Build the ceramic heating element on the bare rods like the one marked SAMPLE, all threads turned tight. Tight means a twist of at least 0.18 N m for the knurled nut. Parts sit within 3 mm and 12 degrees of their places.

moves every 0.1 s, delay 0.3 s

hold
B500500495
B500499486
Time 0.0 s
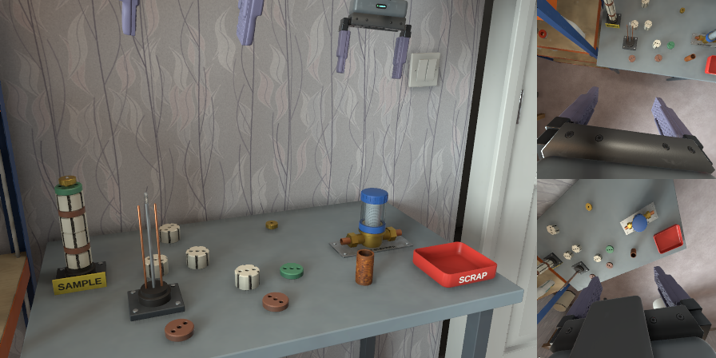C518 R546526474489599489599511500094e618478526 L481504365481594530595510528094e556407315

B500499480
B500499485
hold
B500500499
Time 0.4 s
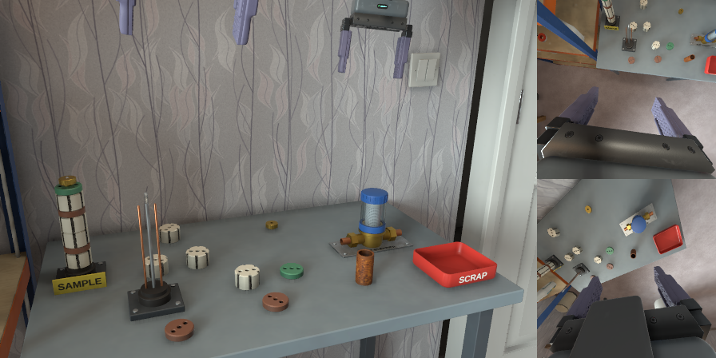C518 R547526476489599489599511498094e619478526 L479504368482594530596510526094e553407316

B500500497
B500500495
B500500494
B500499493
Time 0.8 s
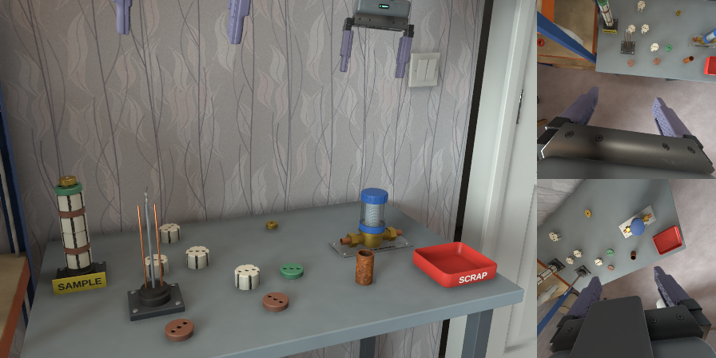C518 R548526478489599489599511495094e622478526 L478504371483594530597510524094e550407318

B500499491
B500499490
B500500489
B500500488
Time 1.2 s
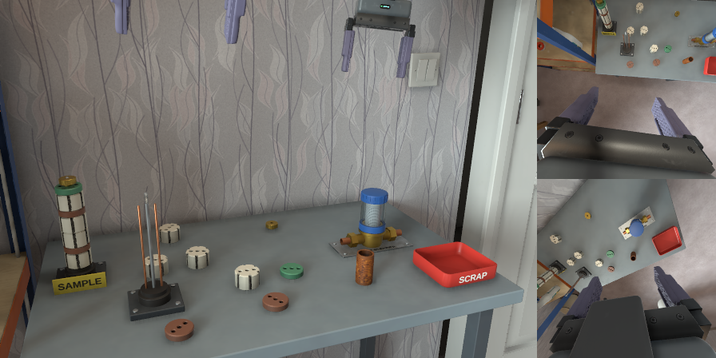C518 R549526479489599490599511493094e624478526 L477504374484594531597510522094e548407319

B500499487
B500499486
B500499485
B500499484
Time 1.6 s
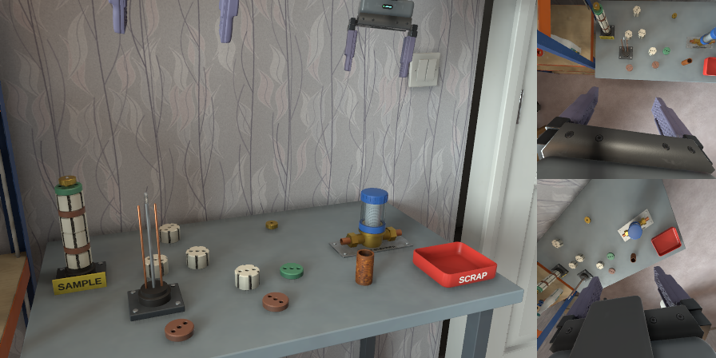C518 R551526482488599490599511490094e627478525 L475504379485594531598510518094e544407322

B500499483
B500499483
B501499483
B501499483
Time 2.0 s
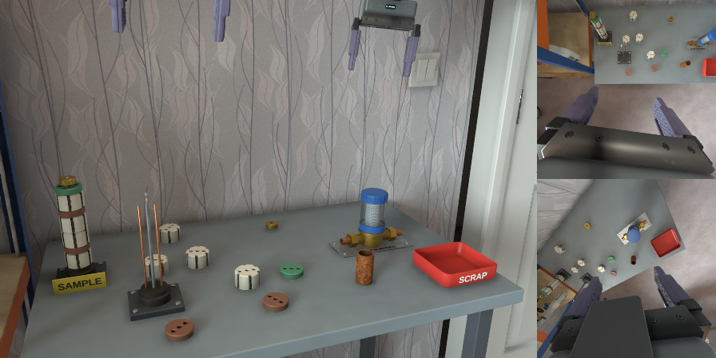C518 R553526485488599491598511485094e631478525 L472504387486594532599510513094e539407325

B500499483
B500499483
B500499483
B500499484
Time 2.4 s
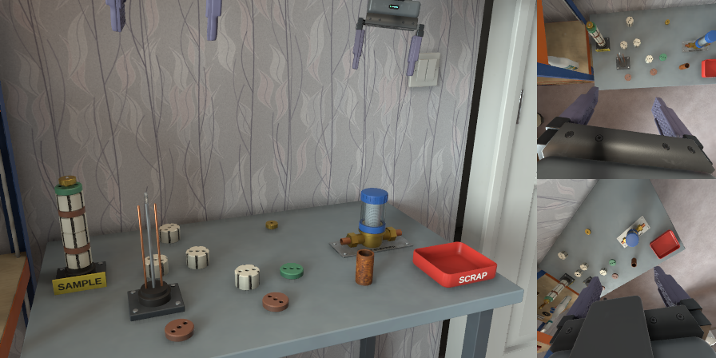C518 R556526489487599491597511480094e636478524 L470504395488594533599510508094e533407330

B500499484
B500499485
B500499485
B501499486
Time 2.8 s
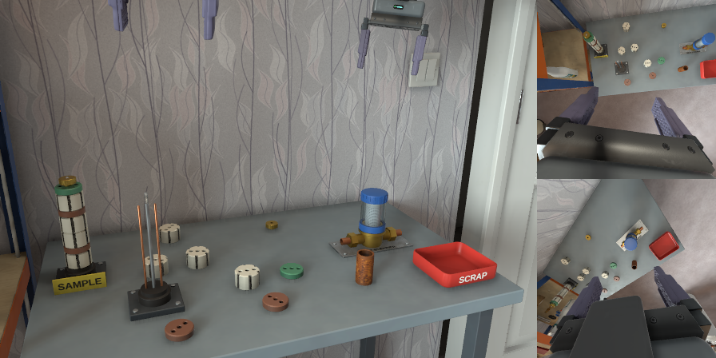C518 R559526492487599492596511475094e641478523 L468504402490594533599510503094e528407335

B501499487
B500499488
B500500489
B500500491
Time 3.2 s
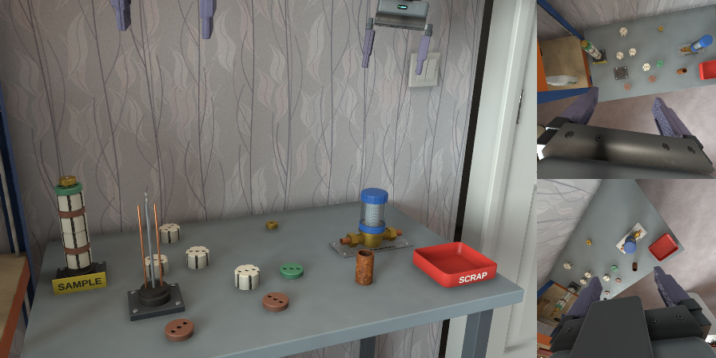C518 R561526495487599493595511471094e645478522 L467504409491594534600510498094e523407339

B500499492
B500499493
B500500495
B500500497
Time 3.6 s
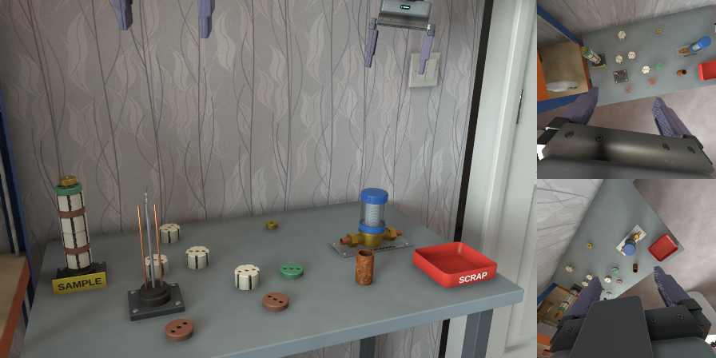C518 R563526496486599493594511468094e648478521 L466504414492594534599510495094e520407342

B500500498
hold
hold
hold
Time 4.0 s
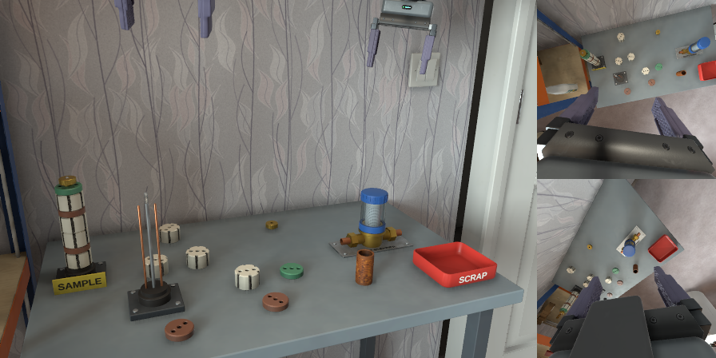C518 R564526497486599493593511466094e649478521 L466504416493594534599510494094e519407344

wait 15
R500503500e500503500 L500503500
R500508500e500508500 L500508500e500508500
R500513500e500513501 L500513500e500513500
R500517500e500518501 L500517500e500518500
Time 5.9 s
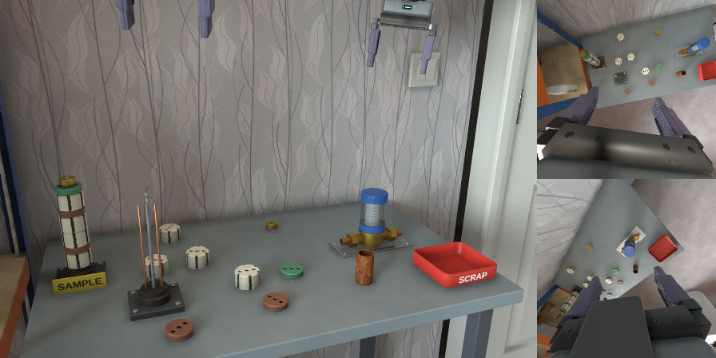C518 R564526497486599493593511466094e649478521 L466504416493594534599510494094e519407344

R500522500e501521497 L500522500e500521500
R500526500e501523490 L500526500e500524501
R500523500e501521493 L500523500e500522500
R500520500e501520499 L500520500e500519500
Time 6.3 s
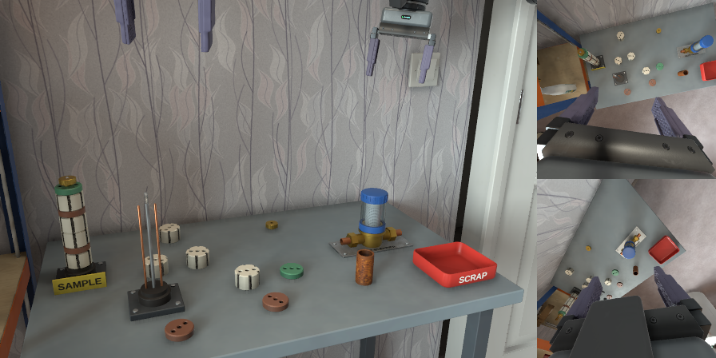C518 R564532497486599493593511466094e650483520 L466510417493594534599510494094e519412344

R500521501e500521500 L500520500e500520500
R500522500e500521499 L500521500e500521500
R500521500e500521499 L500521500e500521500
R501519500e500519503 L500519500e500520500
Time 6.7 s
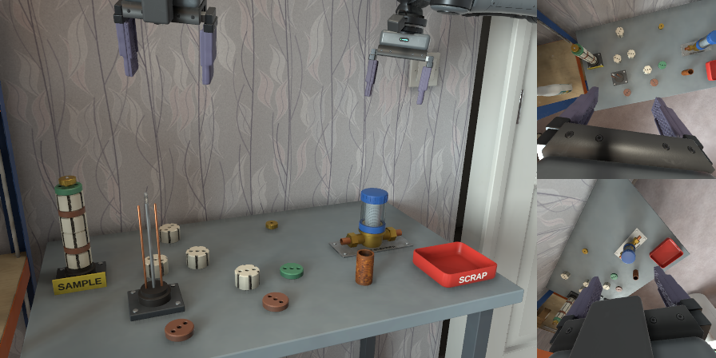C518 R564542497486599493593511466094e650493518 L466521416493594534599510494094e519422344

R501519500e500519501 L500520500e500520500
R500519500e500519500 L500519500e500519500
R500520500e500520499 L500519500e500519500
R500520500e500520500 L500519500e500520500
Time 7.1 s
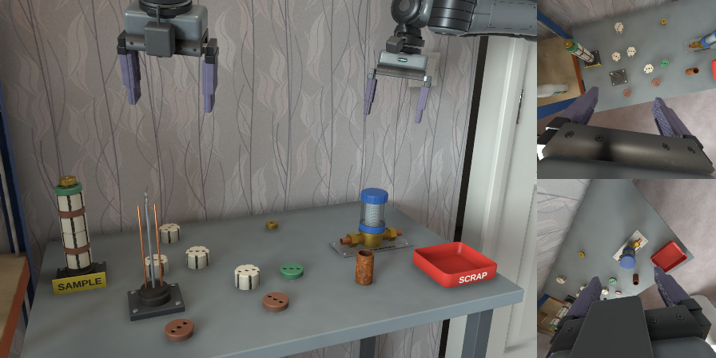C518 R564552497486599493593511466094e650502518 L466530416493594534599510494094e519432344

R500519500e500520501 L500520500e500520500
R500519500e500519503 L500519500e500520500
R500519500e500520502 L500519500e500520500
R500520500e500520500 L500520500e500520500
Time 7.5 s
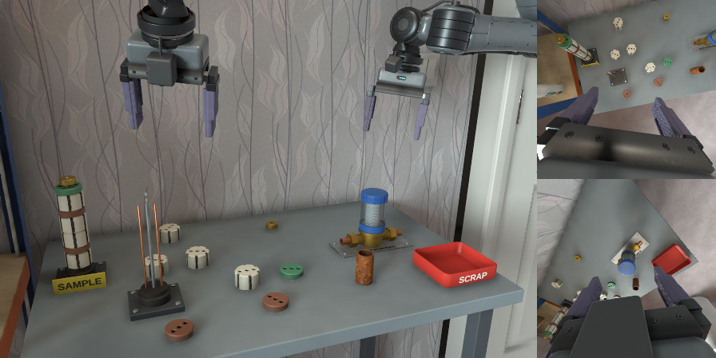C518 R564560497486599493593511466094e650511517 L466539416493594534599510494094e519440344

R500520500e500520500 L500520500e500520500
R500519500e499520502 L500519500e500519500
R500516500e499518507 L500516500e500518499
R500512500e498515511 L500512500e501515499
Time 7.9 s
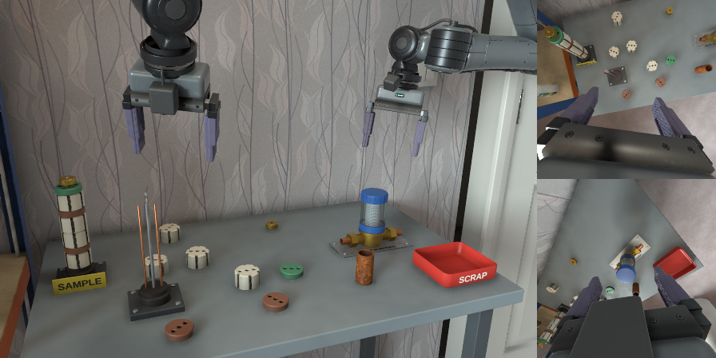C518 R564569497486599493593511466094e650520518 L466548416493594534599510494094e519449344

R500507500e499509507 L500507500
hold
hold
L500501500
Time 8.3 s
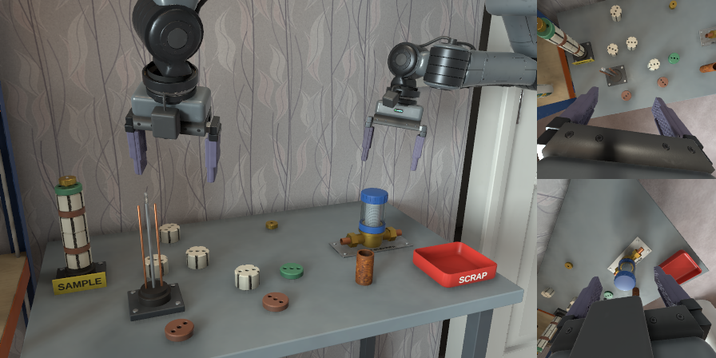C518 R564576497486599493593511466094e649528521 L466555416493594534599510494094e519457344

hold
hold
B500500497
B500499488
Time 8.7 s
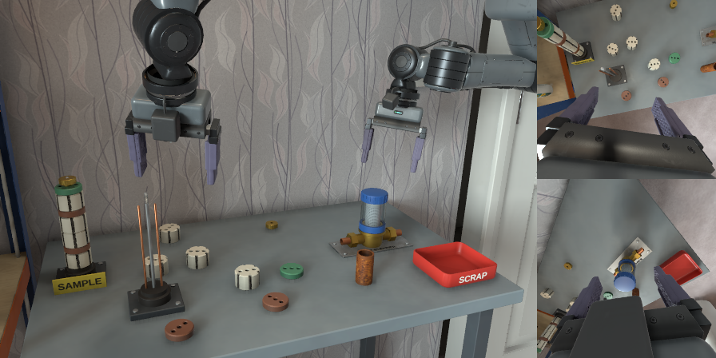C518 R564577497486599493593511466094e649529521 L466555416493594534599510494094e519458344

B501498474
B501498460
B501497448
B502497439
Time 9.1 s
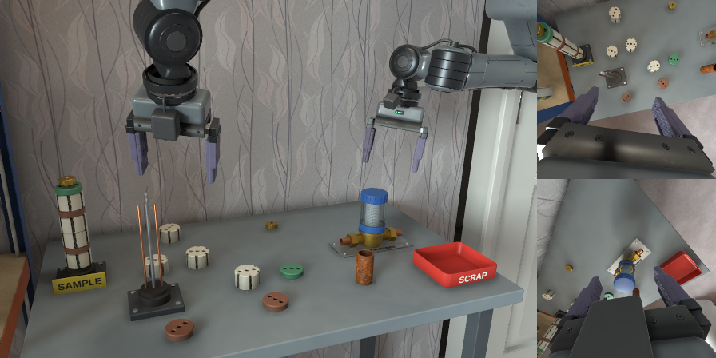C518 R566577498486599494593511464094e651529521 L465555420494594534599510491094e517458346

B502497432
B502496429
B502496429
B502496433
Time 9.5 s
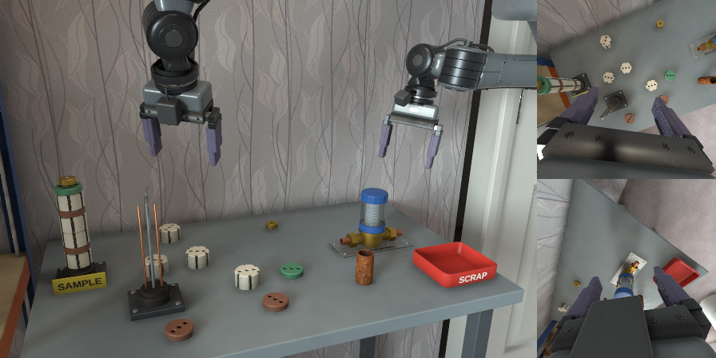C518 R577577507485599496585511449094e663529515 L465555447500594535596510475094e505458362

B502497439
B501497448
B501498459
B501498473
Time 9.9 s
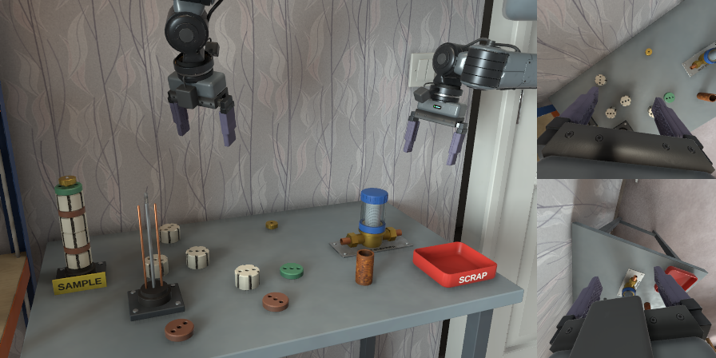C518 R593577514485599499572511432094e679529503 L471555479507594534589510455094e491458389

B500499487
hold
hold
hold
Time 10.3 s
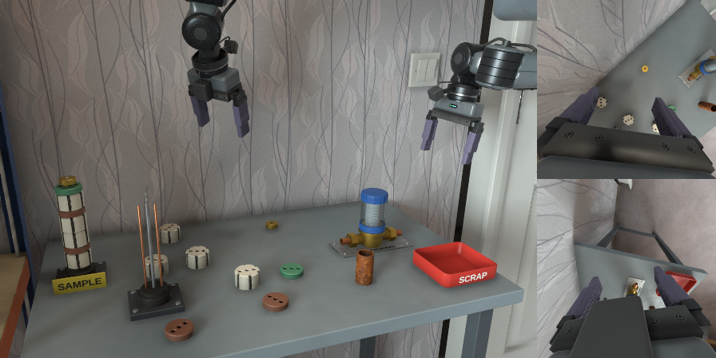C518 R602577517485599501564511424094e687529495 L476555496511594533583510445094e486458406

hold
hold
L498504499501497499470
L495510499503492498500
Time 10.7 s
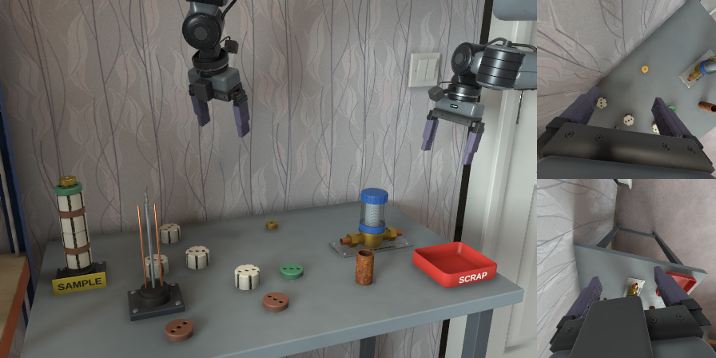C518 R602577516485599501564511424094e688529494 L476555496511594533583510445094e486458406

L491518499506486496500
L486526498509479494500
L481535497513472493500
L477541496515467494500
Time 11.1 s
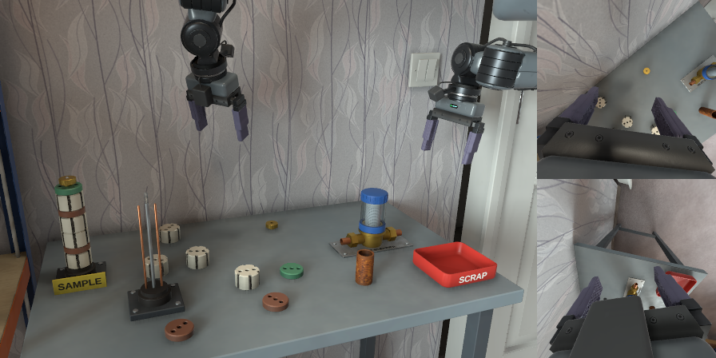C518 R602577516485599501564511424094e688529494 L475558496510592537588510453094e486460405

L475544495515464496500
L473544495516463498500
L472543494515463501500
L472542492514463503500
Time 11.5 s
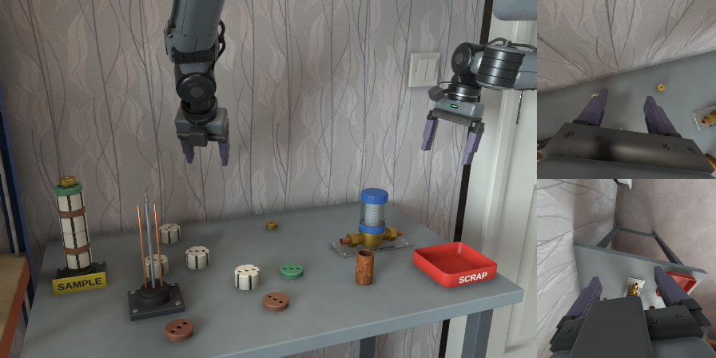C518 R602577516485599501564511424094e688529494 L466575494498583556600505497064e486476394

L476537493512468504500
L481530493508474504500
L486520495505482504500
L492512498503489503500
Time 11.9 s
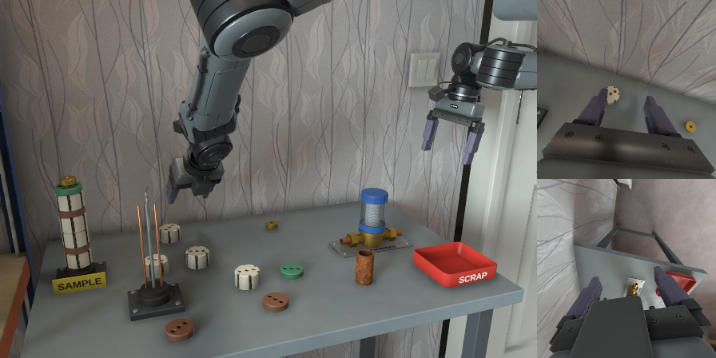C518 R602577516485599501564511424094e688529494 L454594491464570562587501550064e492497388

L496505499
hold
hold
hold
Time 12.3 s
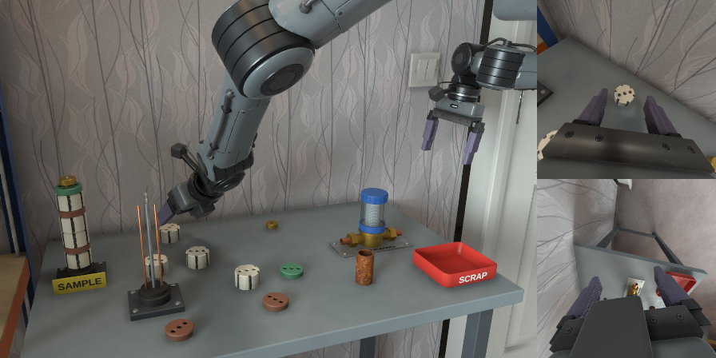C518 R602577516485599501564511424094e688529494 L449602490447564556572500569064e498508392

hold
L498504502
L495508504
L492515508
L489520511500499500500
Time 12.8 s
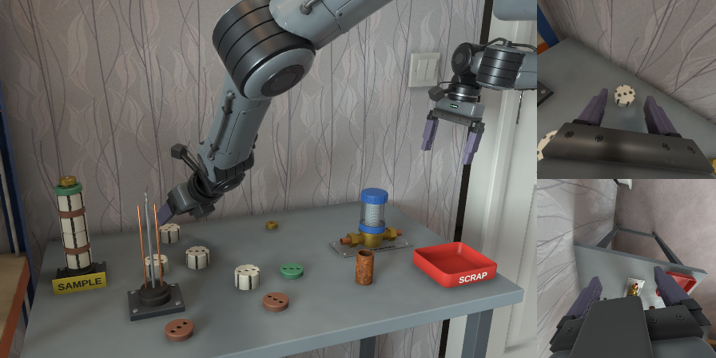C518 R602577516485599501564511424094e688529494 L449601490447564556572500569064e498509392

L489520511
L491516509500500500475
L493512506
L495508505
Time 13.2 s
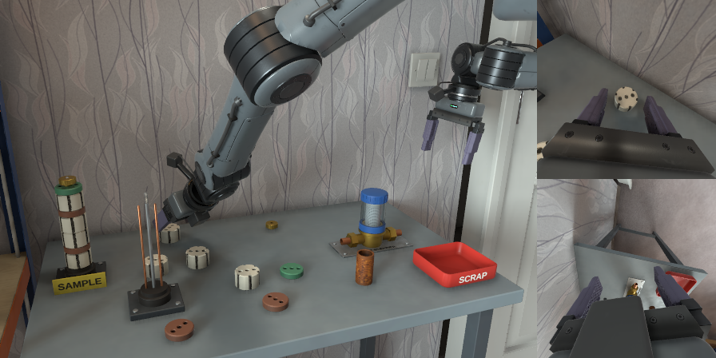C518 R602577516485599501564511424094e688529494 L445608493446564555572500570064e502513400

hold
hold
hold
hold
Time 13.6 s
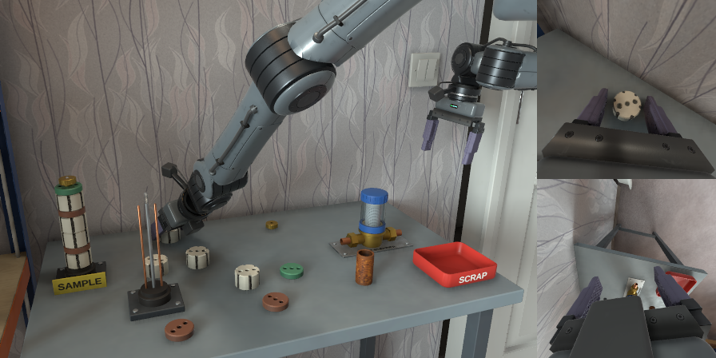C518 R602577516485599501564511424094e688529494 L442613496447564556572500569064e507517410

hold
hold
L500495500500501500500
L500488500500503500500
L500477498500507500500
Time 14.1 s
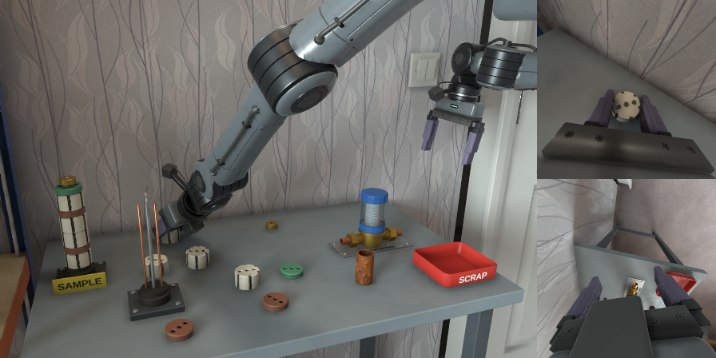C518 R602577516485599501564511424094e688529494 L442614496446564555572500570045e507517410

L500467493500510500500
L501461483500512500500e473467459
L501458473501513500500e475462453
L501458467501513500500e482464450
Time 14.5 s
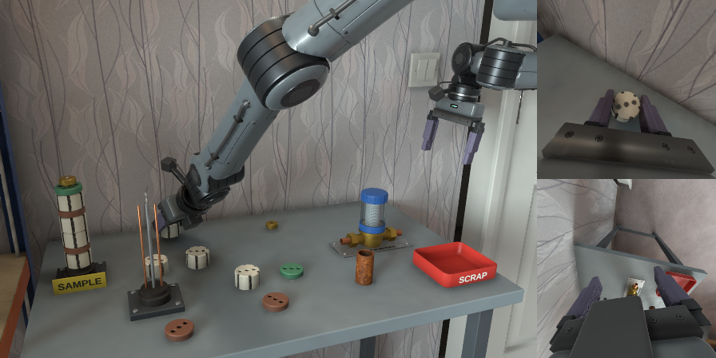C518 R602577516485599501564511424094e688529494 L442608496449564558575500566045e503513405

L502459466500513500500
L502459466500513500500
L502458465500513500500
L502460463500513499500
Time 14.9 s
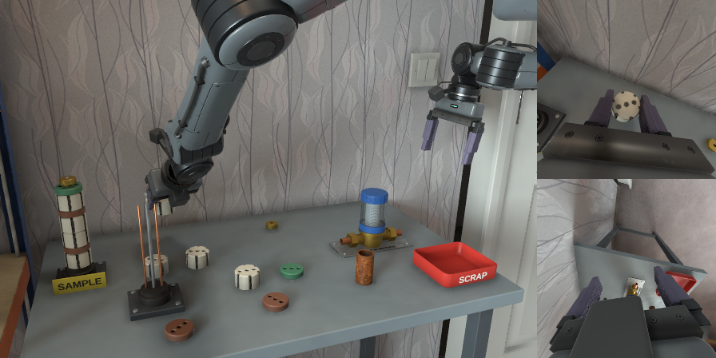C518 R602577516485599501564511424094e688529494 L442590485460563567586500551045e492498385

L501463461500513499500
L501468457500513500500
L502473453500514500500
L502480450501514499500
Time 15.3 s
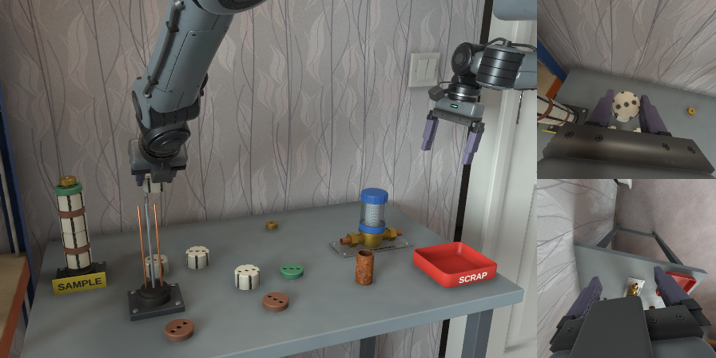C518 R602577516485599501564511424094e688529494 L443572469474564573594500533045e491483365

L502486448501513500500
L502492446500513500500
L501496447500513500500
L500498454500511500500
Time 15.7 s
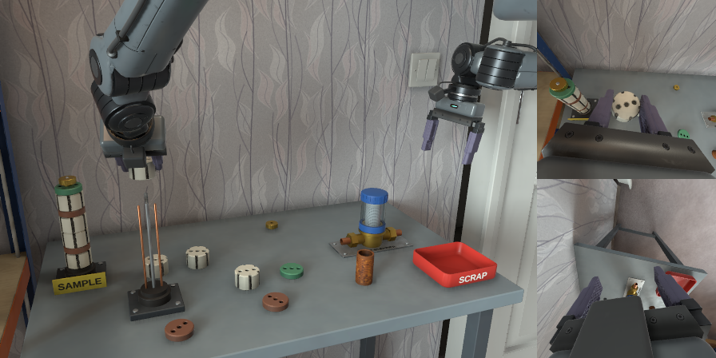C518 R602577516485599501564511424094e688529494 L444561449489563577599500514045e496474349

L501499462500509500500
L501500473500506500500
L500500484500503500500
L499500493
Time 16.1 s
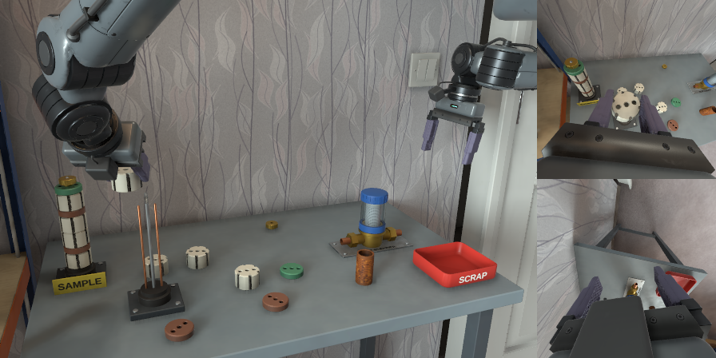C518 R602577516485599501564511424094e688529494 L444558427503563577600500496045e501470340

hold
hold
hold
hold
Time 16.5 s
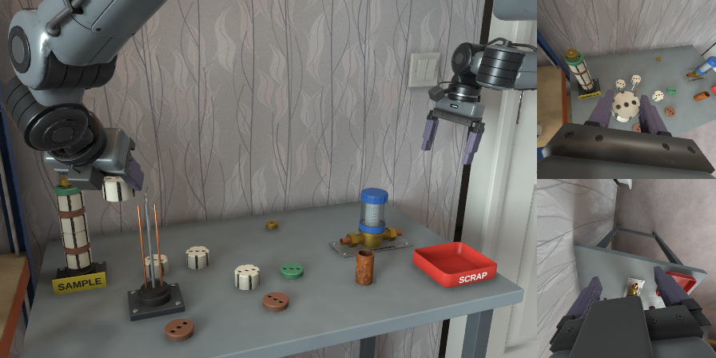C518 R602577516485599501564511424094e688529494 L444558418508563577599501490045e502470339

L502500505
L504500511
L507500519499501500500e494497506
L510500525
L510501526
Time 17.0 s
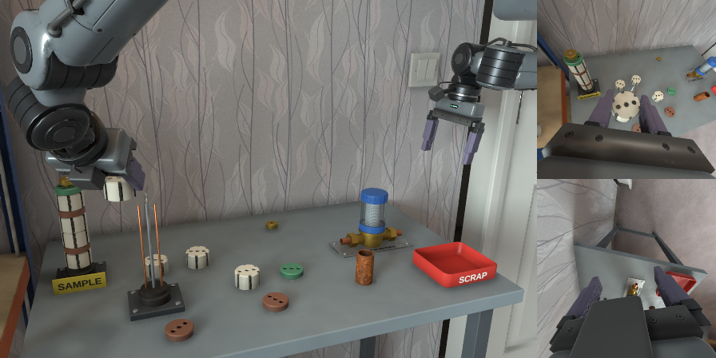C518 R602577516485599501564511424094e688529494 L445558420508563577599500490045e502470339

L509503521
L505505513
L502508507
L500510502
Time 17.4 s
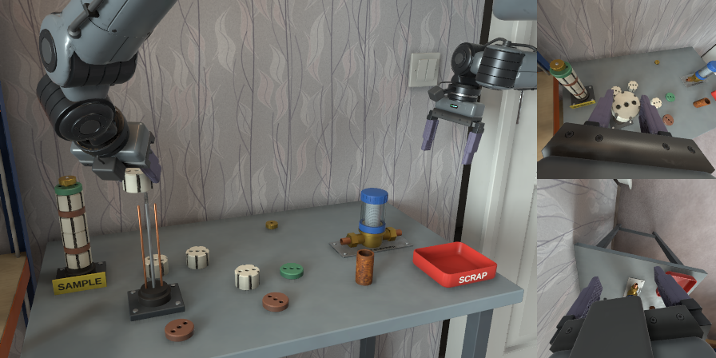C518 R602577516485599501564511424094e688529494 L449559430509564576599500489045e500469341

L500511500
L500512499
L500515499
L500517500
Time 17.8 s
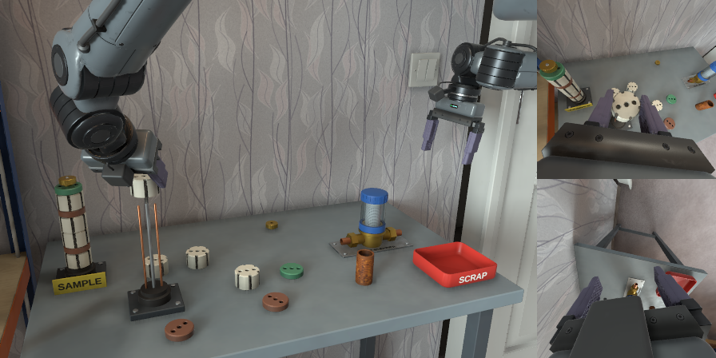C518 R602577516485599501564511424094e688529494 L450563433509564576599500489045e498471344

L500520500
L500528500
L500535500
L500540500
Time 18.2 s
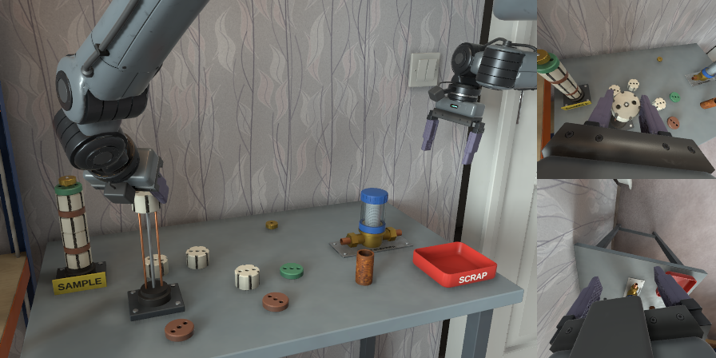C518 R602577516485599501564511424094e688529494 L450570433509564576599500489045e497474346

L500541500
L500541500
L500539499
L500532500
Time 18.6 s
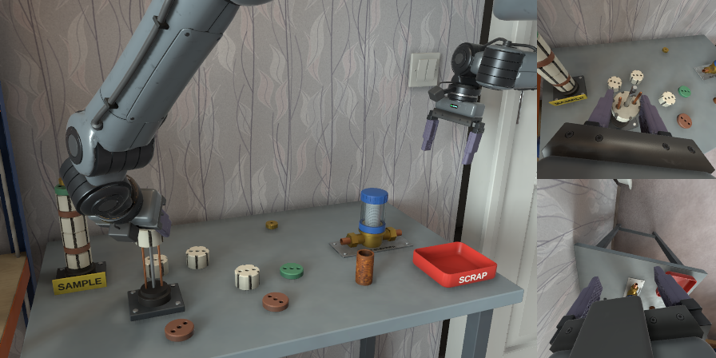C518 R602577516485599501564511424094e688529494 L450586433509564576599500488045e495483353

L500524500
L499515499
L499509500500500500510
L499504500500500500508
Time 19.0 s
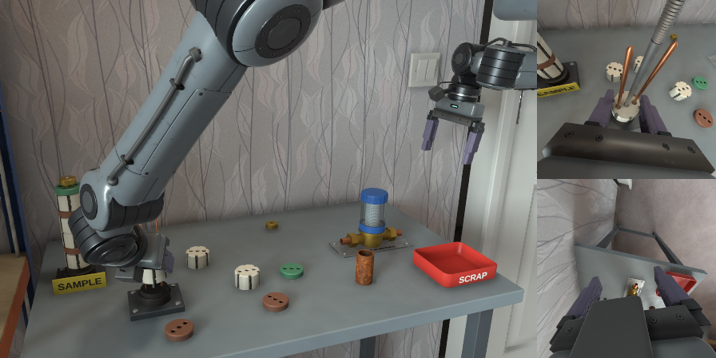C518 R602577516485599501564511424094e688529494 L450602433509564577599500489045e496496362

L500501500
hold
hold
hold
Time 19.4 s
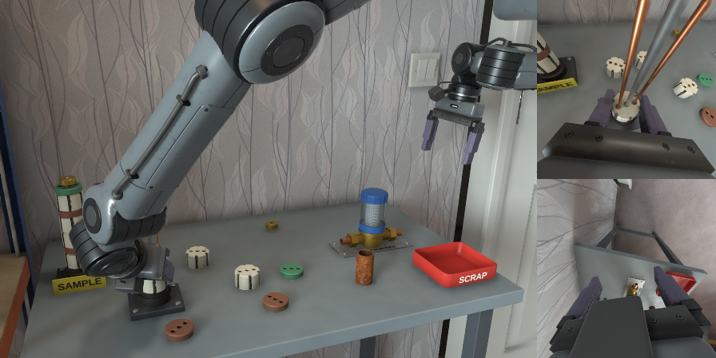C518 R602577516485599501564511424094e688529494 L450605433509564577599500489045e497500365

hold
hold
L500499495500500500511
L499497489
L498495479
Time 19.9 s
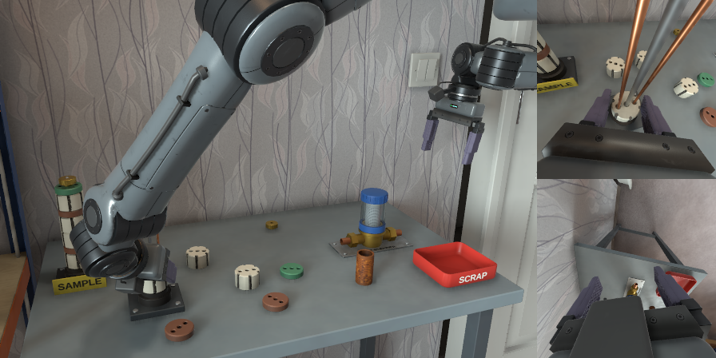C518 R602577516485599501564511424094e688529494 L450605433509564577599500489053e497501365

L499493474
L507491477500498500500
L516490485499495500500
L528489494499492500500
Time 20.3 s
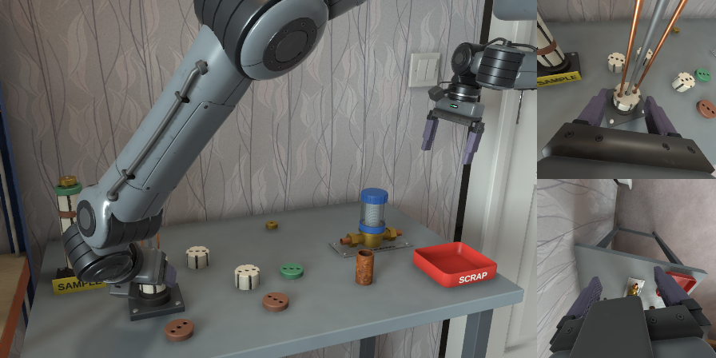C518 R602577516485599501564511424094e688529494 L450604426508564576599500489064e498499362

L539487500499490500500
L546489502499488499500
L549493503499487499500
L550498504499487500500e514492479
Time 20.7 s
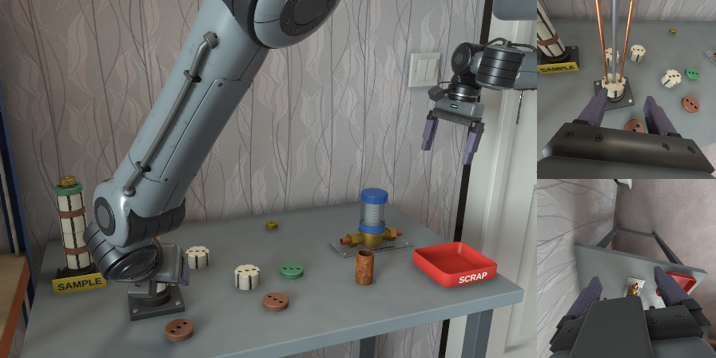C518 R602577516485599501564511424094e688529494 L459599421501565576600500498064e500491349

L551504504499487500500e511499487
L549509503499487499500e509507493
L547513502499488499500e507514499
L541514502499489500500e505517503
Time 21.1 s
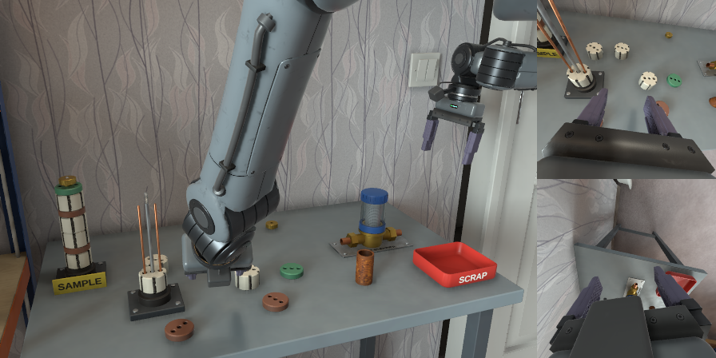C518 R602577516485599501564511424094e688529494 L481597422486567573598501518064e507485336

L533513502499491500500
L522509501500494500500
L513505501500497500500
L506502500
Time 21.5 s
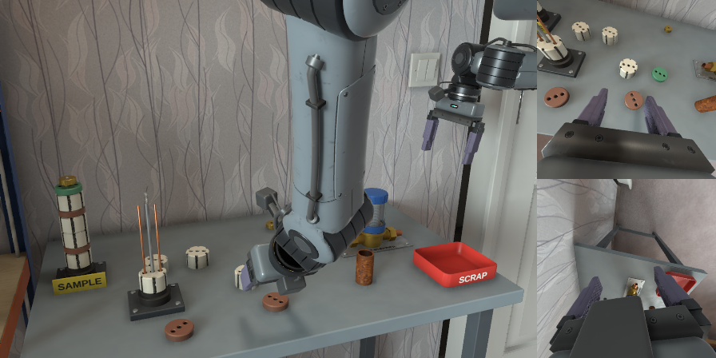C518 R602577516485599501564511424094e688528494 L500602422474568568593500536064e510490335

L501500500500499500500
hold
hold
hold
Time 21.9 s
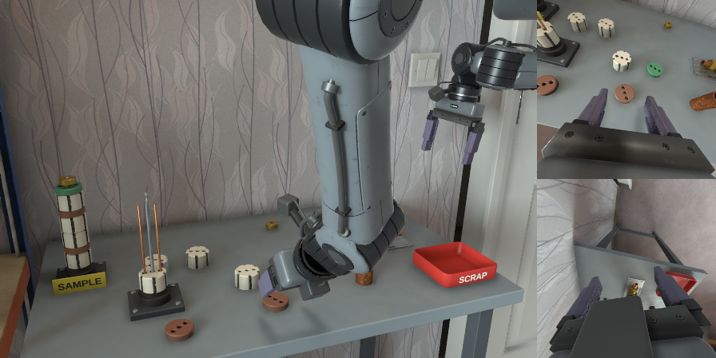C518 R602577516485599501564511424094e688528494 L505604423471568567592500540064e511494336

L498503503
L497508506
L495514511
L493518515
L494517514
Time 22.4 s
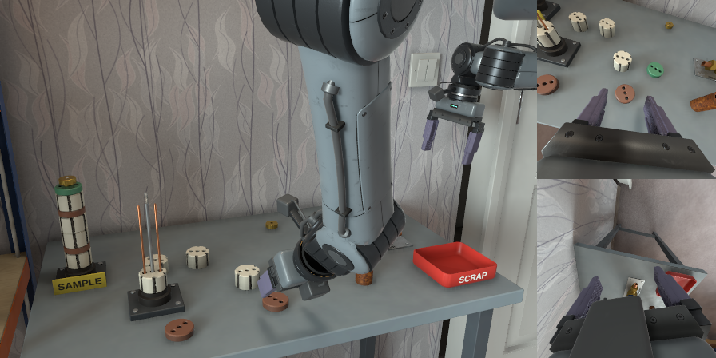C518 R602577516485599501564511424094e688528494 L505605423470568567591500540064e511495337

L495514511500500500475
L496511508
L497507506
L499504503
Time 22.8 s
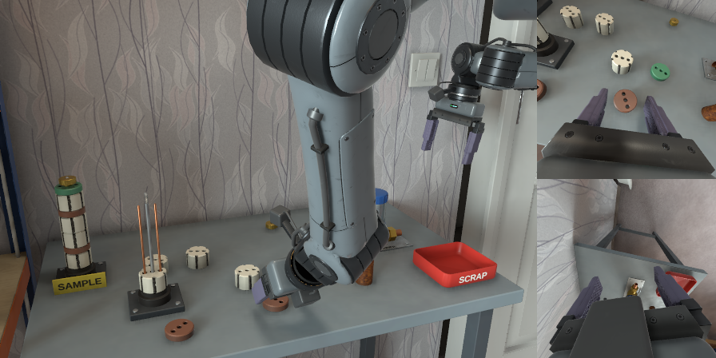C518 R602577516485599501564511424094e688528494 L502612429471568567592500540064e510501343

hold
L500501499
hold
hold
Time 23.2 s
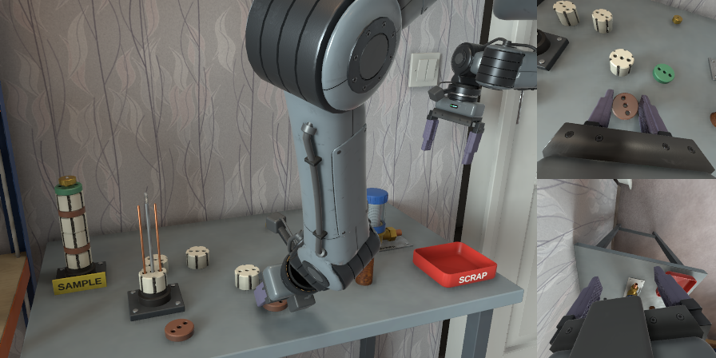C518 R602577516485599501564511424094e688528494 L501615431470568567592500540045e510504346

hold
L500496499500499500500
L499490499500497500500
L495479499500493500500
L491469499500488500500
L481461499500483500500e498482488
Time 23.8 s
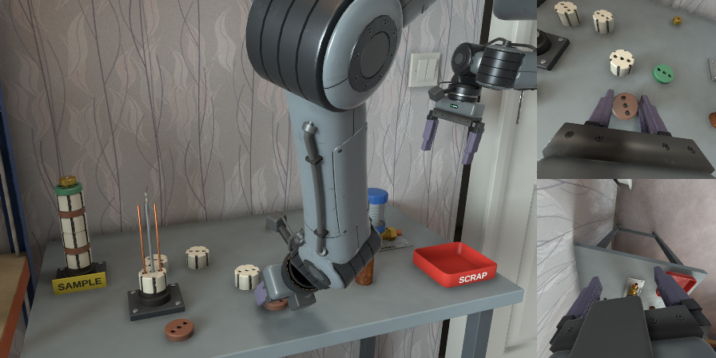C518 R602577516485599501564511424094e688529494 L501614431470568567591500541044e510504345

L471458500500479500500
L466458500500476500500
L465459499500475500500
L464459499500475500500
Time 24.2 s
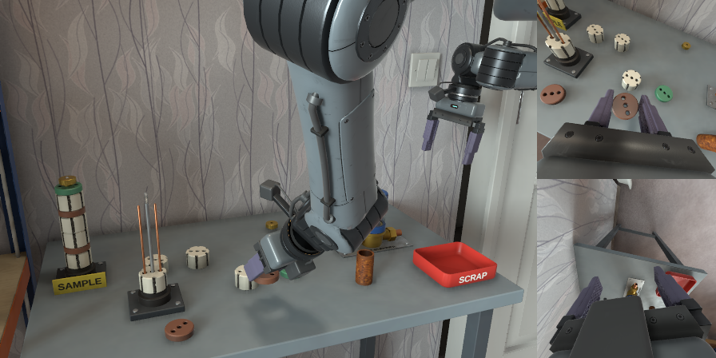C518 R602577516485599501564511424094e688529494 L495599431456568559580500560044e510498340

L464459499500476500500
L467462499500477500500
L470465499500478500500
L474470499500482500500
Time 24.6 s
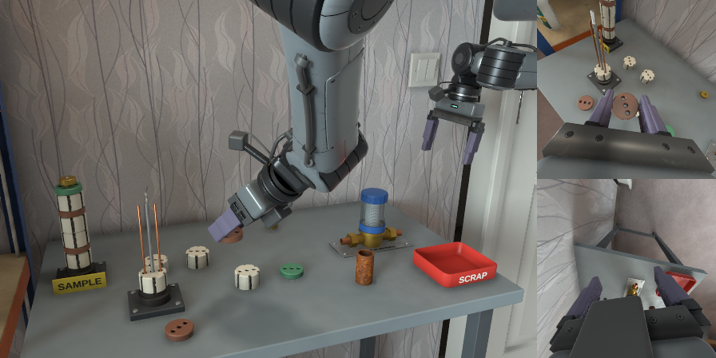C518 R602577516485599501564511424094e688529495 L479581431438568538552500585044e508491338

L480476499499486500500e500508504
L484481499499488500500
L489486499500491500500
L491489499500494500500
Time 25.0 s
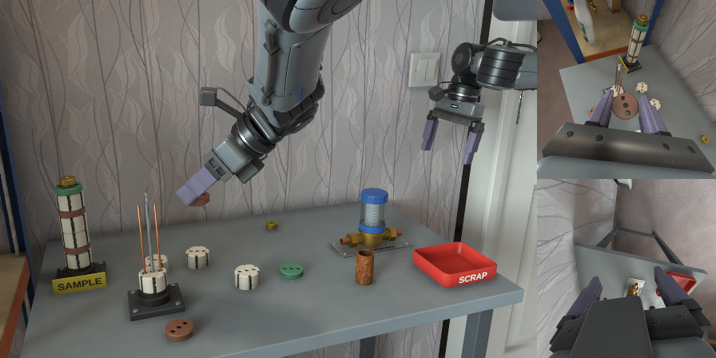C518 R602577516485599501564511424094e688529495 L466566431429568518525500597044e506488339

L495495498499496500500
hold
L500500500500500500500
hold
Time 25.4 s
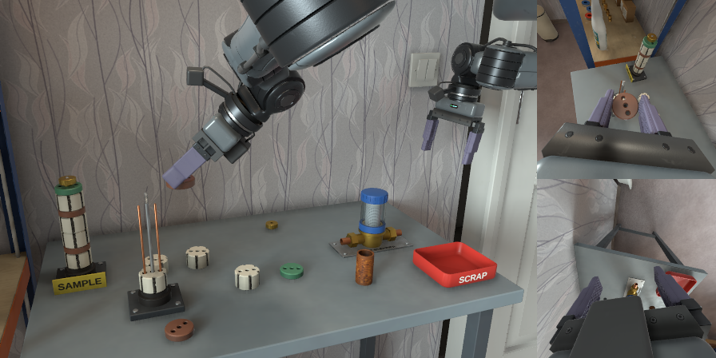C518 R602577516485599501564511424094e688529494 L462560430427568509512500599044e507495342

hold
hold
L495500500
L489500500
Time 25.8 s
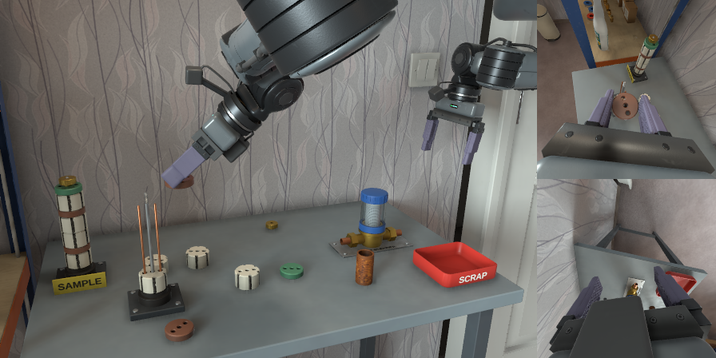C518 R602577516485599501564511424094e688529494 L461560430427568509512500599044e508497342

L480500500
L474501500500499500500
L474501501
L480503501
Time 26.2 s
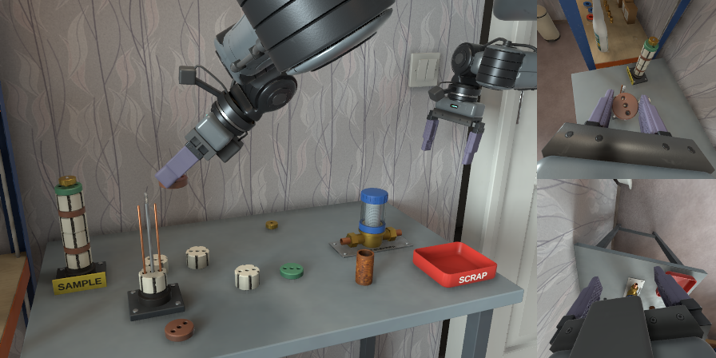C518 R602577516485599501564511424094e688529494 L458560430427568509512500599044e507496343

L489506500
L496509500
L499511500
L500511500
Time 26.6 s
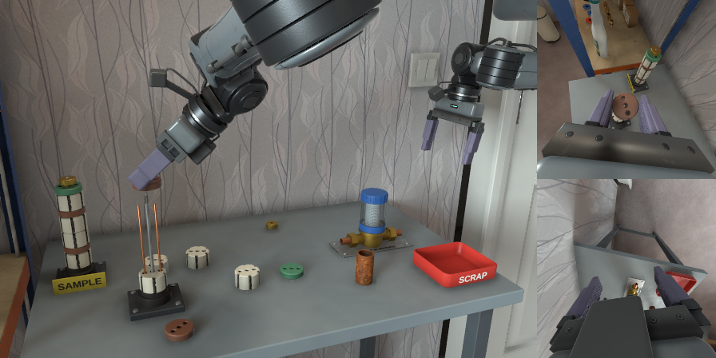C518 R602577516485599501564511424094e688529494 L448561430427568508511500599044e505496345

L500513500
L500516500
L500519500
L500526500
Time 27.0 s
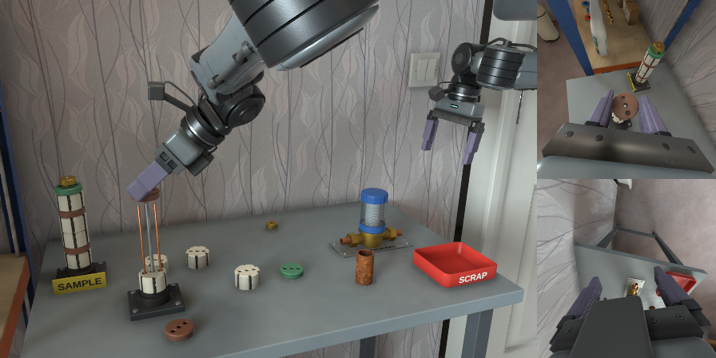C518 R602577516485599501564511424094e688529494 L447566430427568508511500599044e505496345

L500533500
L500537500
L500540500
L500539500
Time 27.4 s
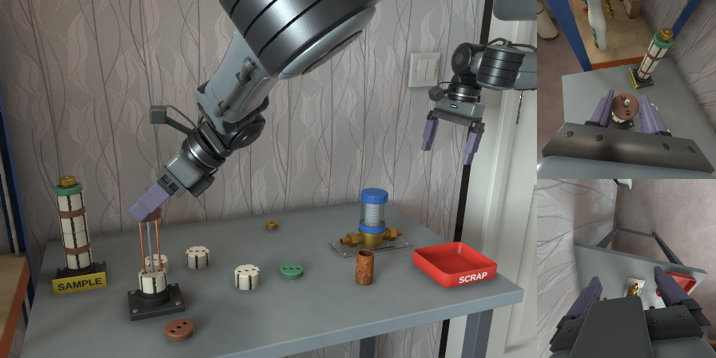C518 R602577516485599501564511424094e688529494 L447576430427568508511500599044e505497347

L500532500
L500523500
L500515500
L500509500500500500510
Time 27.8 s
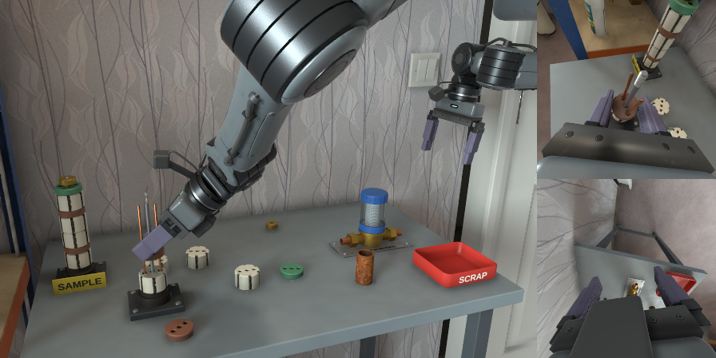C518 R602577516485599501564511424094e688529495 L447593430427568508511500599044e504503353

L500504500500500500508
hold
hold
hold
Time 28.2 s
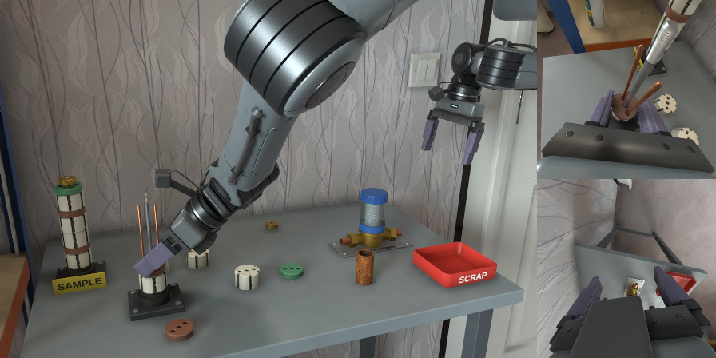C518 R602577516485599501564511424094e688529494 L447599430427568508511500599044e505506356

hold
hold
hold
L505499499500500500511
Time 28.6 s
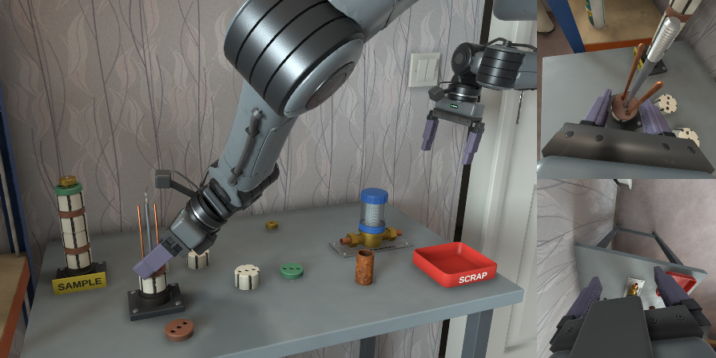C518 R602577516485599501564511424094e688529494 L447599430427568508511500599052e505507356

L511498499
L520496498
L528495499
L537498504500501500500e498497500
L544501511500502500500
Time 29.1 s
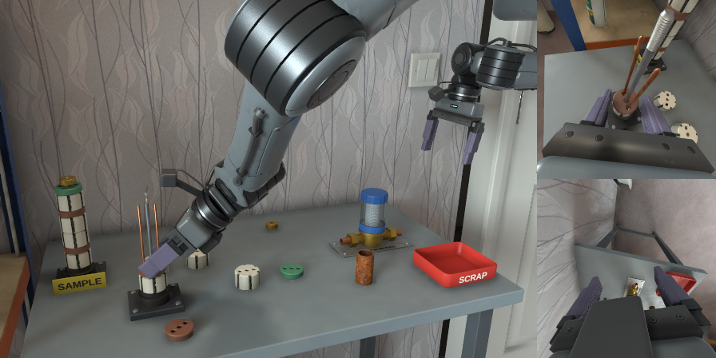C518 R602577516485599501564511424094e688529494 L451598430427568508511500599052e505506356

L546504517500502500500
L546508519500503500500
L545508521500503501500
L543508520500503501500
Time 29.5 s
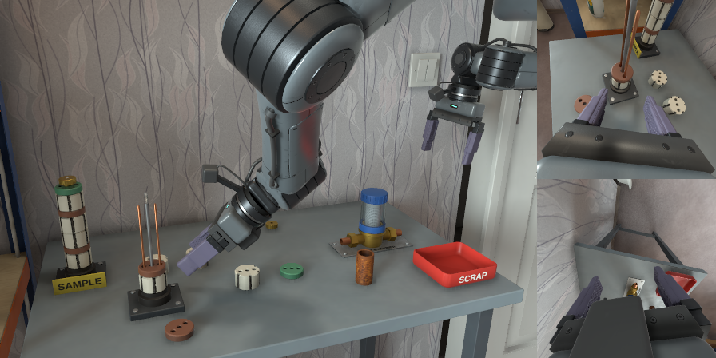C518 R602577516485599501564511424094e688529494 L468598433427568509513500599063e504505356

L537507517500503500500
L529506513500502500500
L520504509
L512502506500501500500
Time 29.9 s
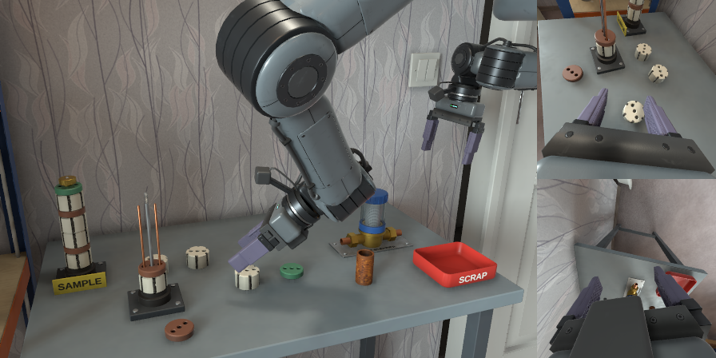C518 R602577516485599501564511424094e688529495 L488601441428568513518500598063e501510370

L505501503
hold
hold
hold
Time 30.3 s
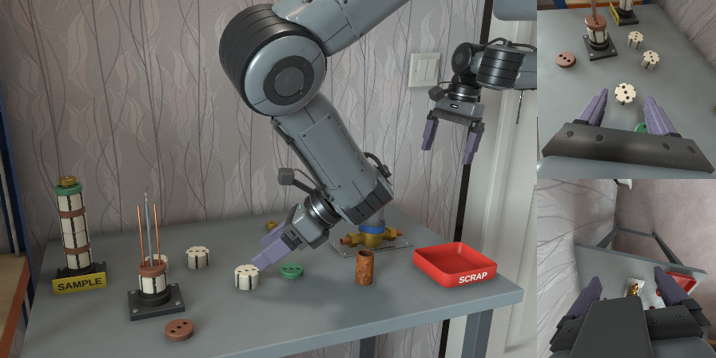C518 R602577516485599501564511424094e688529495 L496603445428568515520500598063e500511381

hold
L497503500
L494508501
L489514502
L484518502
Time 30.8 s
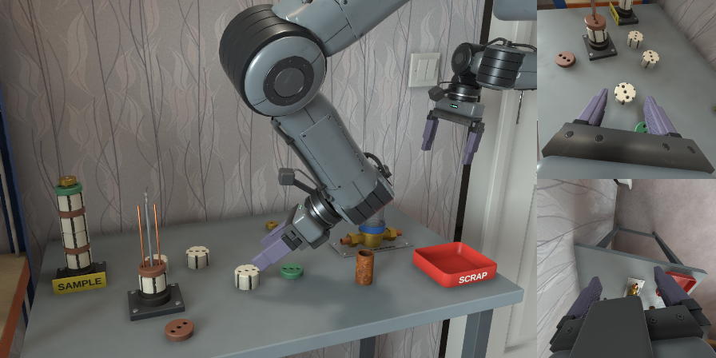C518 R602577516485599501564511424094e688529494 L496603445428568515520500598063e500511382

L484517502
L488514502500500500476
L491511502
L494508501
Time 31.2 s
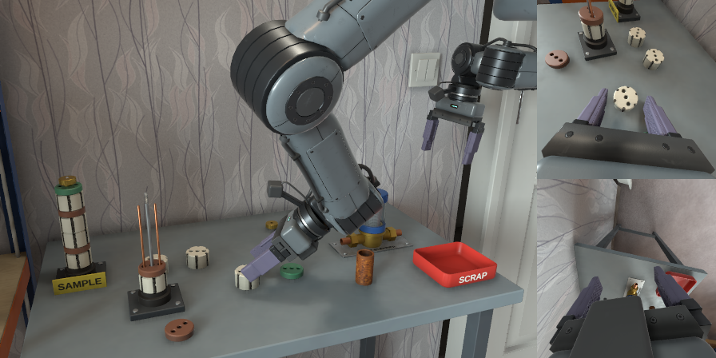C518 R602577516485599501564511424094e688529494 L490610446428568514519500598063e504515377

L497504500
hold
hold
hold
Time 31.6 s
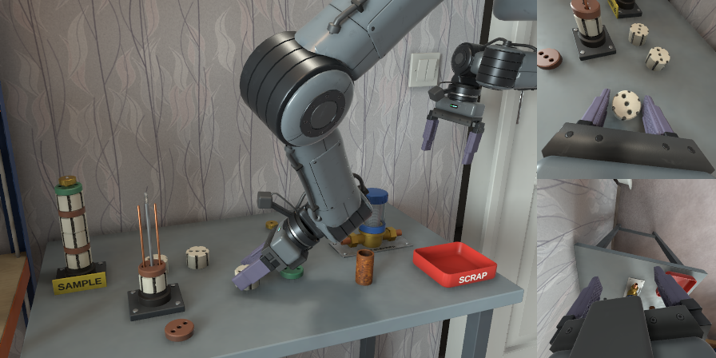C518 R602577516485599501564511424094e688529494 L486614446428568514520500598049e507518376

L500500500500500500494
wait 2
L500495500
L500489500
L498480500
L496471498500499500500
L490463494
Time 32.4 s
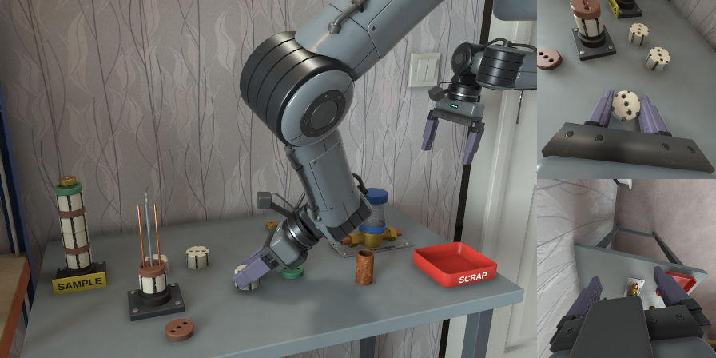C518 R602577516485599501564511424094e688529494 L487613446428568514520500598045e506518376

L483459490
L479457488500499500500
L478457487
L478457487500499500500
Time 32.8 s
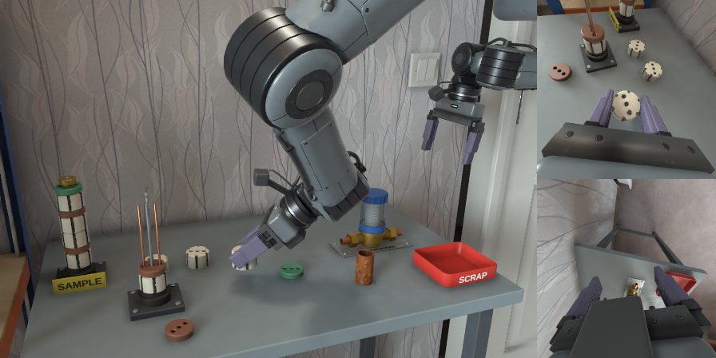C518 R602577516485599501564511424094e688529494 L485601445428568514519500598045e502511371

L478458487
L479461488500499500500
L480464489e517496473
L481466491501499501500e516500480
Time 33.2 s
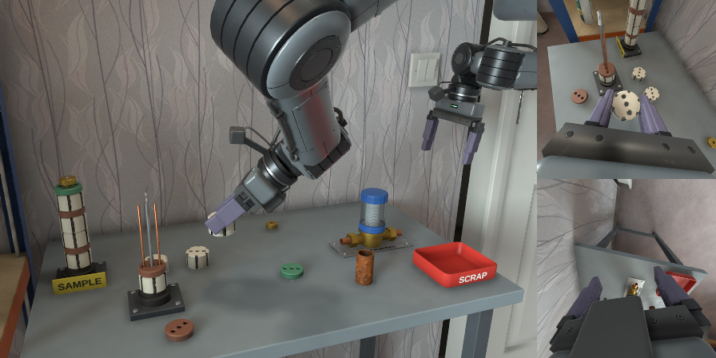C518 R602577516485599501564511424094e688529494 L475582440428568513517500598045e502502355

L483469492e519508485
L488477493e517512491
L491484495
L494490498500499501500
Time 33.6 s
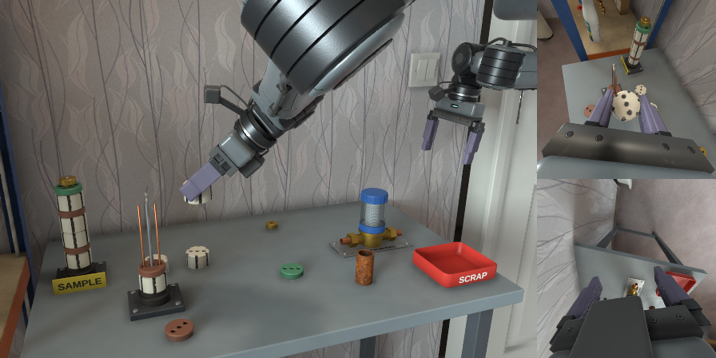C518 R602577516485599501564511424094e688529494 L466566435427568512516500599045e510501342

hold
hold
hold
hold
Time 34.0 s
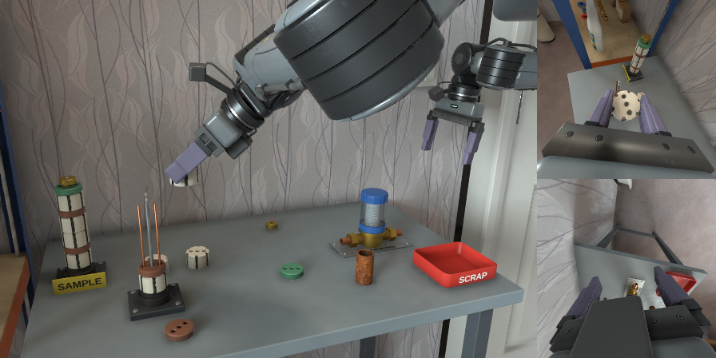C518 R602577516485599501564511424094e688529495 L462558432427568512516500599045e515504339

hold
L499500500
L495500499
L489500498
L481501497
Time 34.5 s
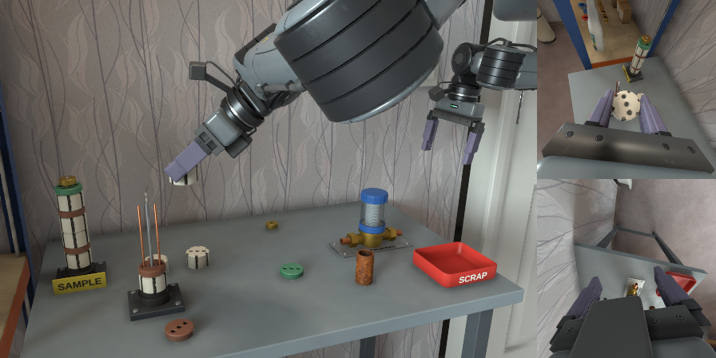C518 R602577516485599501564511424094e688529495 L462558433427567511515500599045e515505339

L474501496
L472501496
L476502497
L485505498
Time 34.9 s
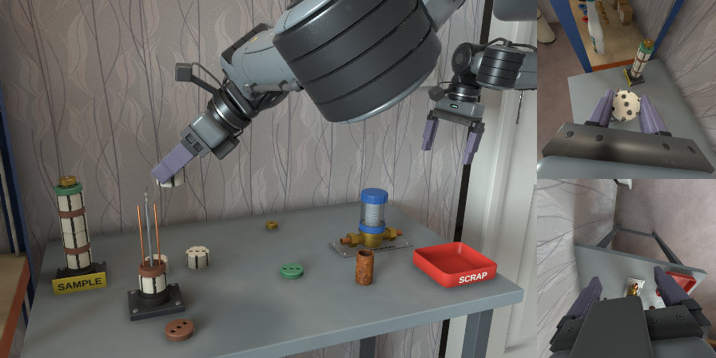C518 R602577516485599501564511424094e688529495 L456559432427567511515500599045e515505340

L494508499
L498510499
L499510500
L500512500
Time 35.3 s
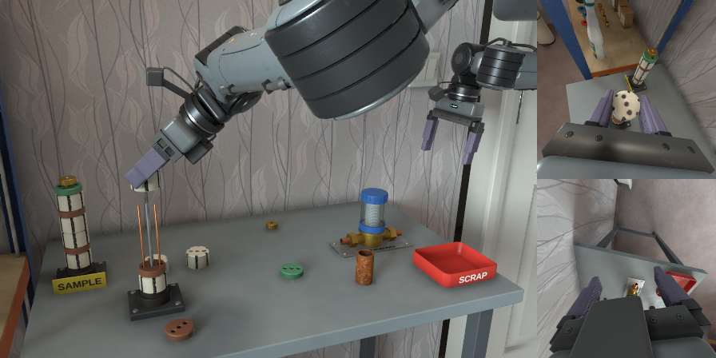C518 R602577516485599501564511424094e688529495 L447561430427568511515500599045e513504341

L500516500
L500517500
L500519500
L500525500
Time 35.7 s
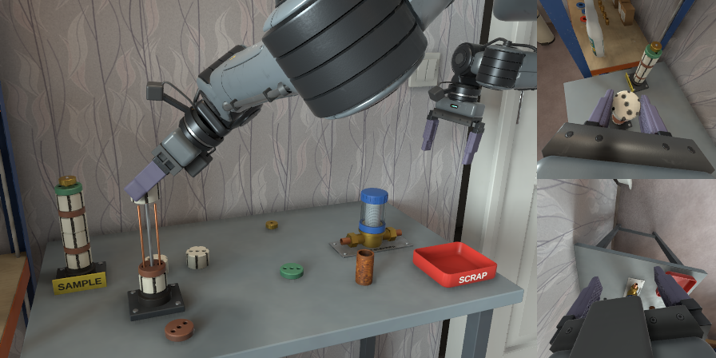C518 R602577516485599501564511424094e688529495 L447566430427567511515500599045e513504341

L500533500
L499538500
L499538500
L500531500
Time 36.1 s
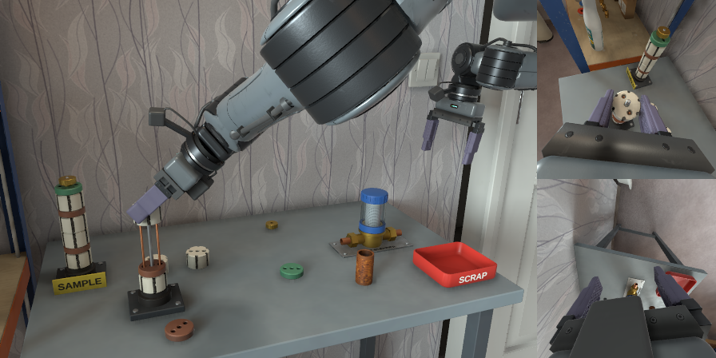C518 R602577516485599501564511424094e688529495 L447577430427568511515500599045e513506343

L500523500
L500515499
L500509500500500499510
L500504500500500499508
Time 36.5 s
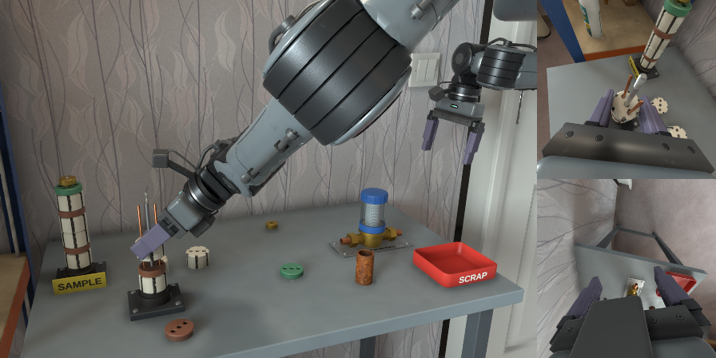C518 R602577516485599501564511424094e688529495 L447592430427567511515500599045e513511349

hold
hold
hold
L500500500
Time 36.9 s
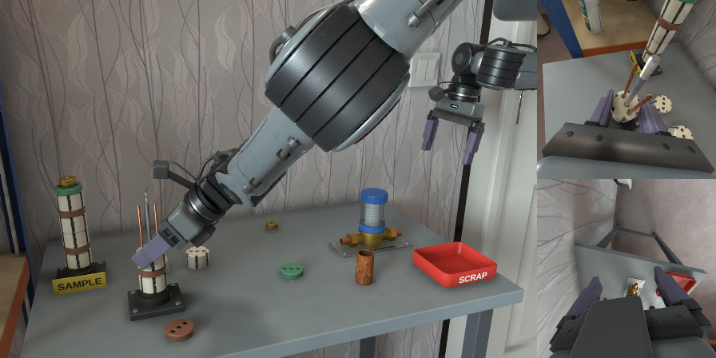C518 R602577516485599501564511424094e688529495 L447595430427568511515500599046e513513350

hold
hold
L505499499500500500511
L512497498
L522495497
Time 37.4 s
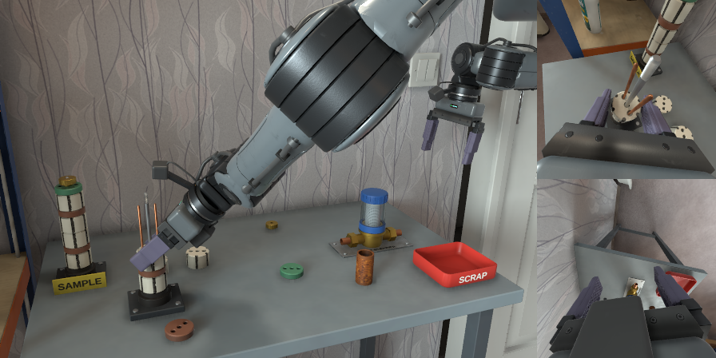C518 R602577516485599501564511424094e688529495 L447595430427568511515500599053e513513350

L530493498
L538493503500501501500
L541494508500502501500
L532497512500503501500
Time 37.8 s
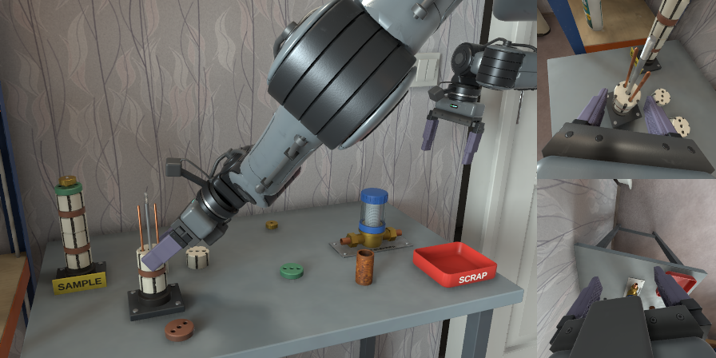C518 R602577516485599501564511424094e688529495 L454594429427568511515500599064e514512348

L519500517500503501500
L502506523500503501500
L487511528500504501500
L474516531500504501500
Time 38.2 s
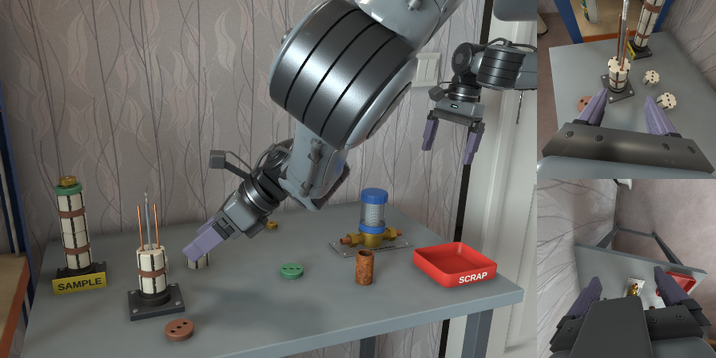C518 R602577516485599501564511424094e688529495 L469592433427567514519500598064e514512348

L467518531500504501500
L468516528501504501500
L473512522501503501500
L482509514
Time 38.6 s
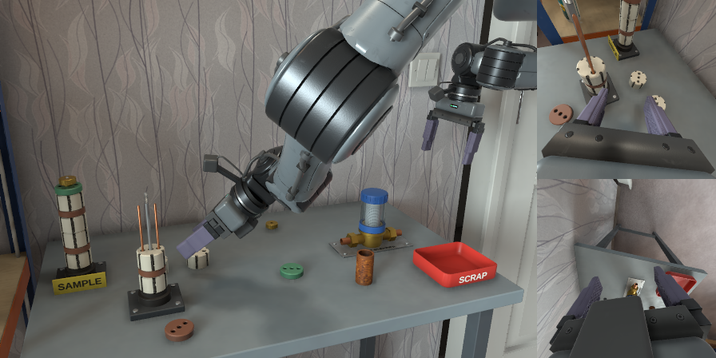C518 R602577516485599501564511424094e688529495 L462597446427566518524500597064e513517357

L490505508500501500500
L495502503
hold
L500500500
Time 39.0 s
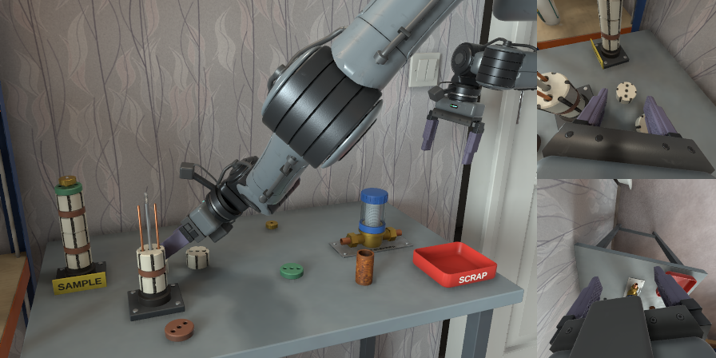C518 R602577516485599501564511424094e688529495 L452602455427565521528500596064e512522367

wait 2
L498503501
L494508502
L488514503
L483518504
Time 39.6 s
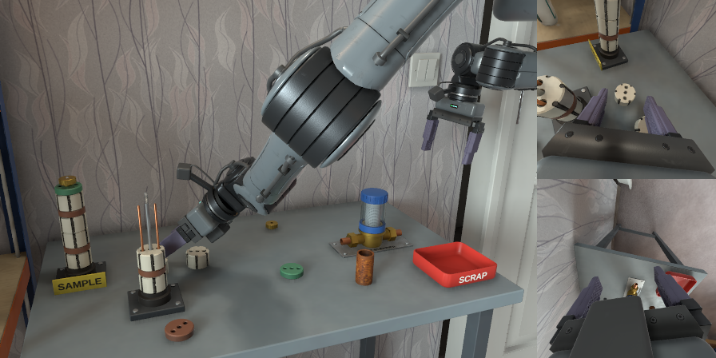C518 R602577516485599501564511424094e688529495 L451603455427565522528500596064e512522368

L484517504
L488514503500500500475
L492511502
L494508502
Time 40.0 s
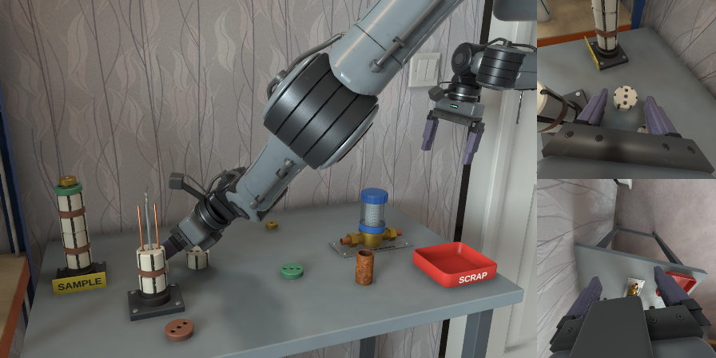C518 R602577516485599501564511424094e688529495 L446609456427565521528500596064e513524374

hold
L499501500
hold
hold
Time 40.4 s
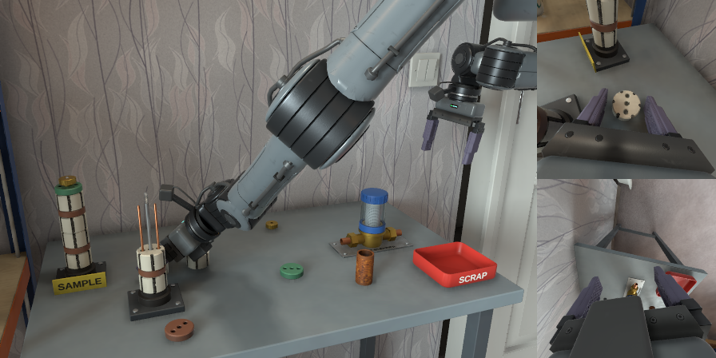C518 R602577516485599501564511424094e688529495 L442614458427565521528500596064e513526379

hold
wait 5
L499496499500499500500
L500489498500498500500
L501478500500496500500
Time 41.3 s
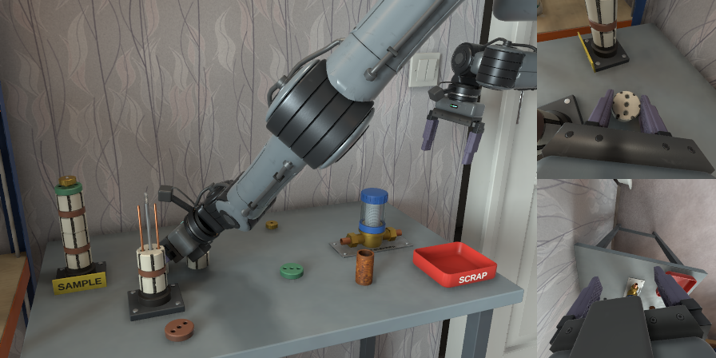C518 R602577516485599501564511424094e688529495 L442614458427565521528500596045e513526380

L503469501500493500500
L509461502500490500500
L515456502500489500500
L518453500500487500500
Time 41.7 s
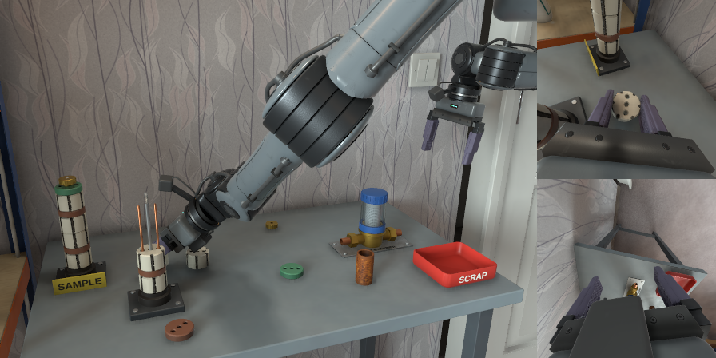C518 R602577516485599501564511424094e688529495 L442607457426565518523500597045e512525377

L520453498500486500500
L520454491500486500500
L518456482500485500500
L515459473500485500500
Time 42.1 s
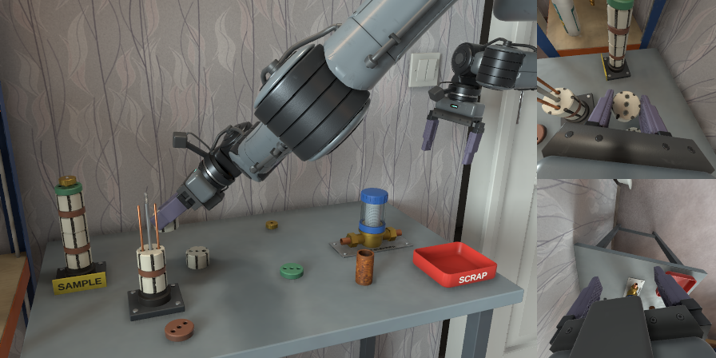C518 R602577516485599501564511424094e688529495 L449587457424565504506500600045e510521373

L513462469499486501500
L511469470499488500500e490481487
L508476474500490500500e494485488
L505485481500493500500
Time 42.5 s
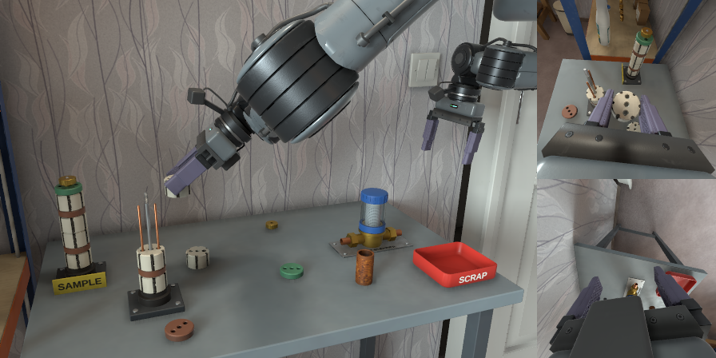C518 R602577516485599501564511424094e688529495 L457568448425565488484499599045e506516368

L502491488
L501495495500498500500
hold
hold
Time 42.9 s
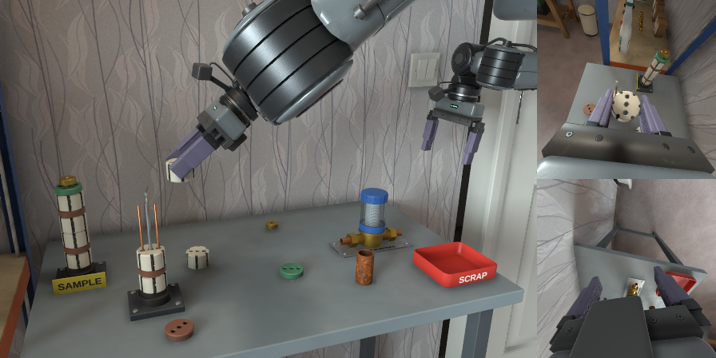C518 R602577516485599501564511424094e688529494 L460559438427565479472500596045e504509363

hold
hold
L495500497
L490501494
L483501489
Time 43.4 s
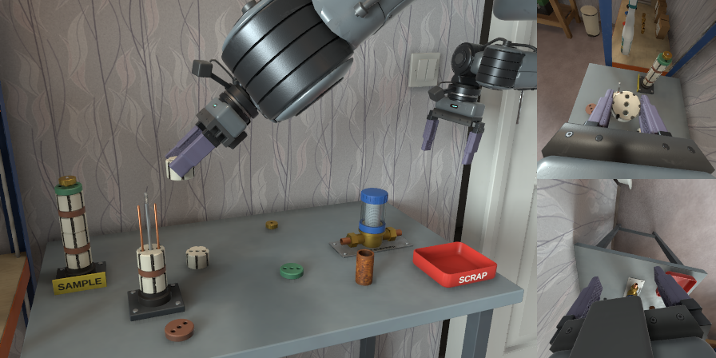C518 R602577516485599501564511424094e688529494 L460558437427565478471500596045e504509362

L477501485
L477502484
L481503486
L488505492
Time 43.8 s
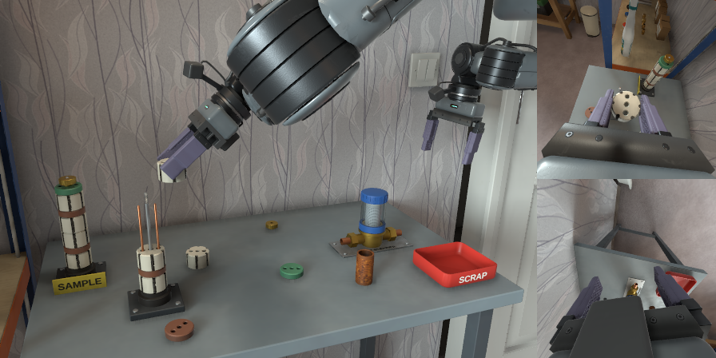C518 R602577516485599501564511424094e688529494 L456559435427565478471500596045e505510360

L495508497
L498510499
L500511500
L500513500
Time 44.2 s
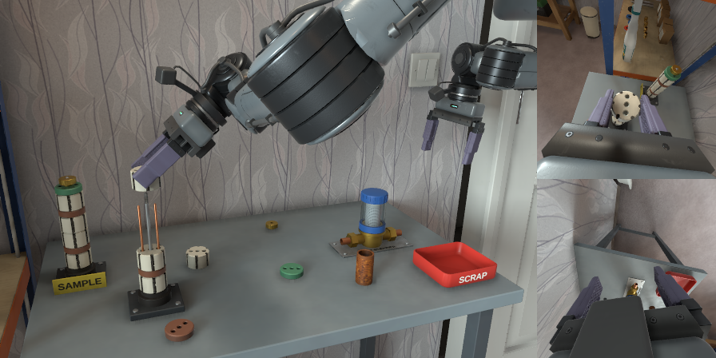C518 R602577516485599501564511424094e688529494 L447560429428565478471500596045e510513357

L500516500
L500518500
L500521500
L500528500
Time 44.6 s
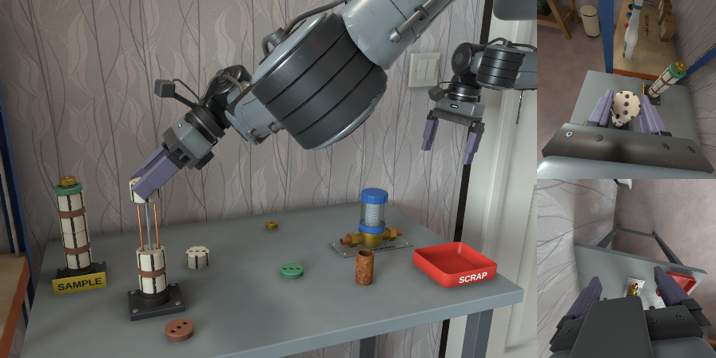C518 R602577516485599501564511424094e688529494 L447566429427565478471500596045e510514357

L500533500
L500531500e506512510
L500523500e506511509
L500516500
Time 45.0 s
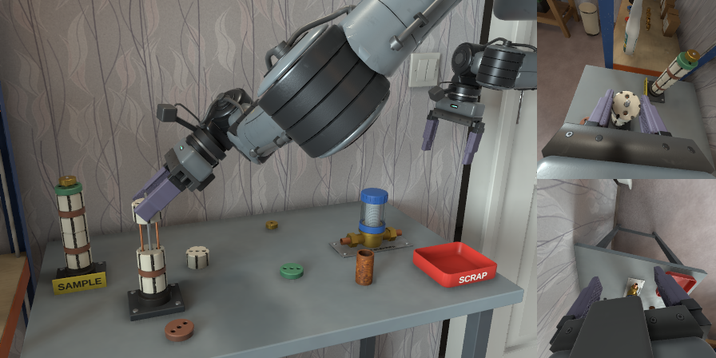C518 R602577516485599501564511424094e688529494 L447576429427565478471500596045e512517359

L500509500500500500510
L500504500500500500508
L500501500
hold
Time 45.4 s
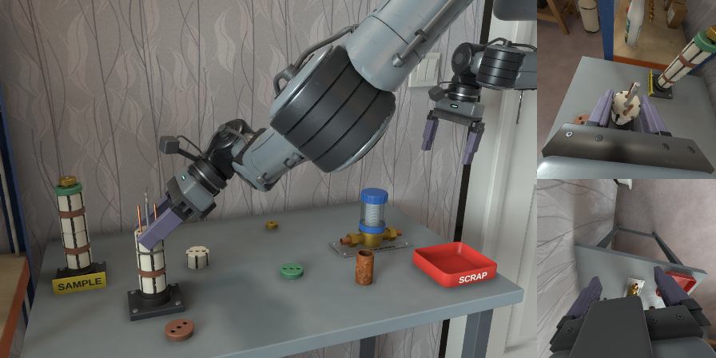C518 R602577516485599501564511424094e688529495 L447587429427565478471500596045e514522363

L500500500
hold
hold
hold
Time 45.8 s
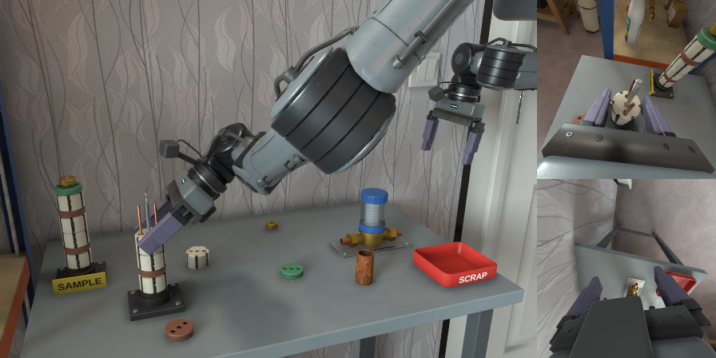C518 R602577516485599501564511424094e688529494 L447588429427565478471500596053e514522363

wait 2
L504499501500500500511
L509498503
L516495506
L523495507
L525499502
L523505495500501499500
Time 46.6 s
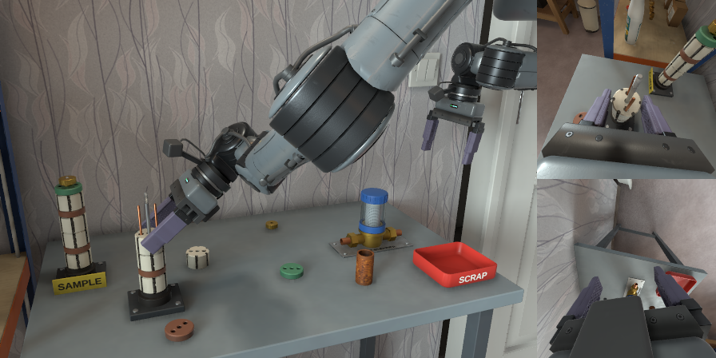C518 R602577516485599501564511424094e688529494 L449587430427565478471500596060e514521363

L520514485500502499500
L518522476500502499500
L517526471500502499500
L517528470500503499500
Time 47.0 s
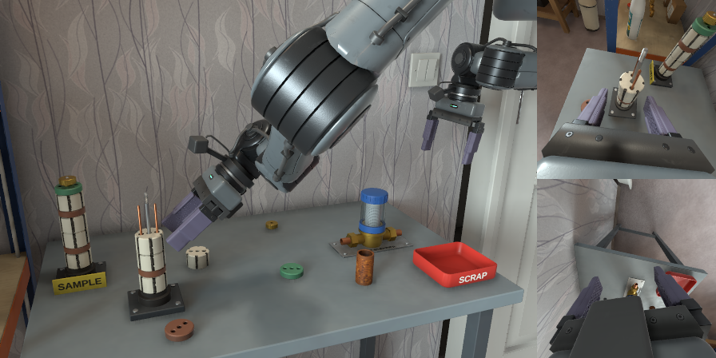C518 R602577516485599501564511424094e688529494 L459587430427565479471500596064e510517363

L515525473
L513519478500502499500
L508512486e509502491
L505508492
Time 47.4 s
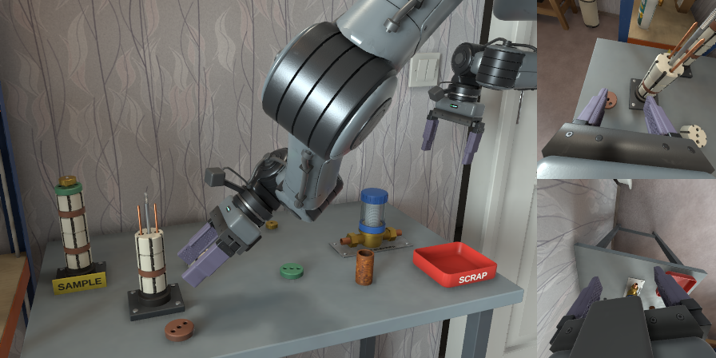C518 R602577516485599501564511424094e688529494 L467598418427566481475500597064e513516355

L503504497
hold
hold
hold
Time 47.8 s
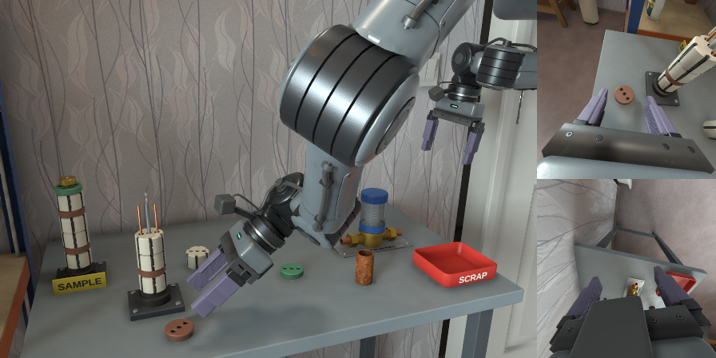C518 R602577516485599501564511424094e688528494 L471604411428567483477500597064e516517351

hold
hold
hold
L500500501
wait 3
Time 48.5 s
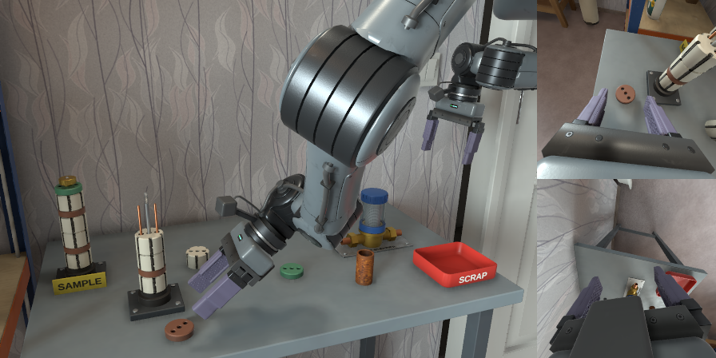C518 R602577516485599501564511424094e688528494 L471604411428567483477500597064e516517351

L497503499
L493507499
L488514497
L485518496
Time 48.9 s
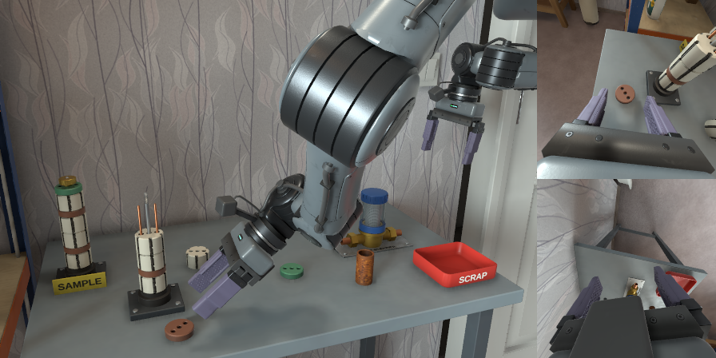C518 R602577516485599501564511424094e688528494 L471605411428567483477500597064e516517352

L485517496
L487514498500501500475
L491511498
L494508498
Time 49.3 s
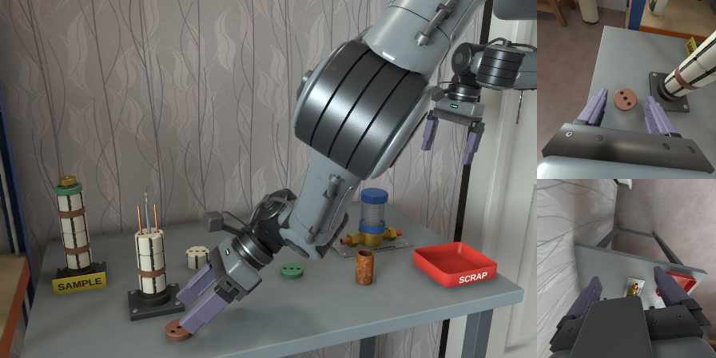C518 R602577516485599501564511424094e688528494 L465611410428567482477500597064e519520352

hold
L499501500
hold
hold
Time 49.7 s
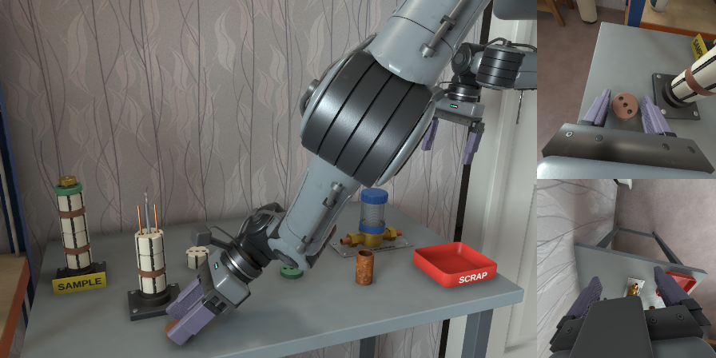C518 R602577516485599501564511424094e688528494 L461615409428567483477500597047e521522353

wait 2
L500495501500501500500
L500488501500502500500
L499477502500505500500
L498467503500508500500
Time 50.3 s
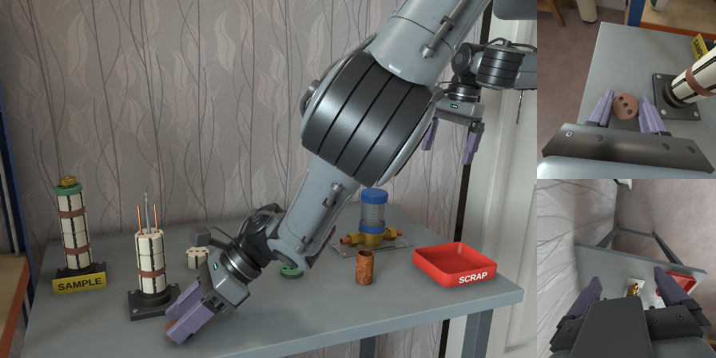C518 R602577516485599501564511424094e688528494 L461615409428567483477500597044e521522354

L497458507500512500500
L497451511500516500500
L496448513500517500500
L495448514500518500500
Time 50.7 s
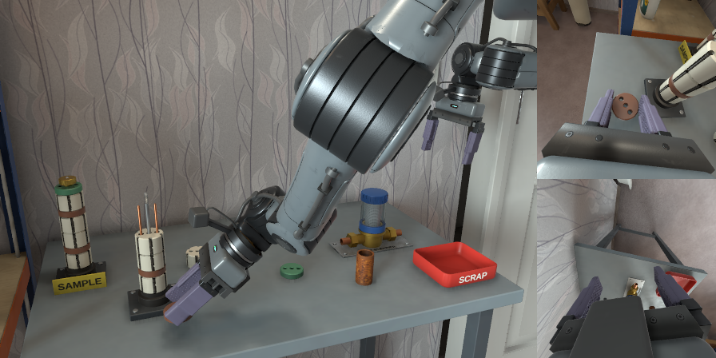C518 R602577516485599501564511424094e688529494 L461606410427567489485500599044e518516348

L496449515500518500500
L497450514501518500500
L497456512501515499500
L497464510500512499500
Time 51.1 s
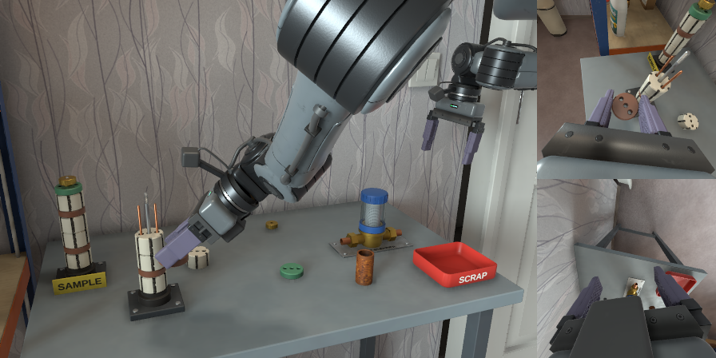C518 R602577516485599501564511424094e688529494 L460583416426567507511501599044e515500336

L498476507500509500500
L499486504500505500500
L500493502500502500500
hold
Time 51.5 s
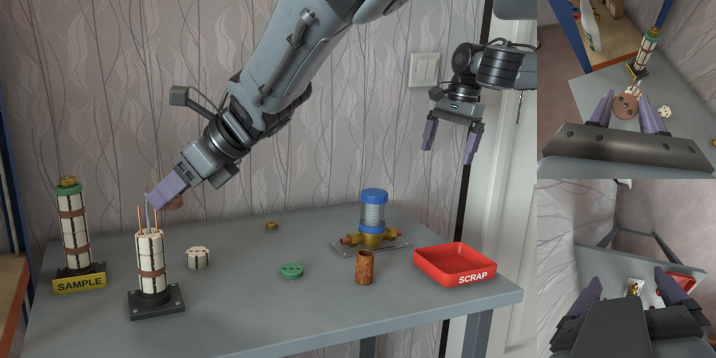C518 R602577516485599501564511424094e688529494 L459564421430567525533500594044e515486329

hold
hold
hold
L496500503
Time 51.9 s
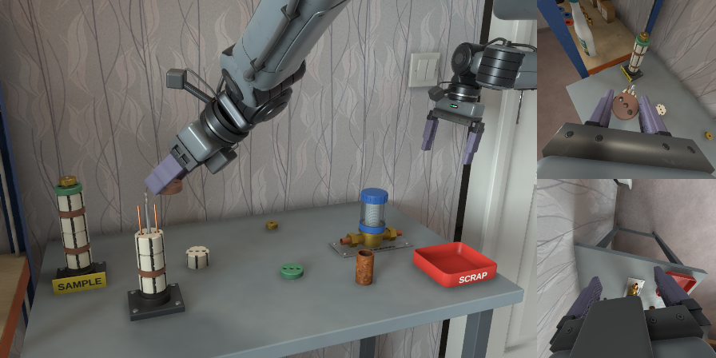C518 R602577516485599501564511424094e688528494 L459560422431567528538500593044e515483328

L491500507
L484501513
L478501517
L480502516
L485504512500501500500
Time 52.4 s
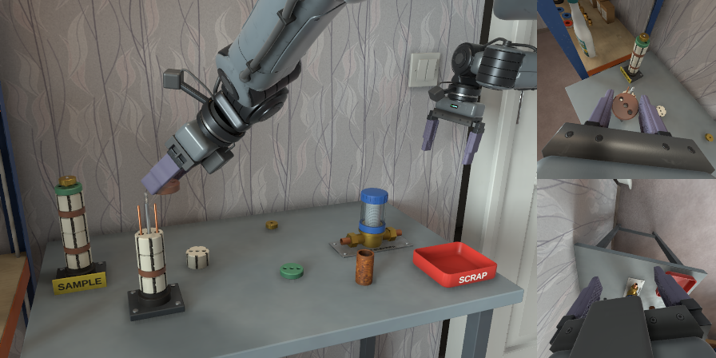C518 R602577516485599501564511424094e688528494 L457560424431567528538500593044e514484329

L492507507
L497509503
L499511500
L500512500
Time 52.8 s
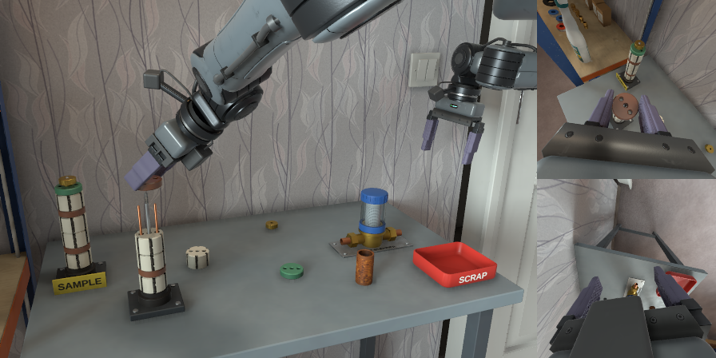C518 R602577516485599501564511424094e688528494 L448561430432567528538500592044e511491335

L500514500
L501516500
L501519499
L500522500
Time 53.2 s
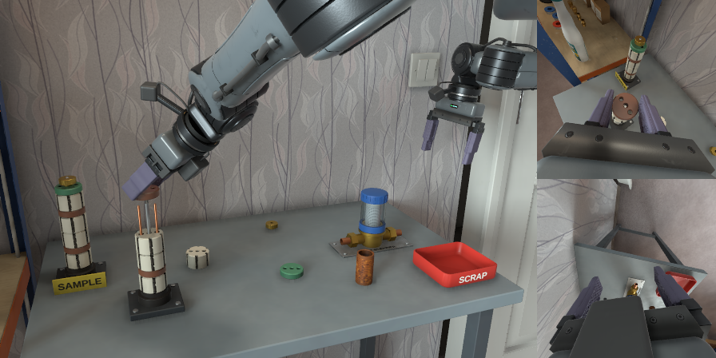C518 R602577516485599501564511424094e688528494 L447566431432567529539500592044e511493336

L500522500
L500521500
L500516500
L500509500500500500510
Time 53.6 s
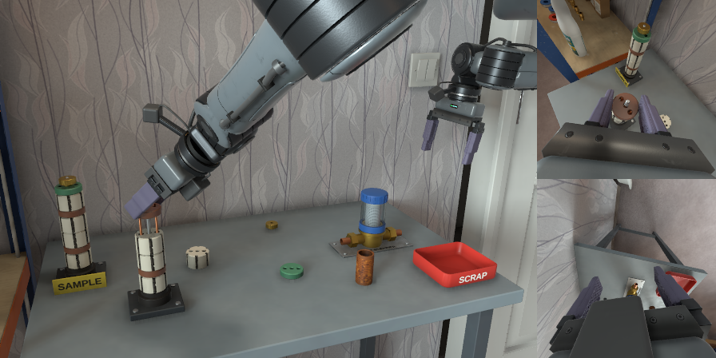C518 R602577516485599501564511424094e688528494 L447574431432567528539500592044e511497338

L500503500500500500508
hold
hold
hold
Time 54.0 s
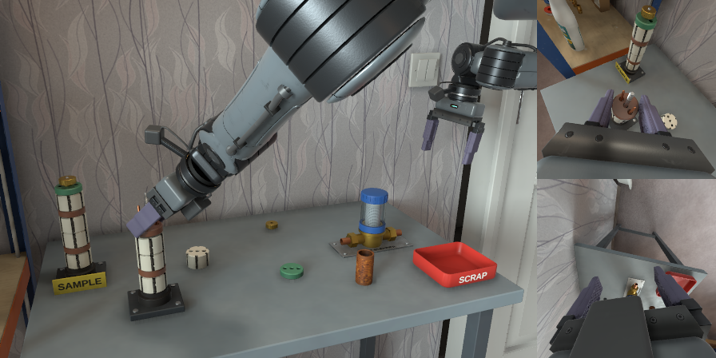C518 R602577516485599501564511424094e688528494 L447581431432567529539500592044e512501340

hold
hold
hold
L504499498500500500511
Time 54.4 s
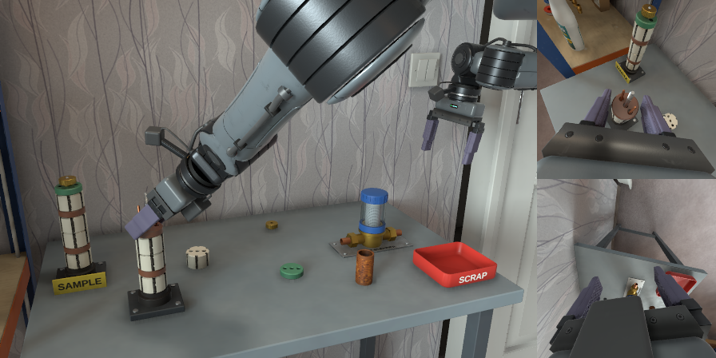C518 R602577516485599501564511424094e688528494 L448582431432567529539500592052e512501340

L509498496
L518496493
L525495492
L529498498
L529502507500501501500
L529509520501503501500
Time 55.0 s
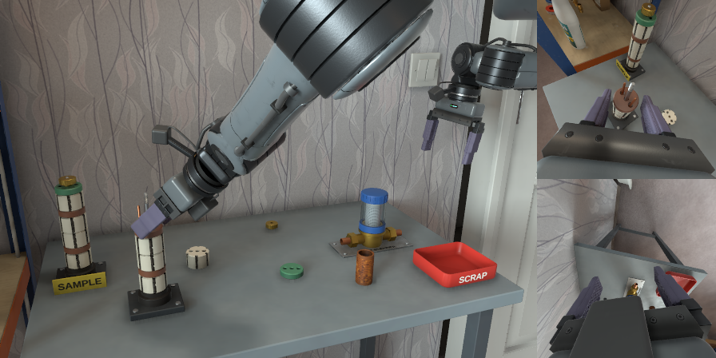C518 R602577516485599501564511424094e688528494 L452580429432567529539500592052e513499338

L527515530501504500500
L520522536500503500500
L512526540500503501500
L505528541500504501500
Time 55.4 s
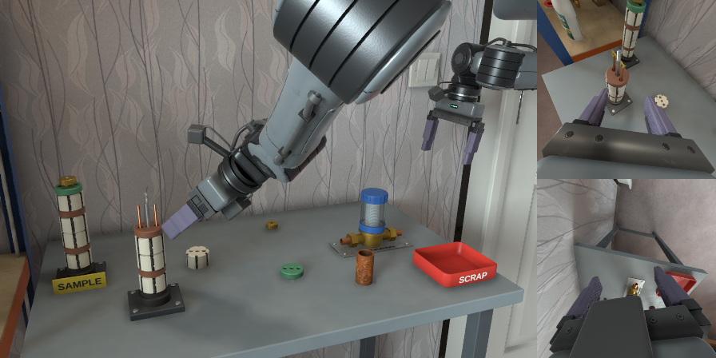C518 R602577516485599501564511424094e688528494 L465581432432567530541500591063e515502337

L500528539500504501500
L497525533501503500500
L496520526501503500500
L497514517
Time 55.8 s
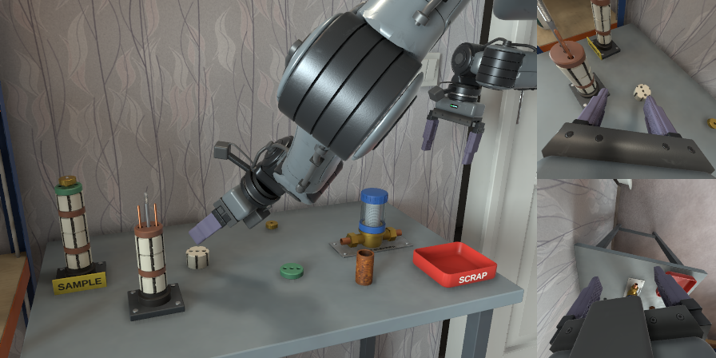C518 R602577516485599501564511424094e688528494 L471593449433566534546500589063e516516351

L498508510500501500500
L499504504
hold
hold
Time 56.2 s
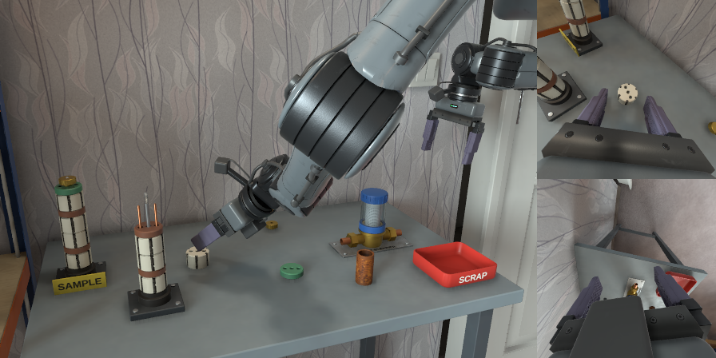C518 R602577516485599501564511424094e688528494 L470602461434565537549500587063e516523363

hold
hold
L498503501
L494508503
L489514506
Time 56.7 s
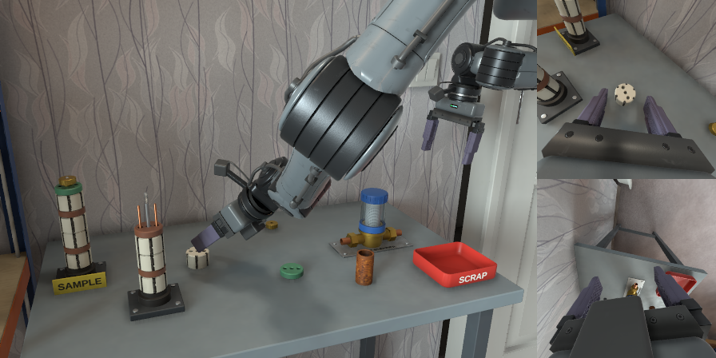C518 R602577516485599501564511424094e688528494 L469603462434566538550500587063e516524364

L486518508
L487517507
L489514506500500500476
L491511504
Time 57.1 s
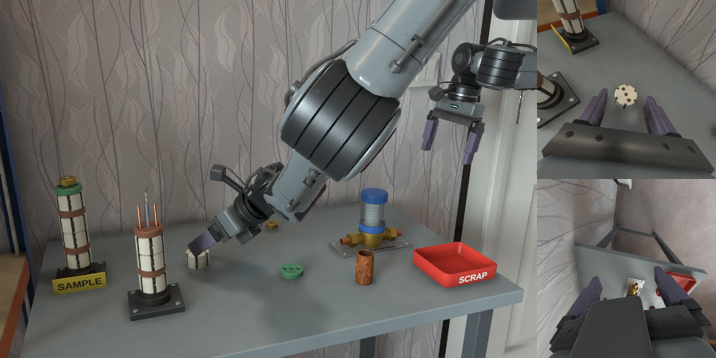C518 R602577516485599501564511424094e688528494 L467606464434566538549500587063e517525367

L494508503
hold
hold
hold
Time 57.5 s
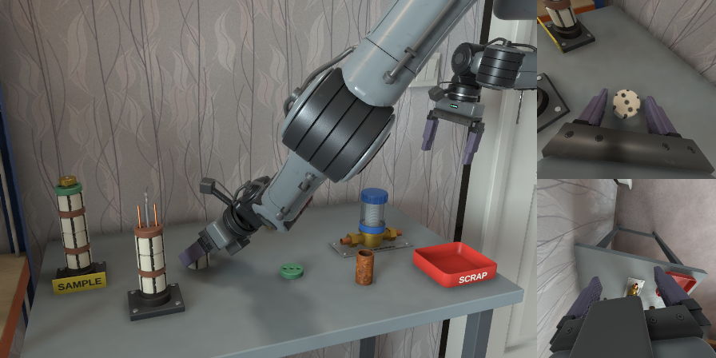C518 R602577516485599501564511424094e688528494 L462613466434566538550500587063e517527373

hold
hold
hold
L500496500
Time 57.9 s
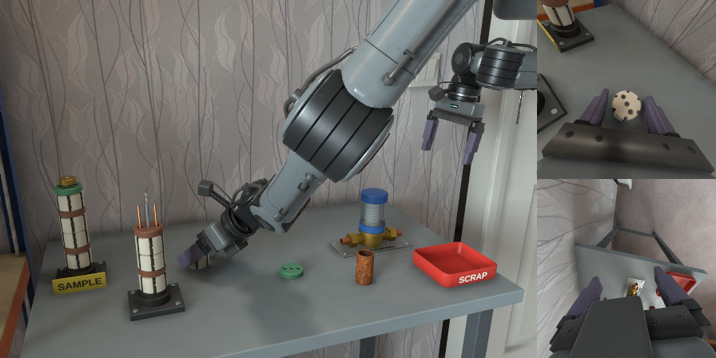C518 R602577516485599501564511424094e688528494 L461614467435566538550500587054e517528374

L500489499500499500494
L499478497500498500500
L499469494500497500500
L500462485500495500500
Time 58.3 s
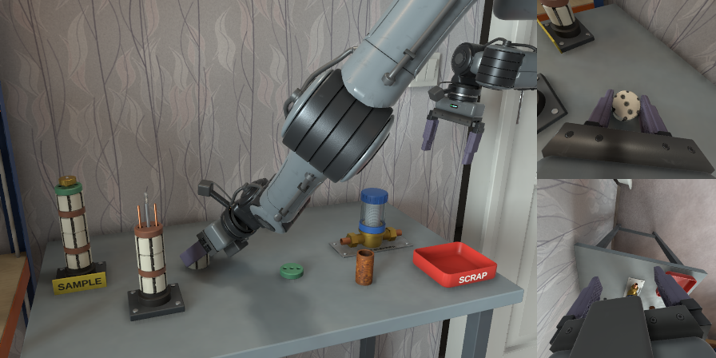C518 R602577516485599501564511424094e688529494 L461613467435566538550500587045e517528374

L501458476500494500500
L501458470500494500500
L501458468500494500500
L501458468500493500500
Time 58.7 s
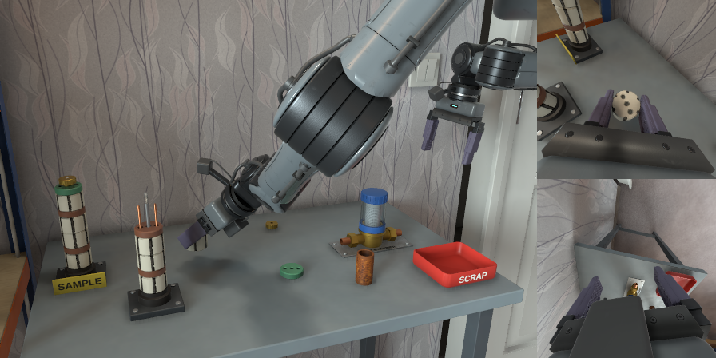C518 R602577516485599501564511424094e688529494 L461600463433566534545500589045e515523366

L501458468500493501500
L501459469500494501500
L501460469500494500500
L501465473500494500500
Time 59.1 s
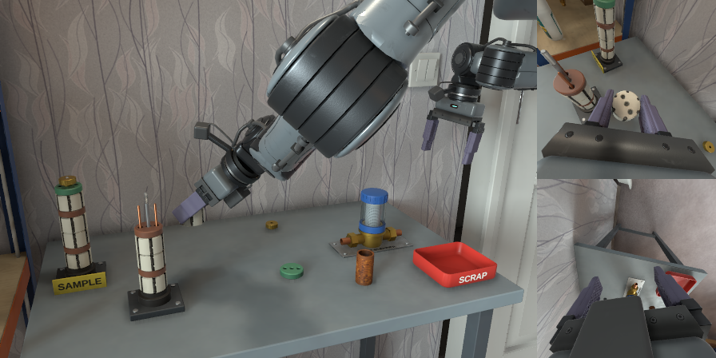C518 R602577516485599501564511424094e688529494 L462581449430566527536500593045e514514351

L500471478500495500500
L500481485500497500500
L500489491500498500500
L500495496
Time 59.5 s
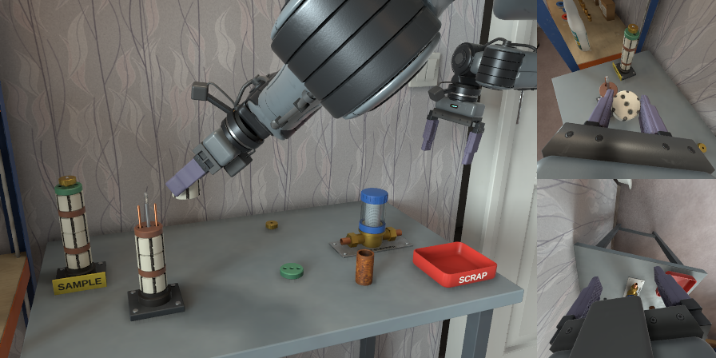C518 R602577516485599501564511424094e688529494 L463564436427565521528500596045e515503338

hold
hold
hold
hold
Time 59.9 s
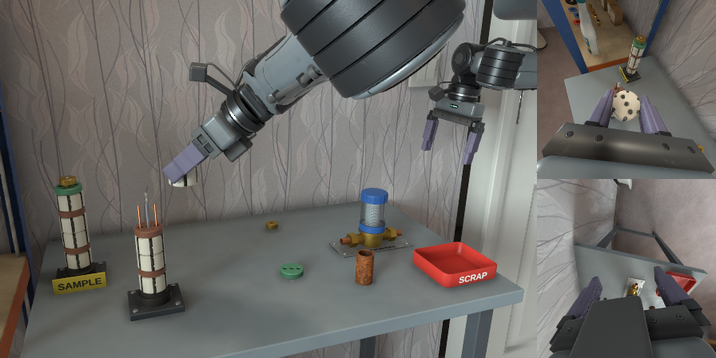C518 R602577516485599501564511424094e688529494 L463558431427565518524500597045e516499334

L495500500
L489500500
L481500499
L474501498
L473502498
L476502499
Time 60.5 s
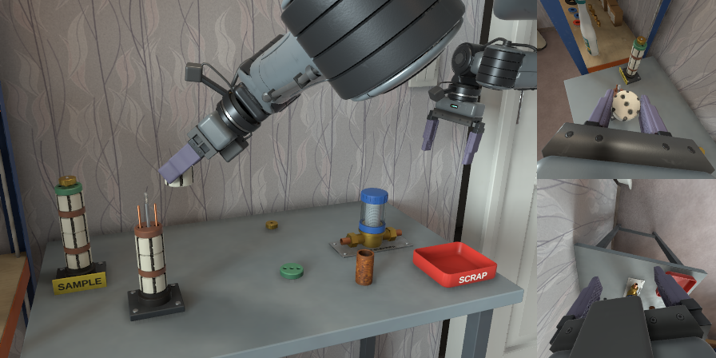C518 R602577516485599501564511424094e688528494 L460558431427565518524500597045e516500335

L485505499
L493507500
L498509500
L499510500
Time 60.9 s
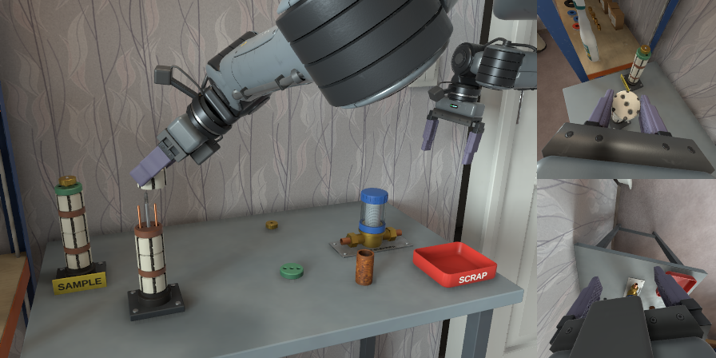C518 R602577516485599501564511424094e688528494 L449559431427566518524500597045e515502337

L500512500
L500515500
L500516500
L500517500
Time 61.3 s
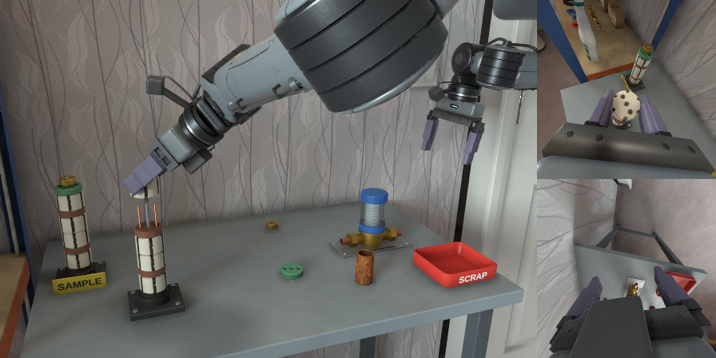C518 R602577516485599501564511424094e688528494 L447563431427566518524500597045e515503338

L500519500
L500518500
L500514499
L500509500500500500510
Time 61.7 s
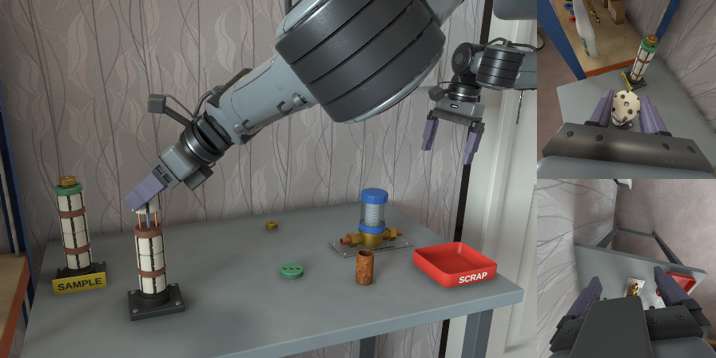C518 R602577516485599501564511424094e688528494 L447570431427566518524500597045e515505340

L500504500500500500508
hold
hold
L500500500
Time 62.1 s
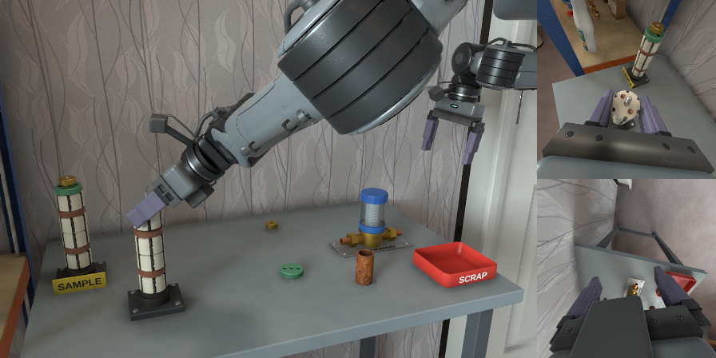C518 R602577516485599501564511424094e688528494 L447577431427565518524500597045e516507341

hold
hold
hold
hold
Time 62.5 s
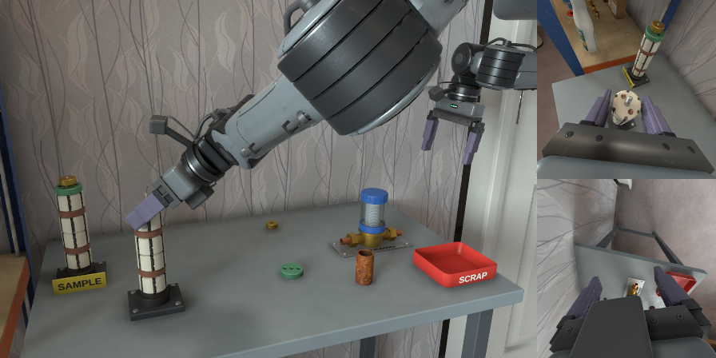C518 R602577516485599501564511424094e688528494 L447577431427565518524500597053e516507341

L505499499500500500511
L511497497
L522496495
L531496494500501500500
L541502495500503499500
L547511497499505498500
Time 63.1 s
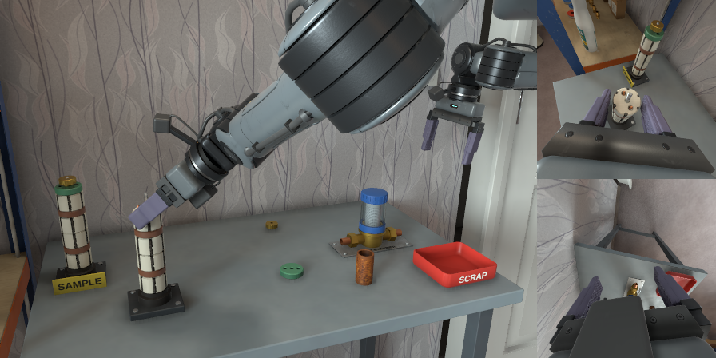C518 R602577516485599501564511424094e688528494 L449576430427565518524500597060e516506340

L550518502499507498500
L549521507499509498500
L547524513499509498500
L545525518499509498500
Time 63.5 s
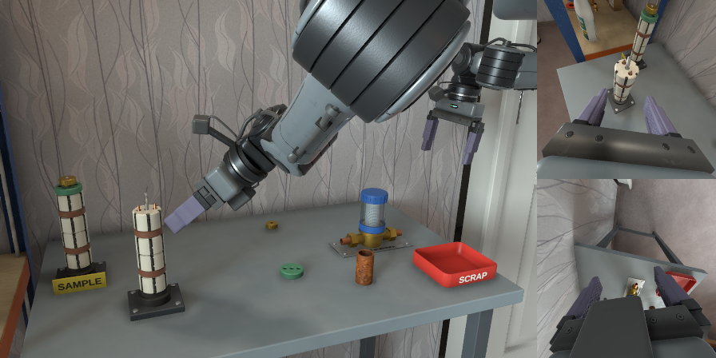C518 R602577516485599501564511424094e688529494 L467578428429567521529500596064e518504336

L544525524500509498500
L542525526499509498500
L540524528499509498500
L538524529499508498500
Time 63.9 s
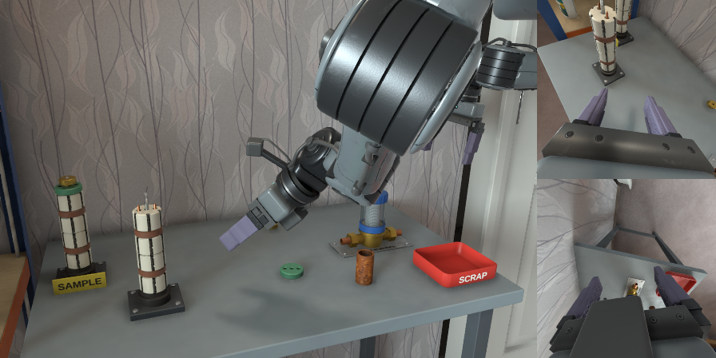C518 R602577516485599501564511424094e688528494 L488588433435569530542500591064e523512338

L534521525499507498500
L528517521499506498500
L518511514499504499500
L510507508500503500500
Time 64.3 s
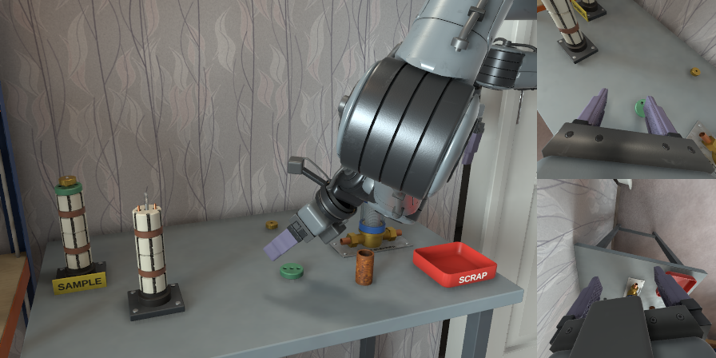C518 R602577516485599501564511424094e688528494 L506599445441572537553500585064e528524348

L505503503
hold
hold
hold
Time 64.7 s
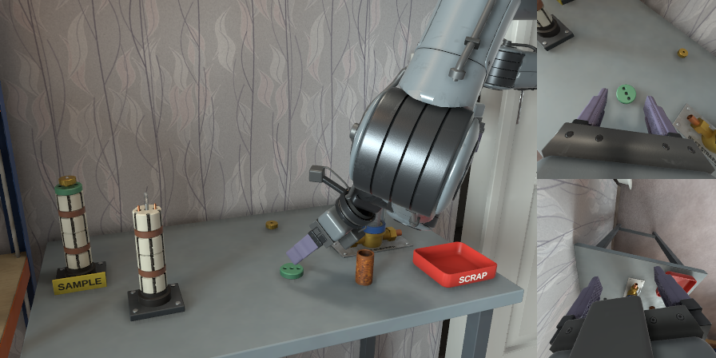C518 R602577516485599501564511424094e688528494 L515604452445573540559500581064e532529353

hold
L499500500500501500500
L499501500501503501500
L497503500502505503500
L496506501503506503500
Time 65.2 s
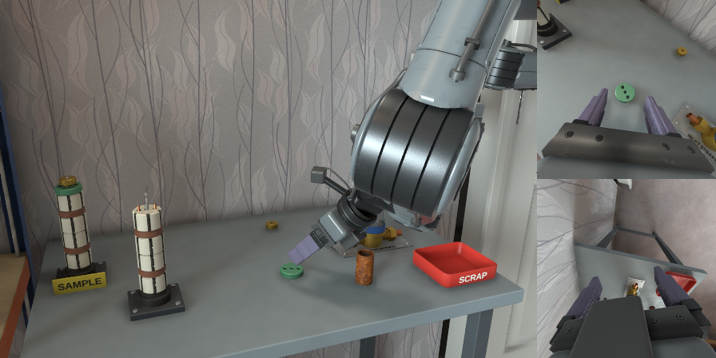C518 R602577516485599501564511424094e688528494 L516604452445573541560500580064e532529353

L492511506502505503500
L489517509501504502500
L489518510
L490515508501500500475
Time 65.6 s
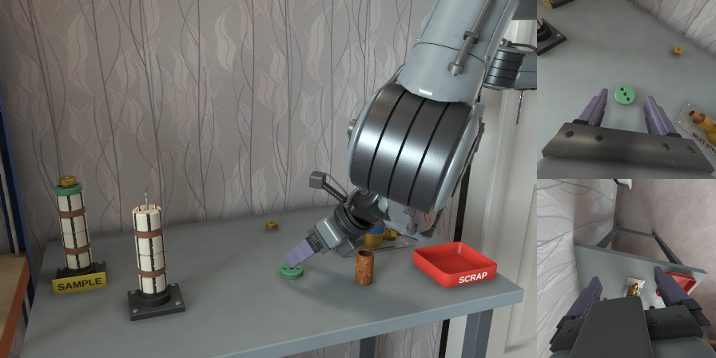C518 R602577516485599501564511424094e688528494 L514607452446570547565500576064e531528352

L493511507
L495508505
L497504502
hold
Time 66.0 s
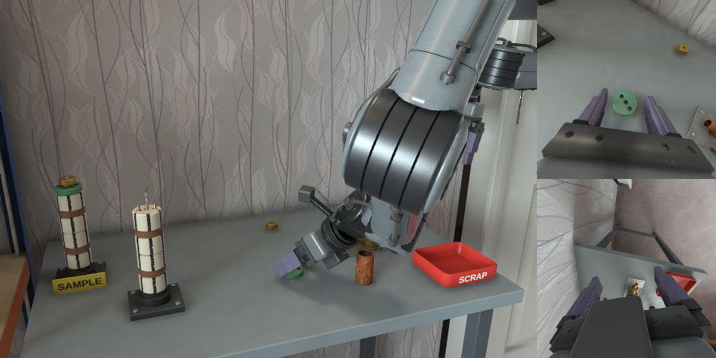C518 R602577516485599501564511424094e688528494 L510614456446568549567500574064e530530356

hold
hold
hold
hold
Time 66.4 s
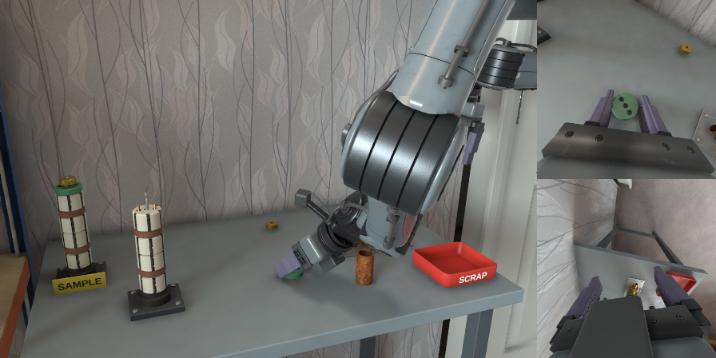C518 R602577516485599501564511424094e688528494 L509615457446568549567500574044e530531357

L500495500
L500488500500499500500
L496479498500497500500
L492471495500496500500
L482465489500495500500
L472463483500494500500
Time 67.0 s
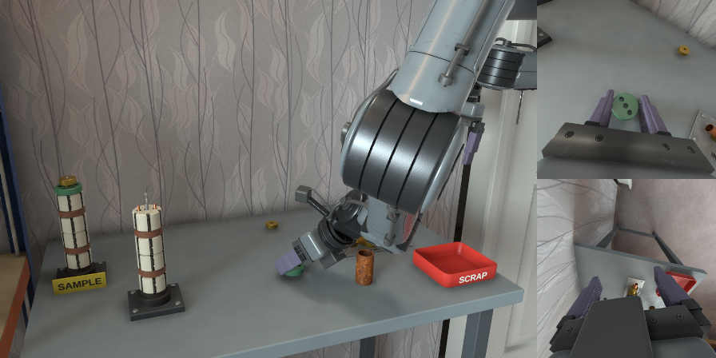C518 R602577516485599501564511424094e688528494 L509613457446568549567500575044e530530357

L466464480500493500500
L464465480500493500500
L464466480500493500500
L464466479500493500500
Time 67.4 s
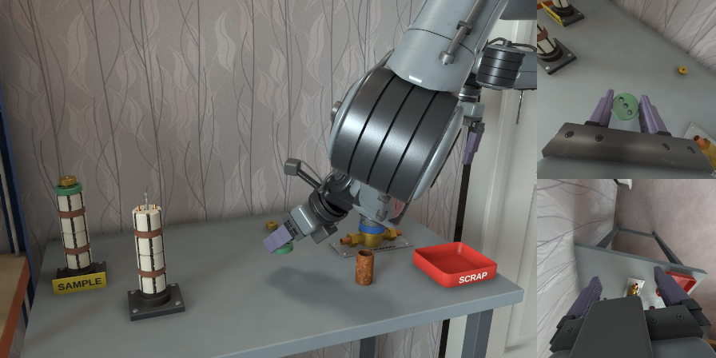C518 R602577516485599501564511424094e688529494 L501598453442568544561500579044e526523350

L465466479500493500500
L465466479500493500500
L465466479500494500500
L466467479500494500500
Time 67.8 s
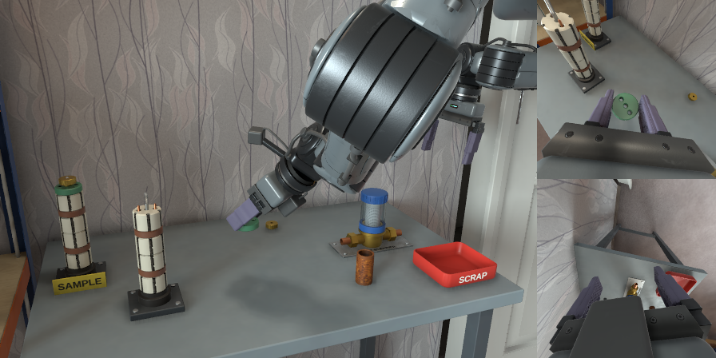C518 R602577516485599501564511424094e688529494 L485583444438569538552500586044e520511341

L470471482500494500500
L476477486500495500500
L484485490500497500500
L491491494500498500500
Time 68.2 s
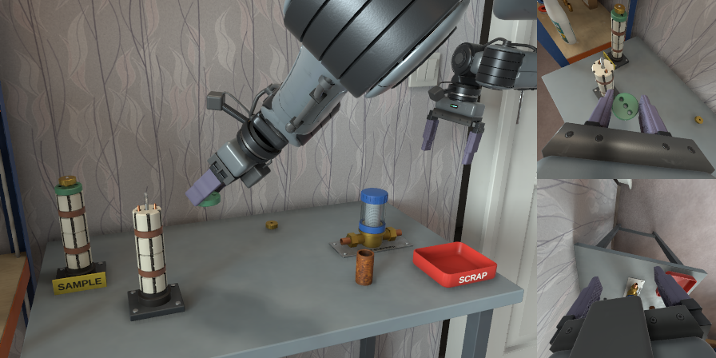C518 R602577516485599501564511424094e688529494 L469568434434568531543500590044e516497333

L496496497
hold
hold
hold
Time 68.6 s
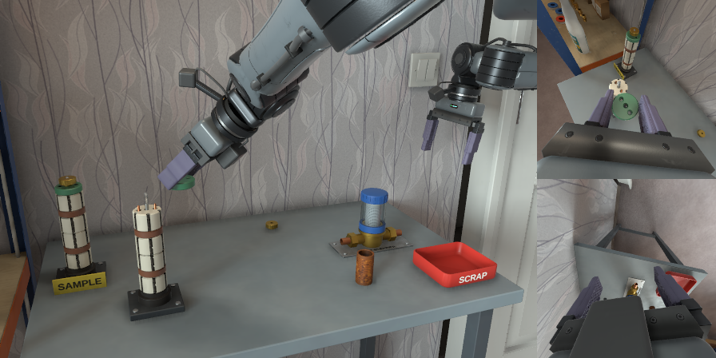C518 R602577516485599501564511424094e688529494 L462560430432568528538500593044e515491331

hold
L495500501
L489500501
L480500502
L474501503
L475502503
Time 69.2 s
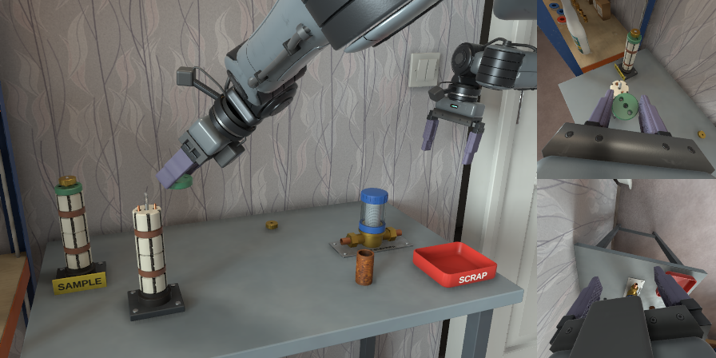C518 R602577516485599501564511424094e688528494 L461560429432568528537500593044e515492331

L480504502
L489507501
L496508500
L500510500
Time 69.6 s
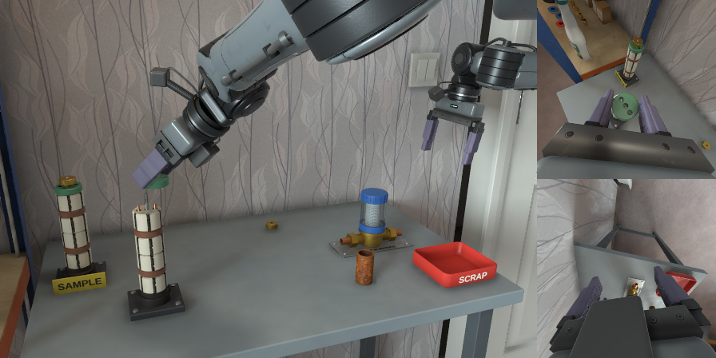C518 R602577516485599501564511424094e688528494 L450560431432568528537500593044e513494334

L500510500
L500509500
L500509500
L500509500
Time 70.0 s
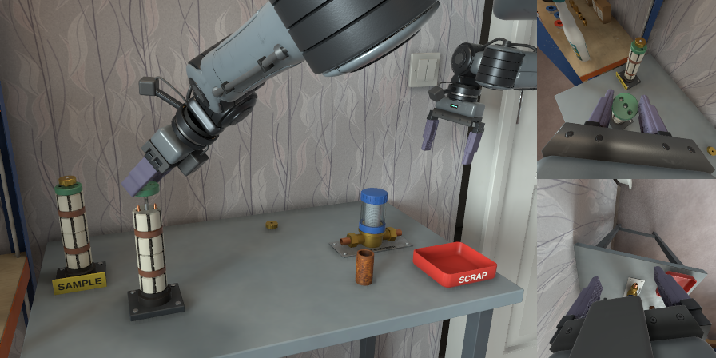C518 R602577516485599501564511424094e688528494 L447564431432568528537500593044e513496336

L500508500
L500507500
L500507500500500500510
L500504500500500500508
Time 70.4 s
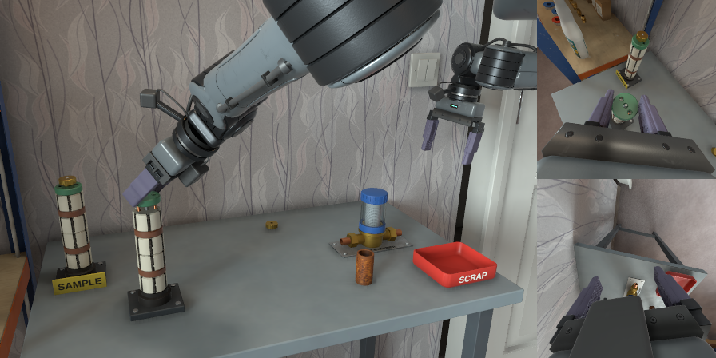C518 R602577516485599501564511424094e688528494 L447568431432568528538500593044e513498337

hold
hold
hold
hold
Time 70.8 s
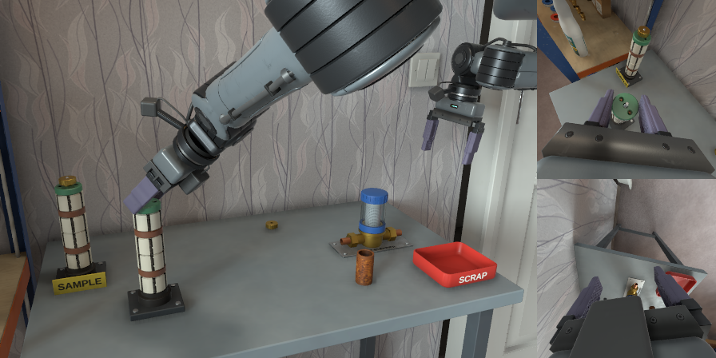C518 R602577516485599501564511424094e688528494 L447571431432568528537500593051e513499337

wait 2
L505499498500500500511
L511497496
L519496493
L525495492500499500491
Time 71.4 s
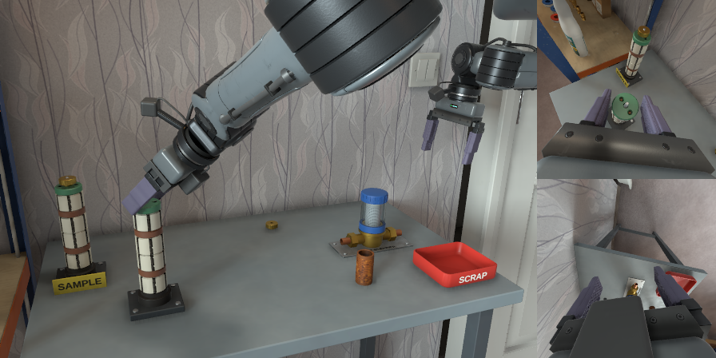C518 R602577516485599501564511424094e688528494 L448571431432568528538500593052e513499337

L526499501499497497500
L523505512498495495500
L520512527498493492500
L519517536497491490500
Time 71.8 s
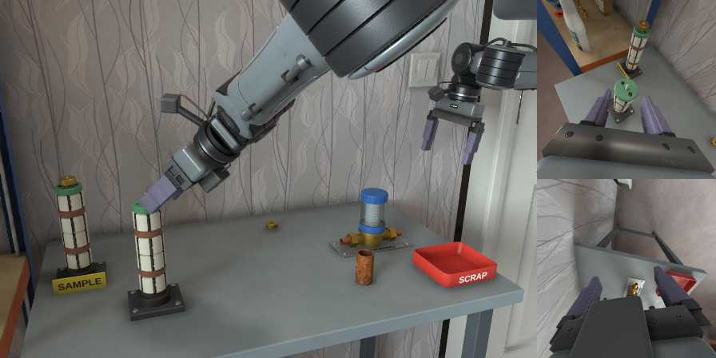C518 R602577516485599501564511424094e688529494 L457569428433569526536500593052e515496333

L519519541497490489500
L521520542497490488500
L522522542497489487500
L523522543498489487500
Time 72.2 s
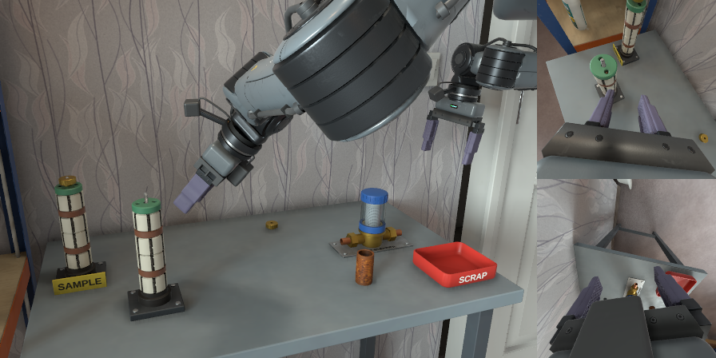C518 R602577516485599501564511424094e688528494 L466575441439578516525499597043e515509344

L524522545498490487500
L524522545499490487500
L524520547500489487500
L524519547500489488500
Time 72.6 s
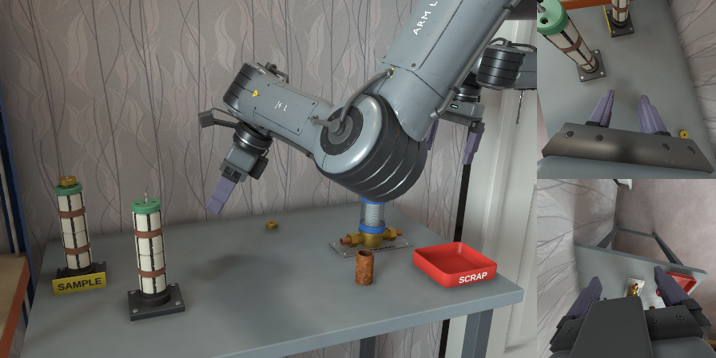C518 R602577516485599501564511424094e688528494 L476584459454589505509499600043e526534374

L524520546501489488500
L523520545502489487500
L522519546502490487500
L522518546503490488500
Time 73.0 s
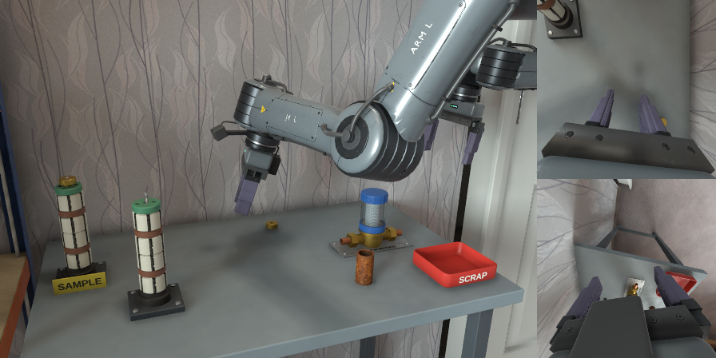C518 R602577516485599501564511424094e688528494 L487594480472596498492500600043e534539401

L520517540503491490500
L517514532503492492500
L511510522502494494500
L506506513502497496500
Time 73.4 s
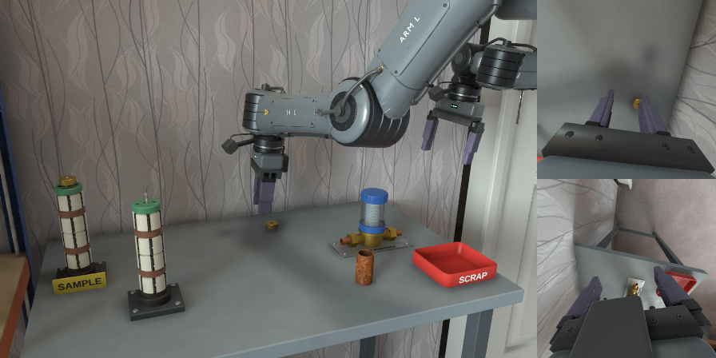C518 R602577517485599501564511424094e688528494 L497602500492600498476500597043e535533421

L503502506
hold
hold
hold
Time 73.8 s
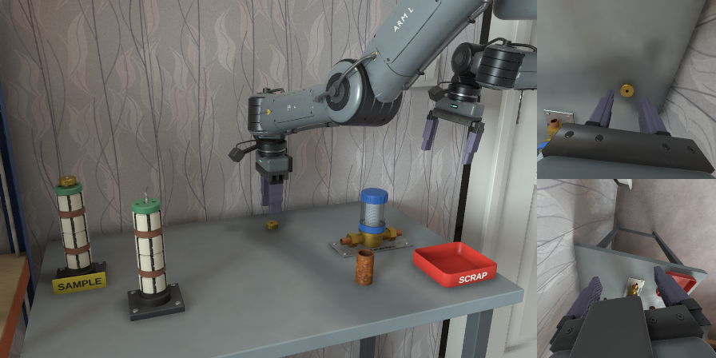C518 R602577516485599501564511424094e688528494 L501606509500600500469500595043e535528432

hold
L499504500
L499508500e500500502
L500514500e500499503
L501518500
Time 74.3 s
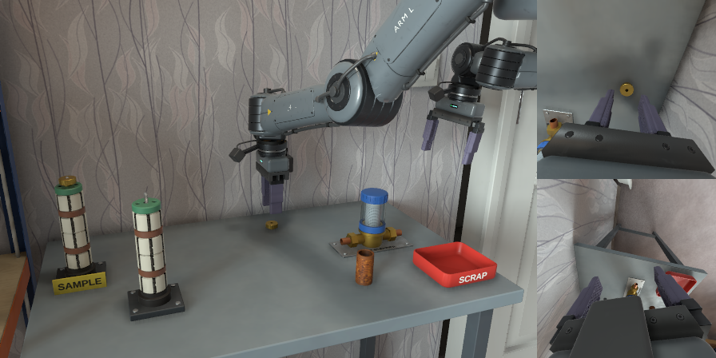C518 R602577516485599501564511424094e688528494 L502606509500600500469500595043e535528432

L500517500
L499514500500500500477
L500511500
L500508501
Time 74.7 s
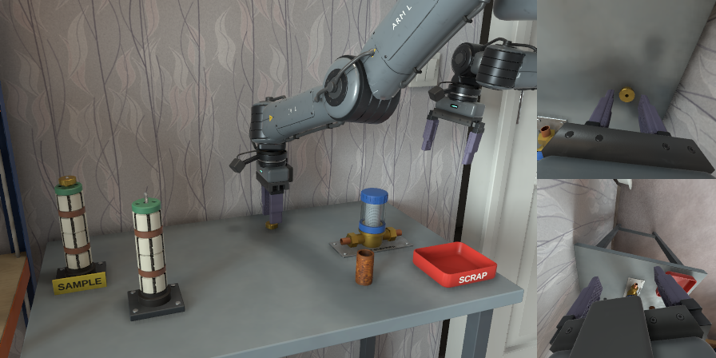C518 R602577516485599501564511424094e688529494 L501613509500600500469500595043e534527433

hold
L500501500
hold
hold
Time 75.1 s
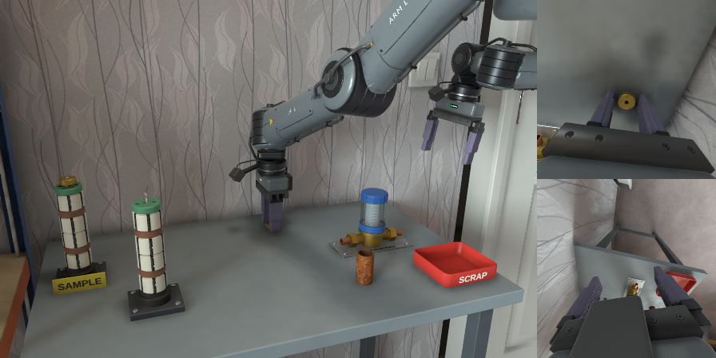C518 R602577516485599501564511424094e688529494 L501617509500600500469500595034e534524436

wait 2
R500498500 L500498499
R500493500e500493500 L500493499e500494499
R500485500e500485498 L500485500e500484501
R500478500e501479502 L500478501e500480500
R500474500e502477514 L500474501e501482497
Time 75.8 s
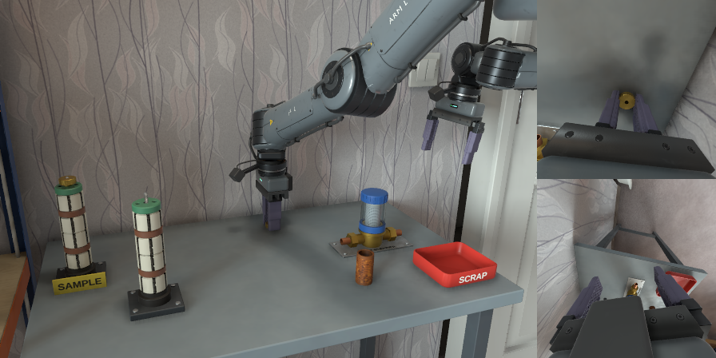C518 R602577516485599501564511424094e688528495 L501617509500600500469500595026e534525435

R500475500e501478514 L500475500e501481498
R500478500e500479502 L500478500e500479500
R499480499e500480493 L500479500e499478501
R500480499e499480502 L500479500e500479500
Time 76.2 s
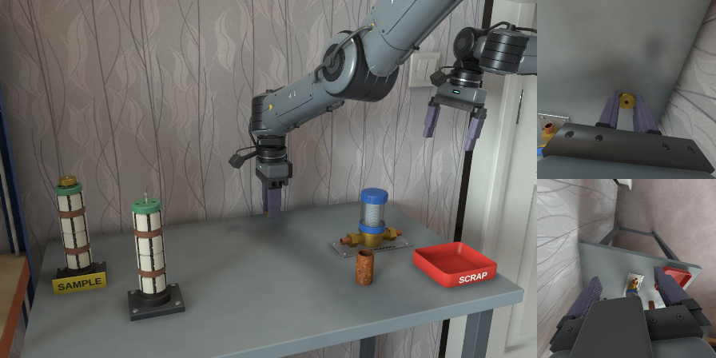C518 R602567516485599501564511424094e689520498 L501608509500600500469500595026e534517435

R500480500e500480496 L500480500e500479500
R500481501e499481491 L500481501e500479501
R500486499e497483488 L500485499e499477503
R500493500e497490491 L500493500e499484503
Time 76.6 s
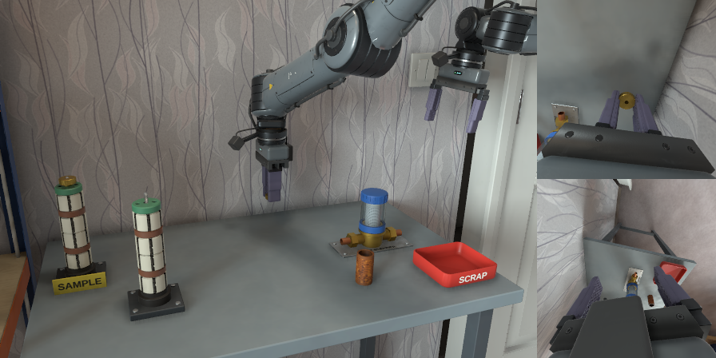C518 R602558516485599501564511424094e689510499 L501598509500600500469500595026e534508435

R500498500e499497497
hold
hold
L500499500
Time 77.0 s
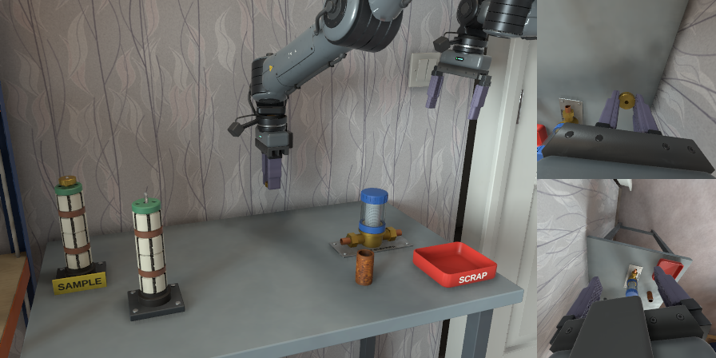C518 R602552516485599501564511424094e688503494 L501592509500600500469500595026e534499436

hold
L498498497500496500500
L495496493500492500500
L491494485500484500500
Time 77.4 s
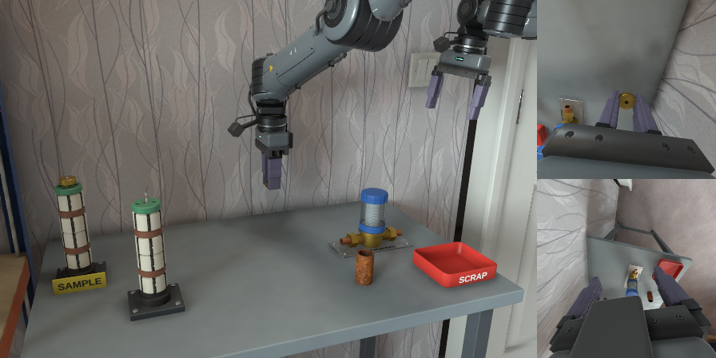C518 R602552516485599501564511424094e688503494 L501592509500600500469500595026e534499436

L486490478500475500500
R500500500 L481487469500467500500
L476484463500460500500
L474483460499456500500
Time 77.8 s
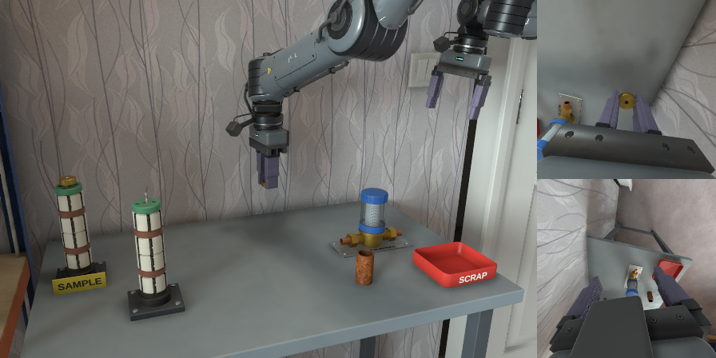C518 R602552516485599501564511424094e688503494 L498590504500600500452500587026e534503431

L474482460499455500500
L474482460500456500500
L474483459500456500500
L474483460499455500500
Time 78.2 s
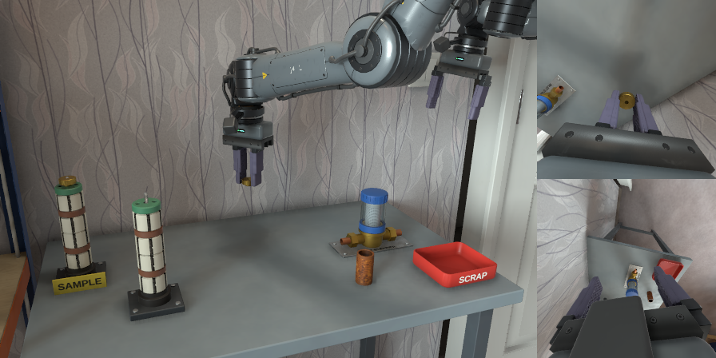C518 R602552516485599501564511424094e688503494 L488583488500600500409500542026e540511419

L474482461499455500500
L474482460500456500500
L474482459500456500500
L475482460499456500500
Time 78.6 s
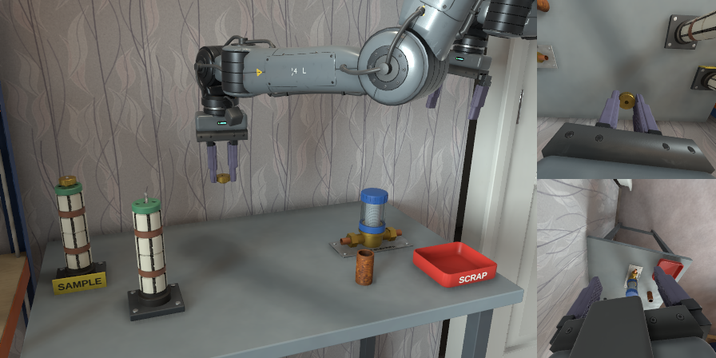C518 R602552516485599501564511424094e688503494 L476575470500600500403500474026e544515411

L474482461499456500500
L474482460500456500500
L475483460500456500500
L477484465500460500500
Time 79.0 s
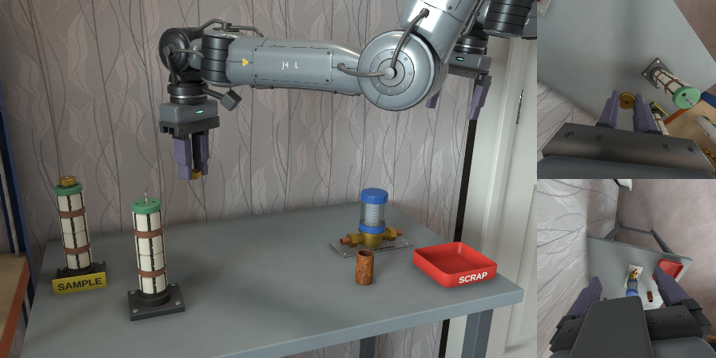C518 R602552516485599501564511424094e688503494 L464567452500600500442500418026e543516406

L480486471499467500500
L486491478499476500500
L491494486500485500500
L496497494500492500500
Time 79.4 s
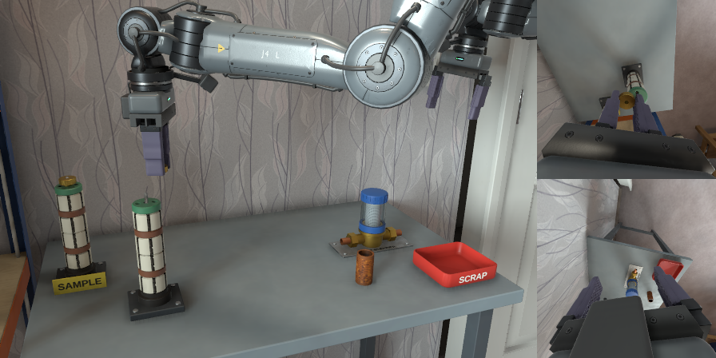C518 R602552516485599501564511424094e688503494 L453559435500600501503501400026e537515402

L498499498
hold
hold
hold
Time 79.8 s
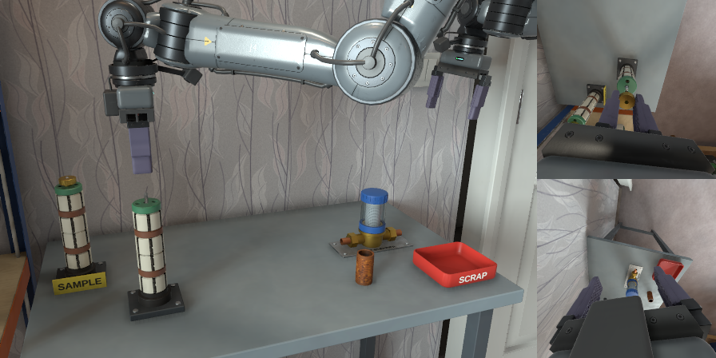C518 R602552516485599501564511424094e688503494 L450557430500600500523500403026e533513399

L501501500500498500500
L501503500500495500500
L500505500500491500500
L500507500500488500500
L500508500500487500500
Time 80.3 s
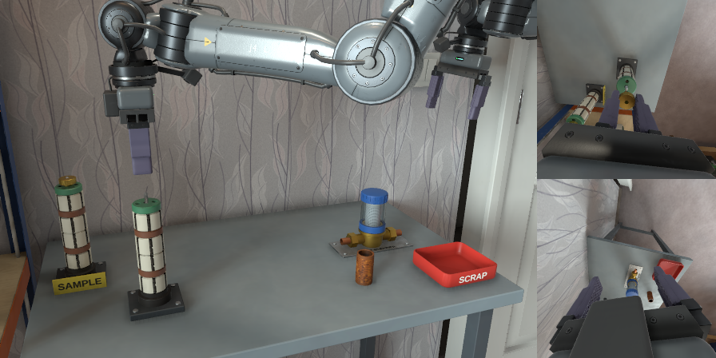C518 R602552516485599501564511424094e688503494 L450557430500600500525500403026e533513399

L500508500500486500500
L500507500500486500500
L500507499500487500500
L500506499500488500500
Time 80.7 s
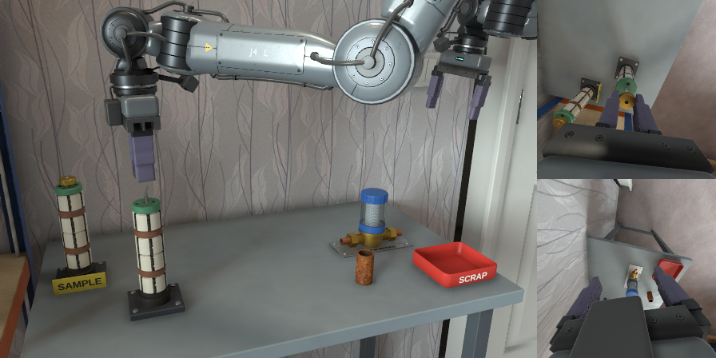C518 R602552516485599501564511424094e688503494 L450561430500600500543500410026e533513400

L500506500500490500500
L500506500
L500507500
L500507500500500500500
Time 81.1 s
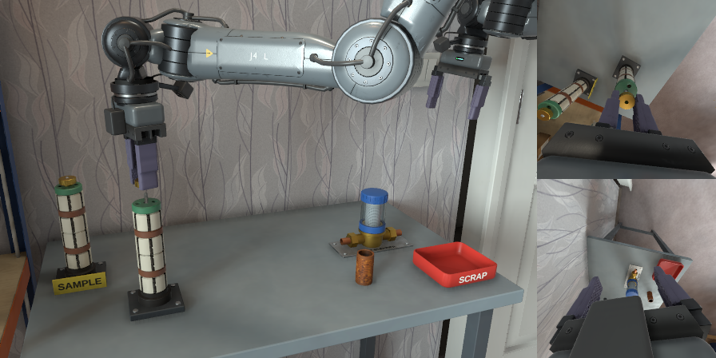C518 R602552516485599501564511424094e688503494 L450564430500600500560500420026e533513400

L500507500
L500508499
L500506500
L500503500
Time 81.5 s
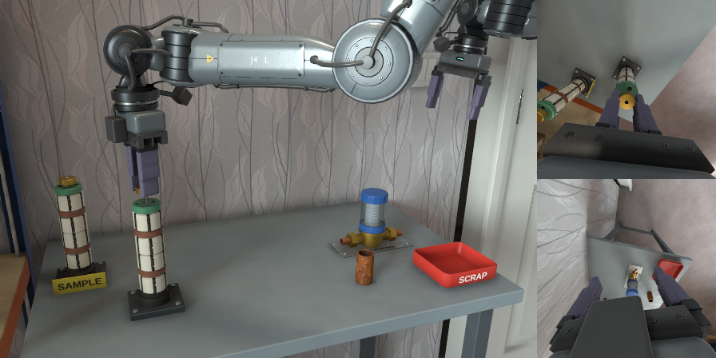C518 R602552516485599501564511424094e688503494 L450567430500600500562500421026e533513401

L499501499
hold
hold
L499500499500511500500
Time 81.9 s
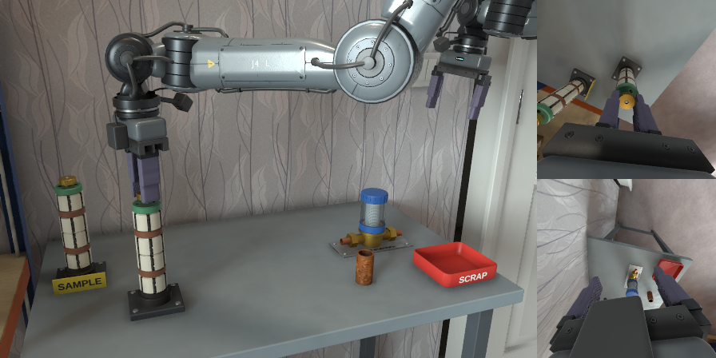C518 R602552516485599501564511424094e688503494 L450569430500600500562500421026e534513402

L499500499500524500500
L499500499500537500500
L499500499500546501500
L499500499500549501500
L499500499500548500500
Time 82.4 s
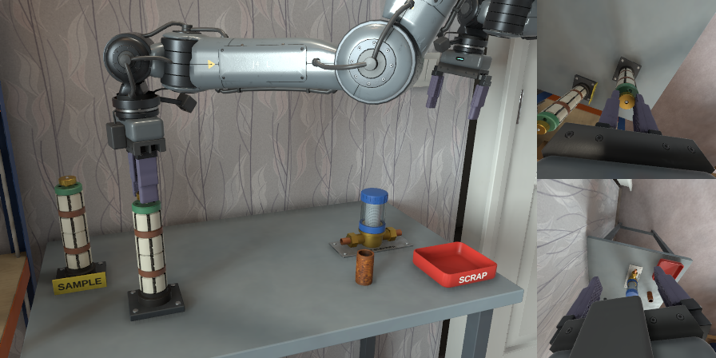C518 R602552516485599501564511424094e688503494 L450569430501600500547500412026e534514402

L499500499500537500500
L499500498500524501500
L499500498500518501500
L499500498500517500500
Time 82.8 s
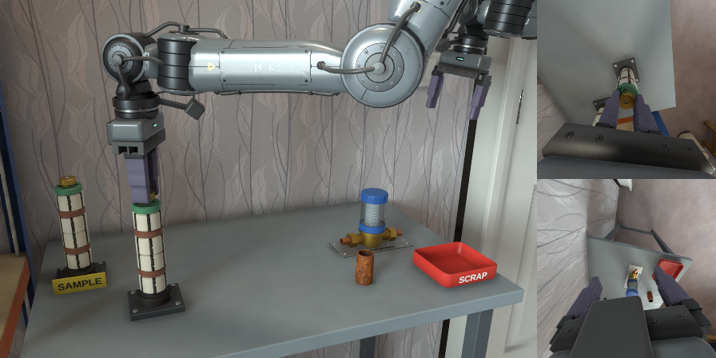C518 R602552516485599501564511424094e688503494 L450569430501600500478500402026e535514401

L499500498500517500500
L499500498500516500500
L499500498500516500500
L499500498500517500500
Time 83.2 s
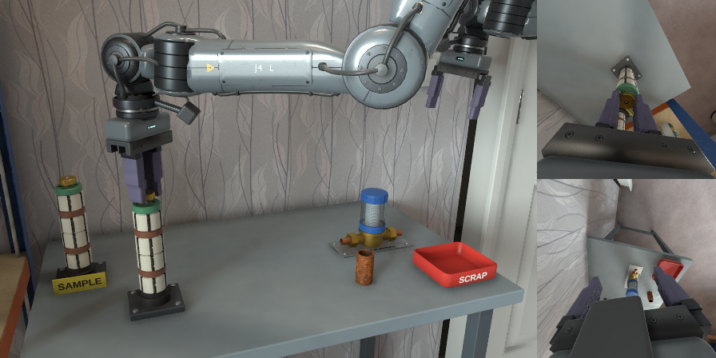C518 R602552516485599501564511424094e688503494 L450569430500600500448500414026e536514401

L499500498500517500500
L499500498500517500500
L499500498500517500500
L499500498500519500500
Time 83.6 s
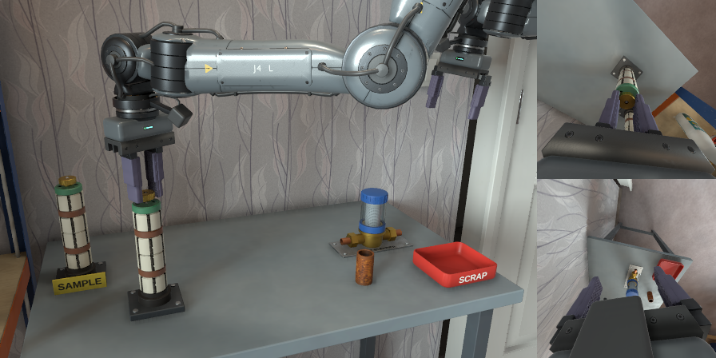C518 R602552517485599501564511424094e688503494 L450569430500600500429500430026e535514401

L499500498500531500500
L499500498500541500500
L499500498499535501500
L499500498499524501500
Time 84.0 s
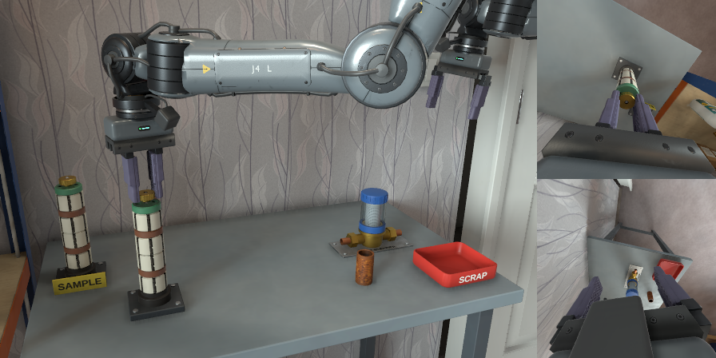C518 R602552516485599501564511424094e688503494 L450569430500600500413500451026e535514401

L499500498500518500500
L499500498500516500500
L499500498500517500500
L499500498499519500500
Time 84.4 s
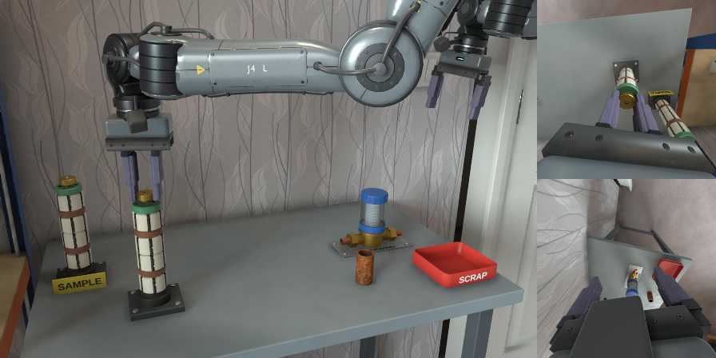C518 R602552516485599501564511424094e688503494 L450569430500600500400500499026e534514401

L499500498499531501500
L499500498500541501500
L499500498500535500500
L499500498500524500500
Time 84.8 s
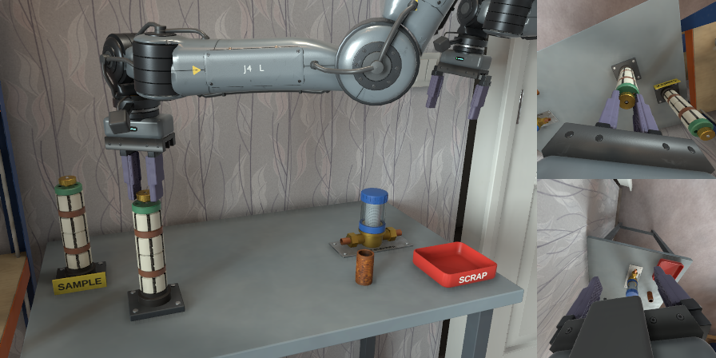C518 R602552516485599501564511424094e688503494 L450569430500600500403500525026e533513401

L499500498500518501500
L499500498499517501500
L499500498499517500500
L499500498500519500500e498499498
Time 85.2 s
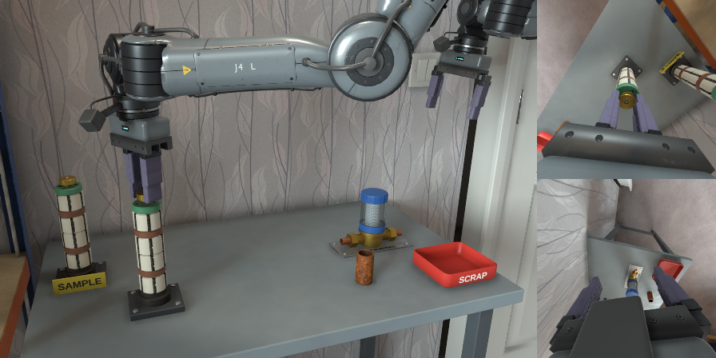C518 R602552516485599501564511424094e688503494 L450569430500600500427500568026e530512401

L499500498500531501500
L499500498499542501500
L499500498500539500500
L499500498500530500510
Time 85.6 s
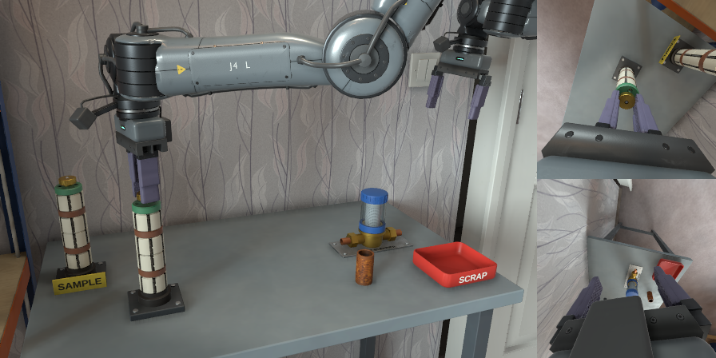C518 R602552516485599501564511424094e688503494 L450569430500600500447500585026e529511401

L499500498499517501500
hold
L499500498500501500500
hold
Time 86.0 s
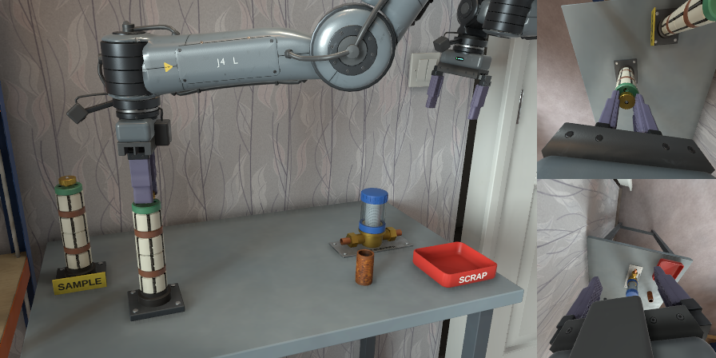C518 R602552516485599501564511424094e688503494 L450569430500600500499500600026e524508400

L499500500
hold
hold
hold
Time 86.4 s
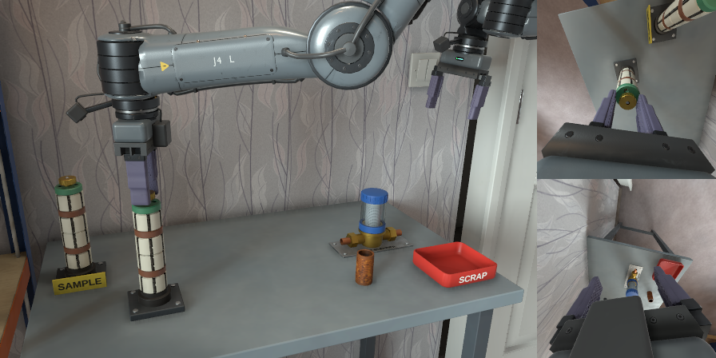C518 R602552516485599501564511424094e688503494 L450569429500600500504500600036e524508399

L500500500500489500500
L500500500500475500500
L500500500500462500500
L500500500500453500500
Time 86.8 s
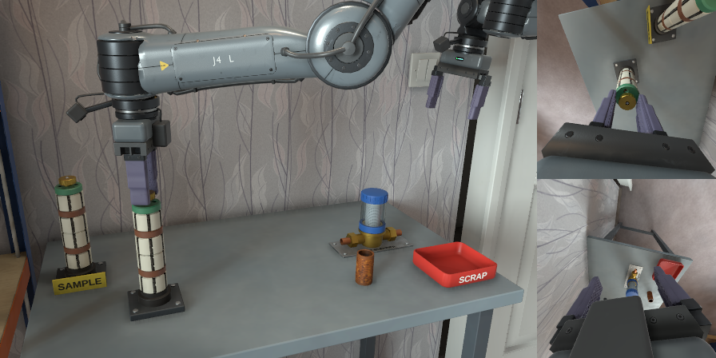C518 R602552516485599501564511424094e688503494 L450569430500600500502500600036e524508399

L501500500500450500500
L500500500499450500500
L500501500499450500500
L500500500500449500500
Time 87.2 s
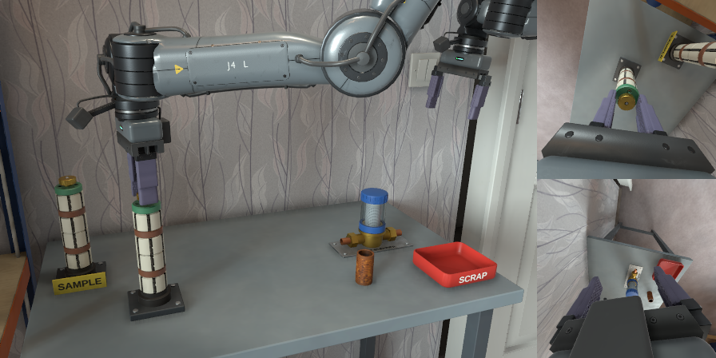C518 R602552516485599501564511424094e688503494 L450569430500600500444500583036e528510401

L501500500500449500500
L500500500499450500500
L499500500499450501500
L500500500500449501500
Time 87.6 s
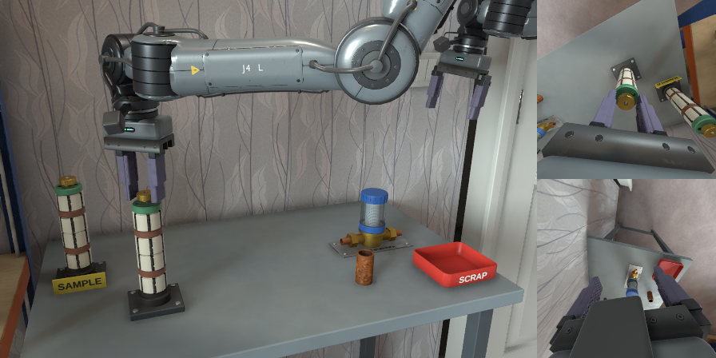C518 R602552516485599501564511424094e688503494 L450569430501600500402501518036e532513401

L501500500500449500500
L500500500500450500500
L499500500500450500500
L500500500500449500500
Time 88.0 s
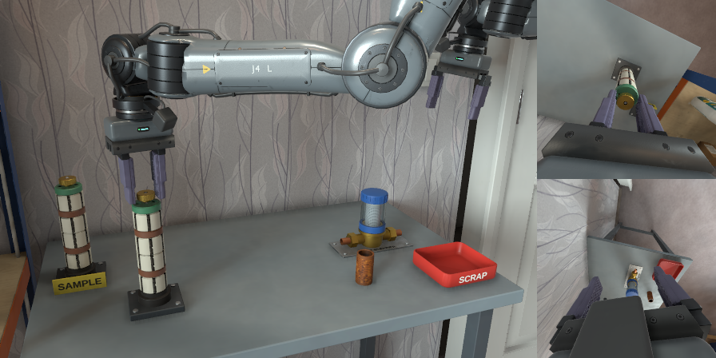C518 R602552516485599501564511424094e688503494 L450569430500600500418500443036e535514401

L500500500500449500500
L500500500500450500500
L500500500500450500500
L500500500500450500500
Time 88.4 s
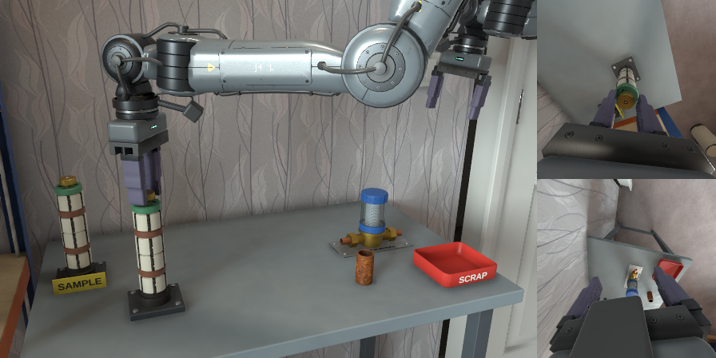C518 R602552516485599501564511424094e688503494 L450569430500600500482500402036e536514401

L500500500500450500500
L500500500500450500500
L500500500500449500500
L500500500500449500500
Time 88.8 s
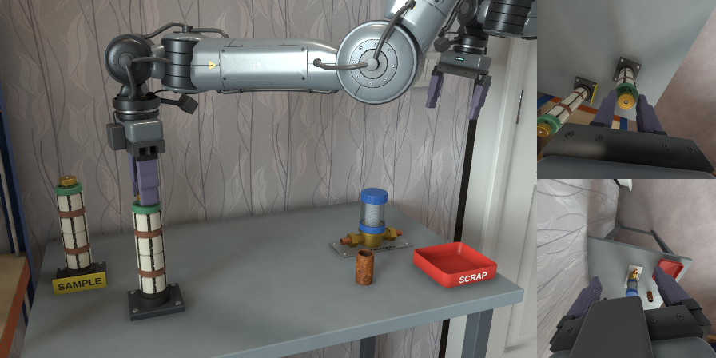C518 R602552516485599501564511424094e688503494 L450569430500600501557501418036e534514402

L500500500500450499500
L500500500500450499500
L499500500499450500500
L500500500499451500485
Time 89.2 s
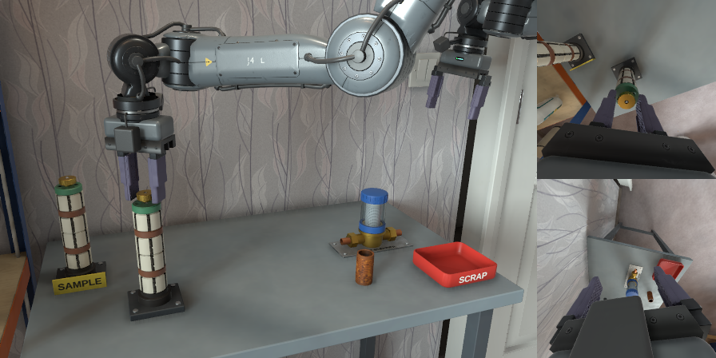C518 R602552516485599501564511424094e688503494 L450569430500600501598500482036e532512405

L501500501500459500500e495496506
L500500500500470500500e499499501
L500500499500484500500
hold
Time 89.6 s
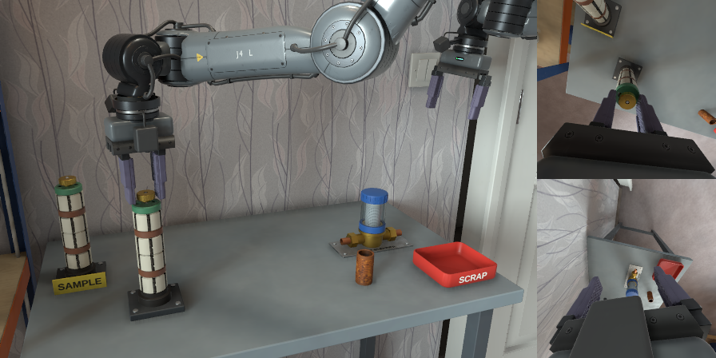C518 R602552516485599501564511424094e688503494 L450569430500600500584500554036e527508409

L500500499
hold
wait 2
L500500499499512500500
L500500499499525500500
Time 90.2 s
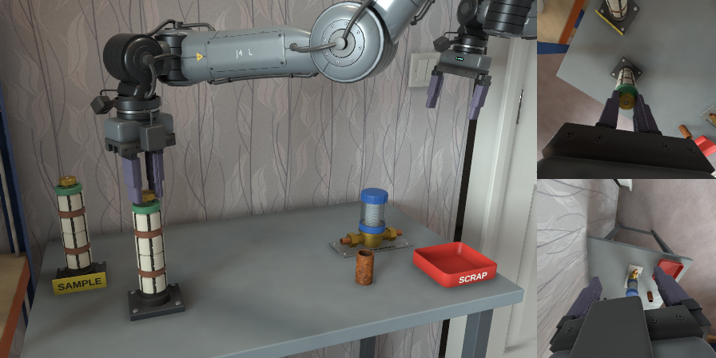C518 R602552516485599501564511424094e688503494 L450569430500600501571500570027e527508410

L500500499500538500500
L500500499500547500500
L500500499499551500500
L500500499499552500500
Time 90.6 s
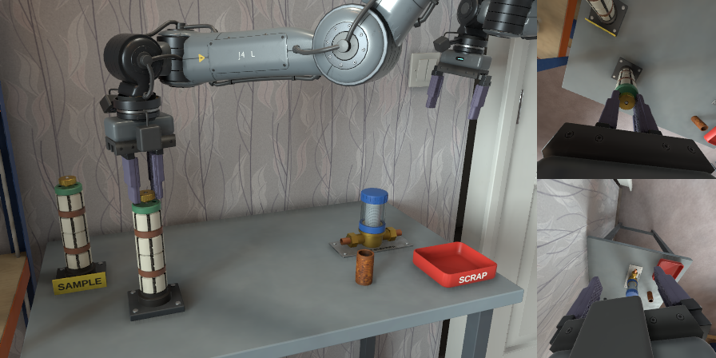C518 R602552516485599501564511424094e688503494 L450569430500600500587500550027e528509409

L500500498500552500500
L500500499500552500500
L500500499500552500500
L500500499500551500500
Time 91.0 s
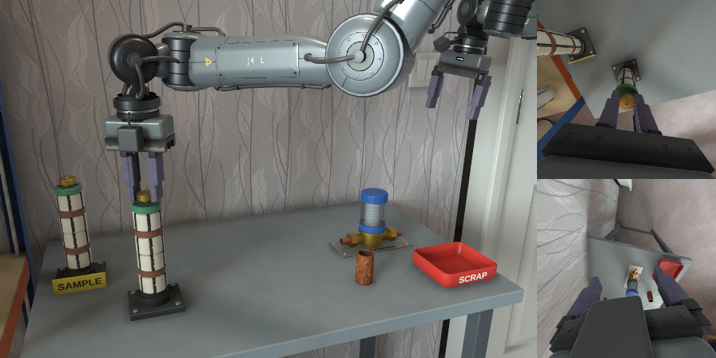C518 R602552516485599501564511424094e688503494 L450569430500600500597500475027e532512404

L499500499500552500500
L499500499500552501500
L499500499500552501500
L499500499500552500500
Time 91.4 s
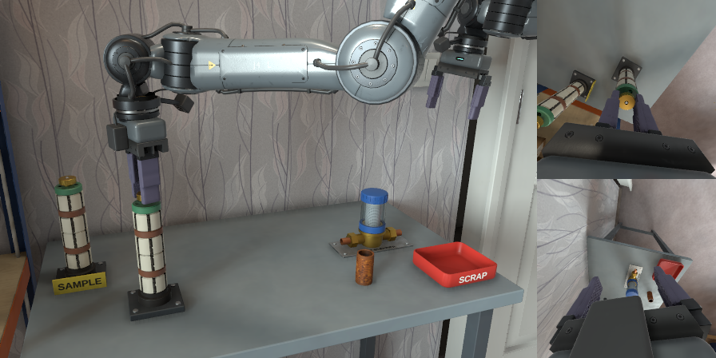C518 R602552516485599501564511424094e688503494 L450569430501600500551500414027e534514402

L499500499500552500500
L499500499500549501500
L499500499500537501500
L499500499500524500500
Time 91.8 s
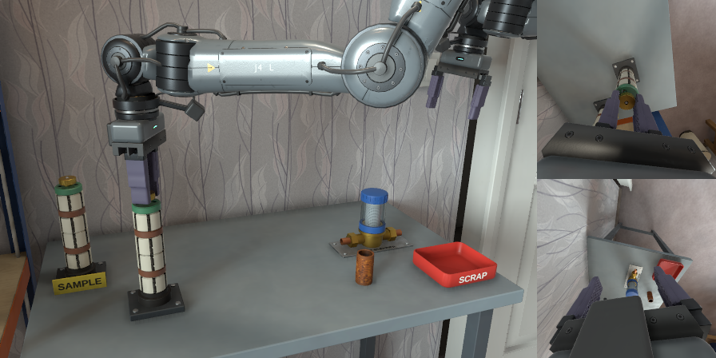C518 R602552516485599501564511424094e688503494 L450569430501600500475500403027e536514401

L500500499500519500500
L500500499500518500500
L500500499500517500500
L499500499500520500500
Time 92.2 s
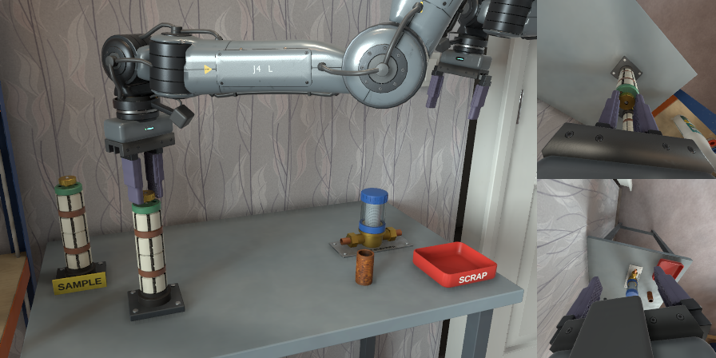C518 R602552516485599501564511424094e688503494 L450569430500600500432500427027e535514401

L499500499500532500500
L499500499500545500500
L500500499500551500500
L500500499500552500500
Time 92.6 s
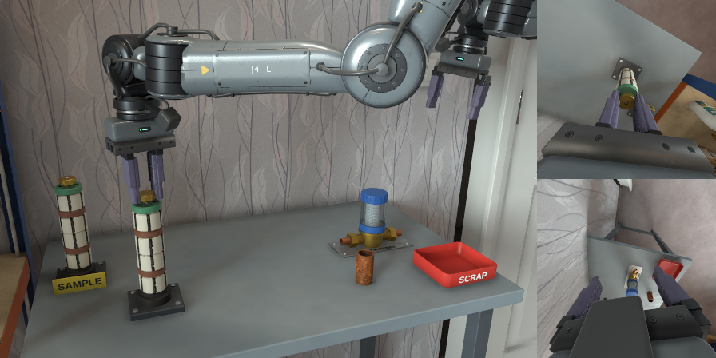C518 R602552516485599501564511424094e688503494 L450570430500600500412500452027e535514401

L500500499500552500500
L499500499500551500500
L499500499500551501500
L500500499500552501500
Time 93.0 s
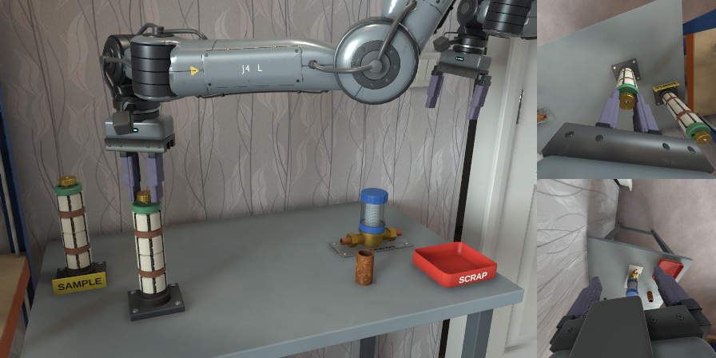C518 R602552516485599501564511424094e688503494 L450570430500600500403500526027e532513401

L500500499500552500500
L500500499500551500500
L500500499500542501500e492496496
L500500499500531501510e499500498
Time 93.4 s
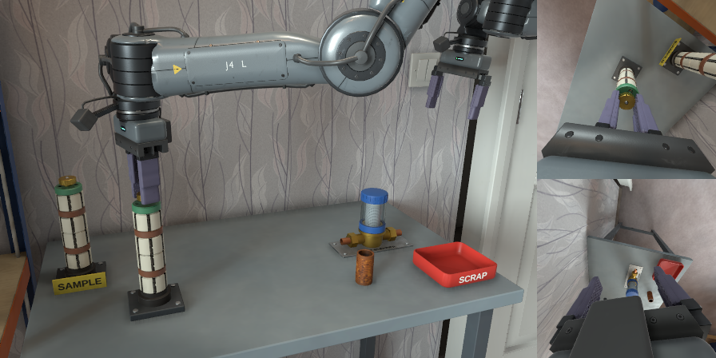C518 R602552516485599501564511424094e688503494 L450570430500600500449500586027e527510400

L500500499500518500509
hold
hold
hold
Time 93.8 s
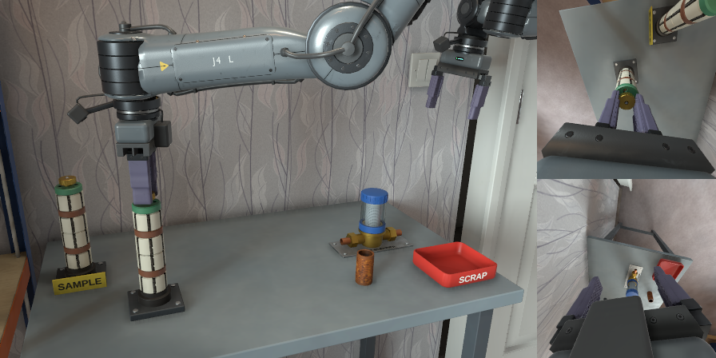C518 R602552516485599501564511424094e688503495 L450570430500600500503500600027e523508399

hold
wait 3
L500500500500488500500
L500500500500475500500
L500501500500463500500
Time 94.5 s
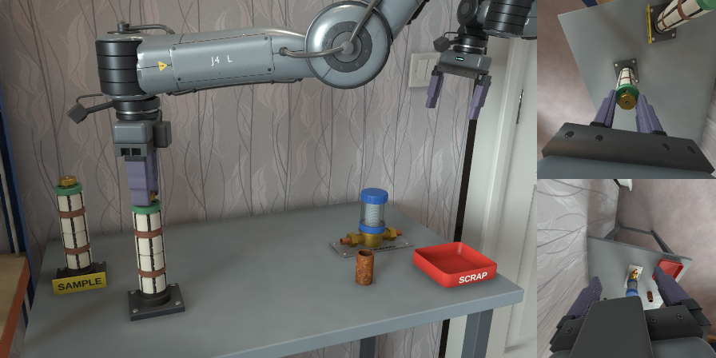C518 R602552516485599501564511424094e688503494 L450570430500600500505500600036e523508399

L500500500499453500500
L500500500499450500500
L500500500500450501500
L500500499500449501500
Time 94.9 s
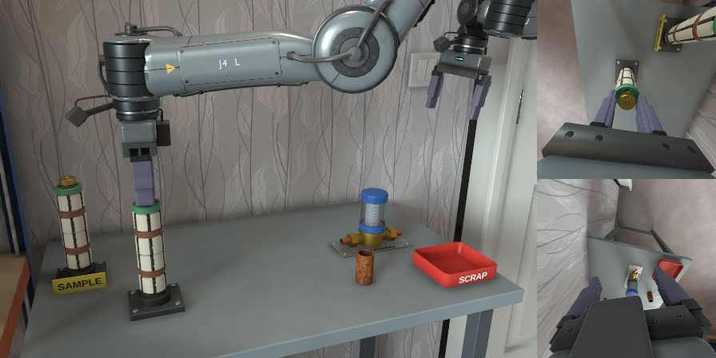C518 R602552516485599501564511424094e688503495 L450570430500600500471500596036e526510400

L500500500500449500500
L500500501500450500500
L500500500500450500500
L500500499500449500500
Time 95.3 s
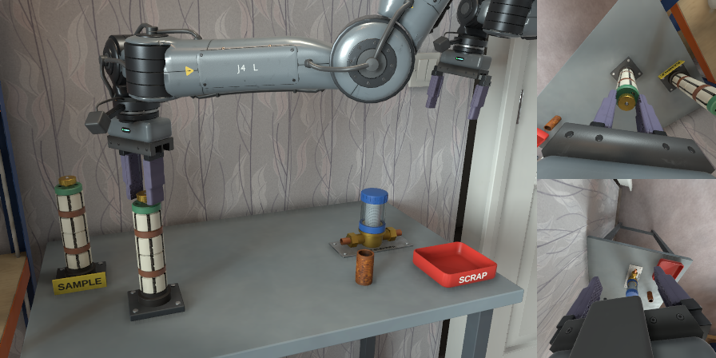C518 R602552516485599501564511424094e688503495 L450570430500600500411500547036e531513401

L500500500500449500500
L500499501500450500500
L500500500499450500500
L500500500499449500500
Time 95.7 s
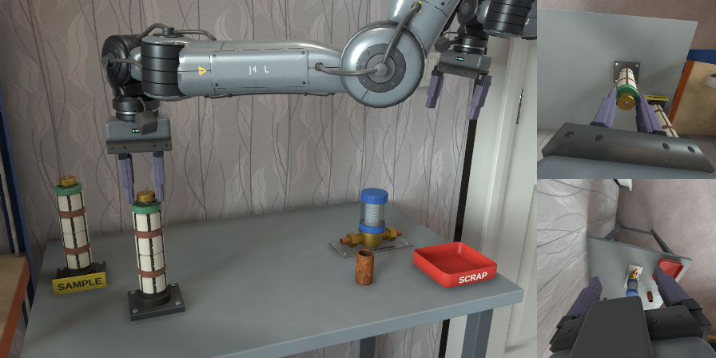C518 R602552516485599501564511424094e688503494 L450570430500600500405500470036e535514401

L500500500500449500500
L500500500500450500500
L500500500500450500500
L499500500500450500500
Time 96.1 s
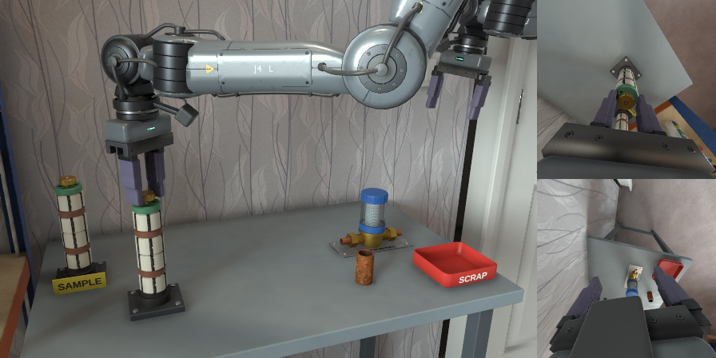C518 R602552516485599501564511424094e688503494 L450570430500600500454500411036e536514401

L499500500500449500500
L500499500500449500500
L500500499500450500500
L500500499499450500500
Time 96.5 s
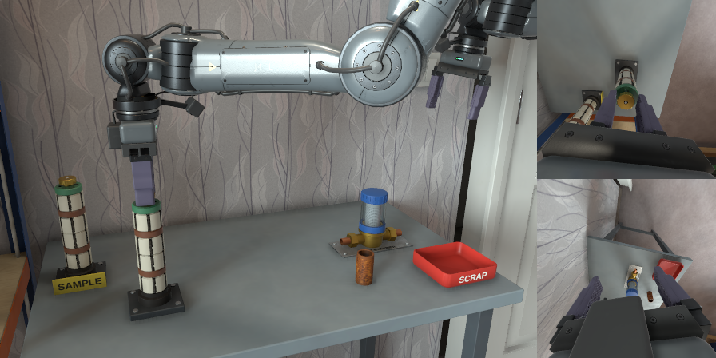C518 R602552516485599501564511424094e688503494 L450570430500600500530500405036e535514402

L500499500499449500500
L500500500500449500500e489492510
L500500501500450500500
L500500501500450500500
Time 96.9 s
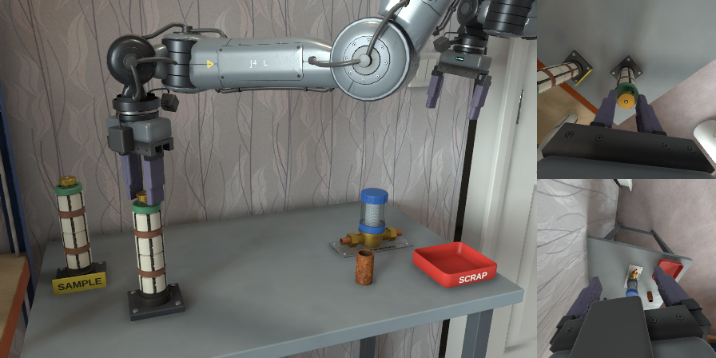C518 R602552516485599501564511424094e688503494 L450570430500600500589500453036e532513404

L500500500500451500486e493494509
L501500500500459500500e497497504
L500500500500470500500e498498501
L500500500500484500500
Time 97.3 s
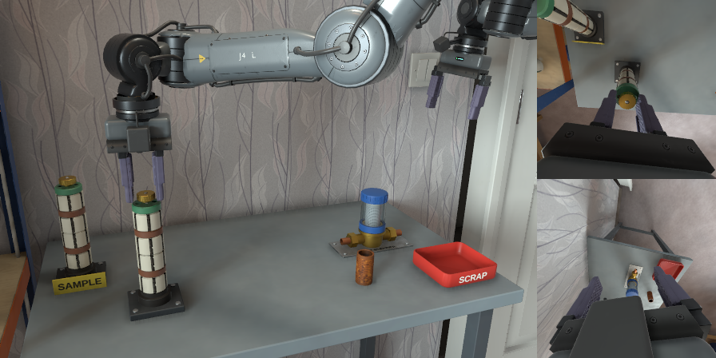C518 R602552516485599501564511424094e688503494 L450569430500600500595500530036e528509409

hold
hold
hold
L499500499500500500500
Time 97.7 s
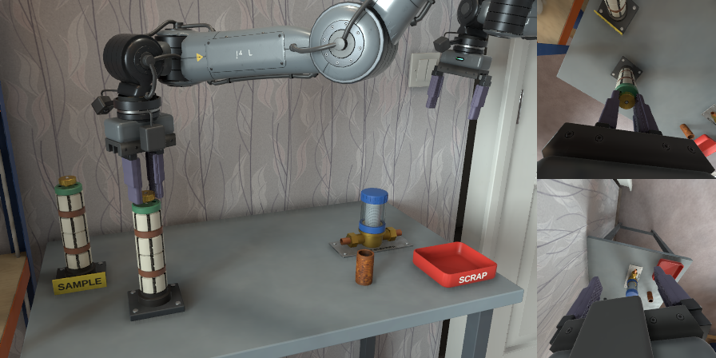C518 R602552516485599501564511424094e688503495 L450569430500600500571500570027e527508410

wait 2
L499500499500512500500
L499500499500526500500
L499500499500538500500
L499500499499547500500
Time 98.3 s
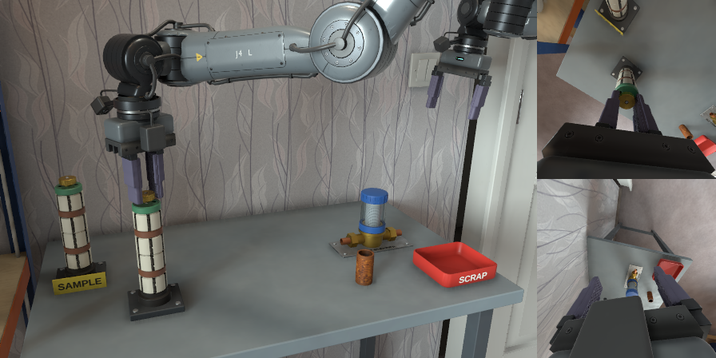C518 R602552516485599501564511424094e688503495 L450569430500600500573500569027e527508410

L499500499499551500500
L500500499500549500500
L500500499500537500500
L500500499500525500500
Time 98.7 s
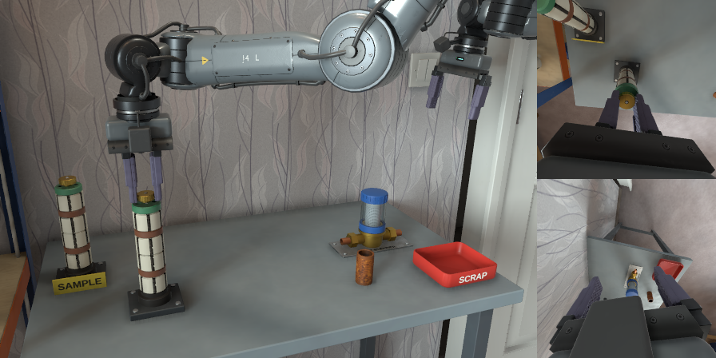C518 R602552516485599501564511424094e688503495 L450569430500600500599500514027e530511406

L500500499500519500500
L500500499500518500500
L500500499500518500500
L500500499500519500500
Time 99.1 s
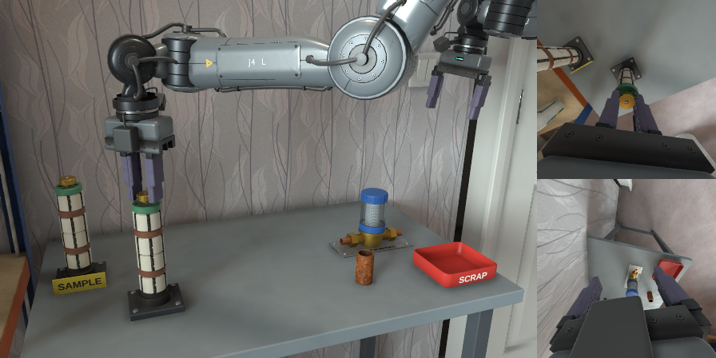C518 R602552516485599501564511424094e688503495 L450569430500600500593500464027e532512404

L500500499500531500500
L500500499500542501500
L500500499500536501500
L500500499500524500500
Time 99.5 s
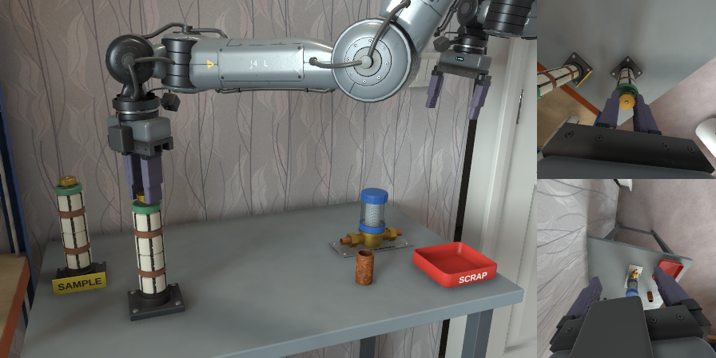C518 R602552516485599501564511424094e688503495 L450570430501600500578500438027e533513403

L500500499500519500500
L500500499500518500500
L500500499500517500500
L500500499500517500500
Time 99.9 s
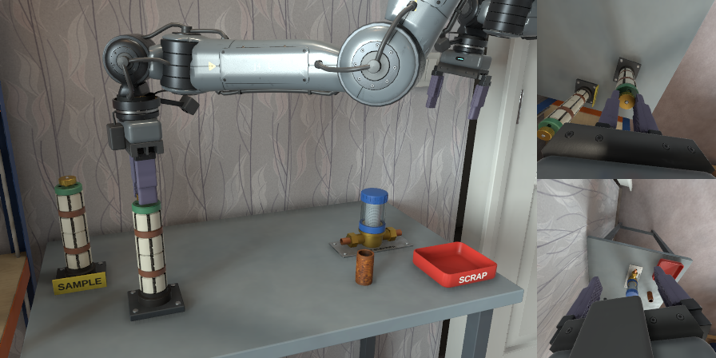C518 R602552516485599501564511424094e688503495 L450570430500600500541500409027e535514402

L500500499500517500500
L500500499500517500500
L500500499500517500500
L500500499500517500500
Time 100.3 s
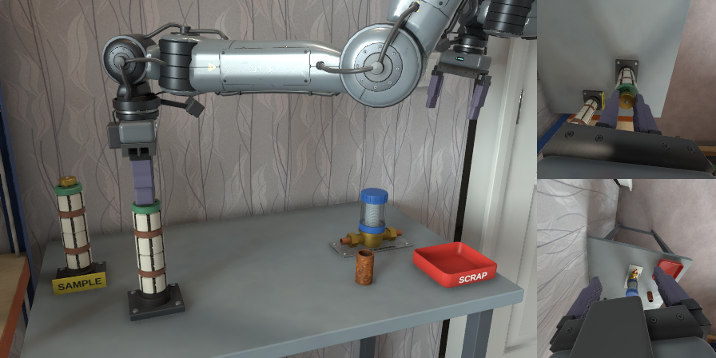C518 R602552516485599501564511424094e688503495 L450570430500600500515500401027e535514401

L500500499500517500500
L500500499500520500500
L500500499500532500500
L500500499500542500500
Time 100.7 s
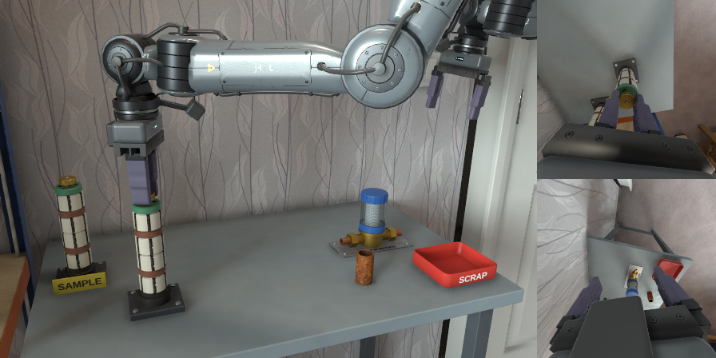C518 R602552516485599501564511424094e688503495 L450570430500600500489500401027e535514401

L500500500500486500500
hold
hold
hold
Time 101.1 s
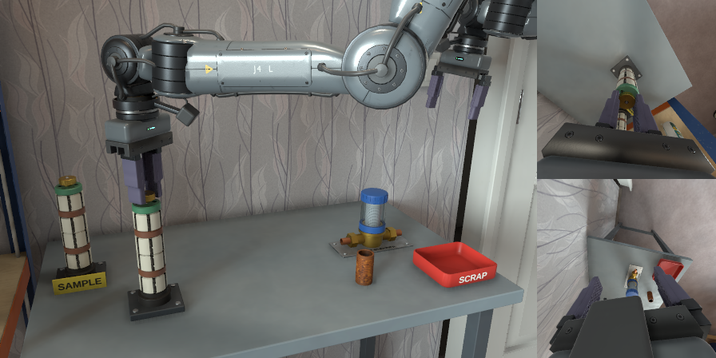C518 R602552516485599501564511424094e688503495 L450570430500600500452500412027e535514401

hold
L500500499500511500500
L500500499500524500500
L500500500500535500500
L500500500500543500500
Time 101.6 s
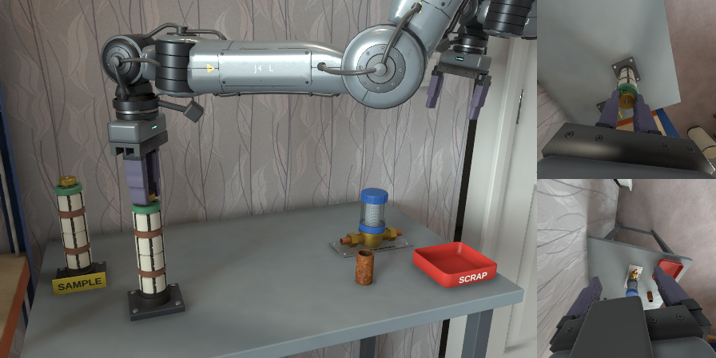C518 R602552516485599501564511424094e688503495 L450570430500600500476500403027e536514401

L500500499500547500500
L500500499500548500500
L500500499500547500500
L499500499500547500500
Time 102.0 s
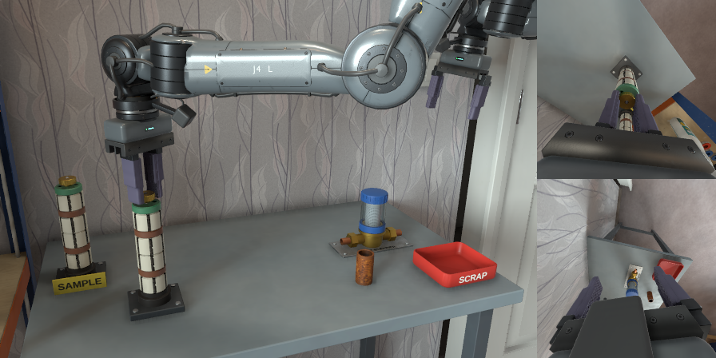C518 R602552516485599501564511424094e688503495 L450570430500600500432500426027e535514401

L499500499500548500500
L499500499500548500500
L499500499500547500500
L499500499500547500500
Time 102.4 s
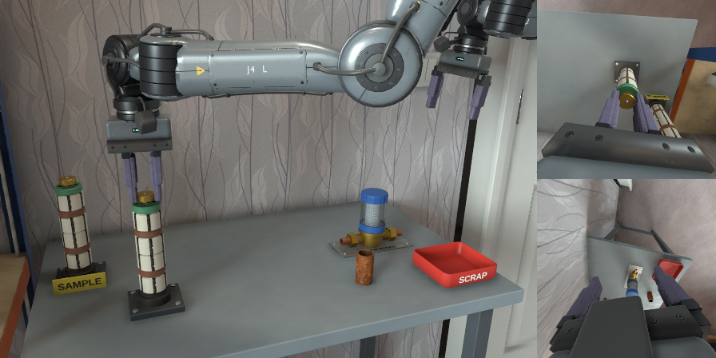C518 R602552516485599501564511424094e688503495 L450570430500600500400500491027e533513401

L499500499500548500500
L499500499500548500500
L499500499500547501500
L499500499500546501500
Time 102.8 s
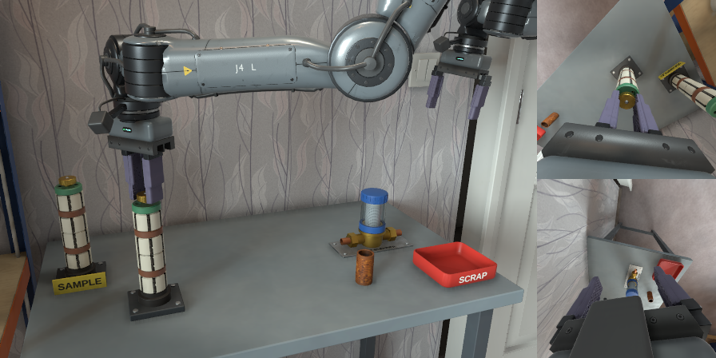C518 R602552516485599501564511424094e688503495 L450570430500600500419500559027e530512401

L499500499500539500500e491495496
L499500500500528500510e498499499
L499500500500515500509
hold
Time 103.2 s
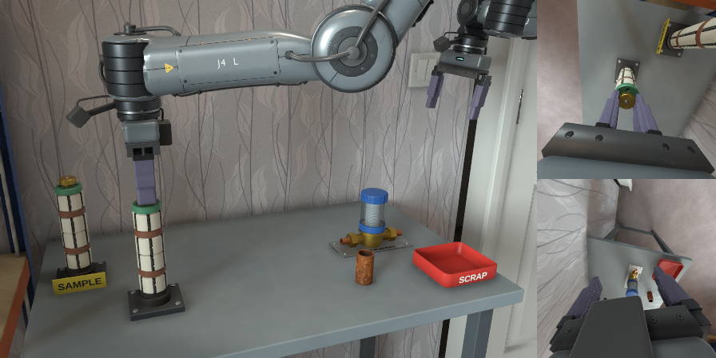C518 R602552516485599501564511424094e688503495 L450570430500600500479500598027e524509400

hold
hold
hold
L500500500
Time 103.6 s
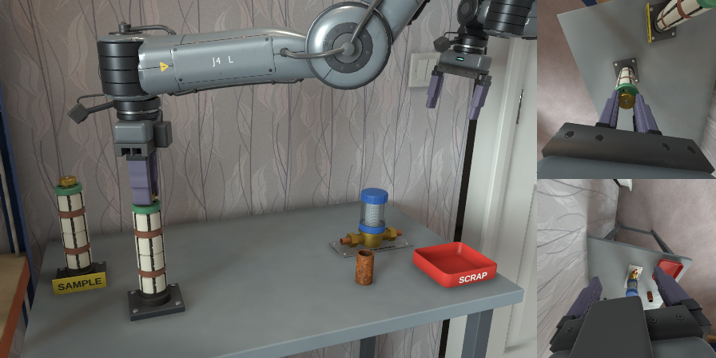C518 R602552516485599501564511424094e688503495 L450570430500600500506500600027e523508400

hold
hold
L500500500500488500500
L500500500500475500500
L501501500500463500500
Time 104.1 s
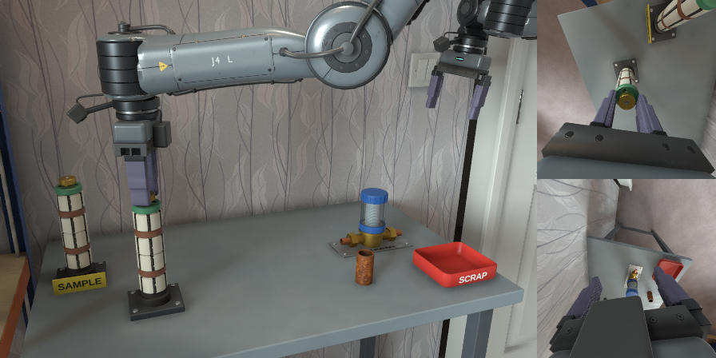C518 R602552516485599501564511424094e688503495 L450570430500600500506500600036e523508399

L500500500500454500500
L500500500500450500500
L500500500500449501500
L500500500499450500500
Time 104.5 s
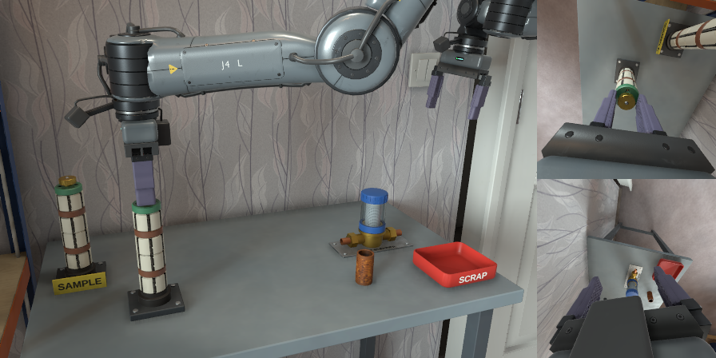C518 R602552516485599501564511424094e688503495 L450570430500600500462500592036e526510400

L500500500500450500500
L500500500500449500500
L501500499500449500500
L500499500499450500500
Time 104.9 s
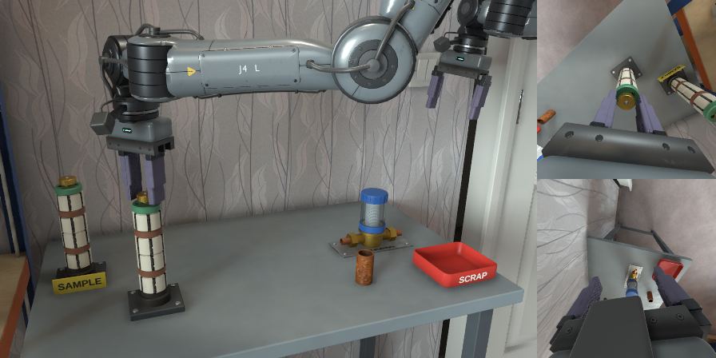C518 R602552516485599501564511424094e688503495 L450570430500600500408500538036e531512401

L500500500499450500500
L499500500500449500500
L500500500500449500500
L500500500500450500500
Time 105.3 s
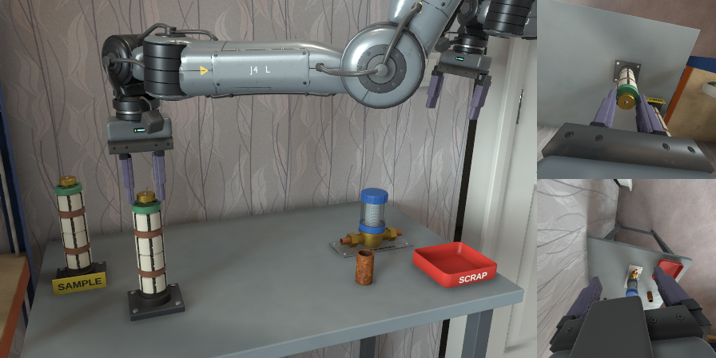C518 R602552516485599501564511424094e688503495 L450570430500600500408500462036e535514401

L500500500500450500500
L500500500500449500500
L500500500499449500500
L500500500499450500500
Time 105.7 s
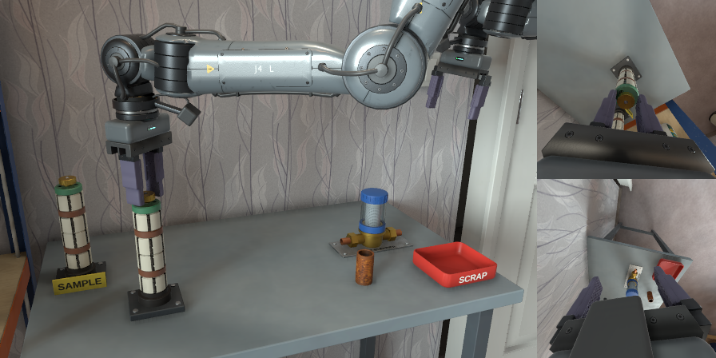C518 R602552516485599501564511424094e688503495 L450570430500600500462501407036e536515401

L499500500500450500500
L499500500500449500500
L500500500500449500500
L501500499500450500500
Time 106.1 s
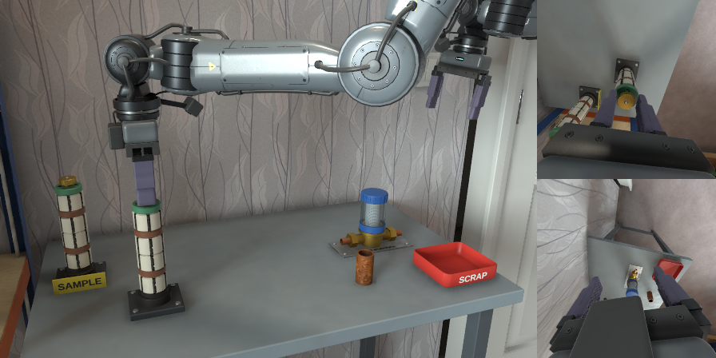C518 R602552516485599501564511424094e688503495 L450570430500600500539500408036e535514402

L500500500500450500500
L500500500499449500500
L500499500499449500500
L500500500500450500500
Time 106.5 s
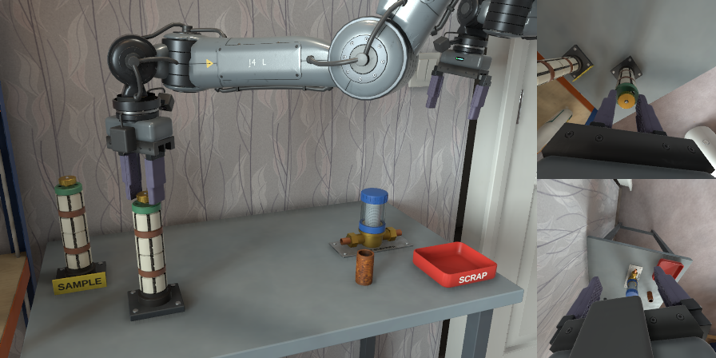C518 R602552516485599501564511424094e688503495 L450570430500600500593500462036e532513404

L500500500500451500486
L500500500500459500500e494495507
L500500500500470500500
L501501499500484499500e499499500
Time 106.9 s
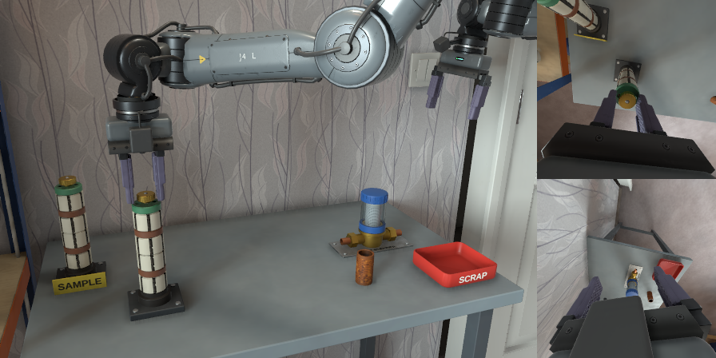C518 R602552516485599501564511424094e688503495 L450570430500600500592500539036e528510408

hold
hold
hold
hold
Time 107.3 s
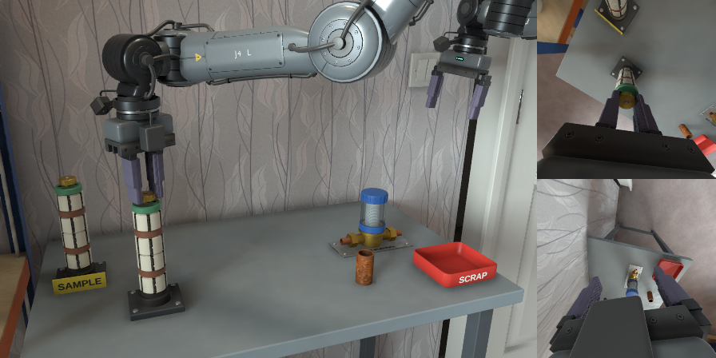C518 R602552516485599501564511424094e688503495 L450569430500600500571499570027e527508410

hold
L500500499500513500500
L499500499500526500500
L499500499500538500500
L500500499500548501500
L500500499500552501500
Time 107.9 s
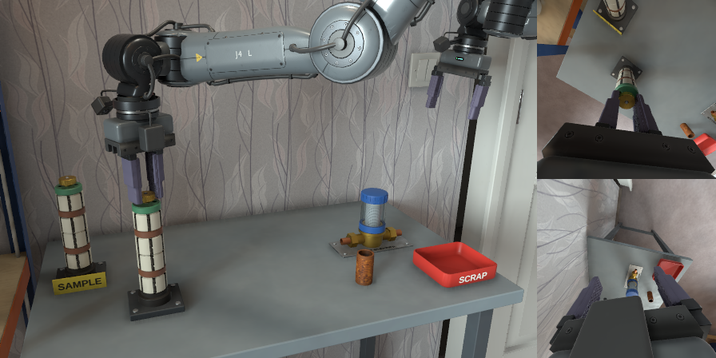C518 R602552516485599501564511424094e688503495 L450570430500600500576499565027e527509409

L500500499499553500500
L500500499499553500500
L500500499500553500500
L500500499500552500500
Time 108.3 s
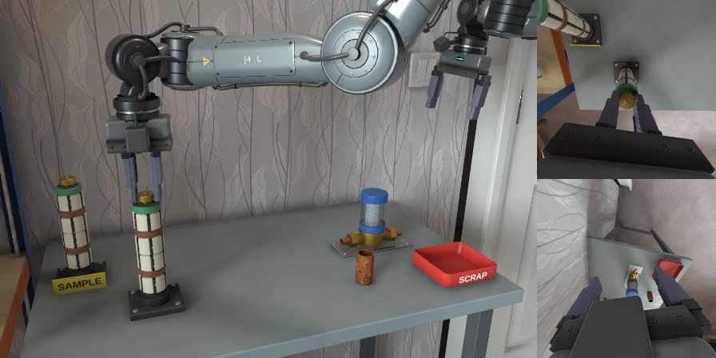C518 R602552516485599501564511424094e688503495 L450570430500600501600500505027e531511405

L500500499500552501500
L500500499500553501500
L500500499500553500500
L500500499500553500500
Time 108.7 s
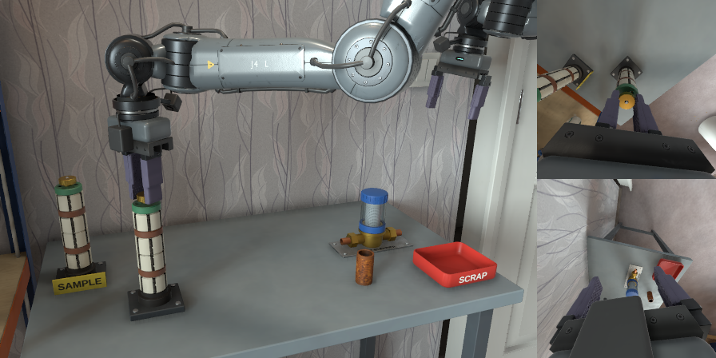C518 R602552516485599501564511424094e688503495 L450570430500600500574500433027e534513402

L500500499500553500500
L500500499500552500500
L500500499500552500500
L500500498500553500500
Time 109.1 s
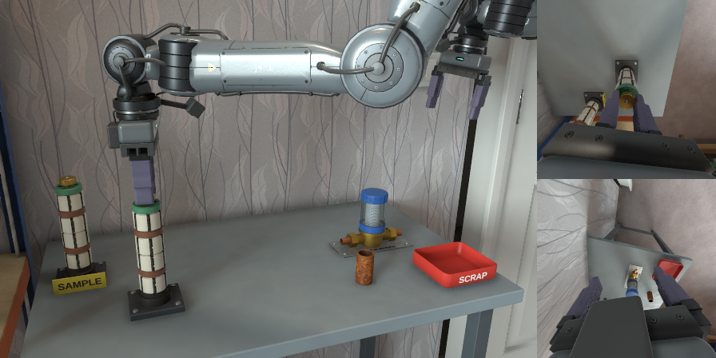C518 R602552516485599501564511424094e688503495 L450570430500600500504500400027e536514401

L500500498500553500500
L500500498500553500500
L500500498500552500500
L500500498500552500500
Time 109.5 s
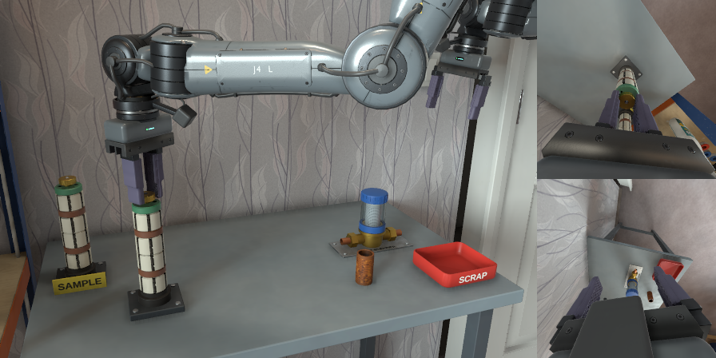C518 R602552516485599501564511424094e688503495 L450570430500600500432500426027e535514401

L500500498500553500500
L500500498500553500500
L500500498500552501500
L499500498500553501500
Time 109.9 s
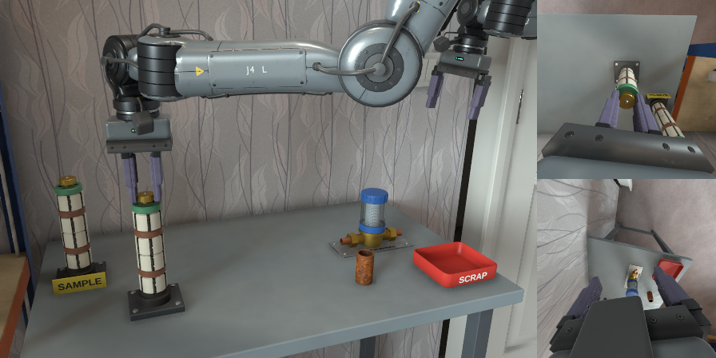C518 R602552516485599501564511424094e688503495 L450570430500600500400500495027e533513401

L499500498499553501500
L499500498499552501500
L499500498500551500500
L499500498500543500500e491495495
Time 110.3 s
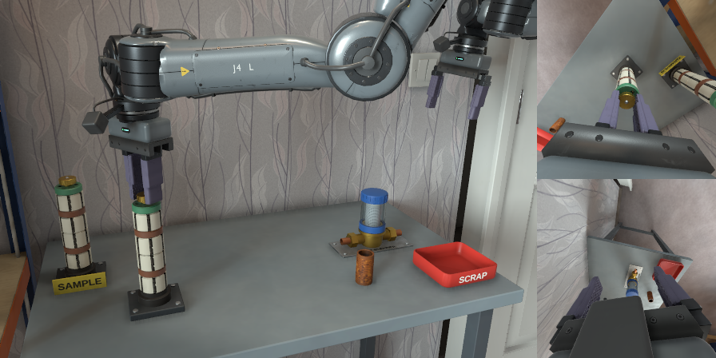C518 R602552516485599501564511424094e688503495 L450570430501600501427500568027e529511401

L499500498500532501510e499500497
L499500498500518501509
L499500499500507501500
L500500499
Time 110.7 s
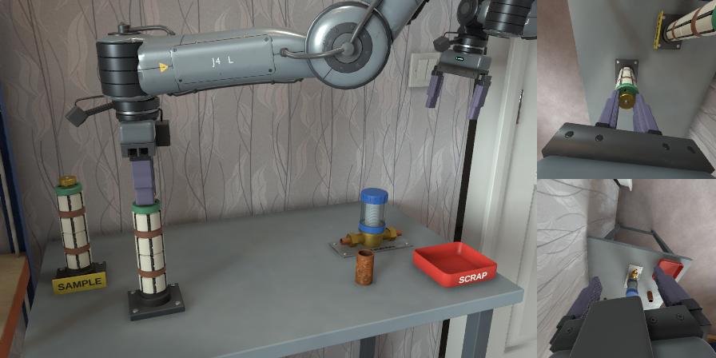C518 R602552516485599501564511424094e688503494 L450570430501600500490500599027e523508400

hold
hold
hold
hold
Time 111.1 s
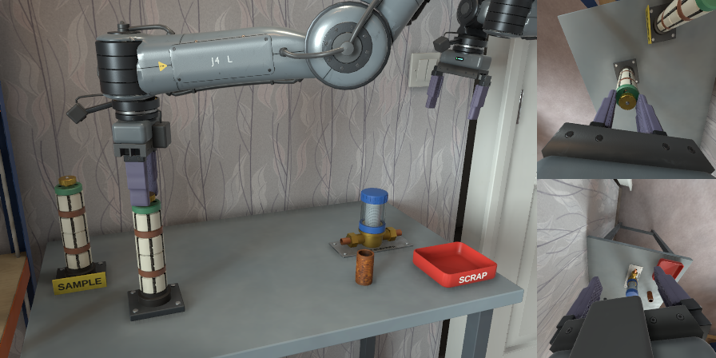C518 R602552516485599501564511424094e688503495 L450570429500600500506500600036e523508399

hold
L500500500500488500500
L500500500500475500500
L500500500500463500500
L500500500500453500500
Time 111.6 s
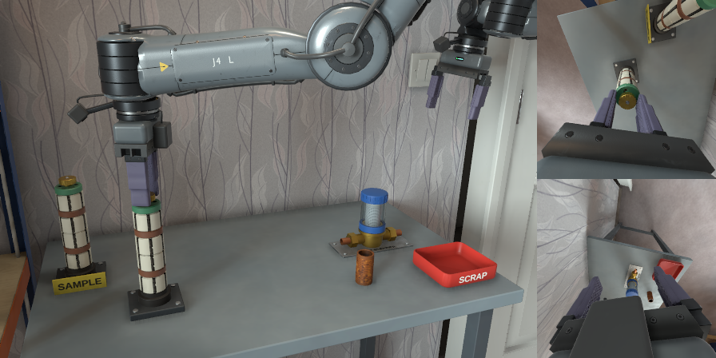C518 R602552516485599501564511424094e688503495 L450570430500600500503500600036e523508399

L500500500500449500500
L500500500500450500500
L500500500500450500500
L500500500500449500500
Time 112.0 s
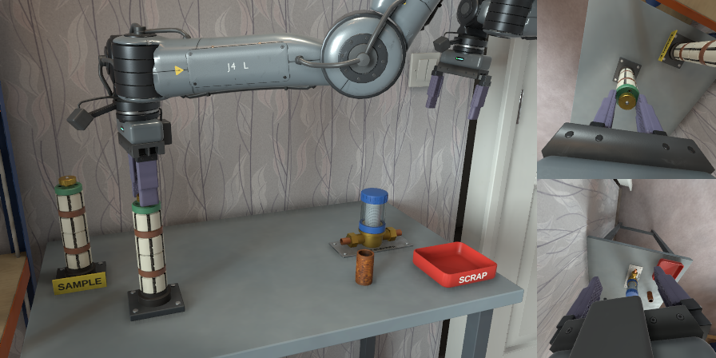C518 R602552516485599501564511424094e688503495 L450570430500600500444500583036e528511400

L500500500500449500500
L500500500500450500500
L500500500499450500500
L500500500499449500500
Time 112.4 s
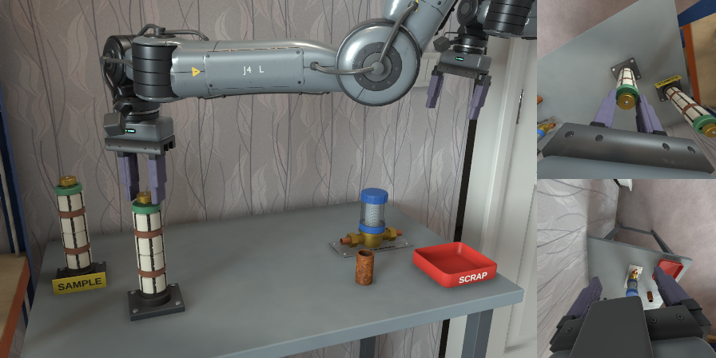C518 R602552516485599501564511424094e688503495 L450570430500600501402500519036e533513401

L500500500500449500500
L500500500500450500500
L500500500500450500500
L500500500500449500500
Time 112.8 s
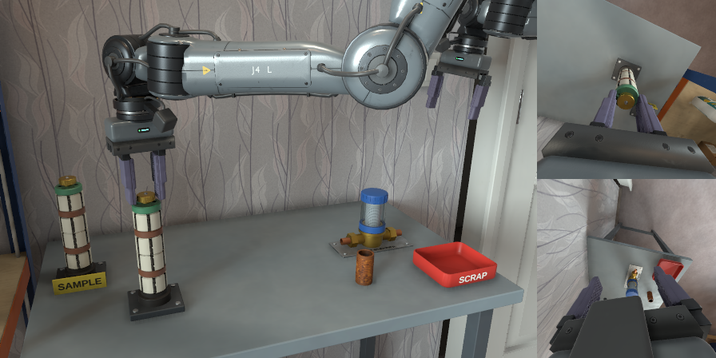C518 R602552516485599501564511424094e688503495 L450570430500600500417500444036e535514401

L500500500500449500500
L500500500500450500500
L499500500500450500500
L499500499500449500500
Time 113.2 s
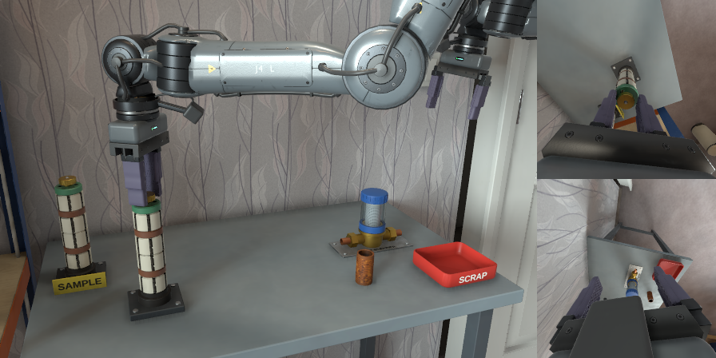C518 R602552516485599501564511424094e688503495 L450570430500600500481500402036e536515401

L500499500500449500500
L500500500499450500500
L500500500499450500500
L500499500500449500500
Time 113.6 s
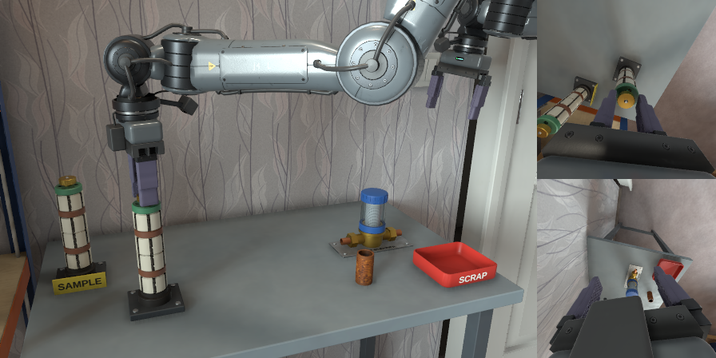C518 R602552516485599501564511424094e688503495 L450570430500600500556500417036e534514402

L500500500500449500500
L500500500500450500500
L500500500500450500500e489490514
L500500500500451500464e490491513
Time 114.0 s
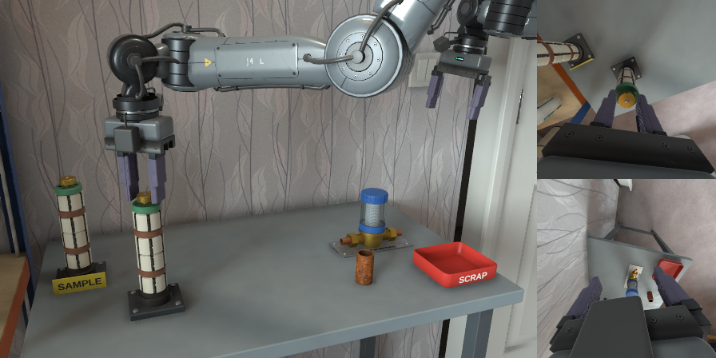C518 R602552516485599501564511424094e688503495 L450570430500600500598500482036e531512404

L500500501500459500500e495496506
L501500500500470500500e498499501
L500500499500484500500
L499500499
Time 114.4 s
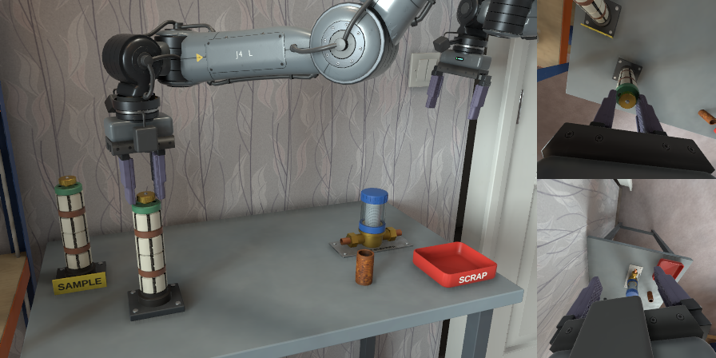C518 R602552516485599501564511424094e688503495 L450569430500600500584500554036e527508409

hold
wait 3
L499500499499512500500
L499500499499526500500
L499500499500538500500
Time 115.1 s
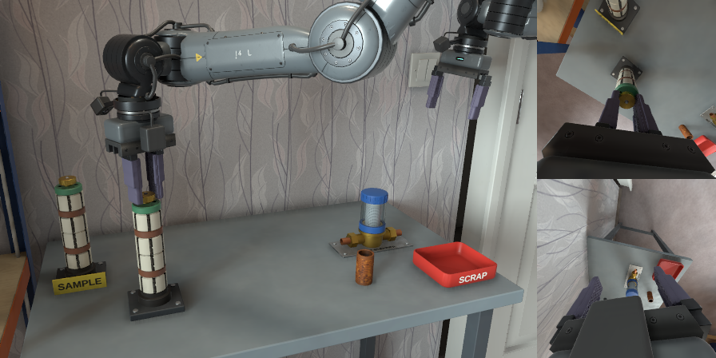C518 R602552516485599501564511424094e688503495 L450570430500600500571500571027e527508410

L499500499500547500500
L499500499500551500500
L500500499500551500500
L500500499500552500500
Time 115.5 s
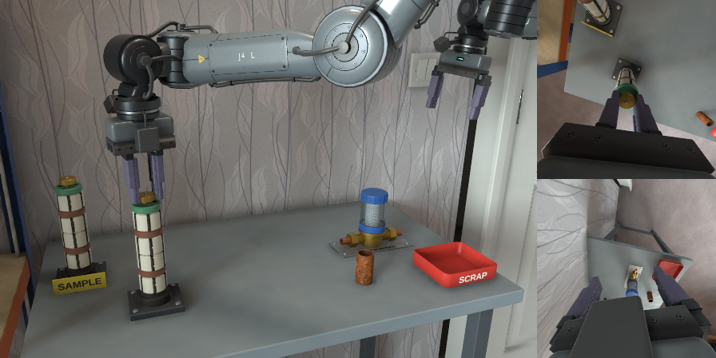C518 R602552516485599501564511424094e688503495 L450570430500600500590500543027e528510408

L500500499500552500500
L500500499500551500500
L500500499500552500500
L500500499500552501500
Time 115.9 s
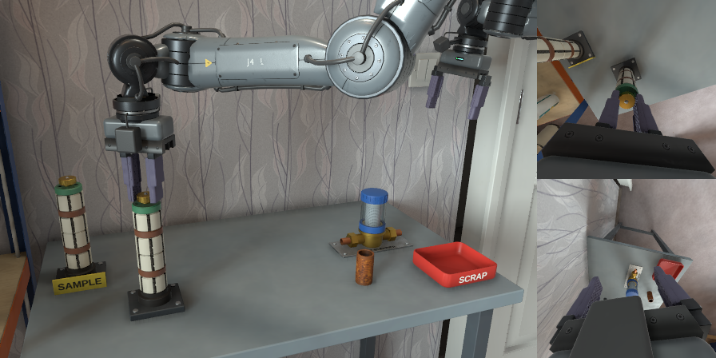C518 R602552516485599501564511424094e688503495 L450570430500600500595500468027e532513404

L500500499500551501500
L500500499500552500500
L500500499500552500500
L500500499500552500500
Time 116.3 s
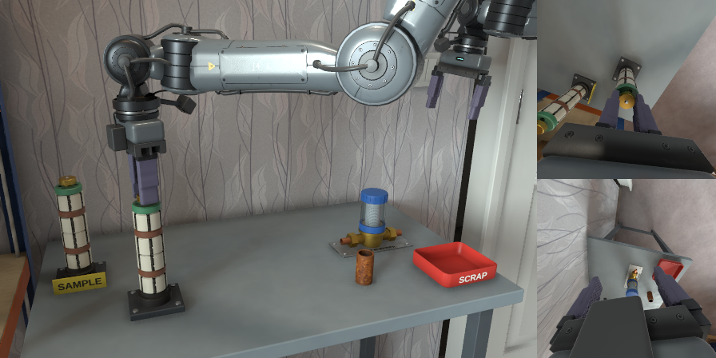C518 R602552516485599501564511424094e688503495 L450570430500600500545500411027e535514402

L500500499500551500500
L500500498500551500500
L500500498500552500500
L500500498500552500500
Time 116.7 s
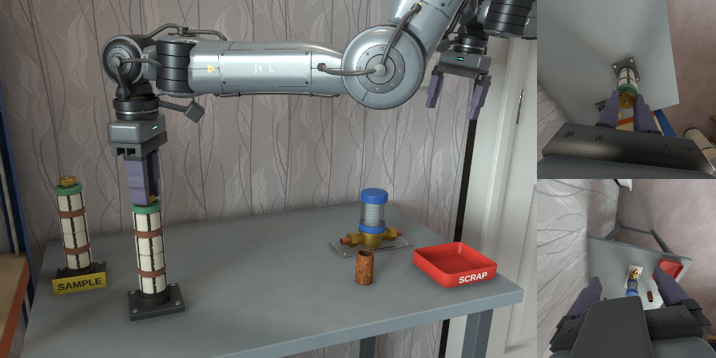C518 R602552516485599501564511424094e688503495 L450570430500600500470500405027e536515401

L500500498500552500500
L500500498500552500500
L500500498500550500500
L500500498500543500500
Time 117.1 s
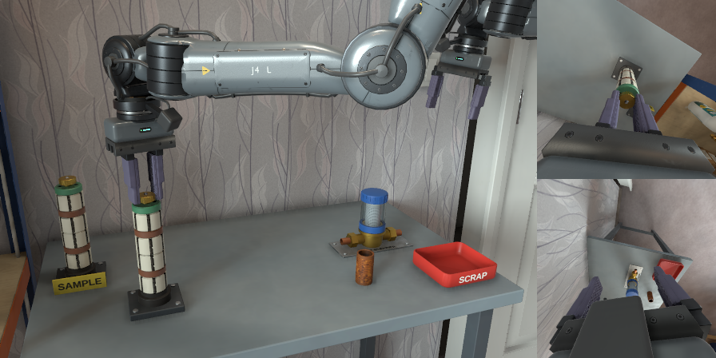C518 R602552516485599501564511424094e688503495 L450570430500600500412500453027e535514401

L500500498500536500500
L500500498500533500500
L499500498500533500500
L499500498499533500500
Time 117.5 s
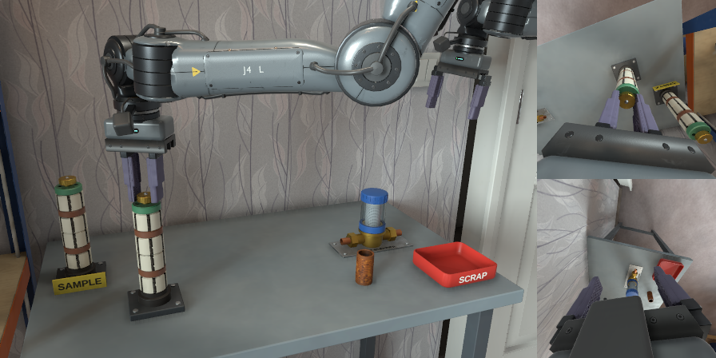C518 R602552516485599501564511424094e688503495 L450570430500600500403500523027e532513401

L499500498499530501500
L499500498500519501500
L499500498500508500500
hold
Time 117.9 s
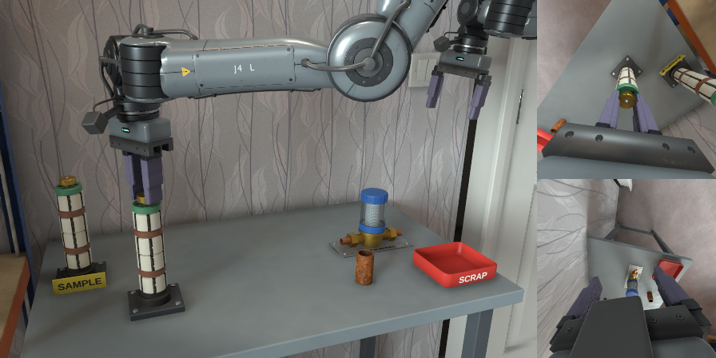C518 R602552516485599501564511424094e688503495 L450570430500600500425500566027e529512401

hold
L500500498499509500500
L500500498499514500500e493496497
L500500499500511501500
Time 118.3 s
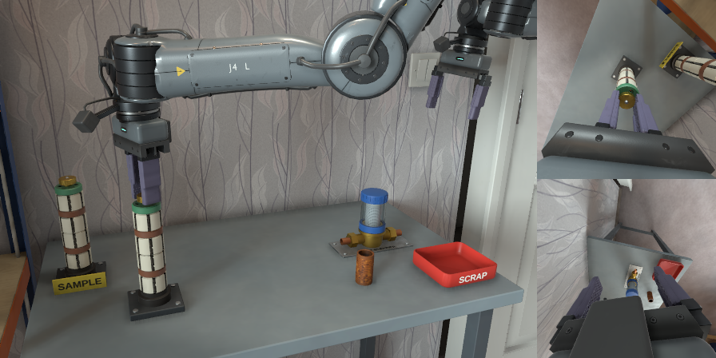C518 R602552516485599501564511424094e688503495 L450570430500600501436500577027e528511401

L500500499500505500500
hold
hold
L501500499500512500500
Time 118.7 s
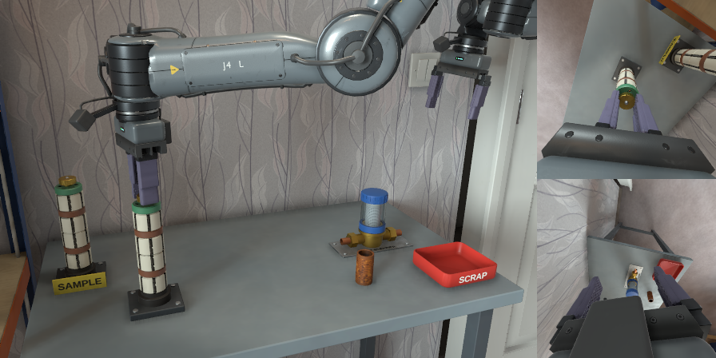C518 R602552516485599501564511424094e688503495 L450570430500600500446500584027e527510400

L501500499500523500500
L500500499499526500500
L501500499499527500500e494496498
L501500499500528500500e498499499
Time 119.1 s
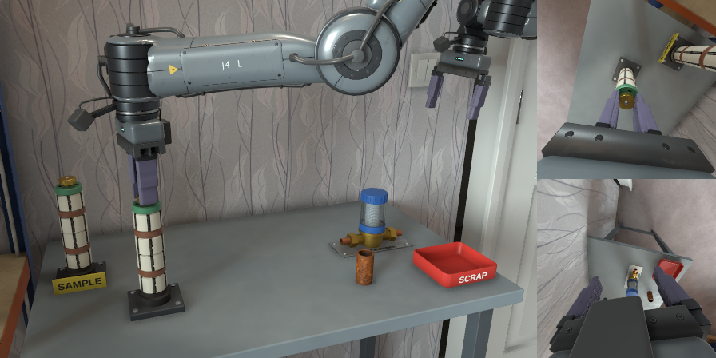C518 R602552516485599501564511424094e688503495 L450570430500600501452499588027e526510400

L501500499500527500516e500500501
L501500499500517500500
hold
L500500499
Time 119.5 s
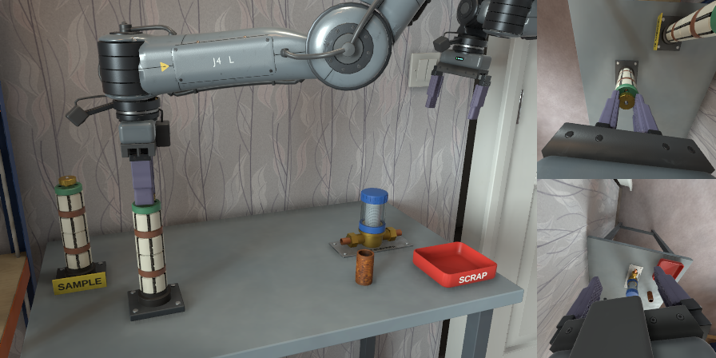C518 R602552516485599501564511424094e688503495 L450570430500600500488500599027e524508399

hold
L500500501500501500500
L500500500
hold
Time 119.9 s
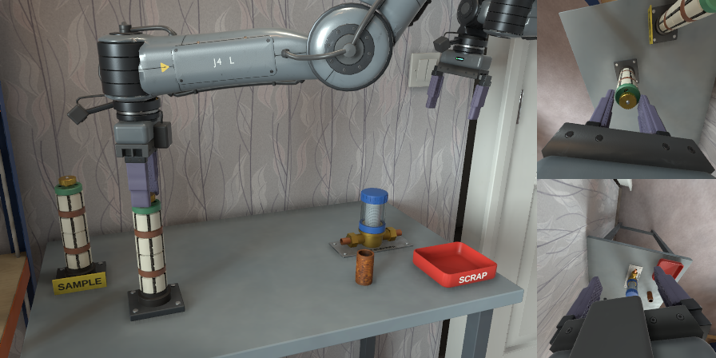C518 R602552516485599501564511424094e688503495 L450570429500600500503500600042e524508399

hold
L500496501
L500490501e506502510
L500483500500500502500e513505515
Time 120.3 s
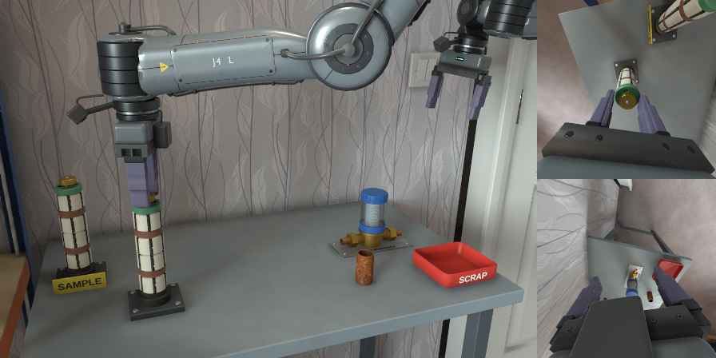C518 R602552516485599501564511424094e688503495 L450570430500600500504500600042e523508399

L502477499501500504500e519508517
L505475498503500510500e529513513
L509475497505500515500e537517503
L511477495505500517500e539518492
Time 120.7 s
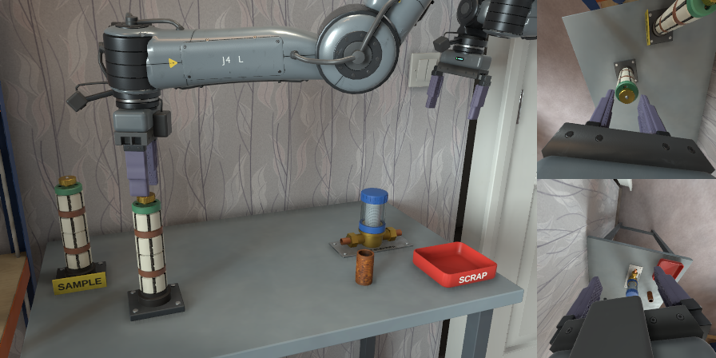C518 R602552516485599501564511424094e688503495 L450564430498600501504499600042e526509403

L510479496505500516500e535515483
L507484498504500513500e525511477
L505490499503500510500e515507475
L502496500502500506500
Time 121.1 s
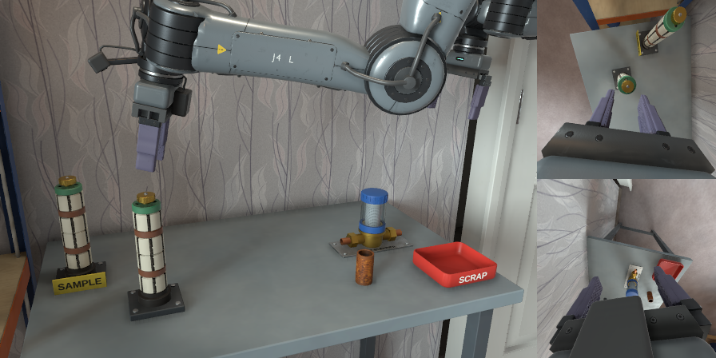C518 R602552516485599501564511424094e688503495 L454553428476597508504493600042e541516405

hold
hold
hold
hold
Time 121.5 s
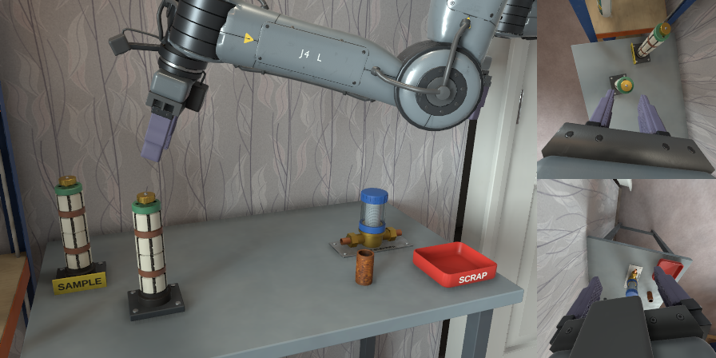C518 R602552516485599501564511424094e688503495 L456549428464592511505490599042e549520395

hold
hold
hold
hold
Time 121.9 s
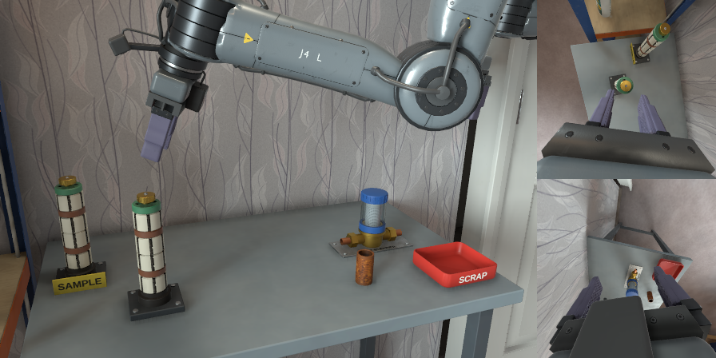C518 R602552516485599501564511424094e688503495 L455549428464593512505490599042e549520395

hold
hold
hold
hold
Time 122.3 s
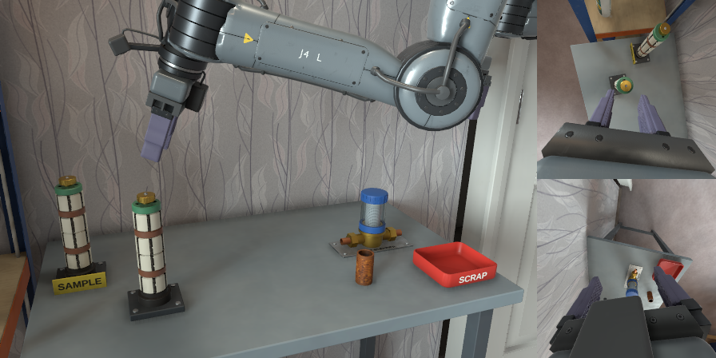C518 R602552516485599501564511424094e688503495 L455549428464593512505490599042e549520395

done
